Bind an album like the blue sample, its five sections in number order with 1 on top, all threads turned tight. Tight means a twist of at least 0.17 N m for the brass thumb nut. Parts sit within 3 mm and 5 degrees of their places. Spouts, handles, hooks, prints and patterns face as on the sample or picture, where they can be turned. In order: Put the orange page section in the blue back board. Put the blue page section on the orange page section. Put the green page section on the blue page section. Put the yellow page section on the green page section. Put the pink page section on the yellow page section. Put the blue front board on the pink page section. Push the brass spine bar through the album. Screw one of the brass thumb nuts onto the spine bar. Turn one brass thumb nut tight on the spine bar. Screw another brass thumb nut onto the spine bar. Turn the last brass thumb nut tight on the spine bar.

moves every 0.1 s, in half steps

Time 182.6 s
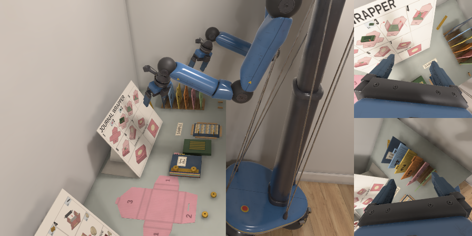C537 R518683608461592506575527561094e616651590 L465673519468589534574501567094e558648490

hold
B501505505
B502516518
B503528531
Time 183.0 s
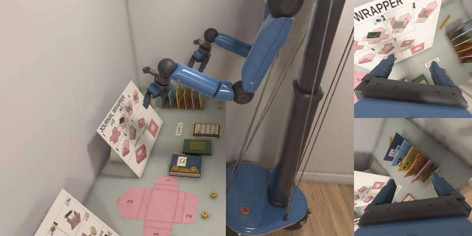C537 R515683602461592504572528563094e614651587 L465673512467589532572502570094e558648486

B503533535
B502527528
B501512514
L505496509
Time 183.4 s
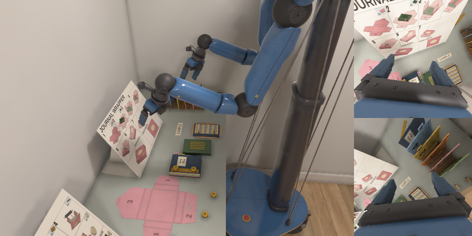C537 R506683580461592504568526568094e606651576 L462674487465588532567499574094e559648471

hold
hold
hold
hold
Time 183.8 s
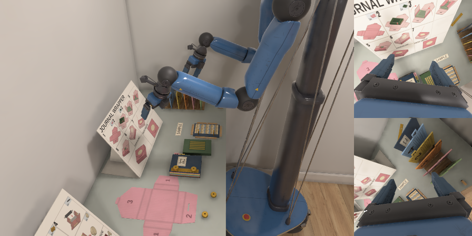C537 R508684588461592501568528568094e607651578 L464673494465589529567502574094e559648472

hold
hold
hold
hold
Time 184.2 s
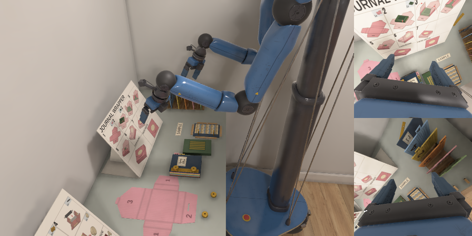C537 R507683584461592502568527568094e607651577 L463673490465589531567501574094e559648471

R503502510 B500500500
R501510504e500508500 L501508504e500508500
R499520496e500520500 L498522494e500520500
R498522492e500526500 L498526492e500526500
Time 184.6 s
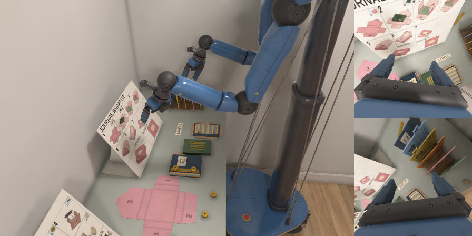C537 R507686585461592502568527568094e607653577 L464676491465589530567501574094e559650471

R499512496e498518501 L499514496e500518500
hold
R501500504
hold
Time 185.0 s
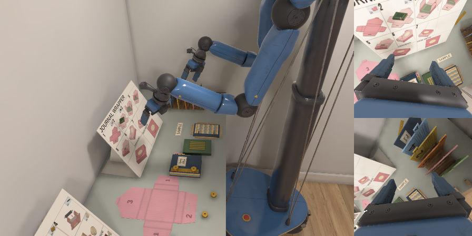C537 R507687585461592502568527568094e606656577 L463677491465589530567501574094e559652471

hold
R500500500500502500460 L501502497
R499502504496506495460 L513508500503504501500
R497506511495514491460 L530514508503506503500
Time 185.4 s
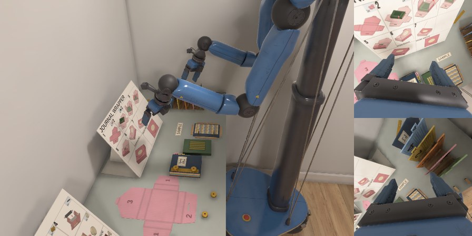C537 R507688585463593502571527565080e606656577 L466678491465588532568501573094e561653471

R495508518492520488460 L554524519506512505500
R495510523489526485460 L573534527510518505500
R496512526488528481466 L584540528510520505500
R495512525488526481500 L588540527510520505500
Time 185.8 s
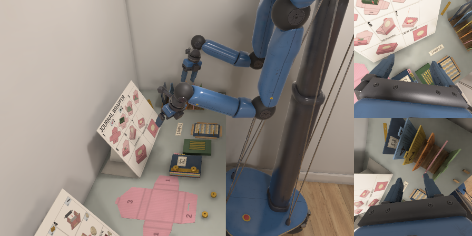C537 R506690591475597500585522547047e597656578 L482686497467585542577499564094e576656471

R495510523488528483500 L590542526510520505500
R495510523488528483500 L588542527511520507500
R495512523488526483500 L588540527513522507500
R493512525488528483500 L589542529512522505500
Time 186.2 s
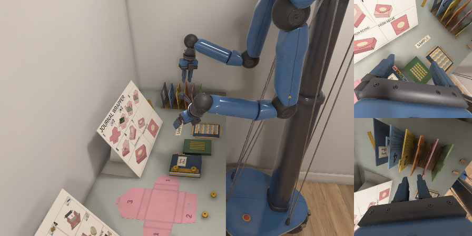C537 R504693596488599494595513527024e588655580 L502695503470579554586498550094e597655470

R493512525488528483500 L589542529510520505500
R495514523488528483500 L589542529511520507500
R495516523488526483500 L586540528511520507500
R495518525488526483500 L581536523510520505500
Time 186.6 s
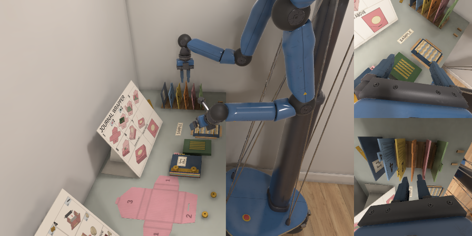C537 R503697601499599486600501505024e579654584 L521704509476573564593500536094e613652470

R495524525488528483500 L562528518508516504500
R493534525488526483500 L539518511505508503500
R495546518492518488500 L518510505502504499500
R500552513496512493500
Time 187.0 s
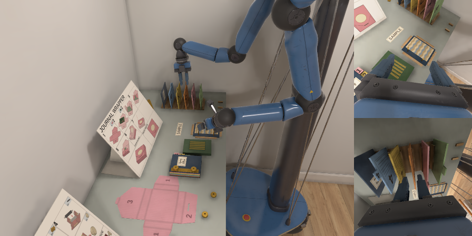C537 R502705606507597478599490489024e572651588 L529708511479571567595500530094e619649470

R502546506
R503532501 L500498500
R504516499
hold
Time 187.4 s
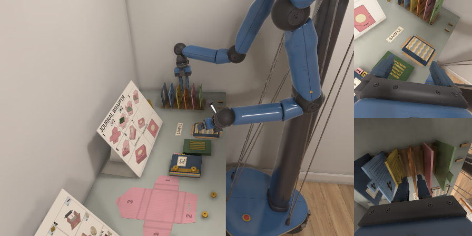C537 R503711606508597478599489487024e572651589 L529708511479571567595500530094e619649470

hold
hold
hold
hold
hold
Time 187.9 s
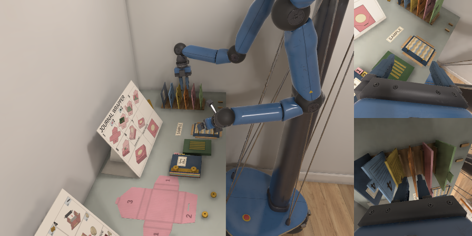C537 R503711606508597478599489487024e572651589 L529708511479571567595500530094e619649470

R503504501
R503510503500502500500
R503512503500504500500
R503510503
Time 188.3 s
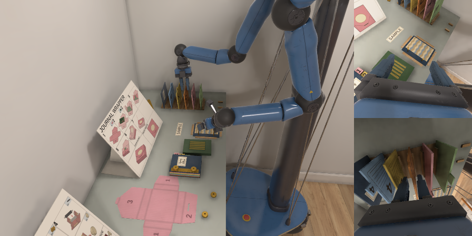C537 R503713607507597478598489486024e572651589 L529708511479571567595500530094e619649470

R503506501
hold
hold
R500500500500500500476
hold
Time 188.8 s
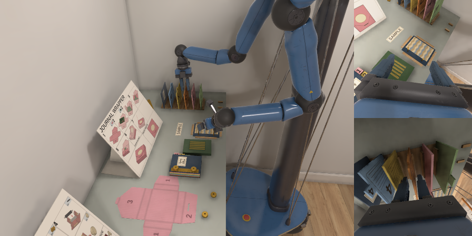C537 R503714607507597478598489486023e573651589 L529708511479571567595500530094e619649470

hold
hold
hold
hold
R500496500
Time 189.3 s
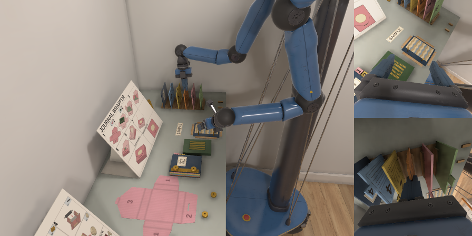C537 R504714607507597478598489485003e573651589 L529708511479571567595500530094e619649470

R498482501
R496466499500500500500
R491448490497504499500
R487440477493508498500
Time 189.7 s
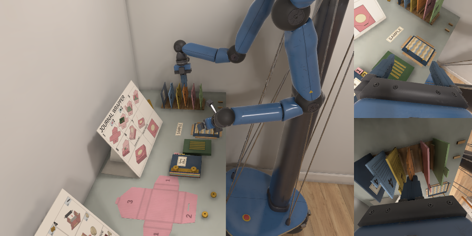C537 R502705605508597476598488484003e572651589 L529708511479571567595500530094e619649470

R482452455484514497500
R480468437477522495500
R480482429474524491500
R484490428474524491500
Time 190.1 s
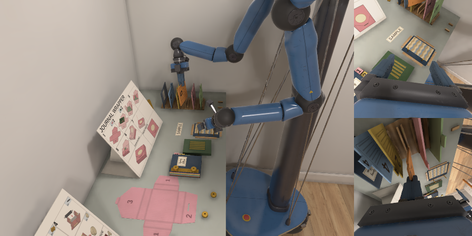C537 R498699592507591460593480471003e569650589 L529708511479571567595500530094e619649470

R486494427474526491500
R489496430474526491500
R497498436474524489500
R507500441476524489500
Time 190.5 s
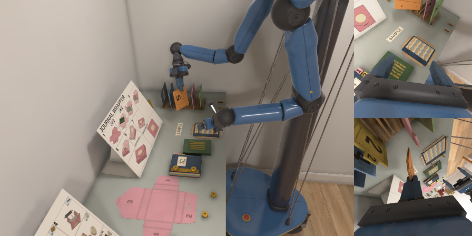C537 R496699577504581442584466459003e569651587 L529708511479571567595500530094e619649470

R516500449477526488500
R526502456477526486500
R536504461476524484500
R539504465478522484500
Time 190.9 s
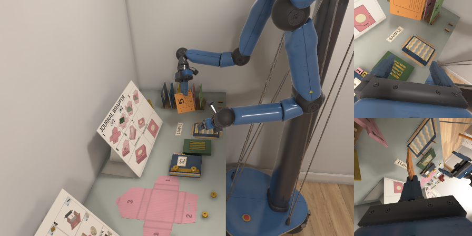C537 R502699567500570428571449451003e577653585 L529708511479571567595500530094e619649470

R542504466478524484500
R544506467476524484500
R545506469476522484500
R545506471478522484500
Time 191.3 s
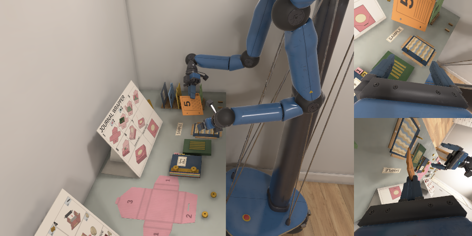C537 R512701560494557418555433450003e588655581 L529708511479571567595500530094e619649470

R545506471478524482500
R544506472478524482500
R544508474478522484500
R544510474476522484500
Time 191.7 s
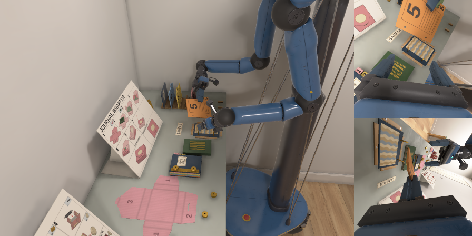C537 R521702554486545412538420453003e600656577 L529708511479571567595500530094e619649470

R542510474476522482500
R538512475478522482500
R533518479476520482500
R528524483476520482500
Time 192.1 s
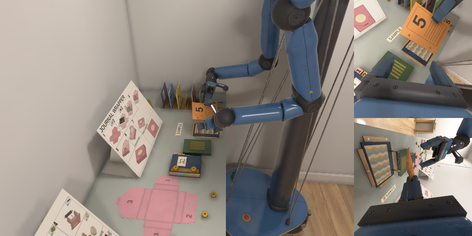C537 R530706548475529408517407467003e610655573 L529708511479571567595500530094e619649470

R521534487476518482500
R514544491474516483500
R507556496474514483500
R499562498477512486500
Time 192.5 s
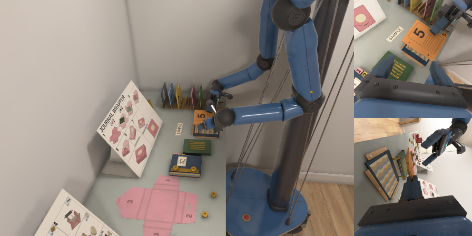C537 R533717547467514407502401485003e607656573 L529708511479571567595500530094e619649470

R497552499487506492500
R500538500494502495500
R502520499
hold
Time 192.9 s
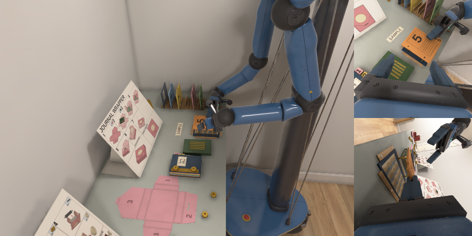C537 R532724547465510407499401490003e598656578 L528708511479571567595500530094e619649470

hold
hold
hold
hold
hold
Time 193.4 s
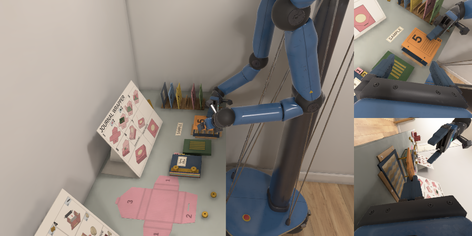C537 R532724547465510407499401489003e599656578 L529708511479571567595500530094e619649470

R502500499
R502502499499500498500
R502506499501500497500
R500508500504500499500
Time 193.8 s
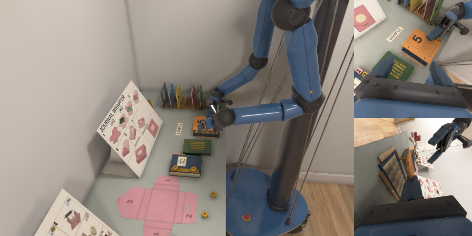C537 R533724547465511407498401489003e598656578 L529708511479571567595500530094e619649470

R500510500506500500500
R500510500508500500500
R499512498508500500500
R499514498506500500500
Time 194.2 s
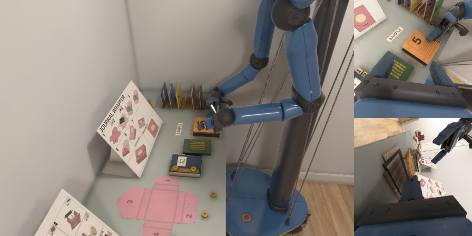C537 R533727546465516408498401484003e599656577 L529708511479571567595500530094e619649470

R500516500506500498500
R500516500506500498500
hold
hold
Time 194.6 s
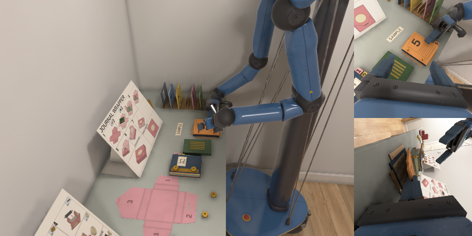C537 R532730546465520408497402480003e598656578 L529708511479571567595500530094e619649470

hold
R502500499500500500529
hold
R500500500
hold
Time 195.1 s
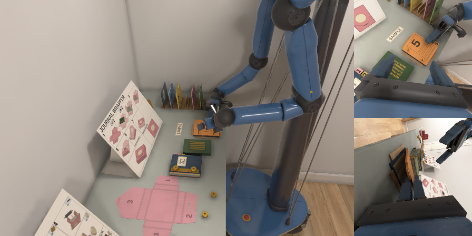C537 R533730546465520408497402480017e598656578 L529708511479571567595500530094e619649470

hold
hold
hold
hold
R500498508
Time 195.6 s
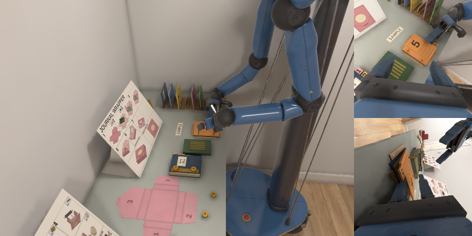C537 R533730546465520408497402480032e598656578 L529708511479571567595500530094e619649470

R503496522
R507486536503500503500
R513472540508496506500
R516456531514492510500
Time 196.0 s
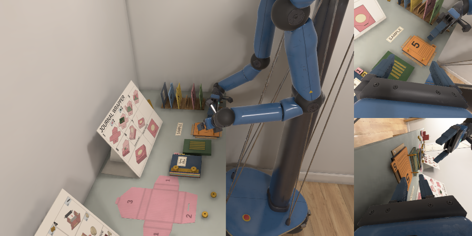C537 R534725554466523409500403476032e601656576 L528708511479571567595500530094e619649470

R513440515520486517500
R508436504523482520500
R500438500523482520500
R490446503521480521500
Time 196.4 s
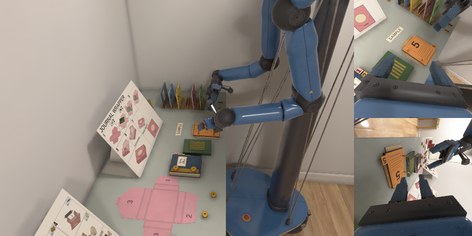C537 R536712555474535410518410460032e610655570 L529708511479571567595500530094e619649470

R478454509519478521500
R466462519519478521500
R458472528519476519500
R449478533519476519500
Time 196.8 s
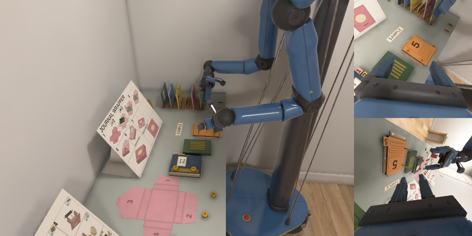C537 R528704560484545412539421453032e606656574 L529708511479571567595500530094e619649470

R444482536519476519500
R443484539519476519500
R442486541518476517500
R440488544518474517500
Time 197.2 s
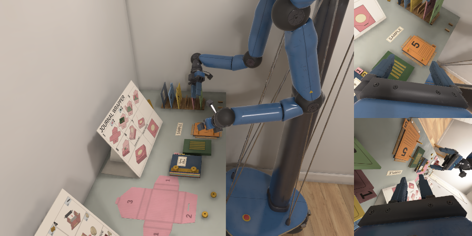C537 R515701569493555417559435452032e592656581 L529708511479571567595500530094e619649470

R440490544519474519500
R441492546519476519500
R441492546518476517500
R439492546519476519500
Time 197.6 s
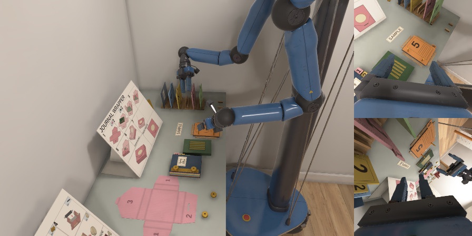C537 R502699579500566425576451457032e576652589 L529708511479571567595500530094e619649470

R441492546519476519500
R441494546519476519500
R442496548519474519500
R443500547519476519500
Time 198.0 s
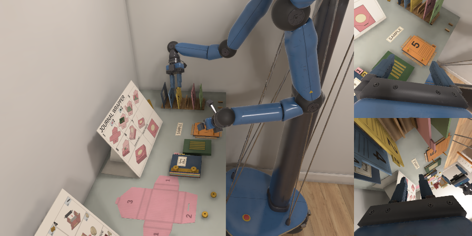C537 R488698590503576435589469468032e561646595 L529708511479571567595500530094e619649470

R445502546519476519500
R453512544519476519500
R465530542519476519500
R479546534517482514500
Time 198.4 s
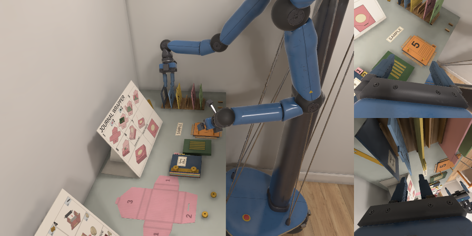C537 R479703599503584446597485482032e550639599 L528708511479571567595500530094e619649470

R496554522511488509500
R505552509
R505542503
R503526501501500502500
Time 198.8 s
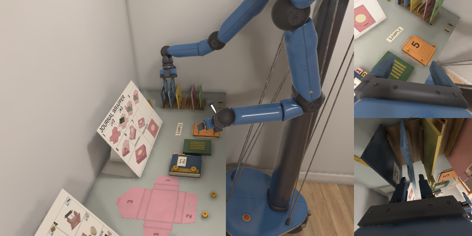C537 R480713601502586449598489485032e547636601 L529708511479571567595500530094e619649470

R502512499
R502502499
hold
hold
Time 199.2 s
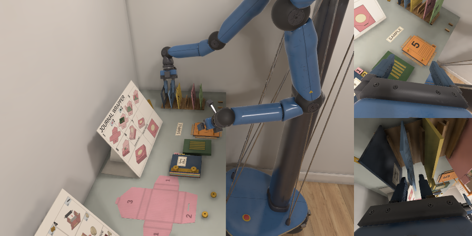C537 R480714601502586449598489485032e548636601 L529708511479571567595500530094e619649470

hold
hold
hold
R500500500500500500468
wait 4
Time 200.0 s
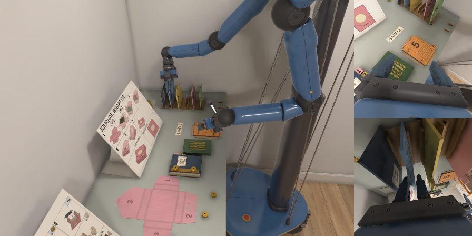C537 R480714601502586449598489485014e547636601 L529708511479571567595500530094e619649470

hold
hold
hold
R498490501
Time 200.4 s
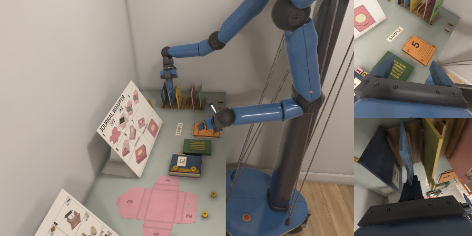C537 R480714601502586449598489485003e548637601 L529708511479571567595500530094e619649470

R496474501
R492456494500502500500
R489442485496504499500
R480442464489510497500
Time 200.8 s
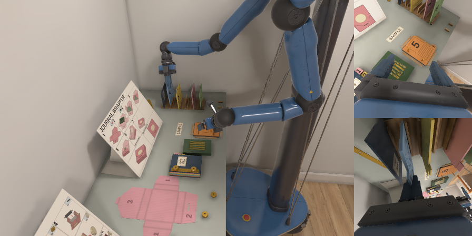C537 R478704599501585447598488483003e549638599 L529708511479571567595500530094e619649470

R473456439481518493500
R470472424476522491500
R471482419474524491500
R476490422474524489500
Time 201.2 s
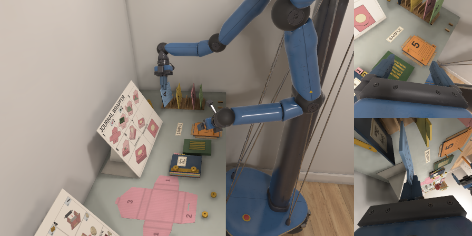C537 R471698582497574433593477470003e547638596 L528708511479571567595500530094e619649470

R483494426476524489500
R496494432476526489500
R510496438477526486500
R521500447477524486500
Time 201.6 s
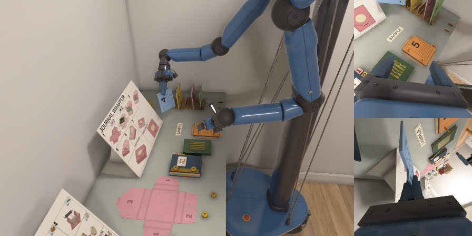C537 R471697568489562422583462458003e551641592 L528708511479571567595500530094e619649470

R534500456478524484500
R542502462478524484500
R547504462478524484500
R547504464479524481500
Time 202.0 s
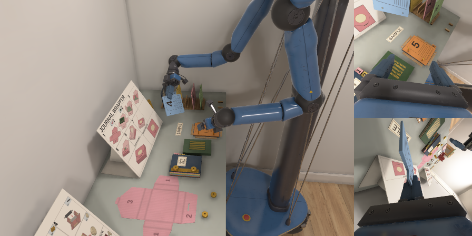C537 R481698559481550416568445452003e564649588 L529708511479571567595500530094e619649470

R551506467479524481500
R551508467478524484500
R551510469478524484500
R549510470478522484500
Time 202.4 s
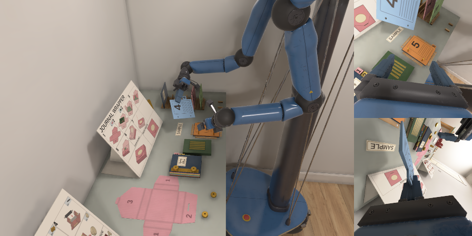C537 R490700553473541413552431451003e581654583 L529708511479571567595500530094e619649470

R550512472478522484500
R550514474478524484500
R550516474476524484500
R550518474476522482500
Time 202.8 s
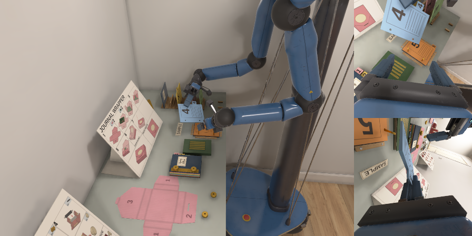C537 R503704546460529413532415457003e596656578 L529708511479571567595500530094e619649470

R549520476476522482500
R547522481476522484500
R546526488476520484500
R545530496476520484500
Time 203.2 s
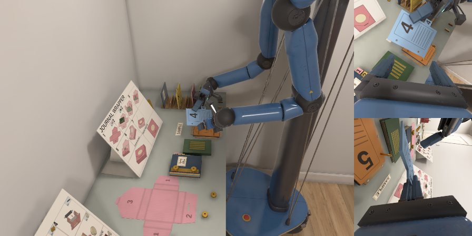C537 R513709542449519416514406470003e608656575 L529708511479571567595500530094e619649470

R544534507474520485500
R543540518474518485500
R537550526478518484500
R529552525484514488500
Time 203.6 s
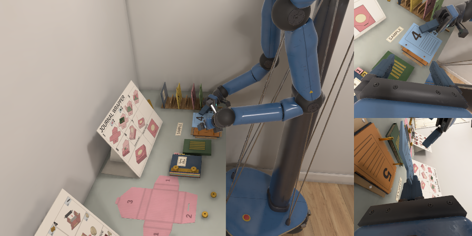C537 R522719546439510422500401487003e611655573 L529708511479571567595500530094e619649470

R515542514490506495500
R504526507497502497500
hold
hold
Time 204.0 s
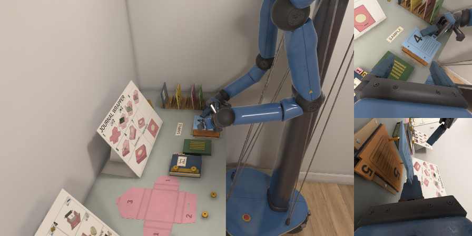C537 R523724548437509423498401490003e607656574 L528708511479571567595500530094e619649470

hold
hold
hold
R500500500
hold
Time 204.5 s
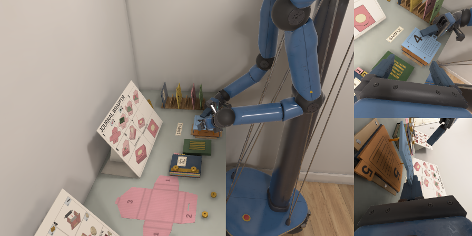C537 R524723548438509423498401489003e607656574 L529708511479571567595500530094e619649470

hold
R500500500
R499502498
R499506498502500499500
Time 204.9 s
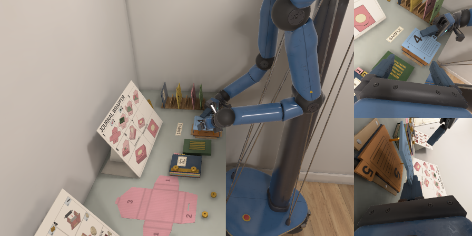C537 R523724548438509422498401489003e606656575 L529708511479571567595500530094e619649470

R500508500504500501500
R500508500506500500500
R500510500508500498500
R502512499506500498500
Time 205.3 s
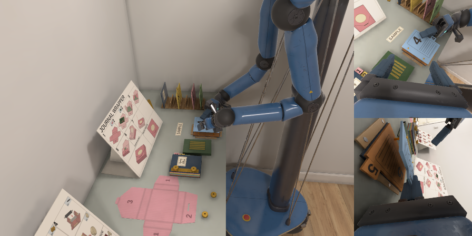C537 R523726548438514423497401484003e607656575 L529708511479571567595500530094e619649470

R500512500506500500500
R499512498506500500500
R499512498506500498500
R500508500
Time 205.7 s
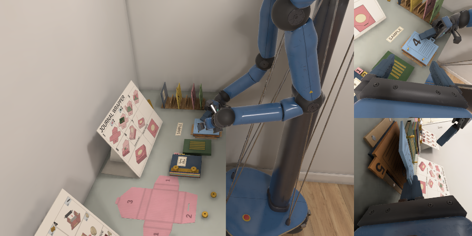C537 R523729547438517424497402480003e606656575 L529708511479571567595500530094e619649470

hold
hold
R500500500500500500526
hold
hold
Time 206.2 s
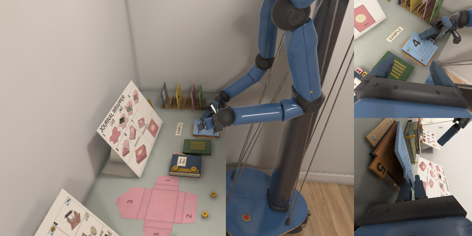C537 R523729547438518424497402480020e606656575 L529708511479571567595500530094e619649470

hold
hold
hold
R501500502
R503498516
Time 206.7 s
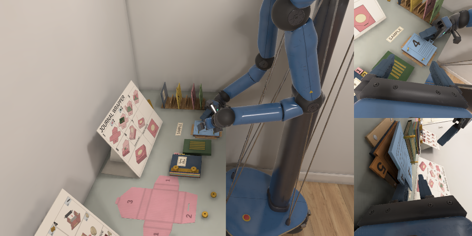C537 R524729548438518424497402480029e606656575 L529708511479571567595500530094e619649470

R506494527
R510482531507496502500
R515470527516492505500
R516464512525486505500
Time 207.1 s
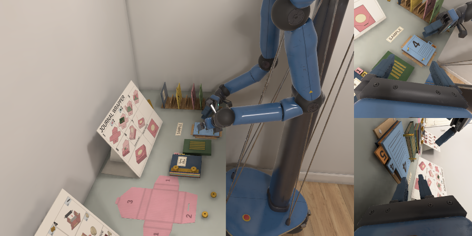C537 R526725554441523423500404472029e609655572 L528708511479571567595500530094e619649470

R513462496527482506500
R508464491528480508500
R507470489528480508500
R506472494528480508500
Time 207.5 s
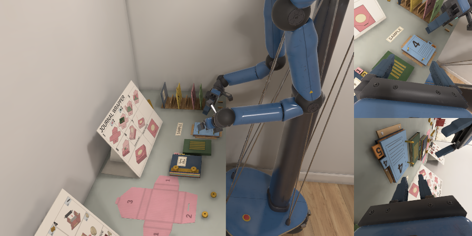C537 R528717552451537421511413452029e617654568 L529708511479571567595500530094e619649470

R506474498526478509500
R504480505524476509500
R501484510524476509500
R497486516524476509500
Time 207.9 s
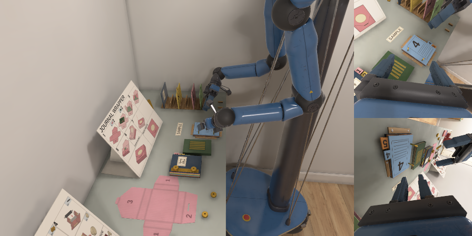C537 R529713554462550422526425440029e619653568 L529708511479571567595500530094e619649470

R492490521524476509500
R489494524522474510500
R489494524522474510500
R487494525524474509500
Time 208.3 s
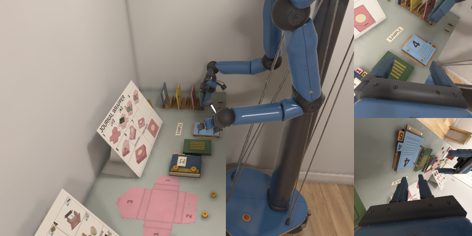C537 R527711559473561425544439434029e614655571 L529708511479571567595500530094e619649470

R486494523523474507500
R485494526521474508500
R487494525521474508500
R487492525523474507500
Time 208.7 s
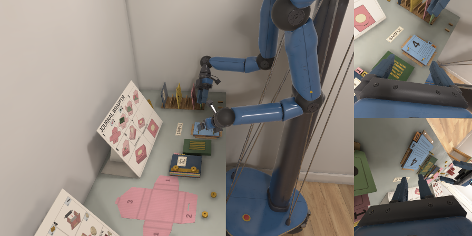C537 R524710565483572432560453435029e607656574 L529708511479571567595500530094e619649470

R486490528523474507500
R487488527523474507500
R488486529525474507500
R491484530525476505500
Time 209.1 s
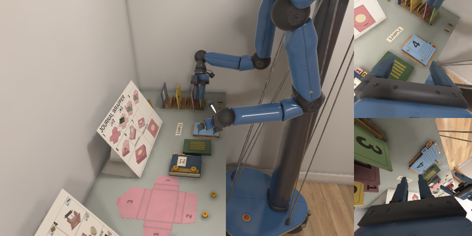C537 R521707571492583445575469442029e602656577 L529708511479571567595500530094e619649470

R491482532523476505500
R499480536525474505500
R503478543525474505500
R509482548525476505500
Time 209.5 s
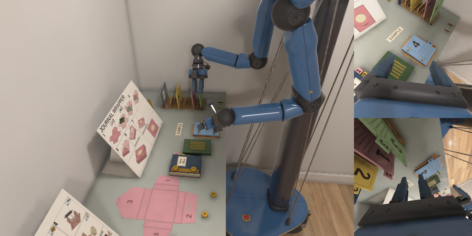C537 R521703580498591460586481453029e598656578 L529708511479571567595500530094e619649470

R510484553526476504500
R510486560526476502500
R508490565526476502500
R508494567525476500500
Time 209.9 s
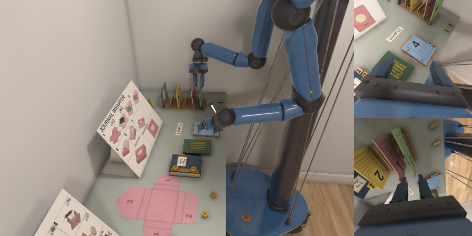C537 R523700593501598478594492467029e596656579 L529708511479571567595500530094e619649470

R509500568526476496500
R513516567525474492500
R513532563520476492500
R512544545515484493500
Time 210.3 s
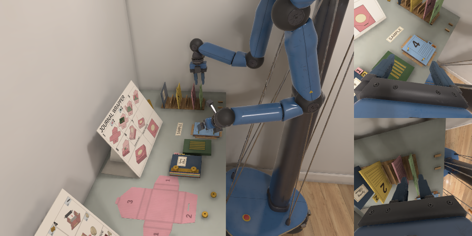C537 R525705608508600495598491483029e594656580 L529708511479571567595500530094e619649470

R508548525509492495500
R507544508505496496500
R504534501
R502520499
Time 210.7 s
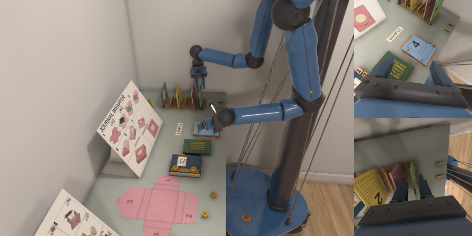C537 R527714609511599499598489486029e594656580 L529708511479571567595500530094e619649470

hold
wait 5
R500498500500500500471
hold
R500500500
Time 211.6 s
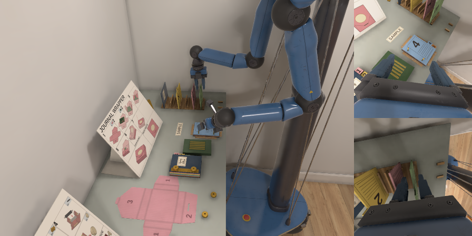C537 R527714610511599499598489485029e594656580 L529708511479571567595500530094e619649470

hold
hold
hold
R498490501
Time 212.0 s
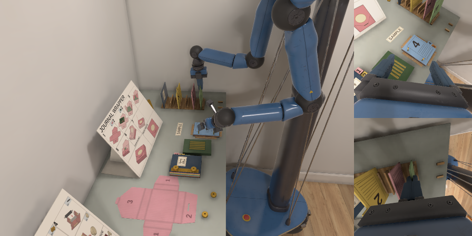C537 R527714610511599499598489485003e594656580 L529708511479571567595500530094e619649470

R496474499
R494456494497502503500
R491444484495508504500
R490450469489516505500
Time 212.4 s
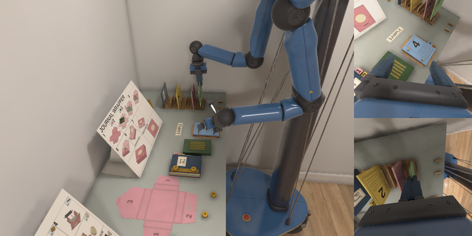C537 R525705608510599497598490483003e593656580 L529708511479571567595500530094e619649470

R491468452483524507500
R496484440479528507500
R497490438476528505500
R499494442475528501500
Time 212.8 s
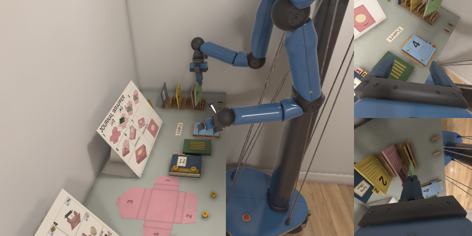C537 R524701598503599483594491468003e596656579 L529708511479571567595500530094e619649470

R501498443474528498500
R502502447475526493500
R506506452474524489500
R509510455472522486500
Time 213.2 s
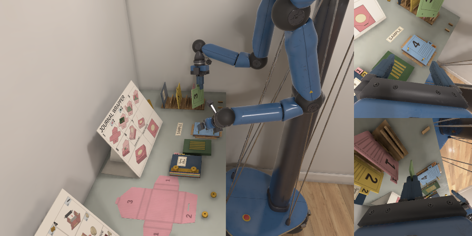C537 R524701584501593462584479450003e598656578 L529708511479571567595500530094e619649470

R510514459474520485500
R511514463474520483500
R512514465474520483500
R512512465474518483500
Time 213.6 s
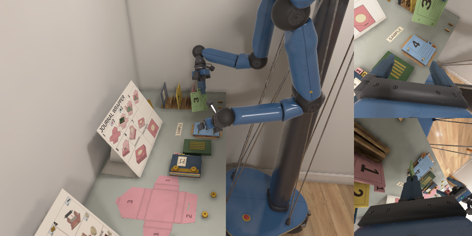C537 R527704575505583444571458444003e598656578 L529708511479571567595500530094e619649470

R515512466473518481500
R513512467475518481500
R513512467475518481500
R513512467473518481500
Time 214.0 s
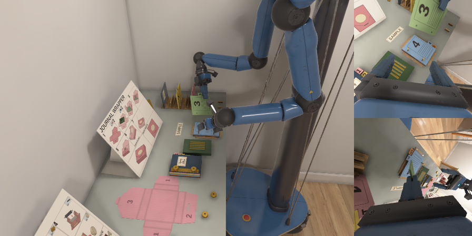C537 R530707568507569428556437446003e598656578 L529708511479571567595500530094e619649470

R513512469474518483500
R513510469476518482500
R513510467475518481500
R513512467473518481500
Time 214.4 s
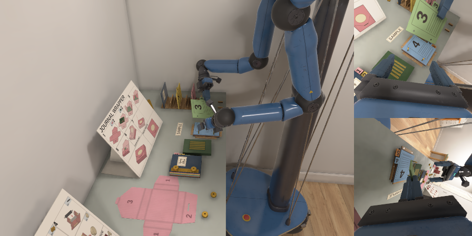C537 R532710560505552415538420453003e599656578 L529708511479571567595500530094e619649470

R511512469473518481500
R511512469475518481500
R511512469476518482500
R513514469474518483500
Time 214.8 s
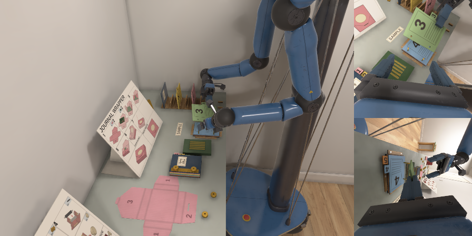C537 R535713553499534406520408467003e600656577 L529708511479571567595500530094e619649470

R514516471473518481500
R512522471475518481500
R511532474476518482500
R508536479481514485500
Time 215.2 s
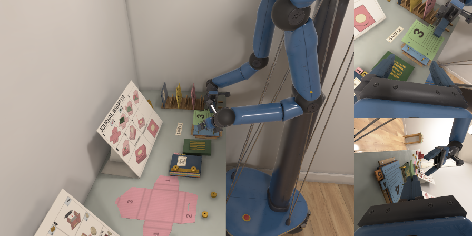C537 R538718547489515402503401485003e598656578 L529708511479571567595500530094e619649470

R505536488489508491500
R501526497
R500512500
hold
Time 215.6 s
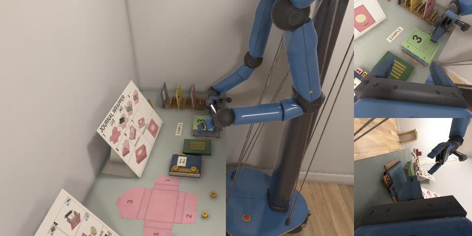C537 R538723545485510402499401490003e593656581 L528708511479571567595500530094e619649470

R502498499500500500500
hold
hold
R500500500
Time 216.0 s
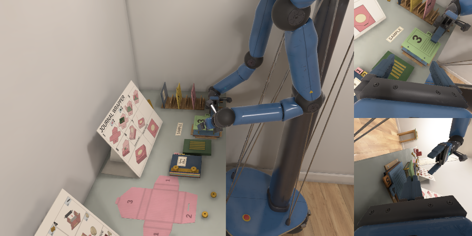C537 R538723545485510402499401490003e593656581 L529708511479571567595500530094e619649470

hold
hold
R501502502
R501504502502502499500
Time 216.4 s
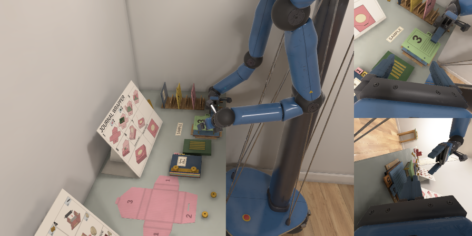C537 R538724546485510402499401490003e592656581 L529708511479571567595500530094e619649470

R501506502
R500508500504500499500
R500508500506500500500
R500510500508500500500
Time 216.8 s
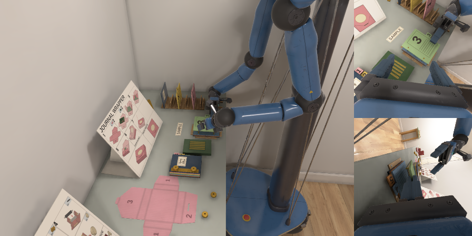C537 R538726546485514402498401486003e593656580 L529708511479571567595500530094e619649470

R499512498508500498500
R499512498506500498500
R500514500506500500500
R500514500506500500500
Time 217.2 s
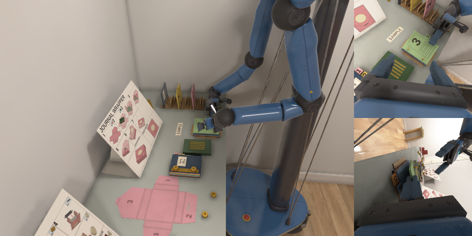C537 R538729545485519403497402481003e593656580 L529708511479571567595500530094e619649470

hold
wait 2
R502500499500500500518
hold
R500500500
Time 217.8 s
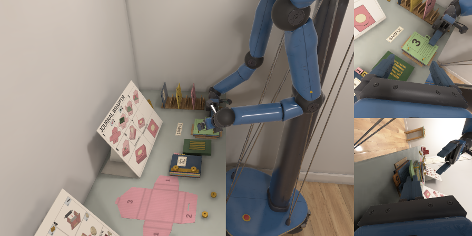C537 R538729545485520403497402480003e593656580 L529708511479571567595500530094e619649470

hold
hold
hold
R502498508
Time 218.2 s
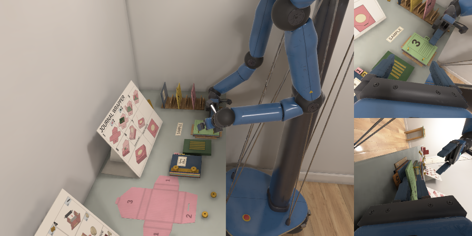C537 R538729545485520403497402480021e593656580 L529708511479571567595500530094e619649470

R503496522
R506488534503498501500
R511478541506496505500
R510468539514494510500
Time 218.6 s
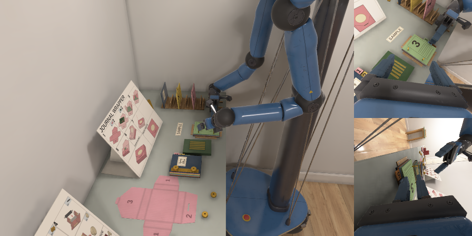C537 R540727552486522403499402478021e595656580 L528708511479571567595500530094e619649470

R502460533519488515500
R493458523522482518500
R483460518521482521500
R477464513521482521500
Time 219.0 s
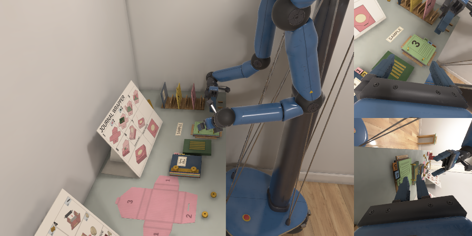C537 R538718558493536407515408463021e601656576 L529708511479571567595500530094e619649470

R473466515521480519500
R469468516521480519500
R467470516521480519500
R466472517521480519500
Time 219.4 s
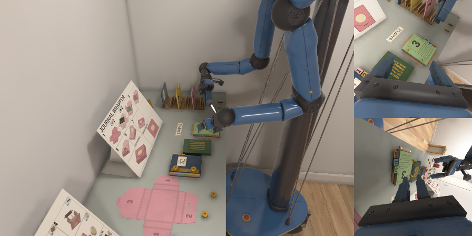C537 R533712561499549413532417453021e599656577 L529708511479571567595500530094e619649470

R460474521521478519500
R457478524521478519500
R453480525521478519500
R452482528522478518500
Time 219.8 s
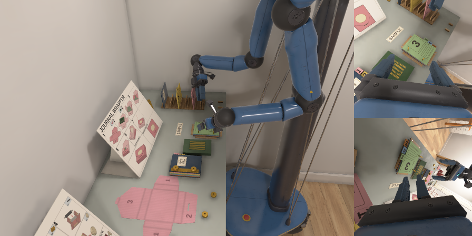C537 R523706567505564424554434448021e592656581 L529708511479571567595500530094e619649470

R453482531522478518500
R454484533521480519500
R455486537521480519500
R455488543522478516500
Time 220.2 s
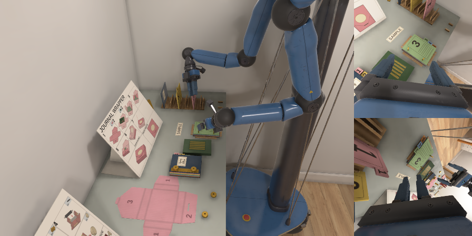C537 R512702574507577437570451448021e583654584 L529708511479571567595500530094e619649470

R455490545522478516500
R459490549520478517500
R460490552520476517500
R461490556521476514500
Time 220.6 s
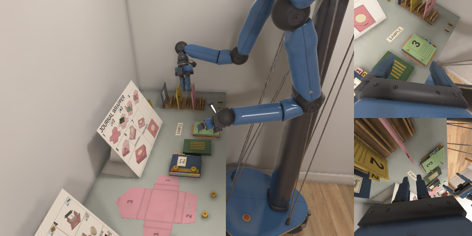C537 R503700585507587451584469456021e574652587 L529708511479571567595500530094e619649470

R463490558521474514500
R466492559521474512500
R467496561520474511500
R470510560519472509500
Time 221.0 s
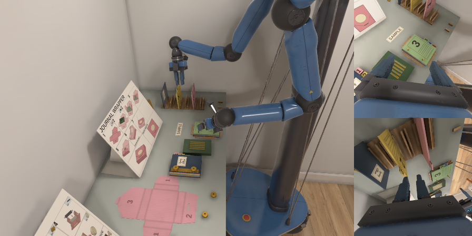C537 R495699598507594466594483470021e566649590 L529708511479571567595500530094e619649470

R478532557519472507500
R487546546514478506500
R496552528508488504500
R504550511
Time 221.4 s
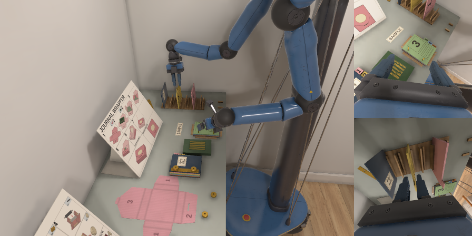C537 R492708608508597477598489485021e562647592 L528708511479571567595500530094e619649470

R504540501503498501500
R504526499
R502512499
hold
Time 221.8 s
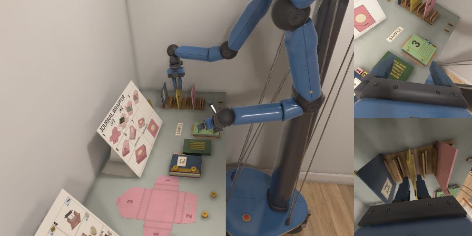C537 R492714609507597478598489486021e562647592 L529708511479571567595500530094e619649470

hold
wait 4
R499500498500500500479
hold
R500498500
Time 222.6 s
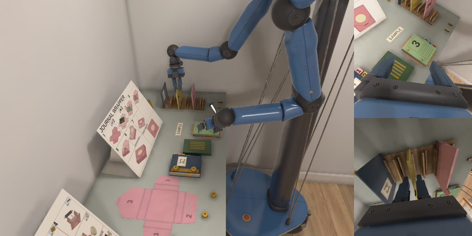C537 R492714608507597478598489485021e562647592 L529708511479571567595500530094e619649470

hold
hold
hold
R498492501
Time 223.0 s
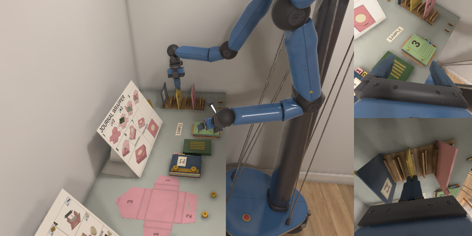C537 R492714608507597478598489485003e562647592 L529708511479571567595500530094e619649470

R496476501
R494456495498502501500
R496442487495506497500
R497446470490512495500
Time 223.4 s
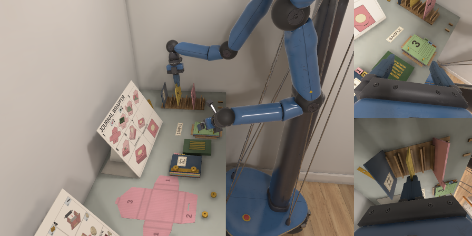C537 R492705607508597476598488483003e562647592 L529708511479571567595500530094e619649470

R499462450482518491500
R504478438477522488500
R505488436476524489500
R506494433476526489500
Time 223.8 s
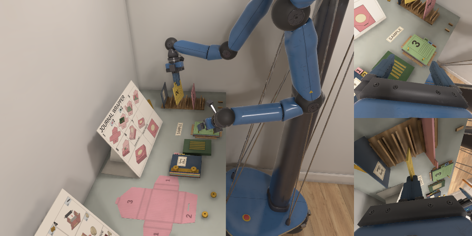C537 R492700595510591461593478471003e562647591 L528708511479571567595500530094e619649470

R506496433477526486500
R509498436477524486500
R510498438477524488500
R515500441477524488500
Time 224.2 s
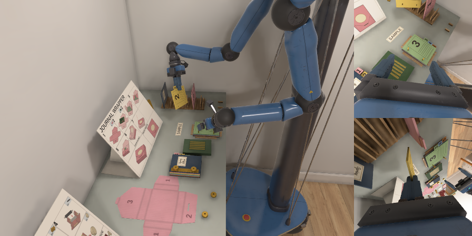C537 R494699580509582444583463459003e564648589 L529708511479571567595500530094e619649470

R523500447477524486500
R529500451477524486500
R534502456476524484500
R540504460478524484500
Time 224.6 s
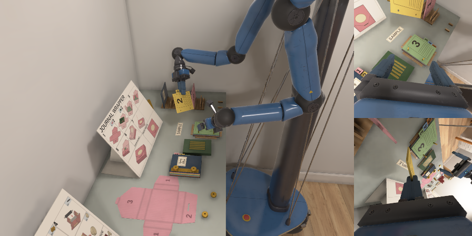C537 R500700569505570429569446452003e572652586 L529708511479571567595500530094e619649470

R542504462478524484500
R543506463478524484500
R544506465478524484500
R544506465478522484500
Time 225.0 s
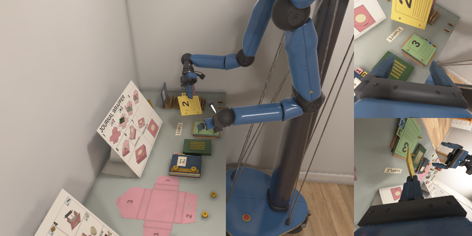C537 R509701561499557418552431451003e584655583 L529708511479571567595500530094e619649470

R542508468476522484500
R541510470476522484500
R542512472478522484500
R538516475478522484500
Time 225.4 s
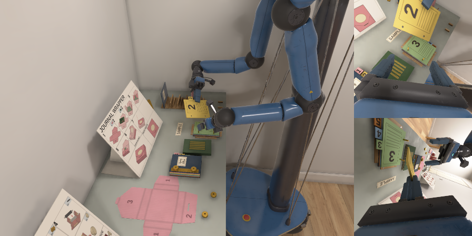C537 R518703554490543410535417457003e596656579 L529708511479571567595500530094e619649470

R537518476476522484500
R535522479476522484500
R530524482476520482500
R527528485476520482500
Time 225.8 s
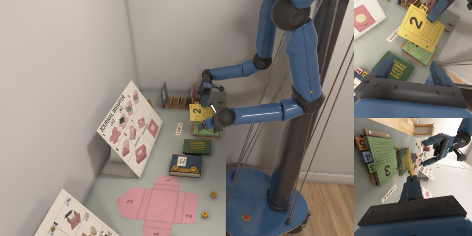C537 R526708549479527406517407469003e603656576 L529708511479571567595500530094e619649470

R526534488476520484500
R526542490476520484500
R522550491478518484500
R515550493484514488500
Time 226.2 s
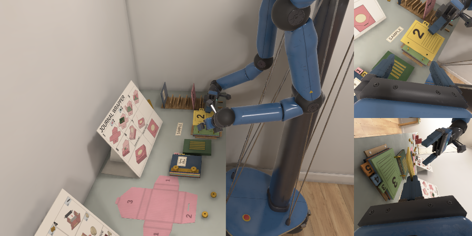C537 R531717547468513406502401485003e604656575 L529708511479571567595500530094e619649470

R508542498492508494500
R504526499497502497500
R502510499
R500502500
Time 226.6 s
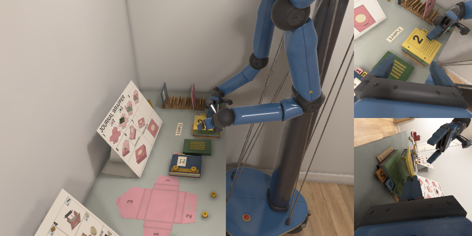C537 R532723546465510407498401490003e599656578 L528708511479571567595500530094e619649470

hold
hold
hold
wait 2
R498500501
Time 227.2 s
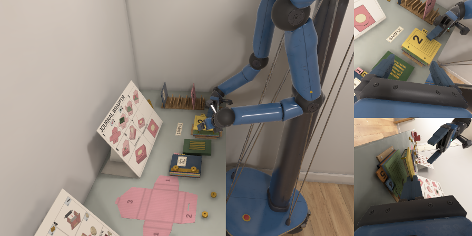C537 R532723546465511407498401489003e599656578 L529708511479571567595500530094e619649470

R498502501
R498506501502500499500
R500508500504500499500
R500508500506500500500
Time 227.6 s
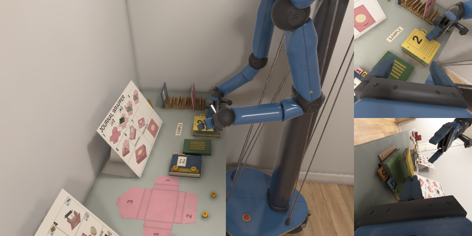C537 R532725547465512407498401488003e598656578 L529708511479571567595500530094e619649470

R500510500508500500500
R500514500510500499500
R500514500510500499500
R500508500
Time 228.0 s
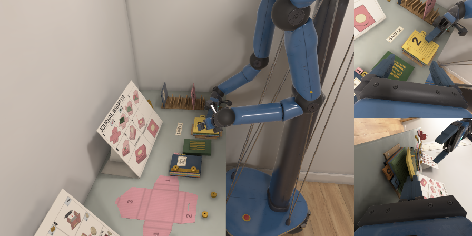C537 R532727546465519408497402481003e599656577 L529708511479571567595500530094e619649470

R500504500
hold
hold
R500498500500500500518
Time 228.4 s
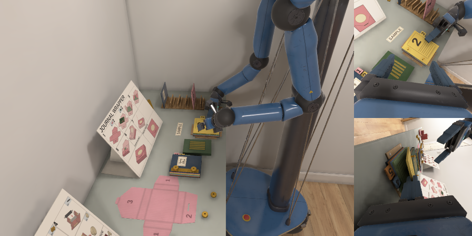C537 R532728546465519408497402480003e599656577 L529708511479571567595500530094e619649470

hold
hold
hold
hold
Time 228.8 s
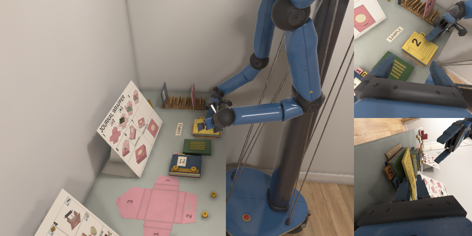C537 R532728546465519408497402480021e599656577 L529708511479571567595500530094e619649470

hold
R501500502
R502498514
R505494530
R513486542505498503500
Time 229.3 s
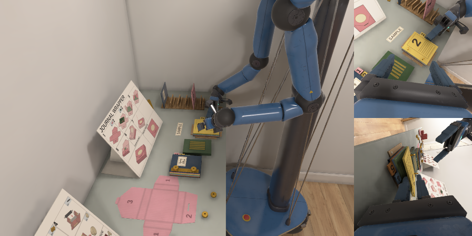C537 R533727551465520408498402480021e599656578 L529708511479571567595500530094e619649470

R521480546513494507500
R518474543518488511500
R512470538524482516500
R500472534524478518500
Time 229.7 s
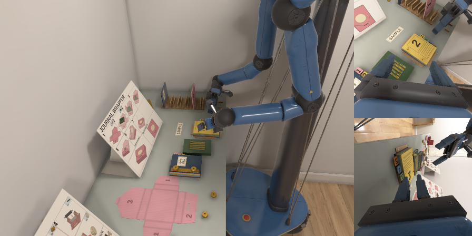C537 R536722560471529409507406468021e603656574 L529708511479571567595500530094e619649470

R492476530524478518500
R488476529524478518500
R490478528524478516500
R488478529524478516500
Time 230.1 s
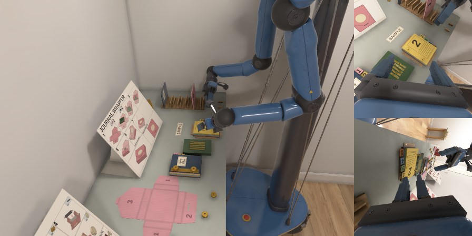C537 R534716567483545412528417452021e602656575 L528708511479571567595500530094e619649470

R486478528524478518500
R486478528524478518500
R486478528524478516500
R484480528524478516500
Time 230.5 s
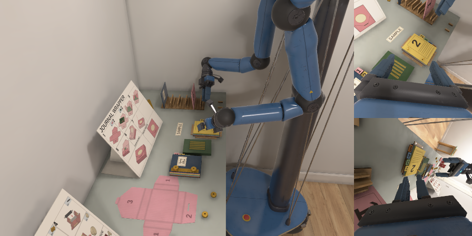C537 R531711573490559420547432444021e600656577 L529708511479571567595500530094e619649470

R484480528524478516500
R484478530524478518500
R484478530524476518500
R484480528524478516500
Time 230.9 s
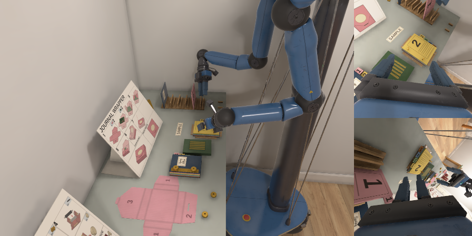C537 R527707580495572431565450443021e598656578 L529708511479571567595500530094e619649470

R484480528524478516500
R484480528524478516500
R482480529524478516500
R482482531524476516500
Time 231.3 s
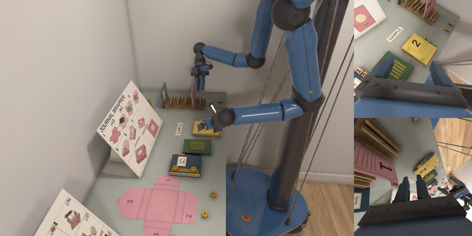C537 R523702586496583445579469447021e595656580 L529708511479571567595500530094e619649470

R481486533524476516500
R479490534523476514500
R477492534524474511500
R478498536523472507500
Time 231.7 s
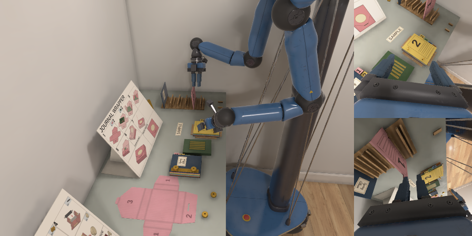C537 R518700594497592461591486460021e592656581 L529708511479571567595500530094e619649470

R479506540522470504500
R481516541521470500500
R483524539518470498500
R489536533514476498500
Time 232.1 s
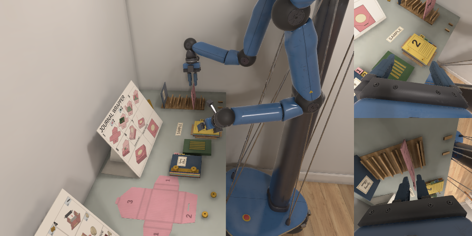C537 R514705603505597474598490480021e585655584 L529708511479571567595500530094e619649470

R495546525510484497500
R500546513506492498500
R503536503
R504520499
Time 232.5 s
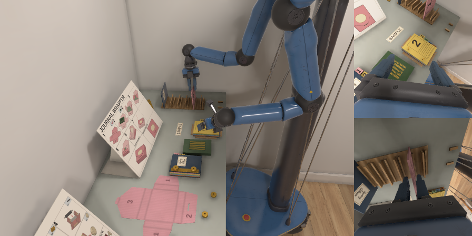C537 R514714605507597478598489485021e583654585 L529708511479571567595500530094e619649470

hold
hold
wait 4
R500500500500500500479
hold
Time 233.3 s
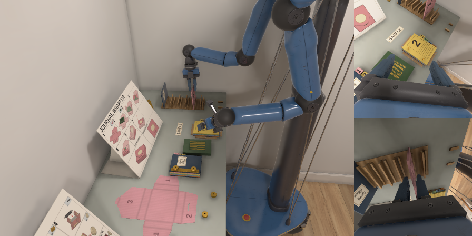C537 R515714605507597478598489485021e583654585 L529708511479571567595500530094e619649470

hold
hold
hold
hold
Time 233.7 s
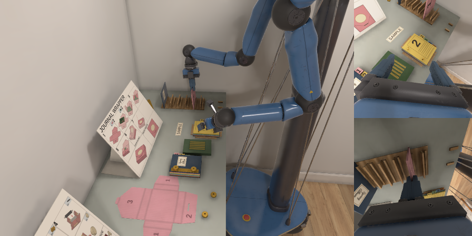C537 R515714605507597478598489485003e583654585 L529708511479571567595500530094e619649470

R498490501
R496474501
R494456495498502501500
R491444486495508504500
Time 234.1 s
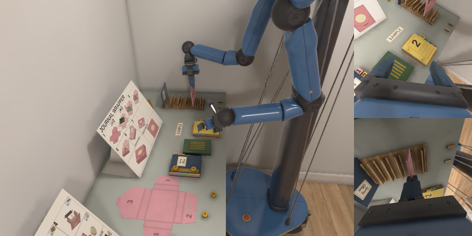C537 R514707604507597477598489484003e583654585 L528708511479571567595500530094e619649470

R492448473490518503500
R496464459486526502500
R500478452483530499500
R501486449480530496500
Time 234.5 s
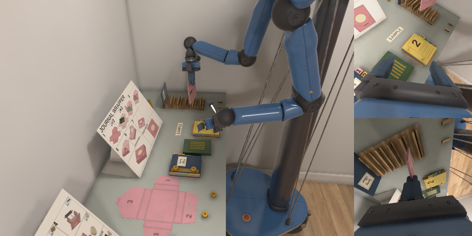C537 R513700596500594466593487466003e585655584 L529708511479571567595500530094e619649470

R504492453479528494500
R509496455479526492500
R512500457476526489500
R513504460475524487500
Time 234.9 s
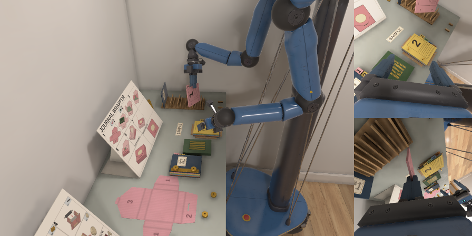C537 R514699587498588453584476452003e588655582 L529708511479571567595500530094e619649470

R514508464476522484500
R516508464476520484500
R516510464474520485500
R516512466474520485500
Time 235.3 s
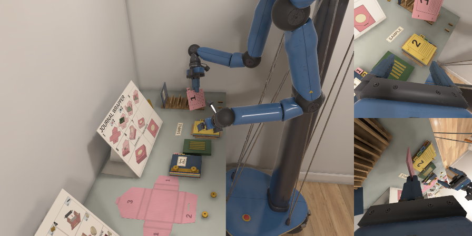C537 R518702577499576435570454445003e591656582 L529708511479571567595500530094e619649470

R515512468474520485500
R515512468476520482500
R516512466476520482500
R516514466474520485500
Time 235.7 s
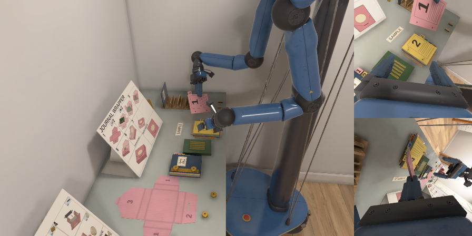C537 R521705570497562422555436446003e593656580 L529708511479571567595500530094e619649470

R515514468474522485500
R515512468476520482500
R515512468476520482500
R515514468474520485500
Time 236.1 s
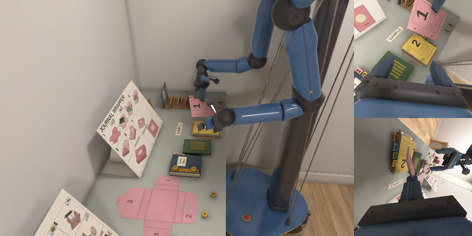C537 R525708563491547412537420453003e597656579 L529708511479571567595500530094e619649470

R515514468474520485500
R515514468476520482500
R515514468476520482500
R515514468474520485500
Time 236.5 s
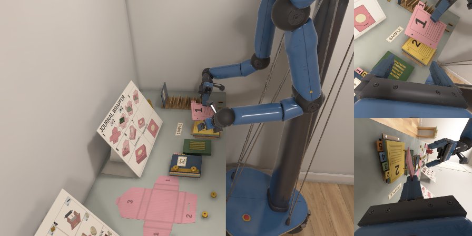C537 R528711555481531407520408466003e601656577 L529708511479571567595500530094e619649470

R515518468474520485500
R516520470476520482500
R514526472476520484500
R513536473476520484500
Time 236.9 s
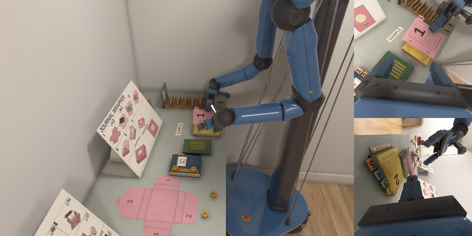C537 R531717549470516406504402482003e603656575 L529708511479571567595500530094e619649470

R508540479481514487500
R505536490489508493500
R501526497
hold
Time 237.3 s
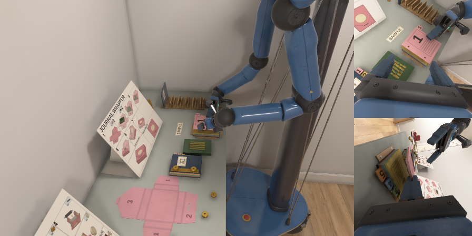C537 R532723547465510407498401490003e599656578 L528708511479571567595500530094e619649470

R500502500500500500500
hold
hold
hold
hold
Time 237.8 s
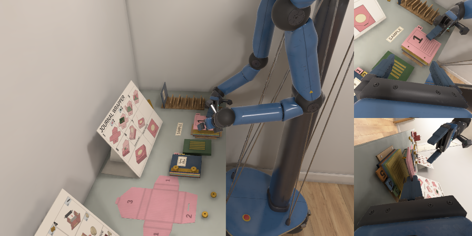C537 R532723547465510407498401490003e598656578 L529708511479571567595500530094e619649470

hold
R499500498
R499502498
R500506500502500499500
R500508500504500499500
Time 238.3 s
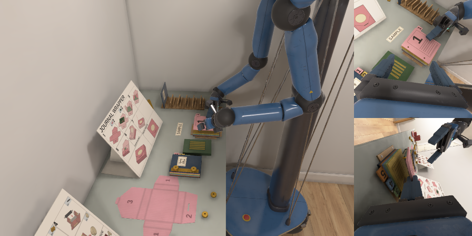C537 R532724546465511407498401489003e598656578 L529708511479571567595500530094e619649470

R500508500506500500500
R500508500508500500500
R499508498510500499500
R499508498510500499500
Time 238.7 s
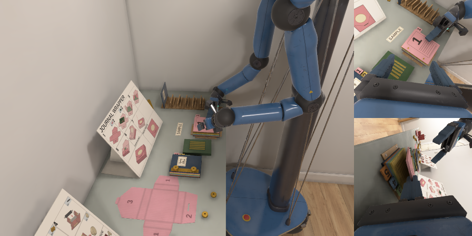C537 R532726546465517408498401483003e600656577 L529708511479571567595500530094e619649470

hold
R500500500502500499500
R500500500
hold
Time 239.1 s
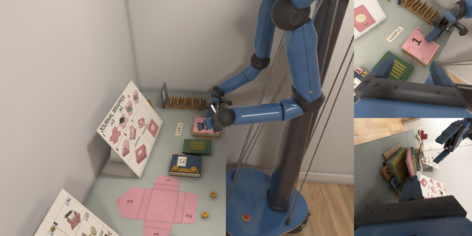C537 R532727546465519408497402480003e601656577 L529708511479571567595500530094e619649470

R500500500500500500518
hold
hold
hold
hold
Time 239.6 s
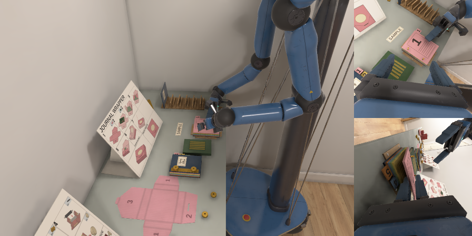C537 R532727546465520408497402480021e601656577 L529708511479571567595500530094e619649470

hold
R501498502
R502498514
R505494530
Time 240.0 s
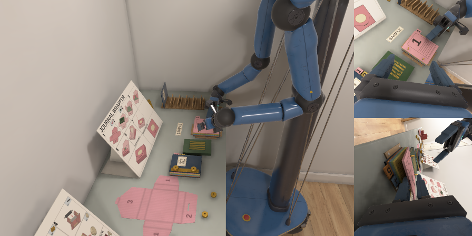C537 R532727548465519408497402480021e600656577 L529708511479571567595500530094e619649470

R509482541505496503500
R507472544513492507500
R497468543518486509500
R481468539521480512500
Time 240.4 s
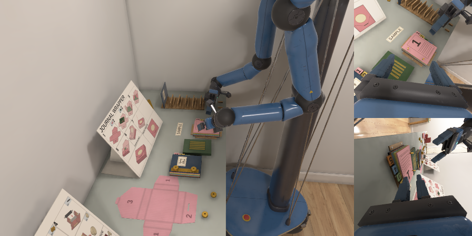C537 R532721558471527408504405470021e602656575 L529708511479571567595500530094e619649470

R470474537521476514500
R463480537522474516500
R457482537520474517500
R457484537519474515500
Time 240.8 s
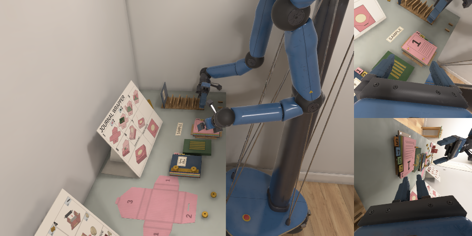C537 R524716566485539409523412458021e594656581 L528708511479571567595500530094e619649470

R456484535521474514500
R456484535521474514500
R456486535521474514500
R457486537521476514500
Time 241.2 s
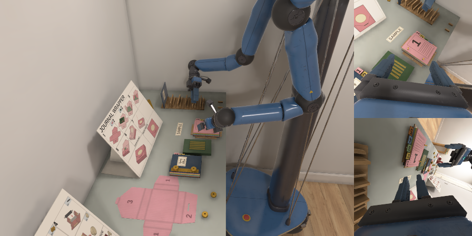C537 R515713573496551414539422451021e583654587 L529708511479571567595500530094e619649470

R455486537521476514500
R454486535519474515500
R454486535519474515500
R457486537521474514500
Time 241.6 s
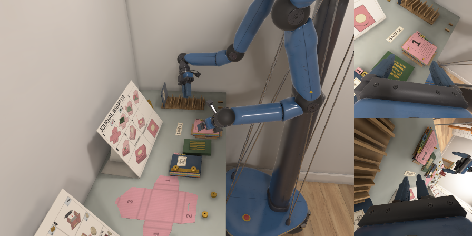C537 R504710582507566425559437450021e571650592 L529708511479571567595500530094e619649470

R455486537521474514500
R455484537521476514500
R454484535522476516500
R455486537522474516500
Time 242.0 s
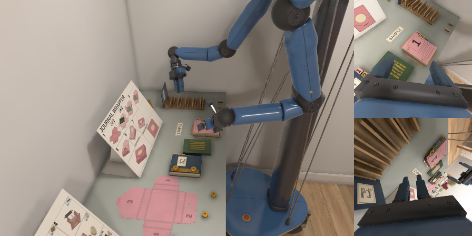C537 R494707591512578438575453454021e560646595 L529708511479571567595500530094e619649470

R453486538521474514500
R453486538521476514500
R455488537521476514500
R455488537521474514500
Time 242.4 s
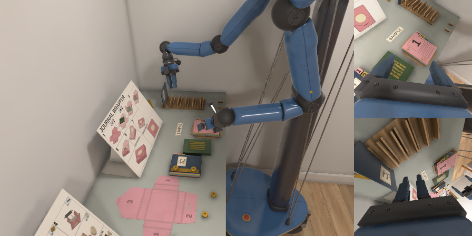C537 R485704598513587452586466462021e551640597 L529708511479571567595500530094e619649470

R453490538522474516500
R453492538520474517500
R452502540519474515500
R454512540519476515500
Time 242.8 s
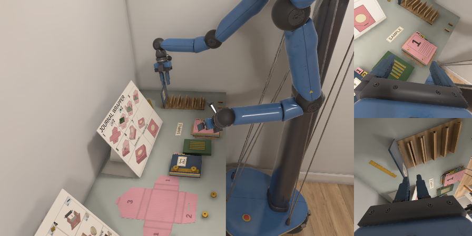C537 R473704608510595471596483479021e542633598 L529708511479571567595500530094e619649470

R466528532516482512500
R480542523511488507500
R493542513506494505500
R501534504
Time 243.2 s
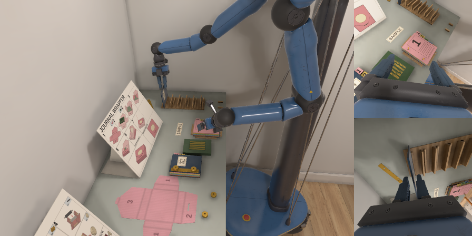C537 R470712612508597478598489486021e536627600 L528708511479571567595500530094e619649470

R504520499
hold
hold
hold
hold
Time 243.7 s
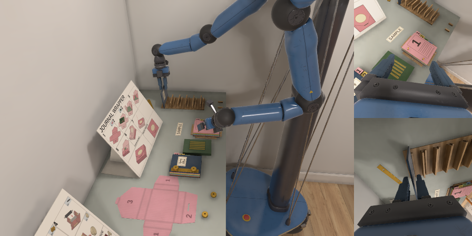C537 R470714612507597478598489485021e536627600 L529708511479571567595500530094e619649470

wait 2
R500500500500500500479
hold
R500498500
hold
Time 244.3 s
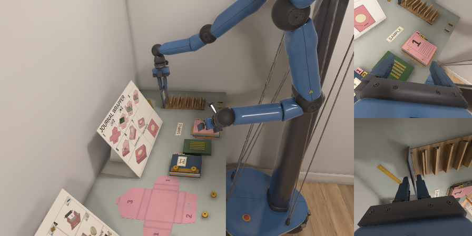C537 R470714612507597478598490485021e536627600 L529708511479571567595500530094e619649470

hold
hold
hold
hold
R498492501
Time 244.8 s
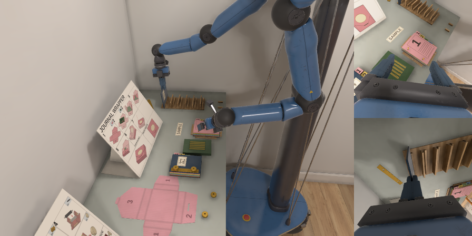C537 R470713612507597478598489485003e536627600 L529708511479571567595500530094e619649470

R498476501
R497458497497502499500
R501444489495506497500
R510448478489510491500
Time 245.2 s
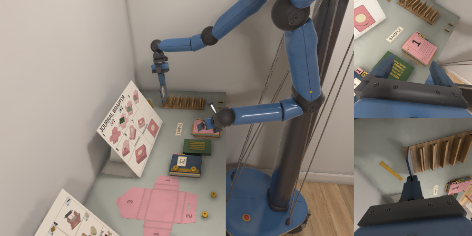C537 R470705611508597476598488483003e539630599 L528708511479571567595500530094e619649470

R523466466483516484500
R529482458480522483500
R531494457478522484500
R532498456476522482500
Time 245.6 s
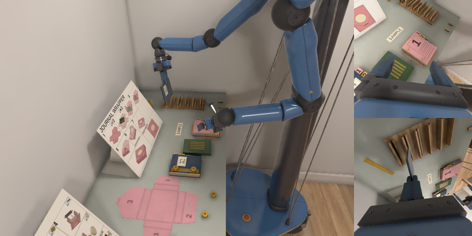C537 R475700602514591461592474472003e541632598 L529708511479571567595500530094e619649470

R532500456478522482500
R534502456478522484500
R536504455478524484500
R537506457478524484500
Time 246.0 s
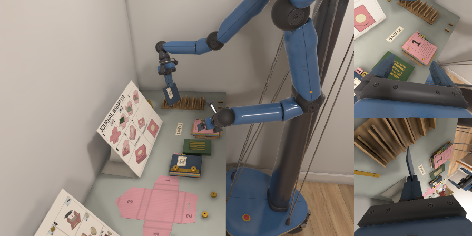C537 R483701592517581444582457462003e546636598 L529708511479571567595500530094e619649470

R539508456478524484500
R537512457478524484500
R539514456476522484500
R539514456476522484500
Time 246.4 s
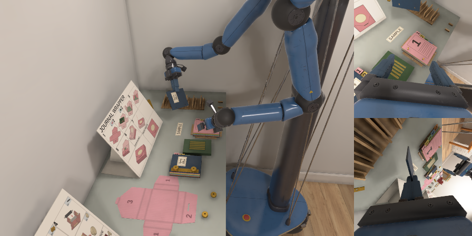C537 R490703584515570430570443457003e554642596 L529708511479571567595500530094e619649470

R539516456478524484500
R541516458479524486500
R541514458479524486500
R543514457478524484500
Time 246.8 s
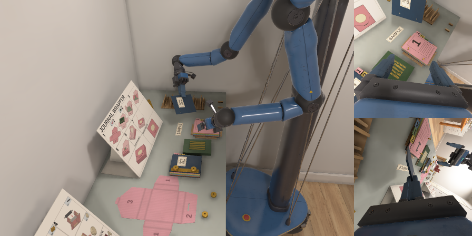C537 R500707573507554416552426457003e565648592 L529708511479571567595500530094e619649470

R544514459478524484500
R544512459478524484500
R544512459479524486500
R544512459479524486500
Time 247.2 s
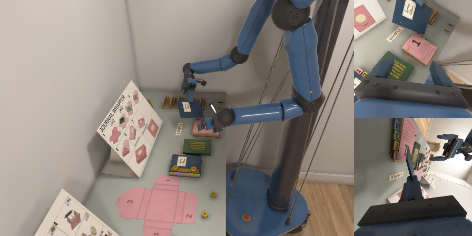C537 R509710564496539408535414462003e577653588 L529708511479571567595500530094e619649470

R544510461478524484500
R547512462480524483500
R547512462480522483500
R547512462478522484500
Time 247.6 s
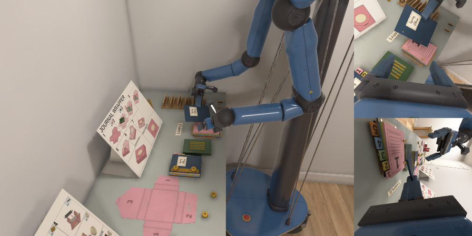C537 R520713555483525405517406472003e591656582 L529708511479571567595500530094e619649470

R547514464478524484500
R546522467479524486500
R544534472481522485500
R534538481486516488500
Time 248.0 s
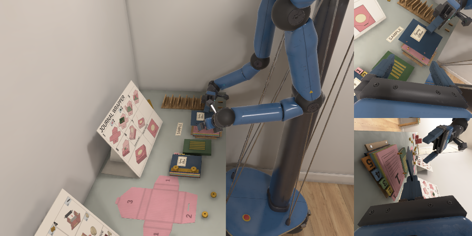C537 R530718548468513406502401486003e601656577 L529708511479571567595500530094e619649470

R518536490492508494500
R506526498497502497500
hold
hold
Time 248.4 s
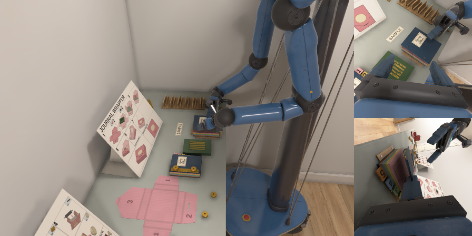C537 R532723547465510407498401490003e598656578 L528708511479571567595500530094e619649470

hold
hold
hold
hold
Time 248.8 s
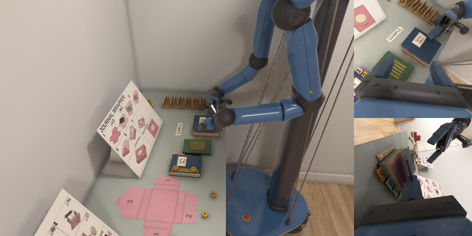C537 R532723547465511407498401489003e598656578 L529708511479571567595500530094e619649470

R500500500
hold
hold
hold
R502502499
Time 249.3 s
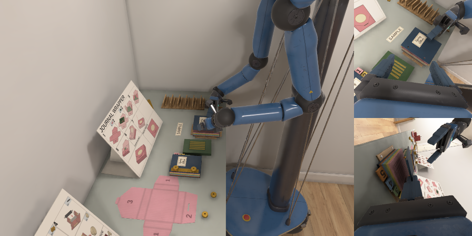C537 R532723547465511407498401489003e598656578 L529708511479571567595500530094e619649470

R500506500502500499500
R500508500504500499500
R499510498508500500500
R501510497512500498500
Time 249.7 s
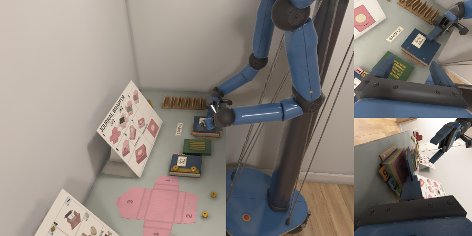C537 R532725547465514407498401486003e599656578 L529708511479571567595500530094e619649470

hold
R500500500
hold
hold
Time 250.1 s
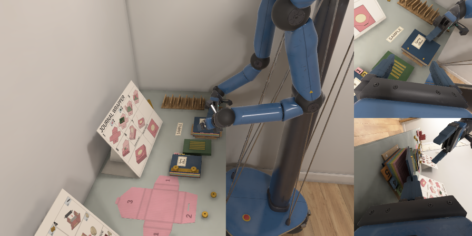C537 R532726546465517408497402483003e600656577 L529708511479571567595500530094e619649470

R500500500502500499516
hold
hold
hold
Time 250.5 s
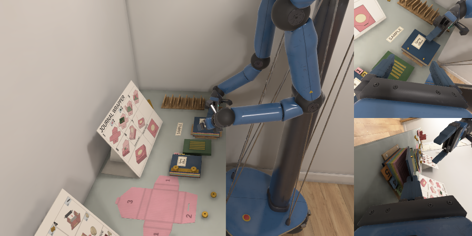C537 R532726546465518408497402482007e601656577 L529708511479571567595500530094e619649470

hold
hold
R500498508
R503496522
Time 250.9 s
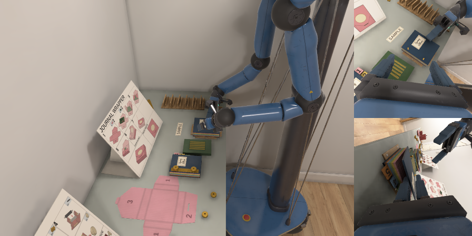C537 R532726548465518408497402482019e601656577 L529708511479571567595500530094e619649470

R509492535503498501500
R518488543507494502500
R523486545514488504500
R521486542521482506500
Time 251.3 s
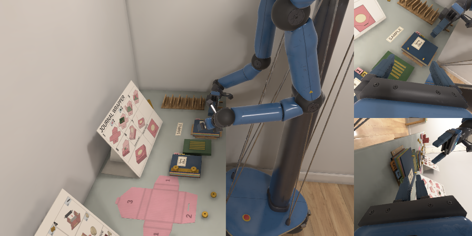C537 R536723557471525408501403474019e601656576 L529708511479571567595500530094e619649470

R516488539525478507500
R509492535525474507500
R504496532523474507500
R502496533523474507500
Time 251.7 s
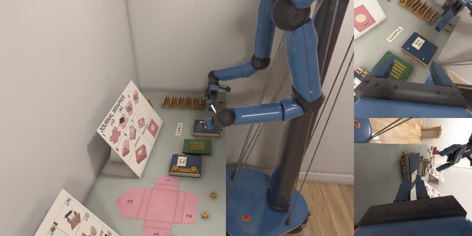C537 R538722564484539409511409459019e601656576 L529708511479571567595500530094e619649470

R501496531523474507500
R501496531525474507500
R501498531525476507500
R501498531523474507500
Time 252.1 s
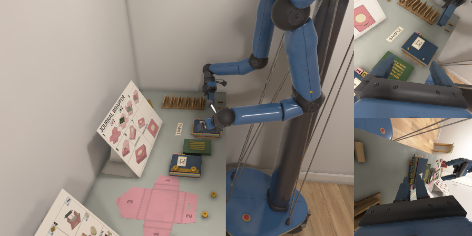C537 R539721572500557418526421445019e599656578 L529708511479571567595500530094e619649470

R501498531523474507500
R499496532523476507500
R499496532523476507500
R500498534525474507500
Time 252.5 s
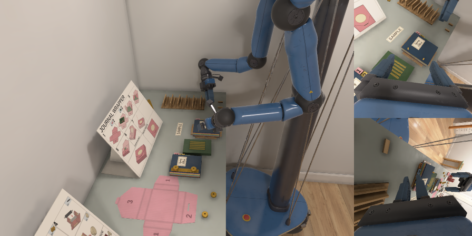C537 R539720579511571431542433439019e597656579 L529708511479571567595500530094e619649470

R500498534525474507500
R499496532523474507500
R499496532523474507500
R500496534525474507500
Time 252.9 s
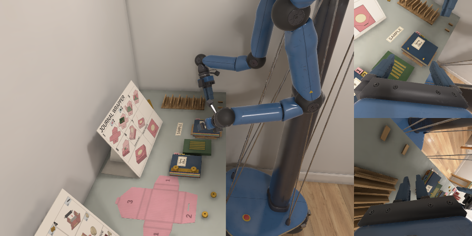C537 R538720587519583448558448437019e596656579 L529708511479571567595500530094e619649470

R500496534525476507500
R499496532523476507500
R500496534523474507500
R500494534523474507500
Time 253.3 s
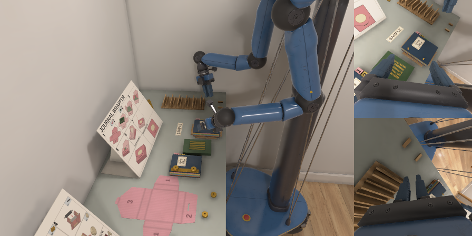C537 R538719594523592469572463442019e597656579 L529708511479571567595500530094e619649470

R498494534525474507500
R498496534525476507500
R500496534523476507500
R498494534523474507500
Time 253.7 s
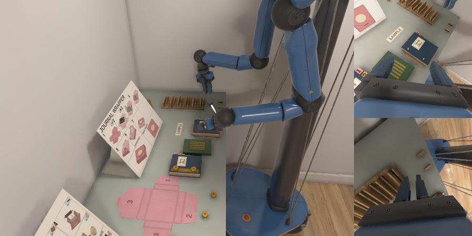C537 R538718602521597491584477452019e599656577 L529708511479571567595500530094e619649470

R498494534525474505500
R497494532525474507500
R497494532523476507500
R498494534523476507500
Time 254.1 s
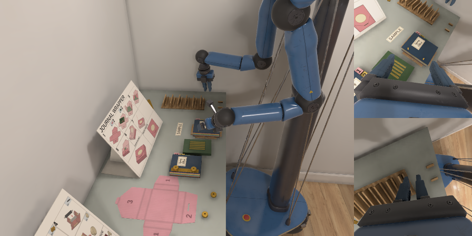C537 R538717608517598510592488464019e603656576 L529708511479571567595500530094e619649470

R496492535525474507500
R497494532525474507500
R497494530523478505500
R500494525518482505500
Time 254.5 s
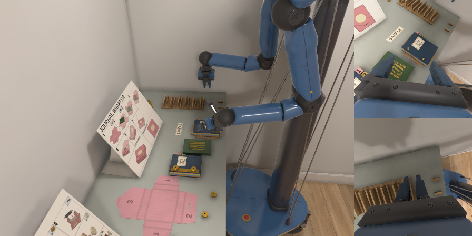C537 R537715616508595532598498482019e608656575 L529708511479571567595500530094e619649470

R498496515512486505500
hold
hold
hold
B500499504
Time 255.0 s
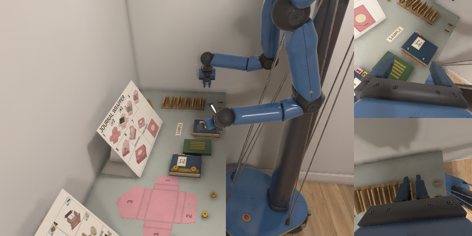C537 R537715618505593535599500487019e611655574 L529708511479571567595500530094e619649470

B501495515
B502490531
R499500503 B504486546
B505483557
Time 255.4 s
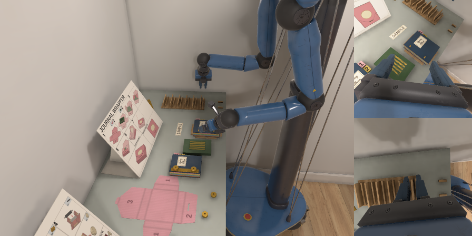C537 R528715614502593536600500495019e606655578 L530708507473571565592500539094e623649475

B506481564
B506480568
R500500500 B506481567
B505482561
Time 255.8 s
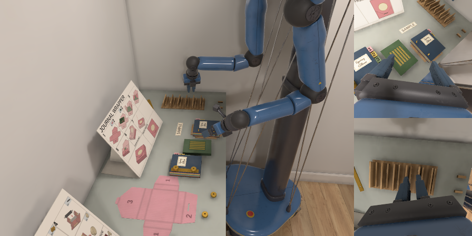C537 R509715605494593535599500516019e592655584 L532708500460571558582500557094e631649487

B504485552
B503489540
B502493525
hold
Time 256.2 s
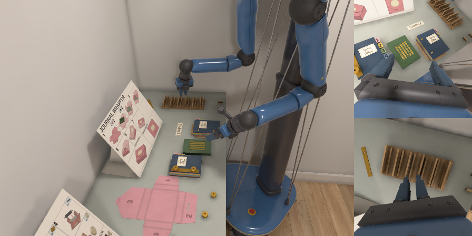C537 R499715596490593534596500528019e584655586 L534708496453571553575500567094e634649495

hold
hold
hold
hold
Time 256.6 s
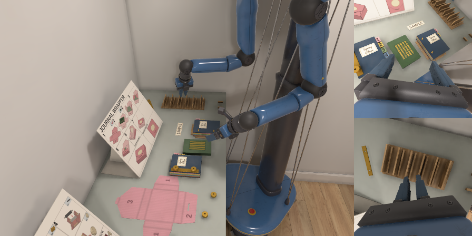C537 R499715596490593534596500528019e584655586 L535708495453571553575500567094e634649495

hold
R487502504500500500515 L491500492
R470502505503500501500 L483502478
R444504509504500501500 L470506457
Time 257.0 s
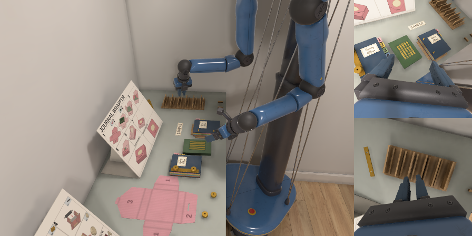C537 R496715597489593535596500528019e581656586 L533708493453571553575500567094e631650495

R424508513506502500500 L456510440500498500500
R411510515507502502500 L450510434
R406510515507500502500 L451508438498498501500
R407510517507500502500 L464506453
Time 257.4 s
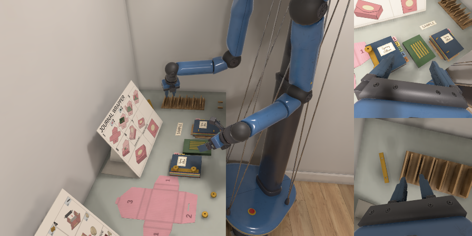C537 R477717600489591540596499527034e563656584 L523710480452571552574500567094e618654491

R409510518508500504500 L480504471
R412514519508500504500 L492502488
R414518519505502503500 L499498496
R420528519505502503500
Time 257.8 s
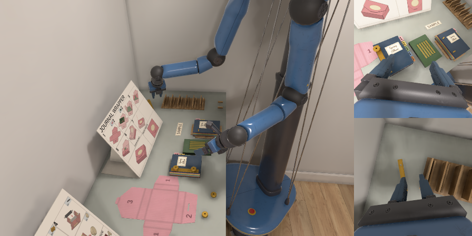C537 R457721604488589544596500526034e542651583 L520711476452571552574501567094e614655489

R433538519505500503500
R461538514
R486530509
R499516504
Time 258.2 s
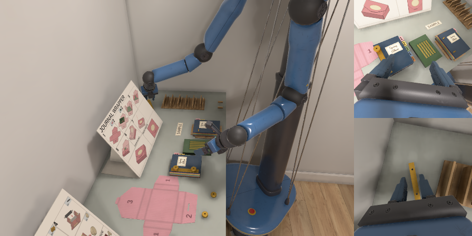C537 R447729608488588547597500526034e527644583 L520711476452571552574501568094e614655489

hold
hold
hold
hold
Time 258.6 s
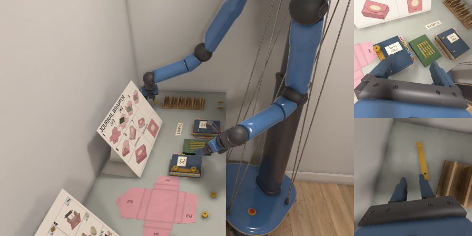C537 R447729608487588546596500526034e527644583 L520710476452571552574501568094e614655489

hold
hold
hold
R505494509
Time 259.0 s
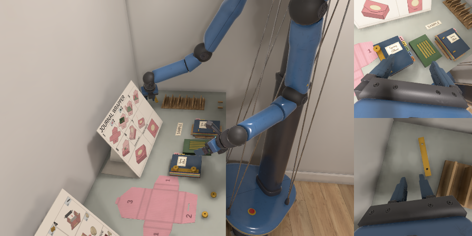C537 R447729608487588546596500526034e527644583 L520711476452571552574501568094e614655489

R510490524 L500500500
R516484545500498500500
R521480560
R522490562502498499500
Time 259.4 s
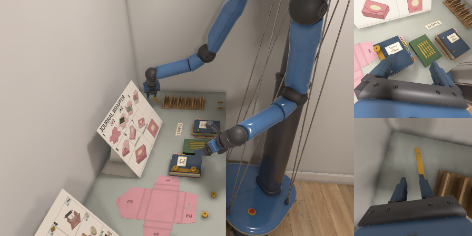C537 R450726617487588546596500527034e533648587 L520711476452571552574501568094e614655489

R517502555502498499500
R509514537
R503520516
R499514504
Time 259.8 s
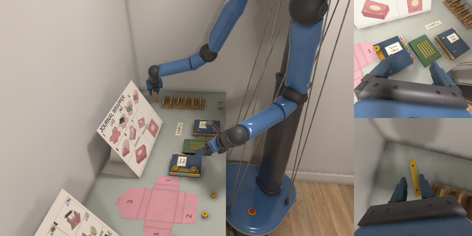C537 R453729625487587547596500528034e535648589 L520711476452571552574501568094e614655489

L500500500
hold
hold
hold
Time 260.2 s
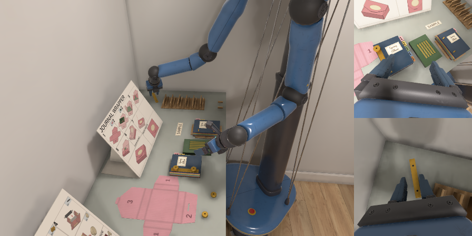C537 R453729625487587547596500528034e534648589 L520711476452571552574501568094e614655489

hold
hold
R500506508
R502516514500498500500
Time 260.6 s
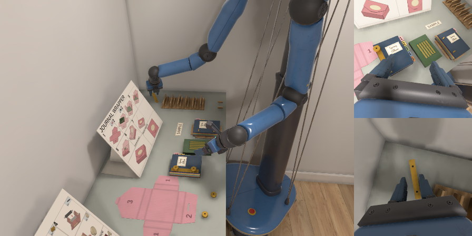C537 R453730627487587547596500528034e534648590 L520711476452571552574501568094e614655489

R501524516
R500528515
R499524511
R499516504
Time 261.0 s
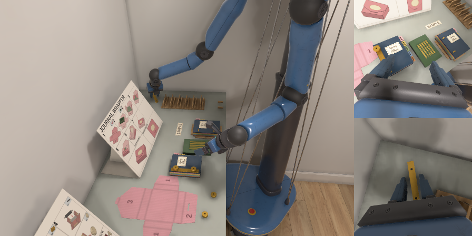C537 R453736629486587547596500529034e530646591 L520711476452571552574501568094e614655489

R500508500
hold
hold
hold
R500502500500500500466
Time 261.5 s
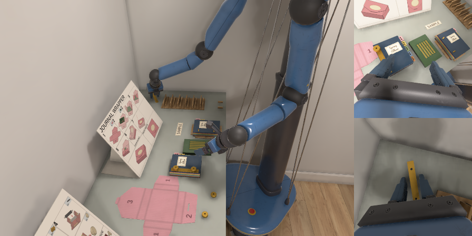C537 R453736629486587547596500529034e530645591 L520711476452571552574501568094e614655489

hold
hold
hold
hold
hold
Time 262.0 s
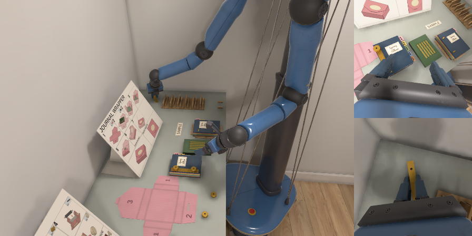C537 R453736629486587547596500529017e530645591 L520711476452571552574501568094e614655489

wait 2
R500498500
R502486499
R502468493500498500500
R508448472498494501500
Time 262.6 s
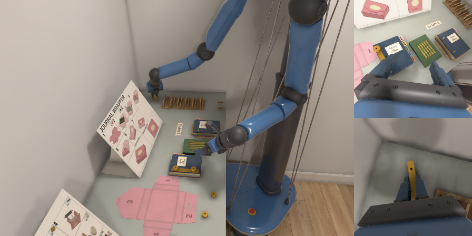C537 R453733629486587546596500529017e533647591 L520711476452571552574501568094e614655489

R517436453498488501500
R534444433498480501500
R548460420500474500500
R557478415500472500500
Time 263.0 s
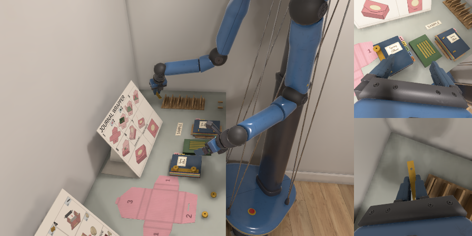C537 R460721615479588543590501543017e550653586 L520711476452571552574501568094e614655489

R561488414499472498500
R564494415499472498500
R566496415500472500500
R566496415500472500500
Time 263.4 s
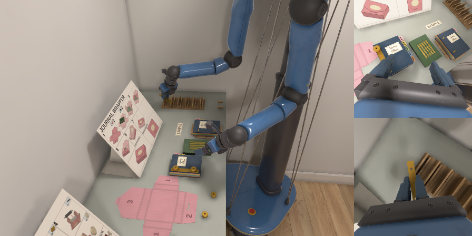C537 R471719598472588538581500559017e569656585 L520711476452571552574501568094e614655489

R566496415500472500500
R567496414500472500500
R567498414500472500500
R565498413498470501500
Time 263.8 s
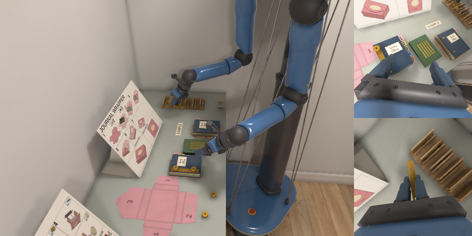C537 R488718577463587531565500576017e582655589 L520711476452571552574501568094e614655489

R565498413498470501500
R567498414499472498500
R567498414499472498500
R567498412500472500500
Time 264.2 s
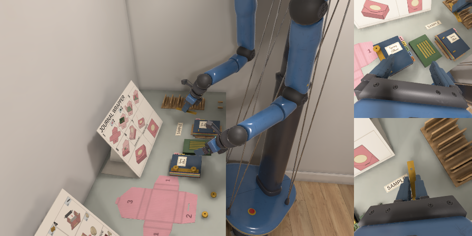C537 R502717558457587523546500589017e586654598 L520711476452571552574501568094e614655489

R567498412500472500500
R567500412499470498500
R565504413499472498500
R562514418497474499500
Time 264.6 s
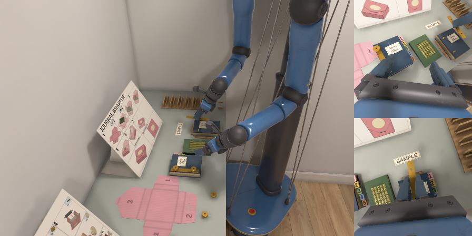C537 R517717539453587513526499596017e580654601 L520711476452571552574501568094e614655489

R553524429497478499500
R536530453500484500500
R518530478
R506518492
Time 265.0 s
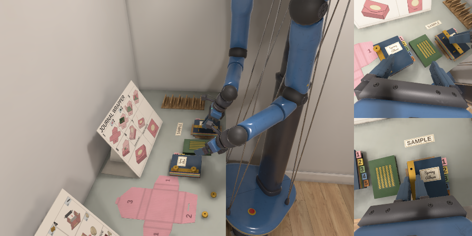C537 R525722528452587508515500599017e576655599 L520711476452571552574501568094e614655489

hold
hold
R500500500
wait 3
R502504499
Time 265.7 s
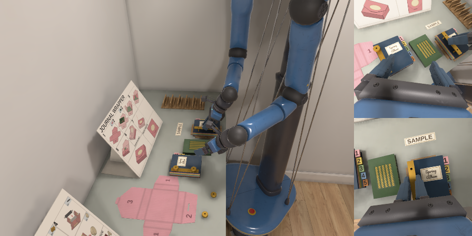C537 R525724528452587507515500599017e576655598 L520711476452571552574501568094e614655489

R502508499
R502510499
R500510500
R500510500
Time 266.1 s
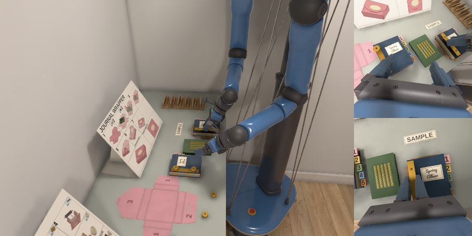C537 R525726528452587507515500599017e575655598 L520711476452571552574501568094e614655489

R500512500
R500510500
R500508500
hold
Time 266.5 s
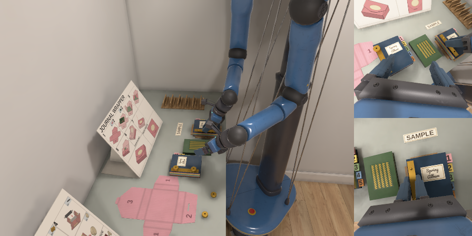C537 R525728528452587507515500599017e575655597 L520711476452571552574501568094e614655489

R500502500
hold
hold
R500500500499498498513 L500500500500500500460
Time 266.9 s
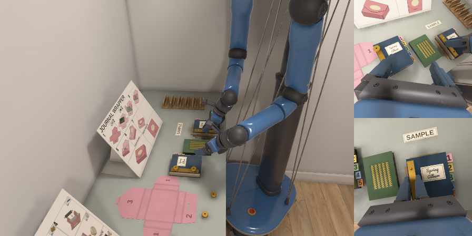C537 R525728528452587507515500599017e575655597 L520711476452571552574501568094e614655489

L500500500500500500460
R500500500500500500500 L500500500500500500460
L500498500500500500460
L500498500500500500471
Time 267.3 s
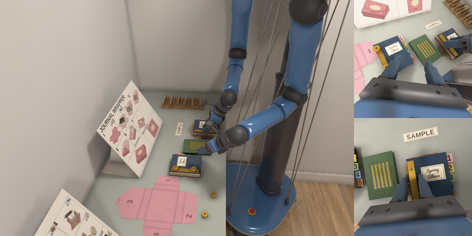C537 R525729528452587507514500599030e575655597 L520711476452571552574501568057e614655489

hold
hold
hold
R500498500 L501500497
R504486499 L503504482494500495500
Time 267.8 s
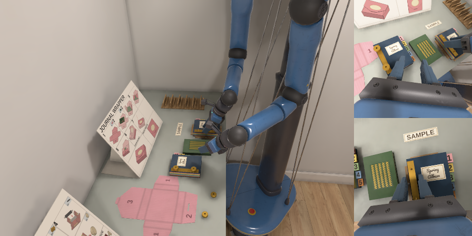C537 R525728527452587507514500599030e575655597 L520711476452571552574501568042e614655489

R507474502 L506508465486500488500
R502462512 L509512447479500481500
R491456526498498501500 L510516432476500478500
R475462548496498501500 L511516427473502475500
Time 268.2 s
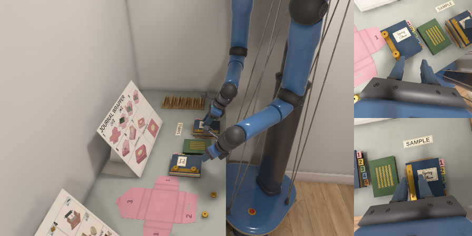C537 R524720531452587505513501599030e577654602 L522714462464585539574501567042e609656486

R461474569494498502500 L511516427473502475500
R454484579494496502500 L511516429473500475500
R454488581495496504500 L513518429471500475500
R459490584496496508500 L513520427471500475500
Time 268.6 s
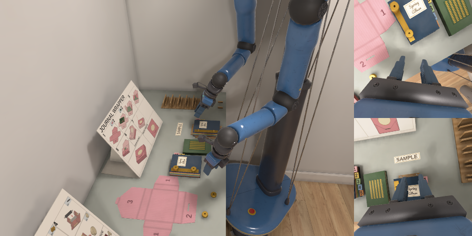C537 R515716549451587500511506599030e589651610 L525718446481596520575501567042e602656481

R464492587495496510500 L513524427473500475500
R479490588496498514500 L511534429473500475500
R494486590498498520500 L509544436474502479500
R514484586498498526500 L506544460483502486500
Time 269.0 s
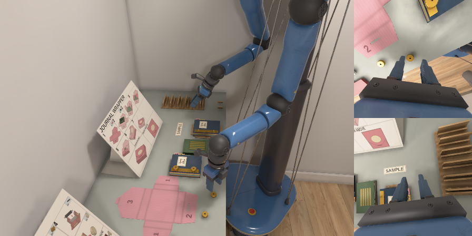C537 R511713568441581497508510599030e610644609 L527726432498600502575500566042e594655476

R528484577500500527500 L503538484494500494500
R528486556501502523500 L503520495
R519488534501502516500 L502506499498500501500
R509494516
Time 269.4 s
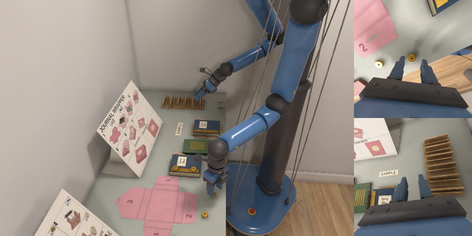C537 R517711579430571497507510599030e626635604 L527730431499600500575500566042e592655474

R502500506501500502500
hold
hold
hold
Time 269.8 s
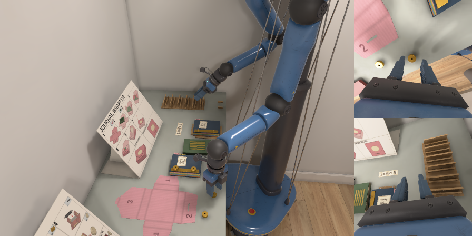C537 R517711579429571497507510599030e627635603 L527730431499600500575501566042e592655475

hold
hold
L497508499
L495518497499500498500
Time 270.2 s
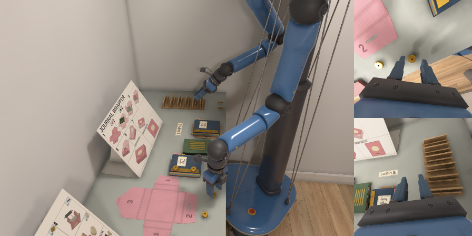C537 R517711579429571497507510599030e627635603 L527731431499600500575501566042e592655474

L497524497
L497526499
L500524500
L500516500
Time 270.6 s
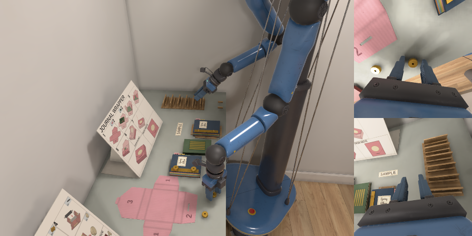C537 R517711579429571497507510599030e627635603 L526737430500600500575500566042e590655473

L500508500
L500502500
hold
hold
L500500500500498500460
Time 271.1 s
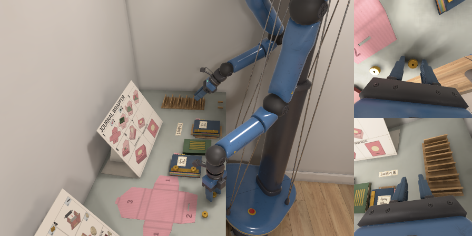C537 R517711579429571497507510599030e627635603 L526737430500600500575500566042e590655473

L500500500500498500460
L500498500500500500460
hold
L500500500500500500467
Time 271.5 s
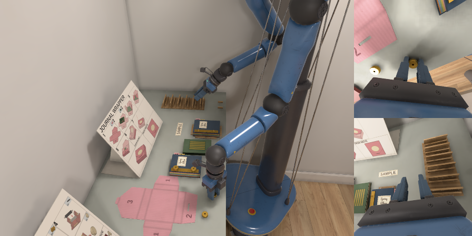C537 R517711579429571497507510599030e627635603 L526737430500600500575500567024e590655473

hold
L500492500
L500478500
L502466514
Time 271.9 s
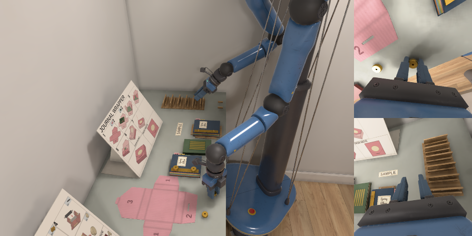C537 R517711579429571497507510599030e627635603 L526734431500600500575500567024e590655473

L506456540
L508456567
L510464587
L511474597
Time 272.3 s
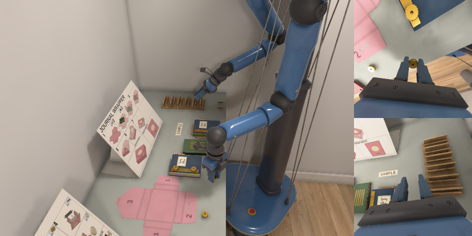C537 R517711579429571497507510599030e627635603 L528726446500600499575501567024e599656480

L511482601
L511486601
L511488601
L511488601
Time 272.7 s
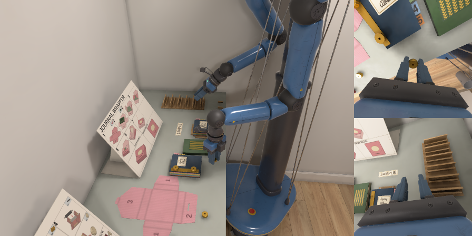C537 R517711579429571497507510599030e627635603 L530723466500600499575501567024e608656483

L511490603
L511490603
L511490603
L509490602
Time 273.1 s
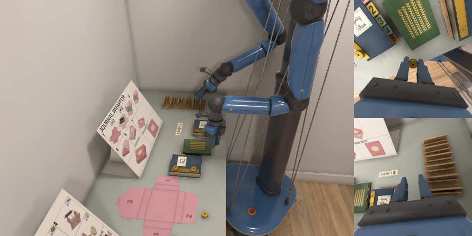C537 R517711579429571497507510599030e627635603 L533720491500600499575501567024e612656481

L511492601
L509492604
L509494604
L510504600
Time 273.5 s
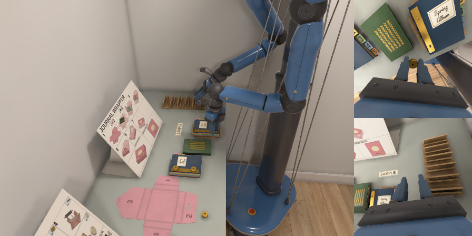C537 R517711579429571497507510599030e627635603 L536719514500600499575501567024e609656479

L509516589
L504524568
L501528537
L500524515
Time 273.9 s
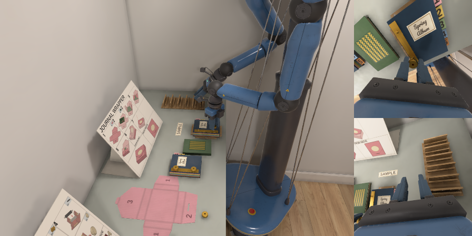C537 R517711579429571497507510599030e627635603 L537724526500600499575500567024e603656481

hold
hold
L500500500
hold
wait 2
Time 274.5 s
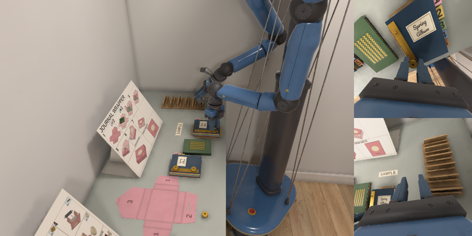C537 R517711579429571497507510599030e627635603 L537725526500600500575500567024e603656482

hold
L499504498
L501508497
L502510499
L500510500
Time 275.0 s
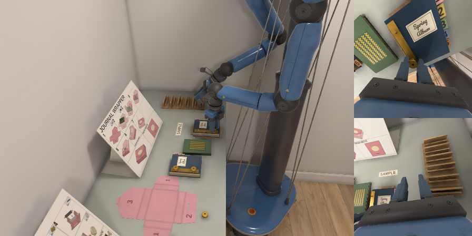C537 R517711579429571497507510599030e627635603 L538726526500600500575500567024e603656482

L498510501
L500510500
L500506500
hold
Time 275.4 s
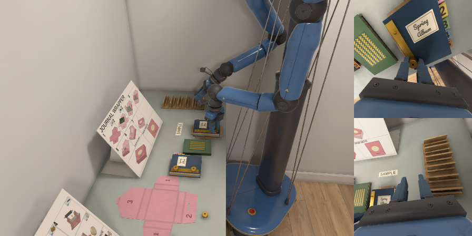C537 R517711579429571497507510599030e627635603 L537728526500600500575500567024e603656482

hold
L500502500500546500500
L500502500500594500500
L500502500500608500500
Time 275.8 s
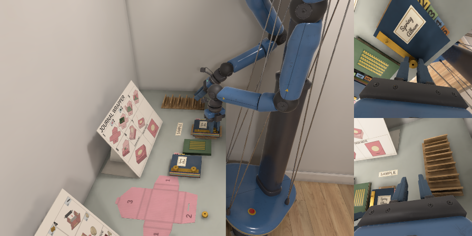C537 R517711579429571497507510599030e627635603 L537728526500600500596500528024e603656482

L502502499500608500500
L502502499500610500500
L502502499500610500500
L502502499500610500500
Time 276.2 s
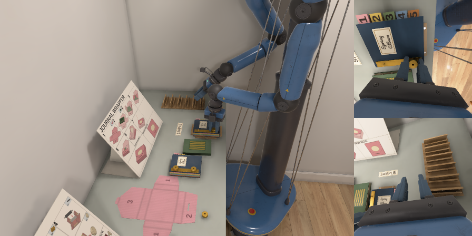C537 R517711579429571497507510599030e627635603 L537728526500600500585500448024e603656482

L502502499500610500500
L502502499500610500500
L502502499500610500500
L502502499500610500500
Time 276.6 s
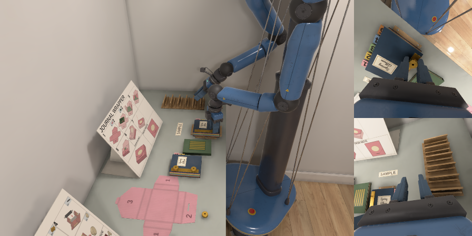C537 R517711579429571497507510599030e627635603 L537728526500600500519500402024e603656482

L502502499500610500500
L502502499500608500500
L502502499500608500500
L500502500500610500500
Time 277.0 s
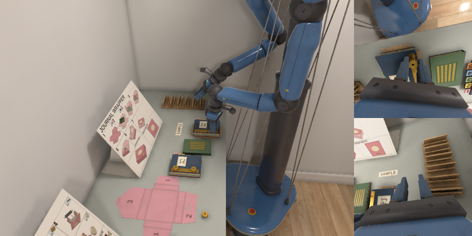C537 R517711579429571497507510599030e627635603 L537728526500600500441500419024e603656482

L500502500500610500500
L500502500500610500500
L500502500500610500500
L500502500500610500500
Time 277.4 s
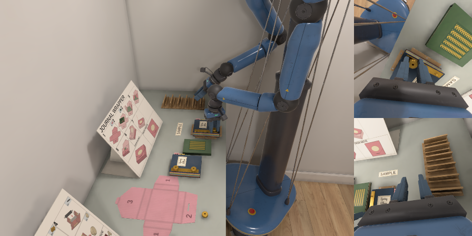C537 R517711579429571497507510599030e627635603 L537728526500600500401500490024e603656482

L500502500500608500500
L500502500501610502500
L500502500501610502500
L500502500500610500500
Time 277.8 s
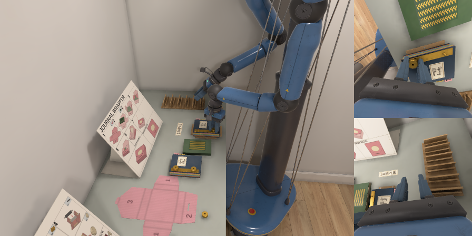C537 R517711579429571497507510599030e627635603 L537728526500600500425500566024e603656482

L500502500500610500500
L500502500501610502500
L500502500501608502500
L500502500500608500500
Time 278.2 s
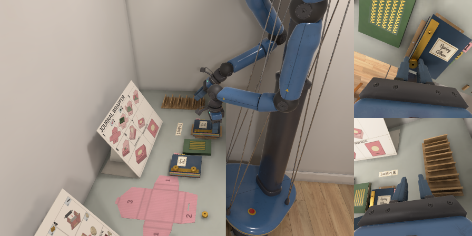C537 R517711579429571497507510599030e627635603 L537728526500600500498500600024e603656482

L500502500500602500500
L500502500500564500500
hold
L500502500500504500500
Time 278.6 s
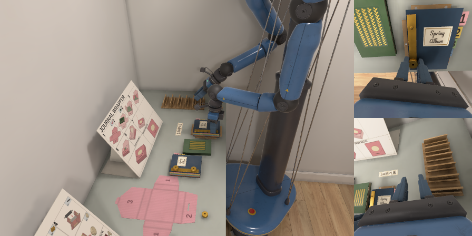C537 R517711579429571497507510599030e627635603 L537728526500600500536500593024e603656482

hold
L500502500500500500510
L500502500500500500509
hold
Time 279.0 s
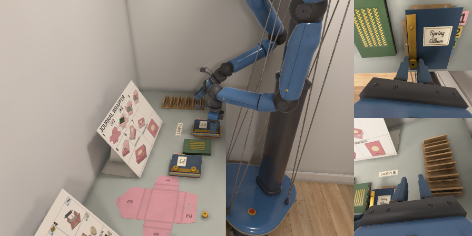C537 R517711579429571497507510599030e627635603 L537728526500600500536500593024e603656482

hold
L500500500500492500500
L500498500500454500500
L500498500500412500500
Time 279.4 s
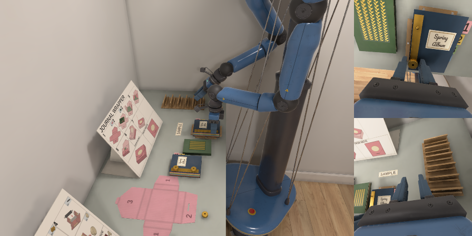C537 R517711579429571497507510599030e627635603 L537729526500600500513500599033e603656482

L500500500500394500500
L500500500500392500500
L500500500500392500500
L500500500500392500500
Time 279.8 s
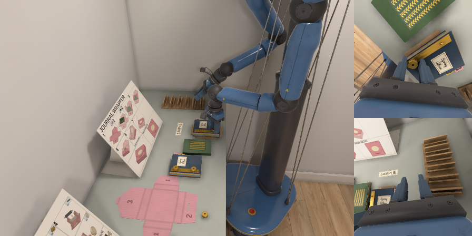C537 R517711579429571497507510599030e627635603 L537729526500600500436500576033e603656482

L500500500500392500500
L502500499500390500500
L502500499500390500500
L500498500500392500500
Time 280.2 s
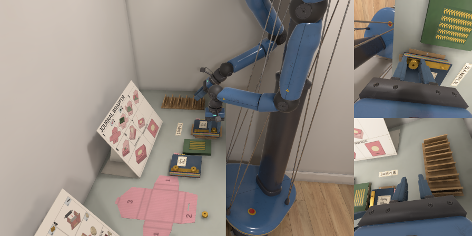C537 R517711579429571497507510599030e627635603 L538729526500600500400500504033e603656482

L500498500500392500500
L500500500500390500500
L500500500500390500500
L500500500500392500500
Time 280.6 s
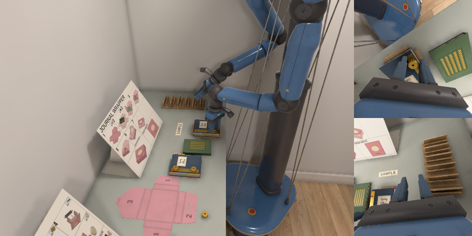C537 R517711579429571497507510599030e627635603 L538729526500600500430500428033e603656482

L500500500500392500500
L500500500502390499500
L500500500502390499500
L500500500500392500500
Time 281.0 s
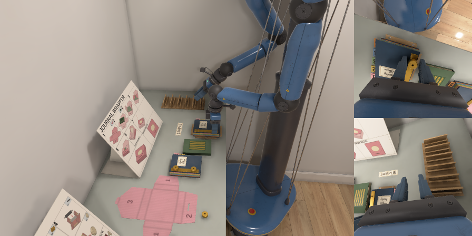C537 R517711579429571497507510599030e627635603 L538729526500600500506500400033e603656482

L501500502500392500500
L501498502500392500500
L500498500500390500500
L498500501500390500500
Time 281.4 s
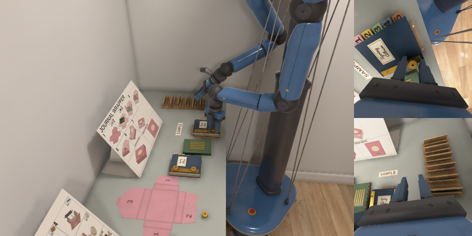C537 R517711579429571497507510599030e627635603 L538729526500600500578500437033e603656482

L500500500502392499500
L500500500502392499500
L500500500500392500500
L500500500500392500500
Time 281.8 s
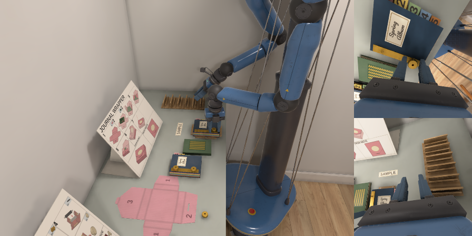C537 R517711579429571497507510599030e627635603 L537729526500600500599500515033e603656482

L500500500500392500500
L500500500500398500500
L500498500500436500500
hold
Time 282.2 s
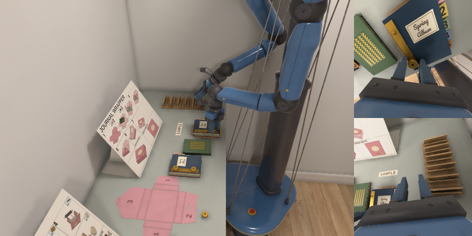C537 R517711579429571497507510599030e627635603 L537729526500600500573500568033e603656482

hold
L500500500500500500500
hold
L500500500500500500467
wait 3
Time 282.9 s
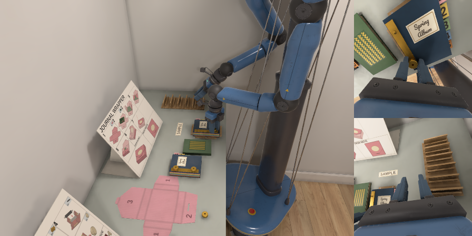C537 R517711579429571497507510599030e627635603 L537729526500600500573500568024e603656482

hold
hold
L500500500500508500500
L500500500500546500500
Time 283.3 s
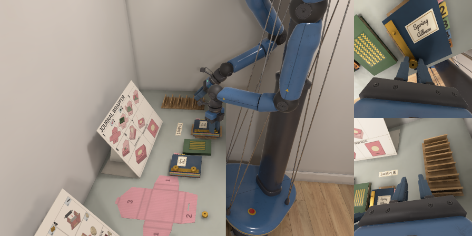C537 R517711579429571497507510599030e627635603 L537729526500600500575500566024e603656482

L500500500500588500500
L500500500500606500500
L500500500500608500500
L500500500500608500500
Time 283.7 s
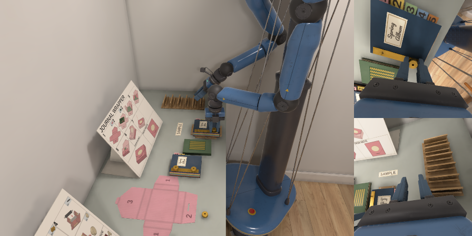C537 R517711579429571497507510599030e627635603 L537729526500600500599500488024e603656482

L500500500500610500500
L500500500500610500500
L500500500500608500500
L500500500500608500500
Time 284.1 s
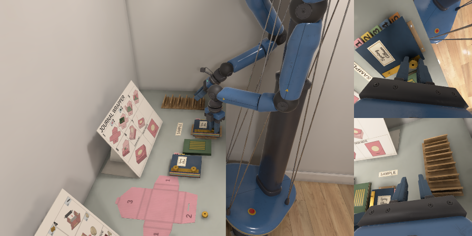C537 R517711579429571497507510599030e627635603 L537729526500600500558500419024e603656482

L500500500500610500500
L500500500500610500500
L500500500501608502500
L500500500501608502500
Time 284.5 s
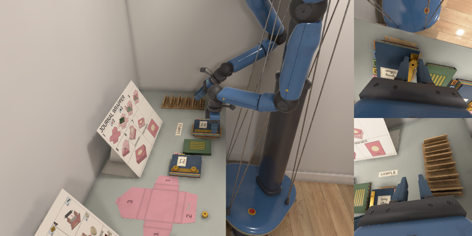C537 R517711579429571497507510599030e627635603 L537729526500600500479500402024e603656482

L500500500500610500500
L500500500500610500500
L500500500500610500500
L500500500500608500500
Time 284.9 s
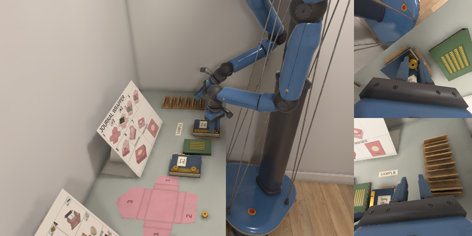C537 R517711579429571497507510599030e627635603 L537729526500600500419500441024e603656482

L500500500500608500500
L500500500500608500500
L500500500500610500500
L500500500500610500500
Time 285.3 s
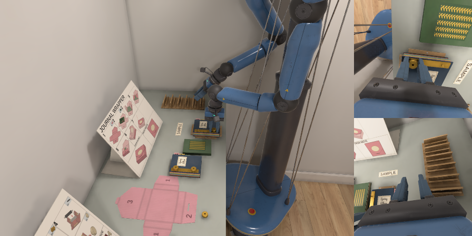C537 R517711579429571497507510599030e627635603 L537729526500600500405500530024e603656482

L500500500500610500500
L500500500500608500500
L500500500501608502500
L500500500501610502500
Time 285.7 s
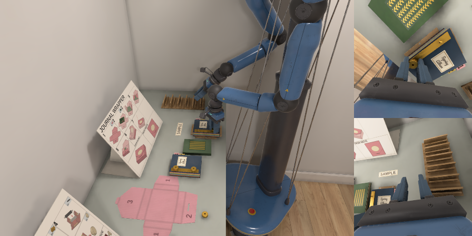C537 R517711579429571497507510599030e627635603 L537729526500600500458500591024e603656482

L500500500500610500500
L500500500500608500500
L500500500500602500500
L500500500500562500500
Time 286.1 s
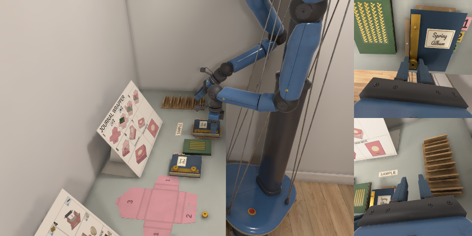C537 R517711579429571497507510599030e627635603 L537729526500600500533500595024e603656482

L500500500500522500500
hold
hold
L500500500500498500510
L500500500500498500509
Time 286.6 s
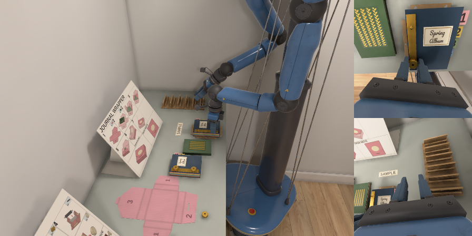C537 R517711579429571497507510599030e627635603 L537729526500600500536500593024e603656482

L500500500500500500500
hold
L500500500500492500500
L500500500500454500500
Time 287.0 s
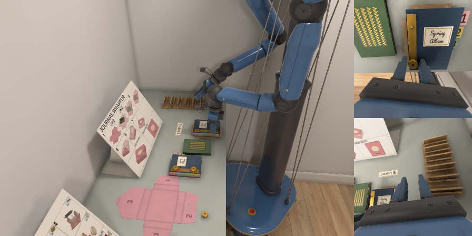C537 R517711579429571497507510599030e627635603 L537729526500600500534500594033e603656482

L500498500500412500500
L500498500500396500500
L500500500500392500500
L500500500500390500500
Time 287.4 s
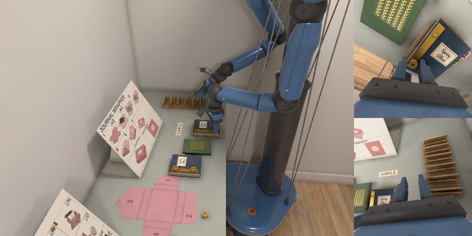C537 R517711579429571497507510599030e627635603 L537729526500600500462500593033e603656482

L500500500500390500500
L500500500500392500500
L500500500500392500500
L500500500500392500500
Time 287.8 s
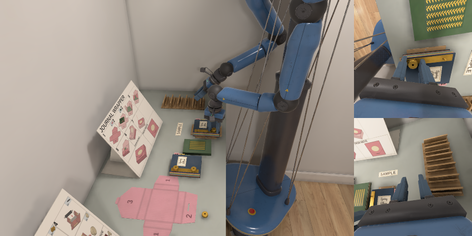C537 R517711579429571497507510599030e627635603 L537729526500600500410500544033e603656482

L500500500500390500500
L502500499500390500500
L502498499500392500500
L500498500500392500500
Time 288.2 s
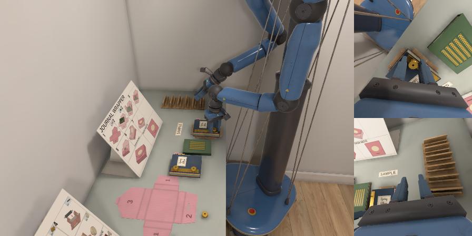C537 R517711579429571497507510599030e627635603 L538729526500600500411500454033e603656482

L498500501500390500500
L500500500500390500500
L500500500502392499500
L500500500502392499500
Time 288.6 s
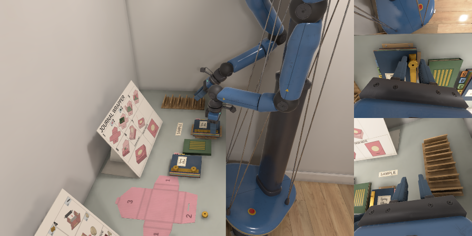C537 R517711579429571497507510599030e627635603 L538729526500600500465500406033e603656482

L500500500500392500500
L500498500500392500500
L500498500500390500500
L500500500500390500500
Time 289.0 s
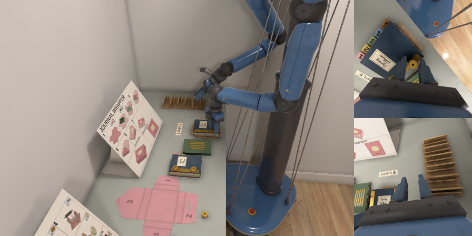C537 R517711579429571497507510599030e627635603 L537729526500600500555500416033e603656482

L500500500500392500500
L500500500500392500500
L500500500500392500500
L500500500500390500500
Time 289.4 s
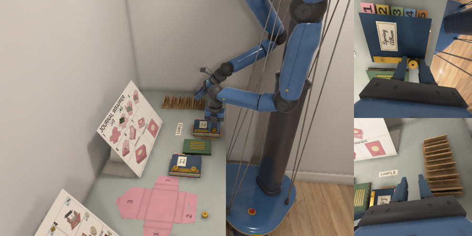C537 R517711579429571497507510599030e627635603 L537729526500600500599500484033e603656482

L500500500500390500500
L500500500500392500500
L500498500500400500500
L500498500500438500500
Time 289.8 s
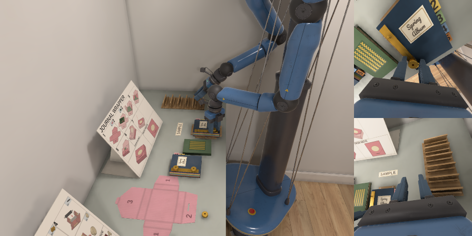C537 R517711579429571497507510599030e627635603 L537729526500600500580500560033e603656482

L500500500500478500500
hold
hold
L500500500500500500467
hold
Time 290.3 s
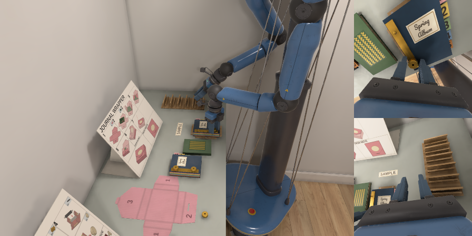C537 R517711579429571497507510599030e627635603 L537729526500600500573500568033e603656482

hold
hold
hold
hold
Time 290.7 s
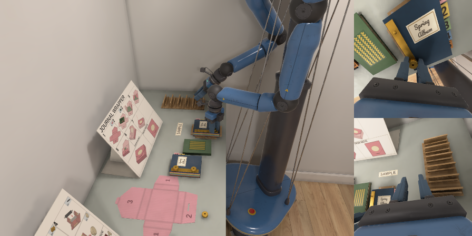C537 R517711579429571497507510599030e627635603 L537729526500600500573500568024e602656482

L500498500501508502500
L500498500501548502500
L500498500500588500500
L500498500500604500500
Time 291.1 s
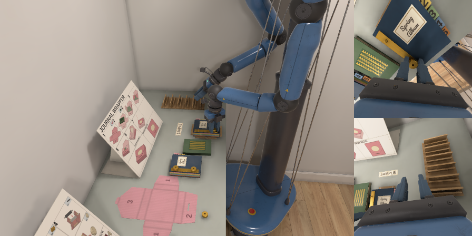C537 R517711579429571497507510599030e627635603 L537729526500600500592500539024e603656482

L500500500500608500500
L500500500500610500500
L500498500500610500500
L500498500500608500500
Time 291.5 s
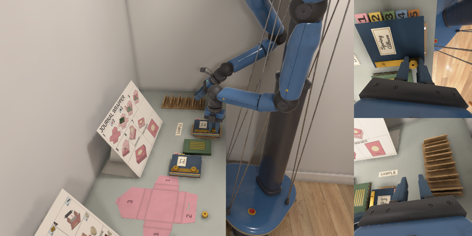C537 R517711579429571497507510599030e627635603 L537729526500600500586500449024e603656482

L500498500500608500500
L500498500500610500500
L500498500500610500500
L500498500500608500500
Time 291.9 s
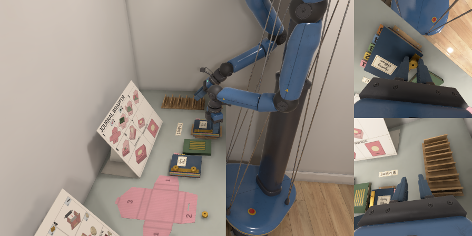C537 R517711579429571497507510599030e627635603 L537729526500600500520500402024e603656482

L500498500500608500500
L500498500500610500500
L500500500500610500500
L500498500500608500500
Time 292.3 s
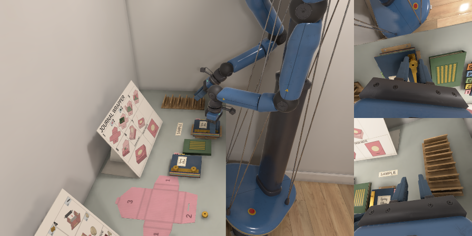C537 R517711579429571497507510599030e627635603 L537729526500600500441500419024e603656482

L500498500500608500500
L501500502500610500500
L501500502500610500500
L500498500500608500500
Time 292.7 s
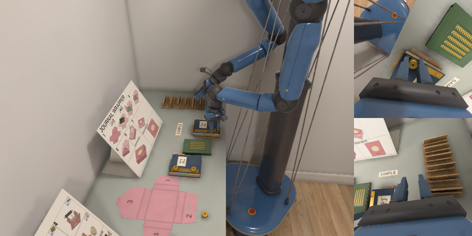C537 R517711579429571497507510599030e627635603 L537729526500600500401500489024e603656482

L500498500500608500500
L500500500500610500500
L500500500500610500500
L500498500500608500500
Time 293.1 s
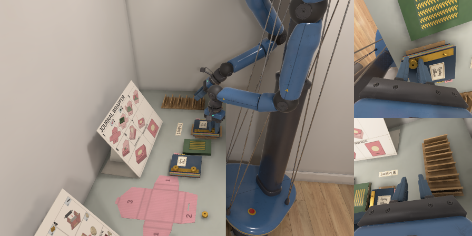C537 R517711579429571497507510599030e627635603 L537729526500600500419500558024e603656482

L500498500500608500500
L500498500500610500500
L500500500500610500500
L502500499500608500500
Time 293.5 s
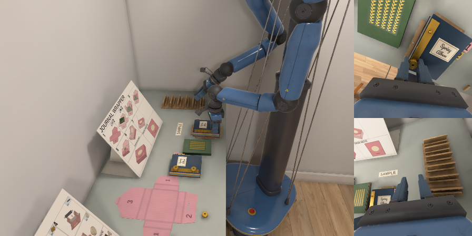C537 R517711579429571497507510599030e627635603 L537729526500600500499500600024e603656482

L502498499500602500500
L500498500500564500500
hold
hold
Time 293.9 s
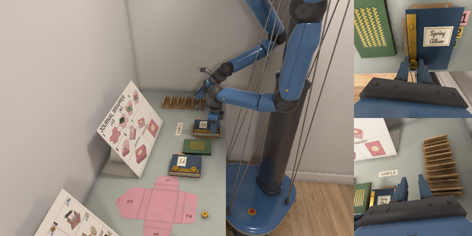C537 R517711579429571497507510599030e627635603 L537729526500600500536500593024e603656482

hold
hold
hold
hold
L500496500
hold
hold
hold
L500498500500500500510
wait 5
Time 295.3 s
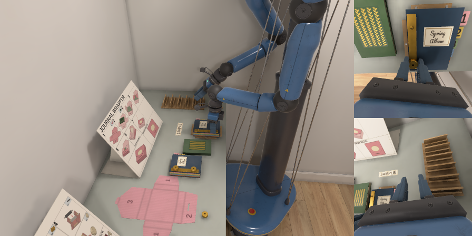C537 R517711579429571497507510599030e627635603 L537729526500600500536500593025e603656482

hold
hold
L502500499500476500500
L502500499500432500500
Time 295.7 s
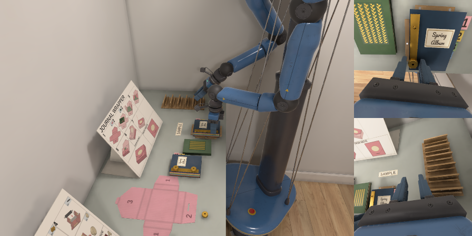C537 R517711579429571497507510599030e627635603 L537729526500600500529500596034e603656482

L500500500500402500500
L500500500500392500500
L500500500500390500500
L500500500500392500500
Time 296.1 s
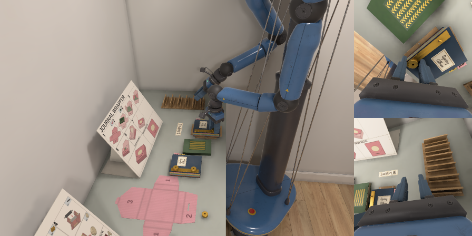C537 R517711579429571497507510599030e627635603 L538729526500600500452500588034e603656482

L500500500500392500500
L500500500500390500500
L500500500500390500500
L500498500500392500500
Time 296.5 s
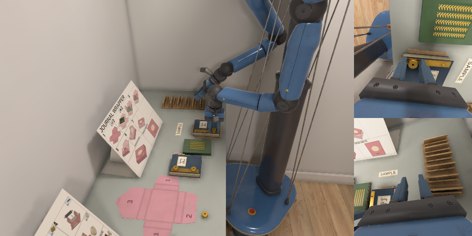C537 R517711579429571497507510599030e627635603 L537729526500600500401500514034e603656482

L500498500500392500500
L500500500500392500500
L500500500500390500500
L500500500500390500500
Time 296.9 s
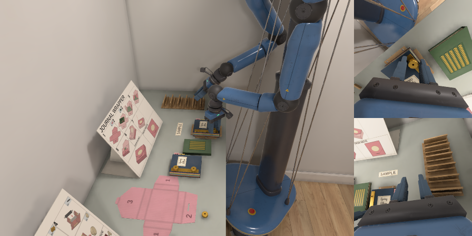C537 R517711579429571497507510599030e627635603 L537729526500600500423500436034e603656482

L500500500500392500500
L500500500500392500500
L500498500500392500500
L500498500502392499500
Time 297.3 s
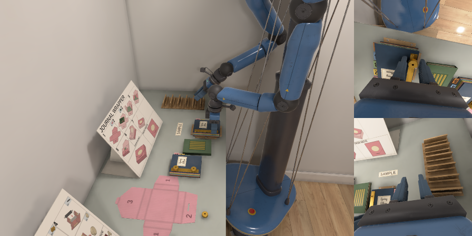C537 R517711579429571497507510599030e627635603 L537729526500600500495500400034e603656482

L500500500502390499500
L500500500500390500500
L501500502500392500500
L501500502500392500500
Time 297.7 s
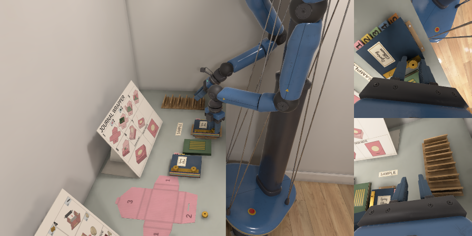C537 R517711579429571497507510599030e627635603 L538729526500600500571500429034e603656482

L500500500500392500500
L500498500500390500500
L500498500500390500500
L500500500500392500500
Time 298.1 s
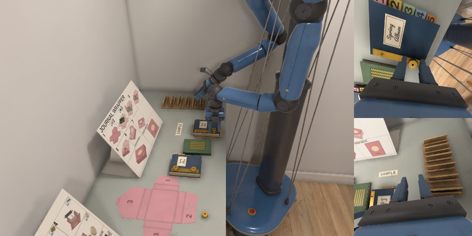C537 R517711579429571497507510599030e627635603 L538729526500600500600500505034e603656482

L500500500500392500500
L500500500500392500500
L500500500500416500500
L500500500500460500500
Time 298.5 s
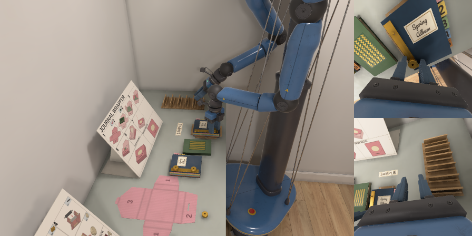C537 R517711579429571497507510599030e627635603 L537729526500600500574500567034e603656482

hold
hold
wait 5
L501500497500500500466
hold
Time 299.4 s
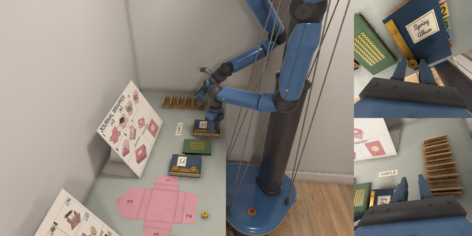C537 R517711579429571497507510599030e627635603 L538729526500600500574500568034e603656482

L500500500
hold
hold
hold
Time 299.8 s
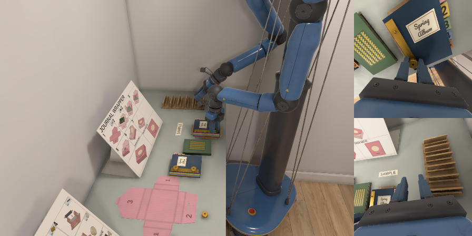C537 R517711579429571497507510599030e627635603 L538729525500600500574500568023e603656482

L500500500500524500500
L500500500500568500500
L500500500500598500500
L500500500500608500500
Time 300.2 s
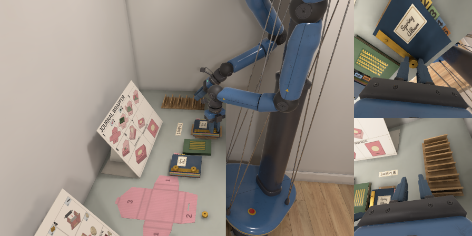C537 R517711579429571497507510599030e627635603 L538729525500600500592500539023e603656482

L501500502500610500500
L501500502500608500500
L500500500500608500500
L500500500500610500500
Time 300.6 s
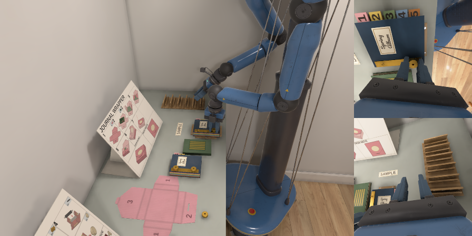C537 R517711579429571497507510599030e627635603 L537729526500600500586500449023e603656482

L500500500500610500500
L502500499500608500500
L502500499500608500500
L502500499500610500500
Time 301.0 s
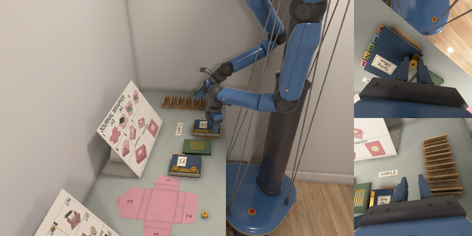C537 R517711579429571497507510599030e627635603 L537729526500600500520500402023e603656482

L502500499500610500500
L502500499500608500500
L502500499500608500500
L502500499500610500500
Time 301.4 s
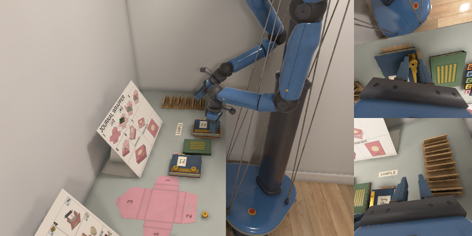C537 R517711579429571497507510599030e627635603 L537729526500600500441500419023e603656482

L501500497500610500500
L501500497500608500500
L501500497500608500500
L502500499498610501500
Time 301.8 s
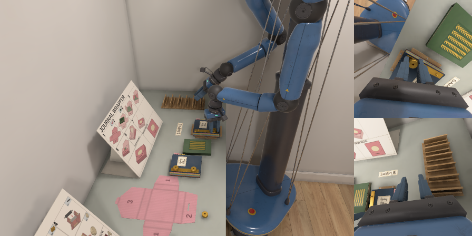C537 R517711579429571497507510599030e627635603 L538729526500600501401500489023e603656482

L499500498498608501500
L499500498500608500500
L500500500500608500500
L500500500500610500500
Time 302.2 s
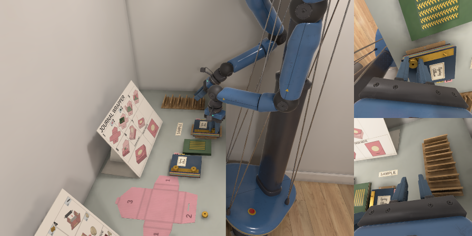C537 R517711579429571497507510599030e627635603 L538729526500600500425500566023e603656482

L500500500500610500500
L500500500500610500500
L500500500500608500500
L500500500500608500500
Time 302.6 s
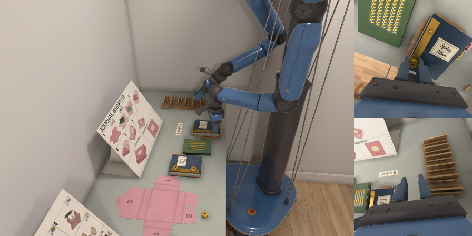C537 R517711579429571497507510599030e627635603 L538729525500600500498500600023e603656482

L500500500500584500500
L501500502500540500500
L501500502500510500500
hold
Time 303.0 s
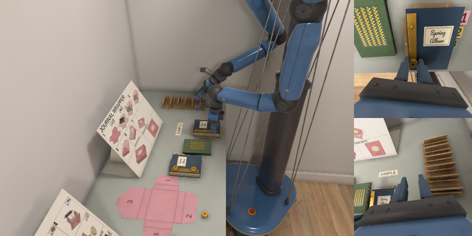C537 R517711579429571497507510599030e627635603 L538729525500600500536500593023e603656482

hold
L498500501500500500510
hold
hold
hold
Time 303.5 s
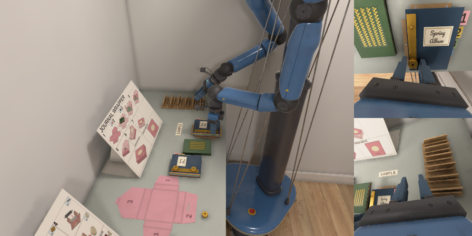C537 R517711579429571497507510599030e627635603 L537729526500600500536500593033e603656482

hold
hold
L502500499500476500500
L502500499500430500500
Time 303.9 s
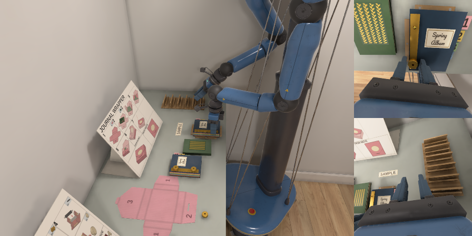C537 R517711579429571497507510599030e627635603 L537729526500600500529500596033e603656482

L500500500500400500500
L500498500500392500500
L500498500500392500500
L500500500500392500500
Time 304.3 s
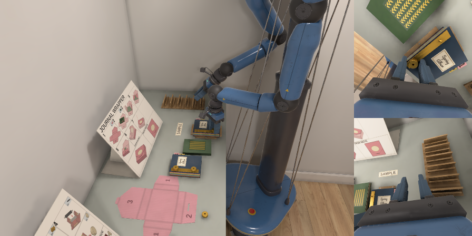C537 R517711579429571497507510599030e627635603 L538729526500600500444500583033e603656482

L500500500500392500500
L500500500500390500500
L500500500500390500500
L500500500500392500500
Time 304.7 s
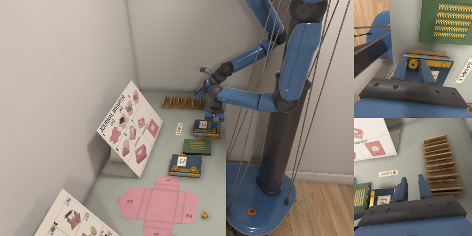C537 R517711579429571497507510599030e627635603 L538729526500600500403500524033e603656482

L500500500500392500500
L500500500500392500500
L500500500500390500500
L500498500500390500500
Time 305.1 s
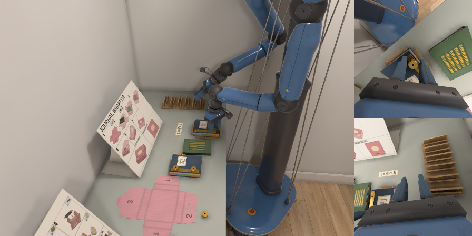C537 R517711579429571497507510599030e627635603 L538729526500600500423500436033e603656482

L500498500500392500500
L500500500502392499500
L500500500502390499500
L500500500500390500500
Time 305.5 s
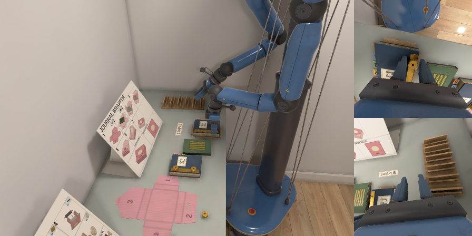C537 R517711579429571497507510599030e627635603 L538729526500600500496500400033e603656482

L500500500500392500500
L500500500500392500500
L500500500500392500500
L500498500500392500500
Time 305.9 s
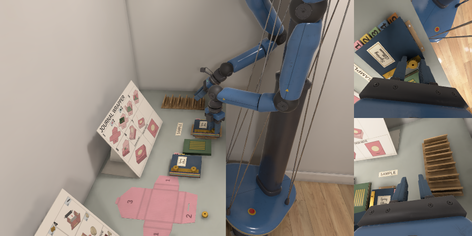C537 R517711579429571497507510599030e627635603 L537729526500600500563500422033e603656482

L500498500500390500500
L500500500500390500500
L500500500500392500500
L500500500500392500500
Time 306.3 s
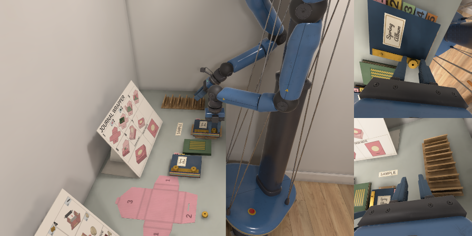C537 R517711579429571497507510599030e627635603 L537729526500600500600500494033e603656482

L500500500500390500500
L500500500500390500500
L500500500500416500500
L502500499501462502500
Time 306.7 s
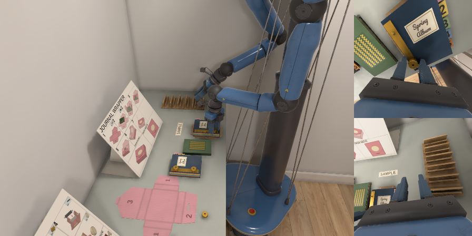C537 R517711579429571497507510599030e627635603 L537729526500600500574500567033e602656482

L502500499501490502500
hold
hold
L498498501500502500467
hold
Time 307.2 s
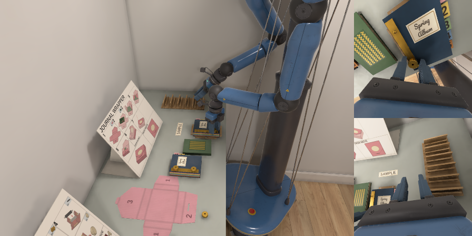C537 R517711579429571497507510599030e627635603 L538729526500600500573500568033e603656482

hold
hold
hold
hold
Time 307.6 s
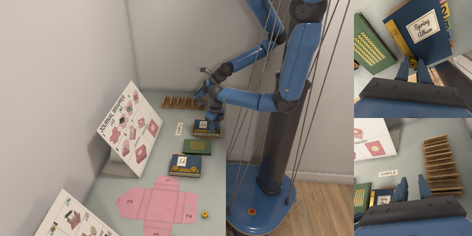C537 R517711579429571497507510599030e627635603 L537729526500600500574500568023e603656482

L500500500500522500500
L500500500500564500500
L500500500500592500500
L500500500500600500500
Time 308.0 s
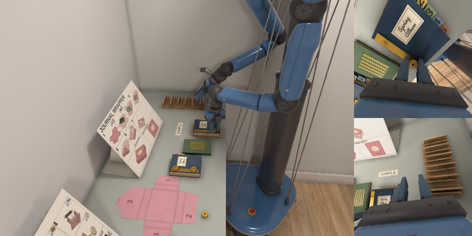C537 R517711579429571497507510599030e627635603 L537729526500600500595500532023e603656482

L500500500500600500500
L500500500500600500500
L500500500500602500500
L500500500500602500500
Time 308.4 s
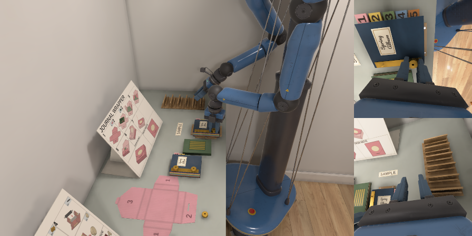C537 R517711579429571497507510599030e627635603 L537729526500600501586500449023e603656482

L500500500498602501500
L502500499498602501500
L502500499500602500500
L500500500500602500500
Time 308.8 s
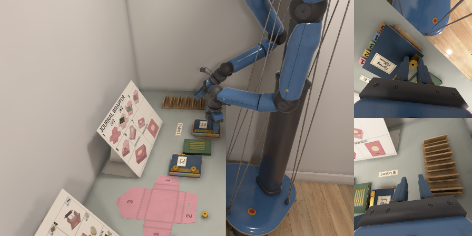C537 R517711579429571497507510599030e627635603 L537729526500600500526500403023e603656482

L500500500500602500500
L502500499500602500500
L502500499500602500500
L502500499500604500500
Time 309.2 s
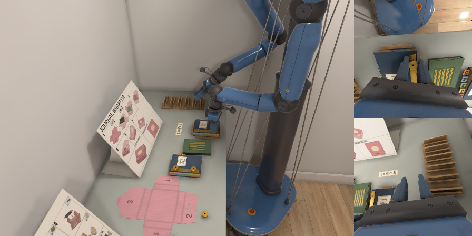C537 R517711579429571497507510599030e627635603 L538729525500600500461500408024e603656482

L500500500500582500500
L499500503500538500500
hold
hold
L501500502500502500519
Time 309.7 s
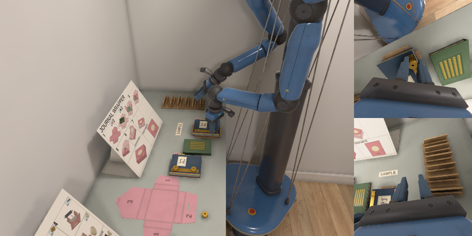C537 R517711579429571497507510599030e627635603 L538729525500600500431500428023e603656482

hold
hold
hold
hold
hold
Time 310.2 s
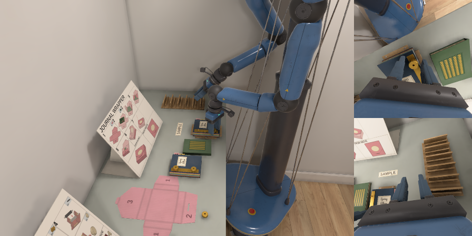C537 R517711579429571497507510599030e627635603 L538729526500600500430500428042e603656482

L500496500
L500484500
L499470496
L496460480500492500500
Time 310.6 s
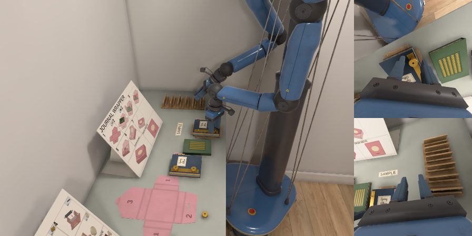C537 R517711579429571497507510599030e627635603 L538726525500600500430500428042e603656481

L494458460500482500500
L490470440500474500500
L488486428500468500500
L486494423500464500500
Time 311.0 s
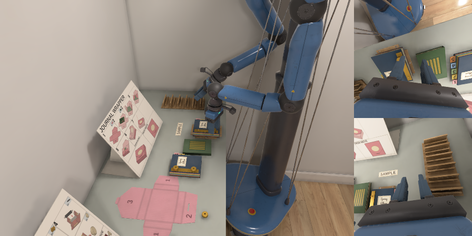C537 R517711579429571497507510599030e627635603 L535719513500600501445501417042e608656479

L486500423498464501500
L486500423498464501500
L486502423498464501500
L486502423498466501500
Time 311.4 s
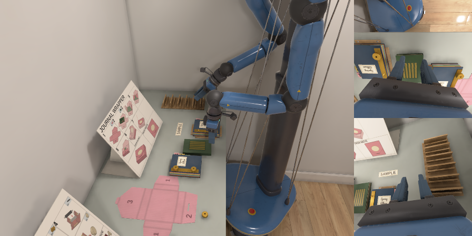C537 R517711579429571497507510599030e627635603 L532719496500600501470501405042e611656480

L486504421500466500500
L486504421500464500500
L486504423497464499500
L486502423497466499500
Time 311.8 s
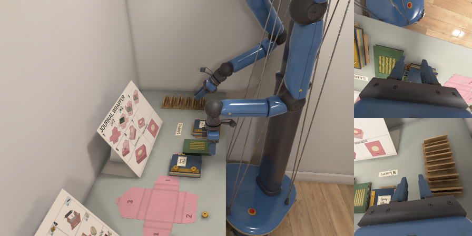C537 R517711579429571497507510599030e627635603 L530720481500600501493501400042e609656482

L484502423498466501500
L486502423498464501500
L486502421498464501500
L486502421500466500500
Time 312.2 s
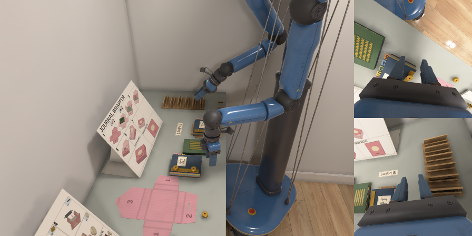C537 R517711579429571497507510599030e627635603 L526720461500600500523500403042e603656482

L484502423500466500500
L484502423498464501500
L486502423497464499500
L486502423499466498500
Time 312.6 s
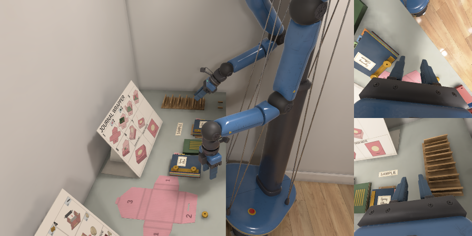C537 R517711579429571497507510599030e627635603 L523721444500600500549500413042e595656478

L486502423500466500500
L486502423498466501500
L486504423498464501500
L486506423498464501500
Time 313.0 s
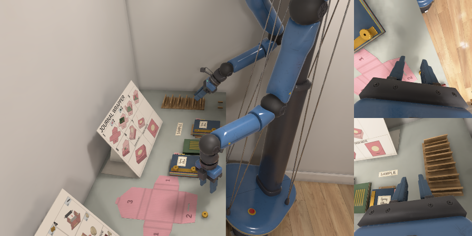C537 R517711579429571497507510599030e627635603 L520722429500600500568500426042e586654470

L484508423500466500500
L486516427500468500500
L488526435498470501500
L493530456498480501500
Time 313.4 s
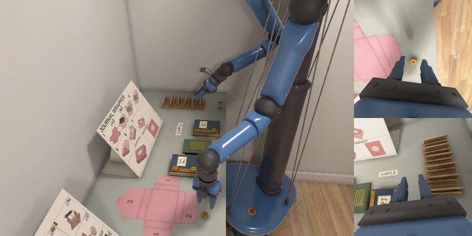C537 R517711579429571497507510599030e627635603 L517726411500600501586500449042e577649460

L498528480500490500500
L500516494
hold
hold
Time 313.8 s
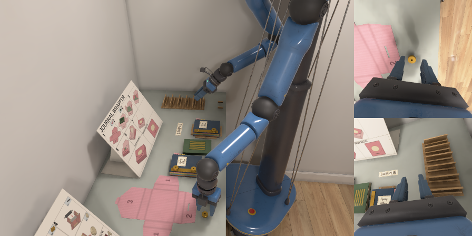C537 R517711579429571497507510599030e627635603 L516730408500600501588500453042e574648457

hold
hold
hold
hold
L497508499
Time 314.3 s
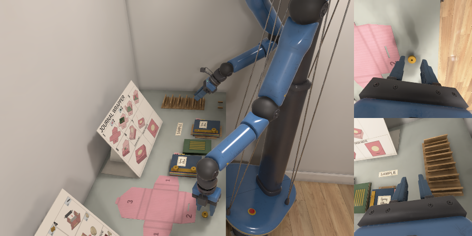C537 R517711579429571497507510599030e627635603 L516730408500600501588500452042e574648457

L495518497
L493526498
L495528497
L499524498
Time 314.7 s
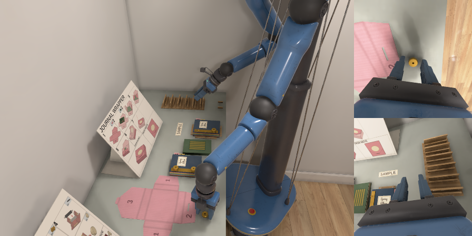C537 R517711579429571497507510599030e627635603 L515736407500600501588500452042e571646455

L500516500498500501500
hold
hold
L500500500
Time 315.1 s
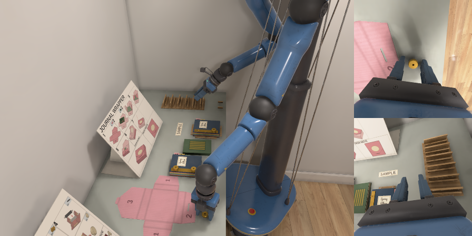C537 R517711579429571497507510599030e627635603 L515737408500600500588500452042e571646455

hold
hold
L500500500500500500460
L500498500500500500460
L502498499500500500460
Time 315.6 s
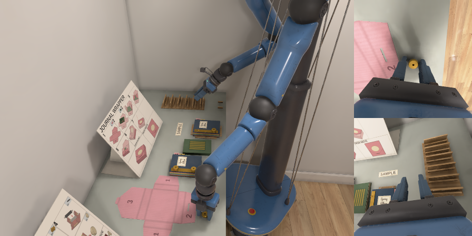C537 R517711579429571497507510599030e627635603 L515737407500600500588500452027e571646455

L502500499500500500466
L500500500
hold
L500498500
L500486500
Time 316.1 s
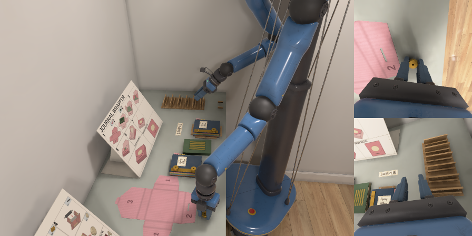C537 R517711579429571497507510599030e627635603 L515737407500600500588500452024e571646455

L500470506500498500500
L501456529500492500500
L502450554500484500500
L504456579500478500500
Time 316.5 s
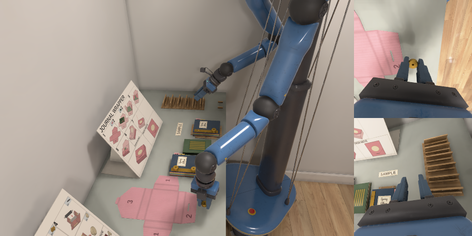C537 R517711579429571497507510599030e627635603 L515727415500600499592500460024e576650461

L503466596502472499500
L502474602502470499500
L501478604502470499500
L501482604502470499500
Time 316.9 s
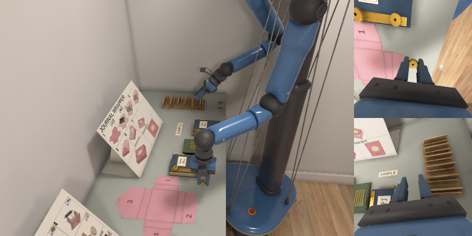C537 R517711579429571497507510599030e627635603 L516722438500600500598500482024e586654473

L503484604502470499500
L503488604502470499500
L502490606500470500500
L502494606500468500500
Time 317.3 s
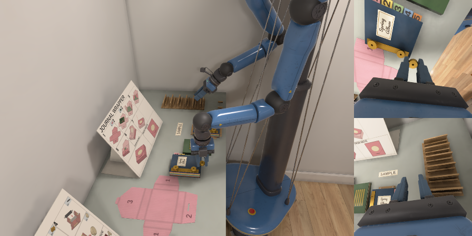C537 R517711579429571497507510599030e627635603 L516719461500600499600500505024e593655479

L500496607502468499500
L499498605502470499500
L499498605503470501500
L502498606503470501500
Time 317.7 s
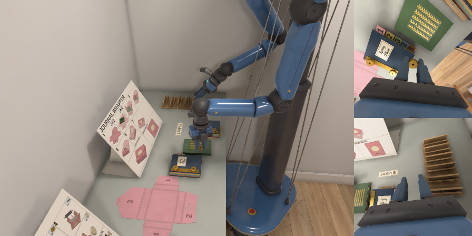C537 R517711579429571497507510599030e627635603 L517718481500600500597500525024e596656482

L502498606500470500500
L502498606500470500500
L502498606502470499500
L500500607502470499500
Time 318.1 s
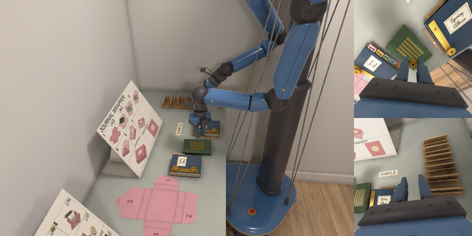C537 R517711579429571497507510599030e627635603 L517718505500600499588500547024e594656484

L499504605503470501500
L501514596503472501500
L501524584500476500500
L500528554500484500500
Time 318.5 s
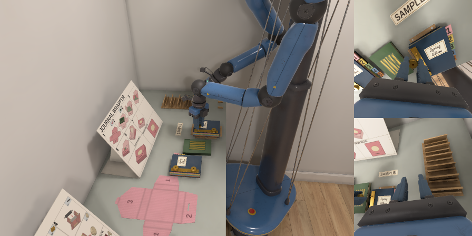C537 R517711579429571497507510599030e627635603 L518722527500600499576500565024e588655489

L500528525
L498518507
hold
hold
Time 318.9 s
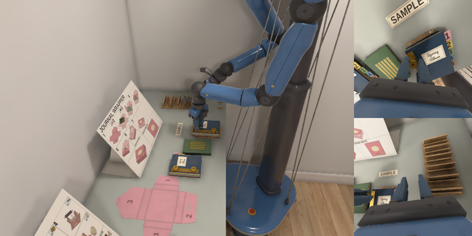C537 R517711579429571497507510599030e627635603 L518725529500600500575500566024e587654491

hold
hold
hold
hold
L503504501
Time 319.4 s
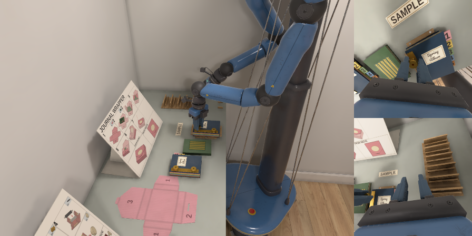C537 R517711579429571497507510599030e627635603 L518725529500600500575500566024e587654490

L503508501
L501510502
L500510500
L500510500
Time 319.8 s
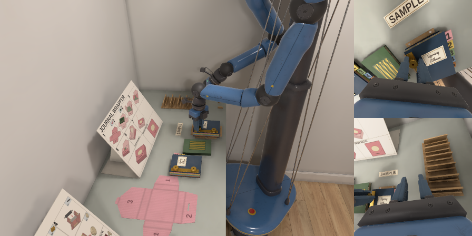C537 R517711579429571497507510599030e627635603 L518727529500600500575500566024e587654491

L500512500
hold
L503502501
hold
hold
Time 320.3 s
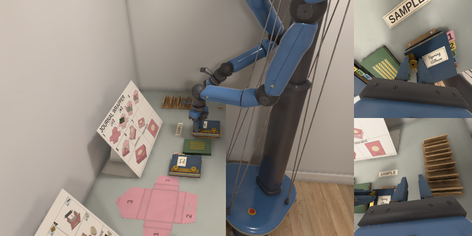C537 R517711579429571497507510599030e627635603 L518728529500600500575501566024e586654491

L503502501502546499500
L503502501500592500500
L503502501500606500500
L502502499499608498500
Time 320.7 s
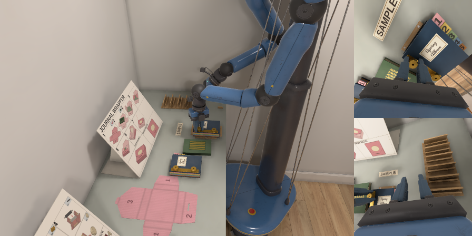C537 R517711579429571497507510599030e627635603 L518728529499600500596501528024e587654491

L502502499499608498500
L502502499500608500500
L501502502500608500500
L501502502499608498500
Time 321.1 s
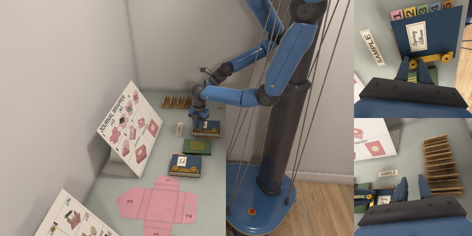C537 R517711579429571497507510599030e627635603 L518728529500600500581500441024e586654491

L501502502500608500500
L501502502500608500500
L501502502500608500500
L501502502500608500500
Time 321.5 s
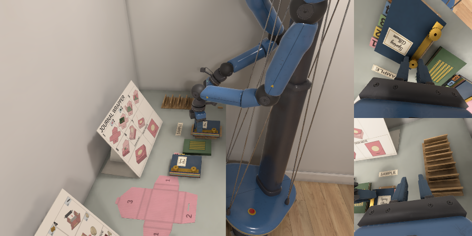C537 R517711579429571497507510599030e627635603 L518728529500600500512500401024e586654491

L501502502500608500500
L501502502498608501500
L501502502498610501500
L501502502500608500500
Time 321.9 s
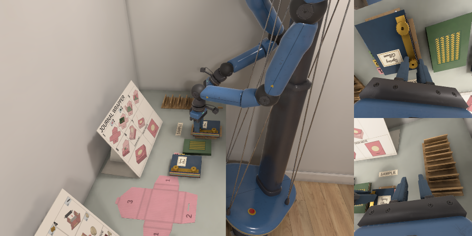C537 R517711579429571497507510599030e627635603 L518728529500600500444500417024e586654491

L501502502500608500500
L501502502500608500500
L501502502500608500500
L501502502500608500500
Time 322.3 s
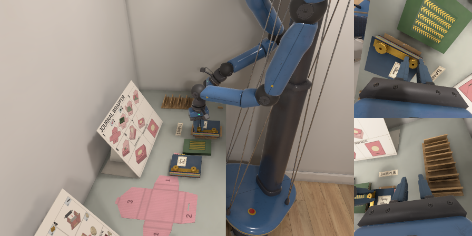C537 R517711579429571497507510599030e627635603 L518728529500600500400500494024e586654491

L503502501500608500500
L503502501500608500500
L503502501500610500500
L503502501500610500500
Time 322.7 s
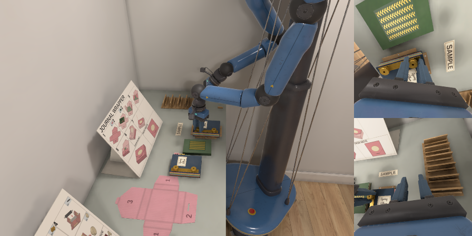C537 R517711579429571497507510599030e627635603 L518728529500600500427500569023e586654491

L503502501500608500500
L503502501500608500500
L503502501500608500500
L503502501500600500500
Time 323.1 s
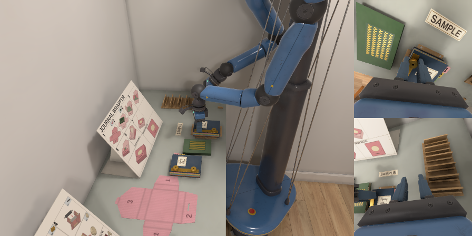C537 R517711579429571497507510599030e627635603 L518729529500600500500500600023e586654491

L503502501500564500500
hold
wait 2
L503502501500500500510
hold
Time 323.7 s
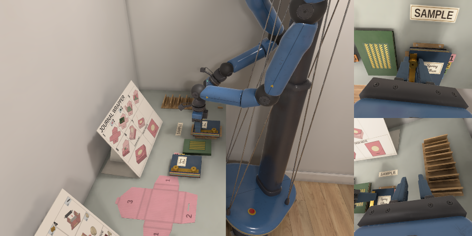C537 R517711579429571497507510599030e627635603 L518729529500600500528500596023e586654491

hold
hold
hold
hold
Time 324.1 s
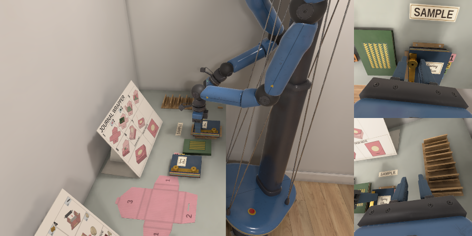C537 R517711579429571497507510599030e627635603 L518729529500600500528500596033e586654491

L500500500500476500500
L498500501500432500500
L498498501500404500500
L500498500500394500500
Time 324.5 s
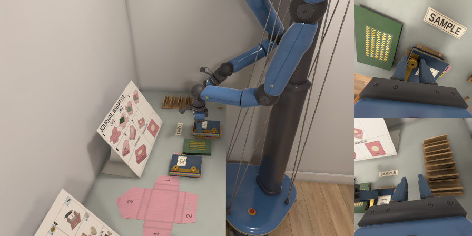C537 R517711579429571497507510599030e627635603 L518729529500600500494500600034e586654491

L500500500500392500500
L500500500500392500500
L500500500500392500500
L500500500500394500500
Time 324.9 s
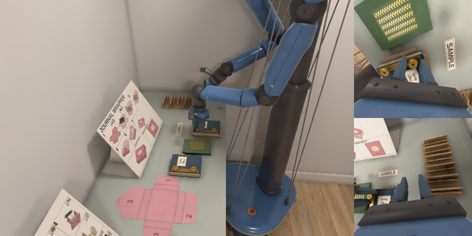C537 R517711579429571497507510599030e627635603 L518729529500600500417500556034e586654491

L500500500500394500500
L500500500500392500500
L500500500500392500500
L500498500500392500500
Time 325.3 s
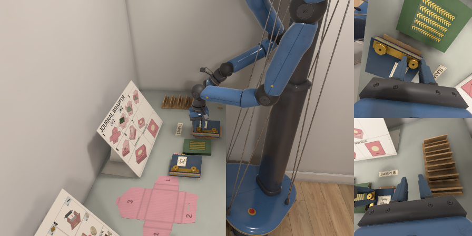C537 R517711579429571497507510599030e627635603 L518729529500600500403500477034e586654491

L500498500500392500500
L500500500500392500500
L500500500500394500500
L500500500500394500500
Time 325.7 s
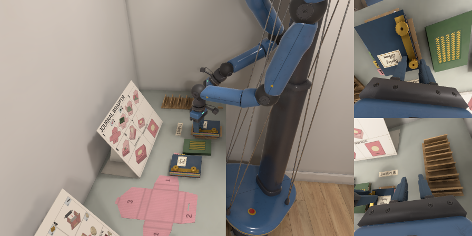C537 R517711579429571497507510599030e627635603 L518729529500600500450500413034e586654491

L500500500500392500500
L500500500502392499500
L500500500502394499500
L501500497500392500500
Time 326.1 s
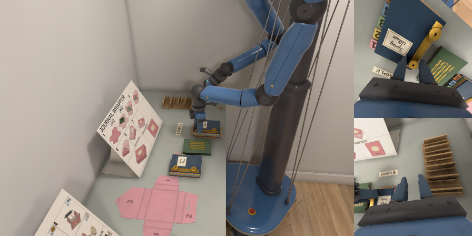C537 R517711579429571497507510599030e627635603 L518729529500600500520500402034e586654491

L500498500500392500500
L500498500500392500500
L500500500500392500500
L500500500500394500500
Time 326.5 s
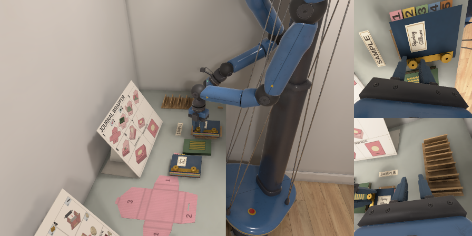C537 R517711579429571497507510599030e627635603 L518729529500600500590500457034e586654491

L500500500500394500500
L500500500500392500500
L500500500500416500500
L500498500500460500500
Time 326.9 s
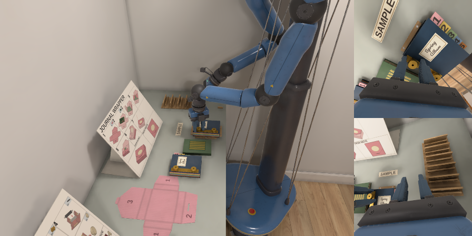C537 R517711579429571497507510599030e627635603 L518729529500600500595500530033e586654491

hold
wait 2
L500500500500500500466
hold
L500500500
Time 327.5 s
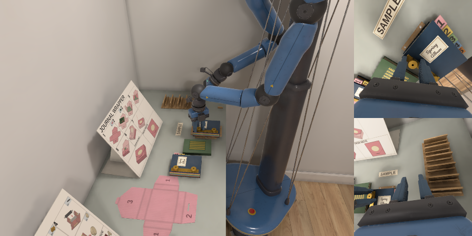C537 R517711579429571497507510599030e627635603 L518729529500600500594500534033e586654491

hold
hold
hold
L502500499500526500500
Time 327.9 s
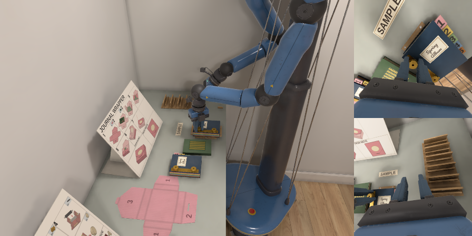C537 R517711579429571497507510599030e627635603 L518729529500600500594500534023e586654491

L502500499500570500500
L502500499500598500500
L500500500500606500500
L500500500500606500500
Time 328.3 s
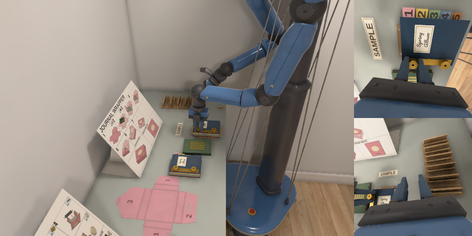C537 R517711579429571497507510599030e627635603 L518729529500600500592500460023e586654491

L500500500500608500500
L500500500500608500500
L500500500500608500500
L500500500500608500500
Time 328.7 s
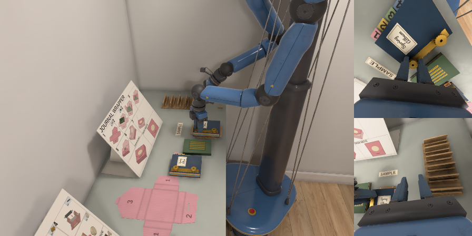C537 R517711579429571497507510599030e627635603 L518729529500600500533500406023e586654491

L500500500500608500500
L500500500500606500500
L501500502500606500500
L501500502500608500500
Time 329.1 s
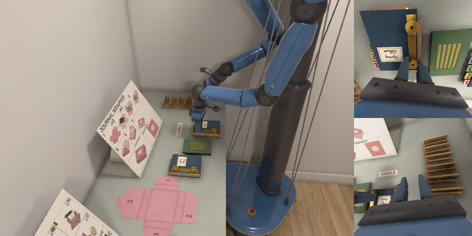C537 R517711579429571497507510599030e627635603 L518729529500600500454500411023e586654491

L501500502500608500500
L501500502500608500500
L501500502500608500500
L501500502500608500500
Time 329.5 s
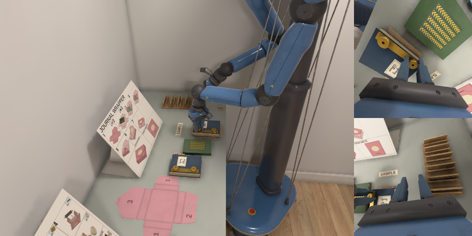C537 R517711579429571497507510599030e627635603 L518729529500600500404500473023e586654491

L501500502500606500500
L501500502500608500500
L501500502500608500500
L501500502500606500500
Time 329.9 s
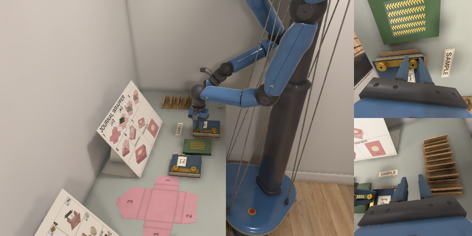C537 R517711579429571497507510599030e627635603 L518729529500600500415500552023e586654491

L501500502500608500500
L503500501500608500500
L503500501500608500500
L503500501500608500500
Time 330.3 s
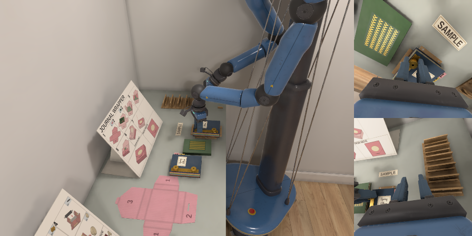C537 R517711579429571497507510599030e627635603 L518729529500600500481500598023e586654491

L503500501500608500500
L503500501500582500500
L503500501500540500500
hold
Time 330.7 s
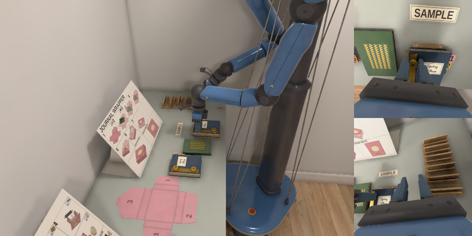C537 R517711579429571497507510599030e627635603 L518729529500600500528500596023e586654491

hold
L503500501500498500510
hold
hold
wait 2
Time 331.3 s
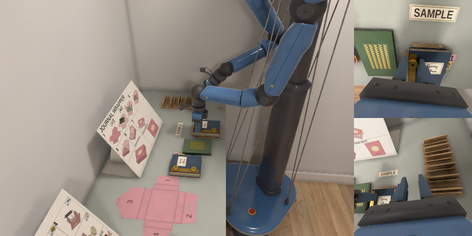C537 R517711579429571497507510599030e627635603 L518729529500600500528500596033e586654491

hold
L500500500500492500500
L499500498500454500500
L499500498500414500500
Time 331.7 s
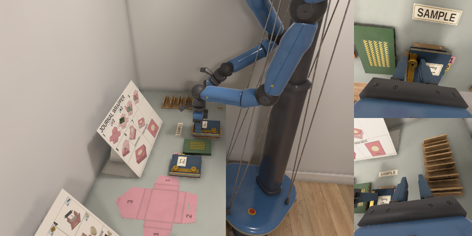C537 R517711579429571497507510599030e627635603 L518729529500600500513500599033e586654491

L500500500500396500500
L500498500500394500500
L500498500500392500500
L500500500500392500500
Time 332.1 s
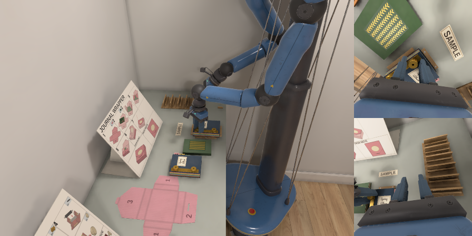C537 R517711579429571497507510599030e627635603 L518729529500600500438500578033e586654491

L500500500500392500500
L500500500500392500500
L500500500500394500500
L500500500500394500500
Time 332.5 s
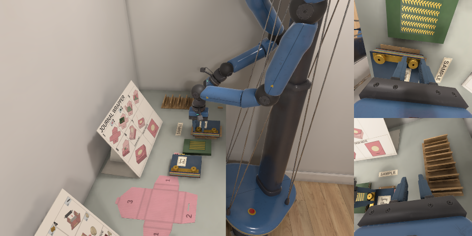C537 R517711579429571497507510599030e627635603 L518729529500600500400500508033e586654491

L500500500500392500500
L500500500500392500500
L500498500500392500500
L500498500500392500500
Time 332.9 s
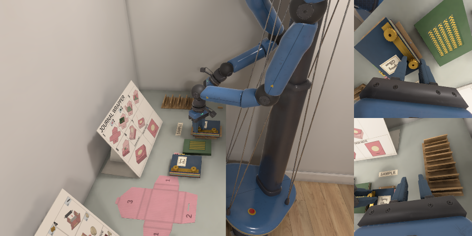C537 R517711579429571497507510599030e627635603 L518729529500600500426500432033e586654491

L500500500500392500500
L500500500500394500500
L500500500500394500500
L500500500500392500500
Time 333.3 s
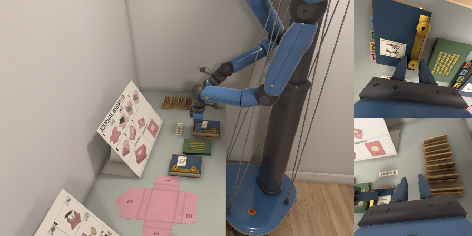C537 R517711579429571497507510599030e627635603 L518729529500600500499500400033e586654491

L500500500500392500500
L500498500500392500500
L500498500500392500500
L500500500501392502500
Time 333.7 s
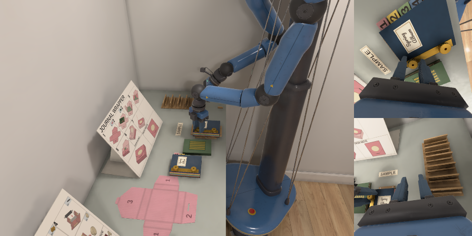C537 R517711579429571497507510599030e627635603 L518729529500600500573499432033e586654491

L500500500501392502500
L500500500500394500500
L500500500502394499500
L500500500500400500500
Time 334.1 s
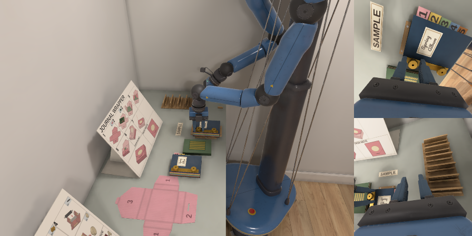C537 R517711579429571497507510599030e627635603 L518729529500600500600500496033e586654491

L500500500500438500500
L501498502500478500500
hold
L500500500
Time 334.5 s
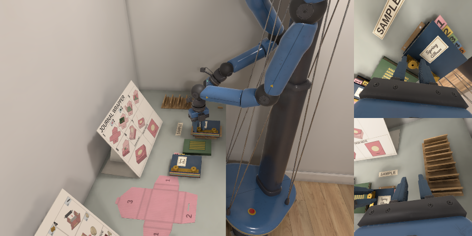C537 R517711579429571497507510599030e627635603 L518729529500600500594500534033e586654491

L500500500500502500467
hold
hold
hold
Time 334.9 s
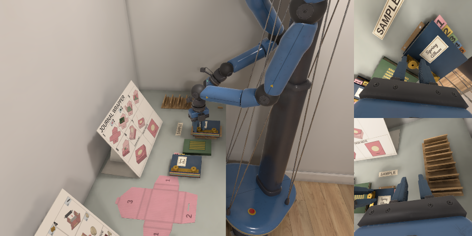C537 R517711579429571497507510599030e627635603 L518729529500600500594500534028e586654491

hold
L502500499
L502500499500506500500
L502500499500544500500
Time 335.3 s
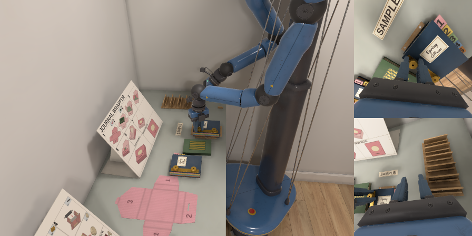C537 R517711579429571497507510599030e627635603 L518729529500600500595500532023e586654491

L502500499500586500500
L502500499500604500500
L500500500500608500500
L500500500500608500500
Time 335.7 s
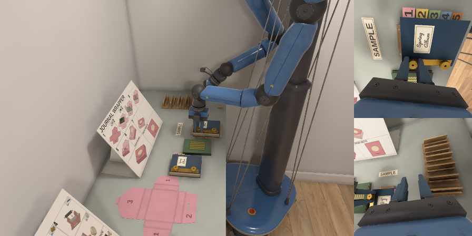C537 R517711579429571497507510599030e627635603 L518729529500600500592500461023e586654491

L500500500500608500500
L500500500500608500500
L500500500500608500500
L500500500500608500500
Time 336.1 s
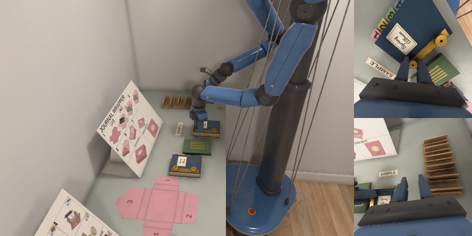C537 R517711579429571497507510599030e627635603 L518729529500600500534500406023e586654491

L500500500500608500500
L498500501500606500500
L498500501500606500500
L499500503500608500500
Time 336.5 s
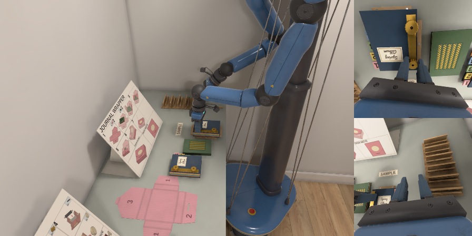C537 R517711579429571497507510599030e627635603 L518729529500600500464500407023e586654491

L499500503500608500500
L501500502500608500500
L501500502500608500500
L501500502500608500500
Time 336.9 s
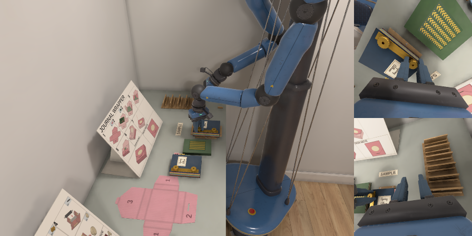C537 R517711579429571497507510599030e627635603 L518729529500600500404500473023e586654491

L501500502500608500500
L501500502500608500500
L501500502500608500500
L501500502500608500500
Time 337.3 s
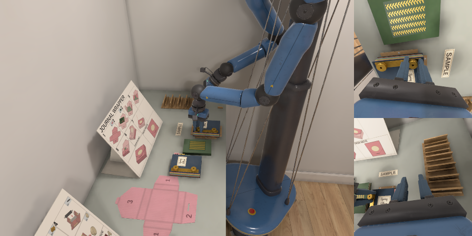C537 R517711579429571497507510599030e627635603 L518729529500600500410500543023e586654491

L501500502500608500500
L503500501500608500500
L503500501500608500500
L503500501500608500500
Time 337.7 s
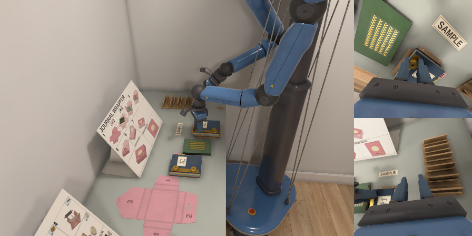C537 R517711579429571497507510599030e627635603 L517729529500600500471500596023e586654491

L503500501500600500500
L503500501500562500500
hold
hold
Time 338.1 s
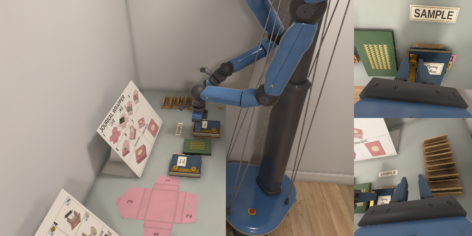C537 R517711579429571497507510599030e627635603 L517729529500600500528500596023e586654491

hold
L503500501500500500510
hold
hold
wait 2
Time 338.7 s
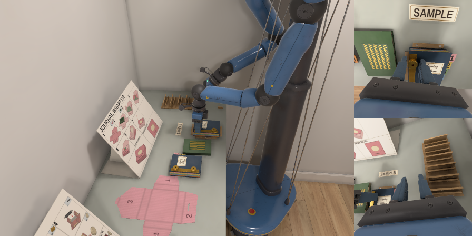C537 R517711579429571497507510599030e627635603 L518729529500600500529500596033e586654491

hold
L499500498500474500500
L499500498500430500500
L500500500500402500500
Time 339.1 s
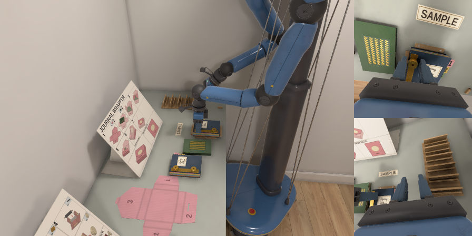C537 R517711579429571497507510599030e627635603 L518729529500600500504500600033e586654491

L500500500500394500500
L500498500500392500500
L500498500500394500500
L500500500500394500500
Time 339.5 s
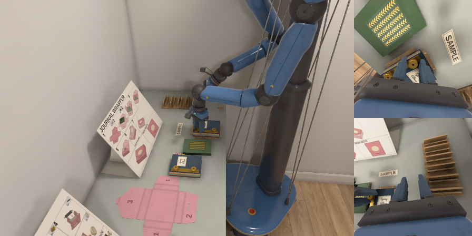C537 R517711579429571497507510599030e627635603 L518729529500600500430500572033e586654491

L500500500502392499500
L500500500502392499500
L500500500500392500500
L500500500500392500500
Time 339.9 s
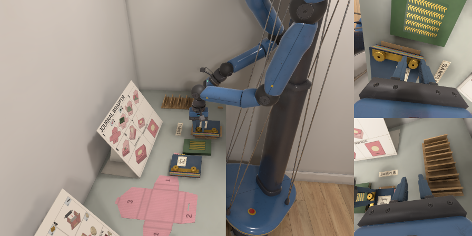C537 R517711579429571497507510599030e627635603 L518729529500600500400500497033e586654491

L500498500500392500500
L500500500500394500500
L500500500500394500500
L500500500500392500500
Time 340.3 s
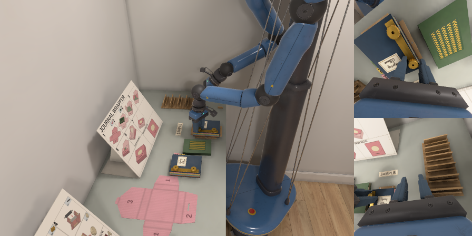C537 R517711579429571497507510599030e627635603 L518729529500600500434500425033e586654491

L500498500500392500500
L500500500500392500500
L500500500502392499500
L500500500502394499500
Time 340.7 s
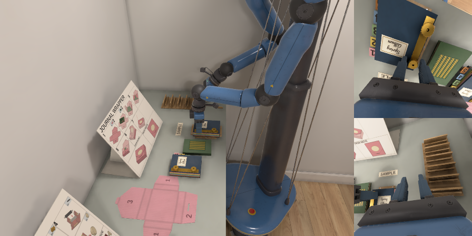C537 R517711579429571497507510599030e627635603 L518729529500600500510500401033e586654491

L500500500500394500500
L500500500500392500500
L500498500500392500500
L502498499500392500500
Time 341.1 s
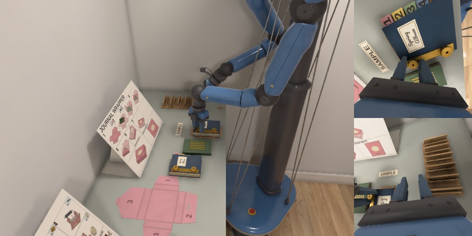C537 R517711579429571497507510599030e627635603 L518729529500600500580500439033e586654491

L500500500500392500500
L500500500500394500500
L500500500500394500500
L500500500500416500500
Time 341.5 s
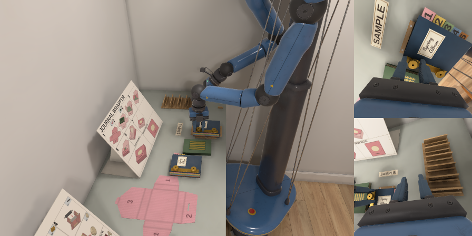C537 R517711579429571497507510599030e627635603 L518729529500600500599500517033e586654491

L500500500500460500500
hold
hold
L500498500500500500467
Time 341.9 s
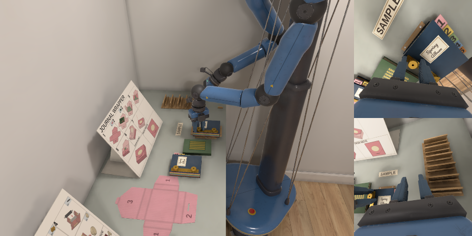C537 R517711579429571497507510599030e627635603 L518729529500600500594500534033e586654491

hold
hold
hold
hold
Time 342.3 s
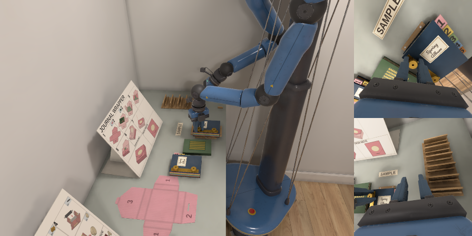C537 R517711579429571497507510599030e627635603 L518729529500600500594500534024e586654491

hold
L500500500500508500500
L500500500500546500500
L500500500500586500500
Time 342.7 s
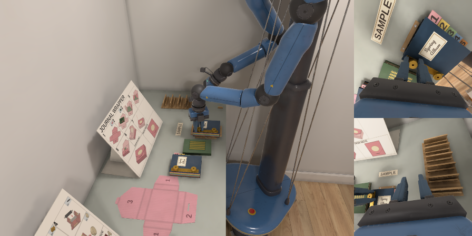C537 R517711579429571497507510599030e627635603 L518729529500600500599500510024e586654491

L500500500500604500500
L500500500500606500500
L500500500500608500500
L500500500500608500500
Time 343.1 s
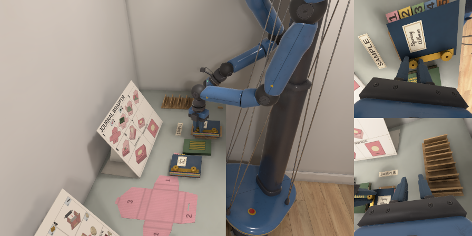C537 R517711579429571497507510599030e627635603 L518729529500600500575500434024e586654491

L500500500500608500500
L500500500500608500500
L500500500500606500500
L500500500500608500500
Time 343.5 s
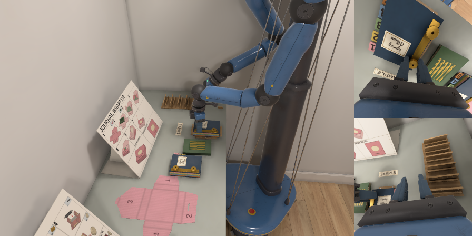C537 R517711579429571497507510599030e627635603 L518729529500600500504500400024e586654491

L500500500500608500500
L501500502500608500500
L501500502500608500500
L501500502500608500500
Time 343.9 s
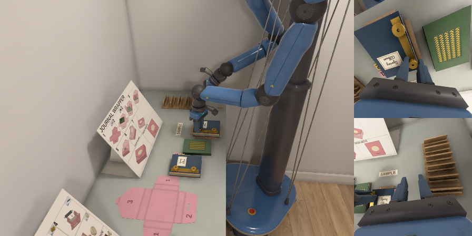C537 R517711579429571497507510599030e627635603 L518729529500600500437500423024e586654491

L501500502500606500500
L501500502500608500500
L501500502500608500500
L501500502500608500500
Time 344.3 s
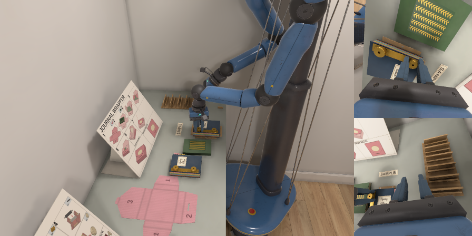C537 R517711579429571497507510599030e627635603 L518729529500600500400500504024e586654491

L501500502500608500500
L501500502500608500500
L501500502500608500500
L501500502500606500500
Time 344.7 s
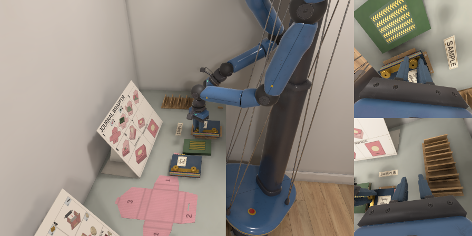C537 R517711579429571497507510599030e627635603 L518729529500600500435500576024e586654491

L501500502500606500500
L501500502500608500500
L501500502500608500500
L501500502500600500500
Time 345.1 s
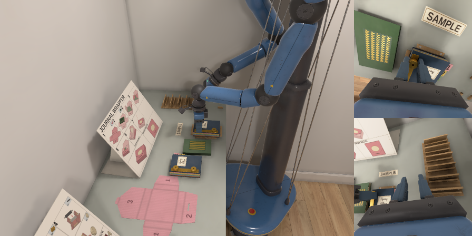C537 R517711579429571497507510599030e627635603 L518729529500600500510500599024e586654491

L501500502500562500500
L503500501500522500500
hold
hold
L501500502500498500510
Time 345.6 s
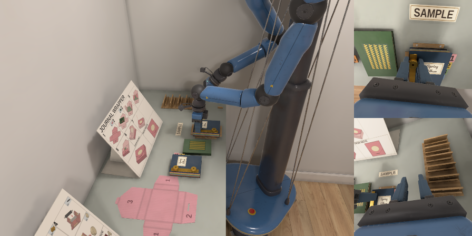C537 R517711579429571497507510599030e627635603 L518729529500600500529500596024e586654491

hold
hold
hold
L500500500
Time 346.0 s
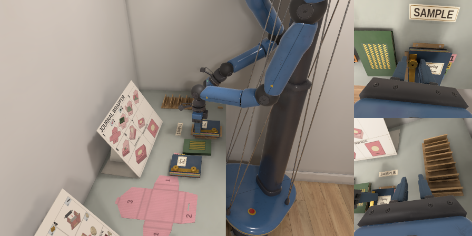C537 R517711579429571497507510599030e627635603 L518729529500600500528500596034e586654491

hold
L500500500500492500500
L500500500500454500500
L500500500500414500500
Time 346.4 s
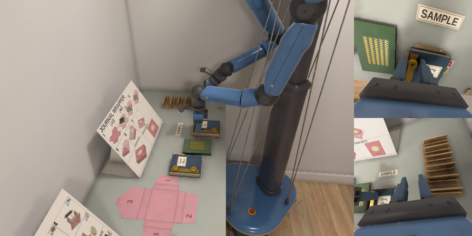C537 R517711579429571497507510599030e627635603 L518729529500600500504500600034e586654491

L500500500500396500500
L500500500500394500500
L500498500500394500500
L500498500500392500500
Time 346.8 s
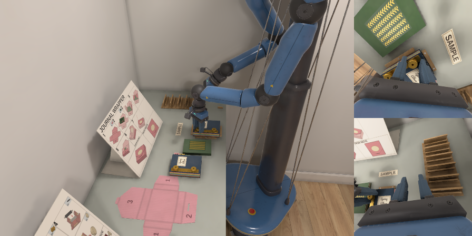C537 R517711579429571497507510599030e627635603 L518729529500600500430500572034e586654491

L502500499500392500500
L502500499500392500500
L500500500500392500500
L500500500500394500500
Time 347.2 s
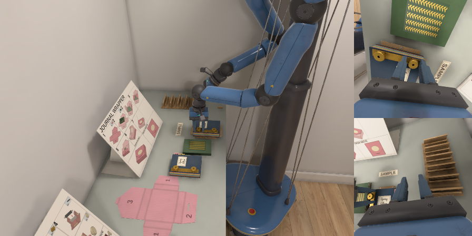C537 R517711579429571497507510599030e627635603 L518729529500600500400500497034e586654491

L500500500500394500500
L500500500500392500500
L500500500500392500500
L500498500500392500500
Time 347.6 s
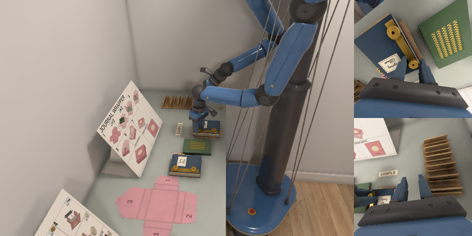C537 R517711579429571497507510599030e627635603 L518729529500600500434500425034e586654491

L500498500500392500500
L500500500500392500500
L500500500500392500500
L500500500502394499500
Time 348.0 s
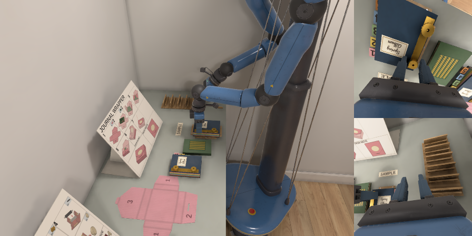C537 R517711579429571497507510599030e627635603 L518729529500600500500500400034e586654491

L500500500502394499500
L500500500500392500500
L500500500500392500500
L500498500500392500500
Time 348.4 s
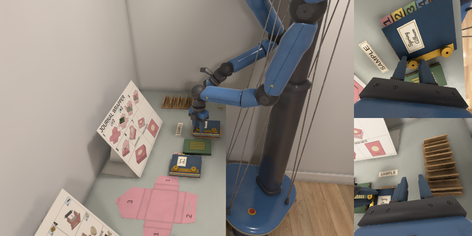C537 R517711579429571497507510599030e627635603 L518729529500600500580500440034e586654491

L500498500500392500500
L500500500500394500500
L500500500500394500500
L500500500500400500500
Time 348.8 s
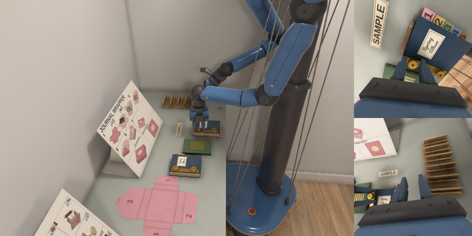C537 R517711579429571497507510599030e627635603 L518729529500600500600500507034e586654491

L500500500500438500500
L500500500500478500500
hold
hold
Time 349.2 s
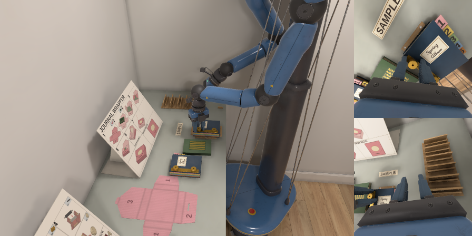C537 R517711579429571497507510599030e627635603 L518729529500600500594500534034e586654491

L500498500500502500466
hold
hold
hold
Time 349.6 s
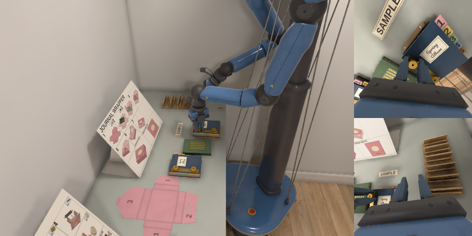C537 R517711579429571497507510599030e627635603 L518729529500600500594500534024e586654491

hold
hold
L502500499500506500500
L502500499500542500500
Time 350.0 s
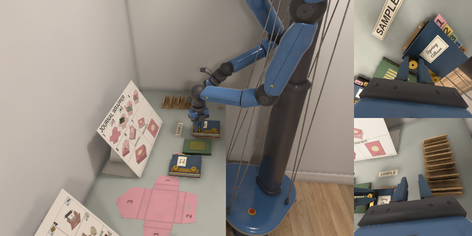C537 R517711579429571497507510599030e627635603 L518729529500600500596500528024e586654491

L500500500500582500500
L500500500500598500500
L500500500500600500500
L500500500500602500500
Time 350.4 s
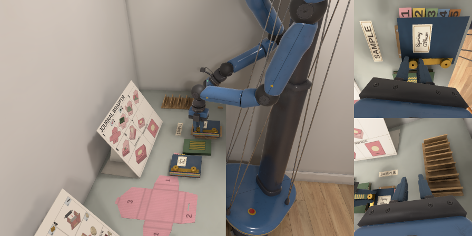C537 R517711579429571497507510599030e627635603 L518729529500600500590500456024e586654491

L500500500500602500500
L500500500500600500500
L500500500500602500500
L500500500500602500500
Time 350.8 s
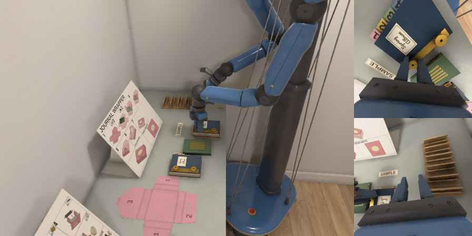C537 R517711579429571497507510599030e627635603 L518729529500600500533500406024e586654491

L500500500500602500500
L500500500500602500500
L498500501500600500500
L498500501500600500500
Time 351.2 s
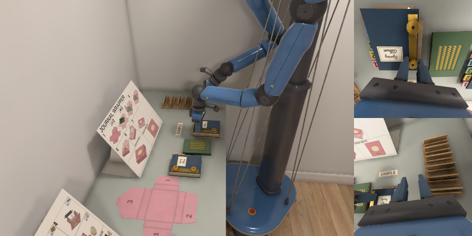C537 R517711579429571497507510599030e627635603 L518729529500600500467500406024e586654491

L501500502500602500500
L501500502500602500500
L501500502500602500500
L501500502500602500500
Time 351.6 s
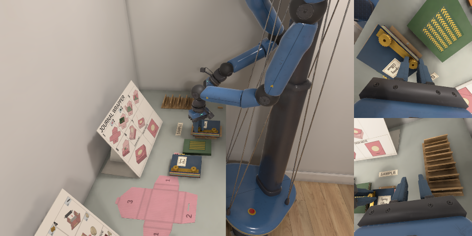C537 R517711579429571497507510599030e627635603 L518729529500600500410500456024e586654491

L501500502500600500500
L501500502500600500500
L501500502500602500500
L501500502500602500500
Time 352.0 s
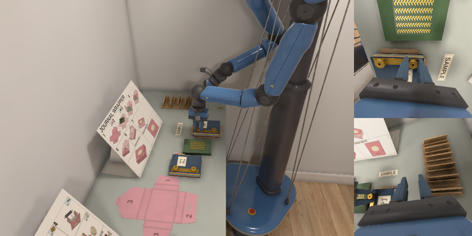C537 R517711579429571497507510599030e627635603 L518729529500600500408500540024e586654491

L501500502500604500500
L500500500500604500500
L500500500500596500500
L500500500500560500500
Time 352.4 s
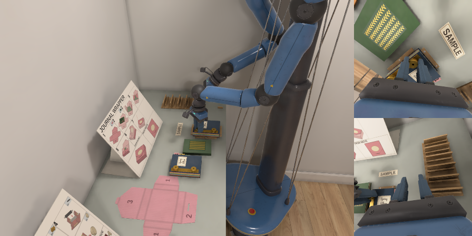C537 R517711579429571497507510599030e627635603 L518729529500600500456500590024e586654491

hold
L500500500500506500500
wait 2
L500500500500502500518
hold
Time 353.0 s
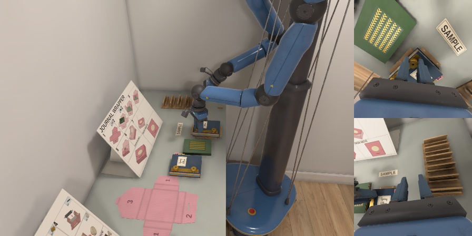C537 R517711579429571497507510599030e627635603 L518729529500600500459500591024e586654491

hold
hold
hold
hold
L500498500
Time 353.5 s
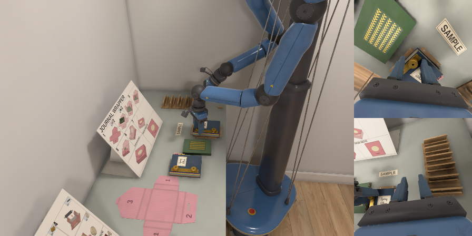C537 R517711579429571497507510599030e627635603 L518729529500600500460500592042e586654491

L500484500
L502466499501500502500
L511446495504500507500
L520436490509500514500
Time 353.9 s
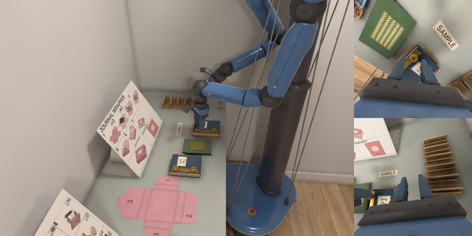C537 R517711579429571497507510599030e627635603 L519720528496600502460496592042e590655489

L527444485513500523500
L534456481515500529500
L538464480516500531500
L536470480518500530500
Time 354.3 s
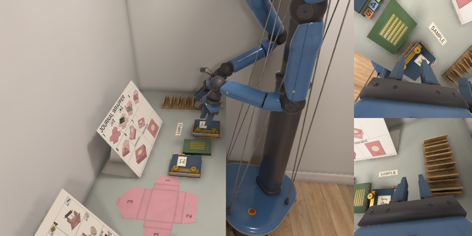C537 R517711579429571497507510599030e627635603 L526711524475596514463477590042e608656479

L530476482515500527500
L523482487511500522500
L513490494
L504498499503500503500
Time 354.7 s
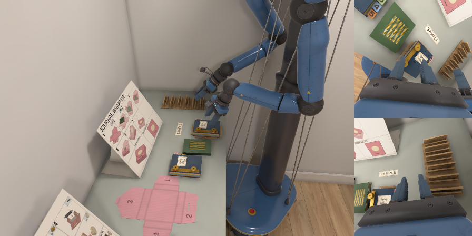C537 R517711579429571497507510599030e627635603 L530707522463591521467467588042e622653471

hold
hold
hold
hold
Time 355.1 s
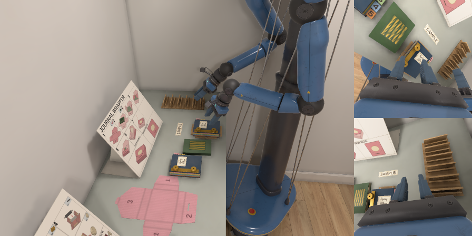C537 R517711579429571497507510599030e627635603 L530708522463591521467466588042e622653471

hold
hold
hold
hold
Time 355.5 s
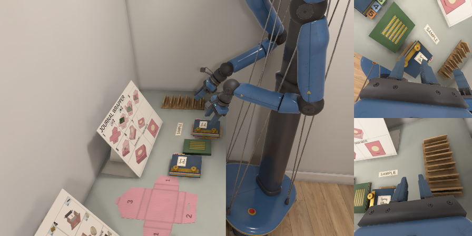C537 R517711579429571497507510599030e627635603 L530708522463591521467466588042e622653471

hold
hold
hold
hold
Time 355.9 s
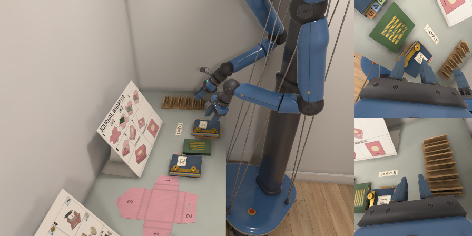C537 R517711579429571497507510599030e627635603 L530708522463591521467466588042e622653471

done
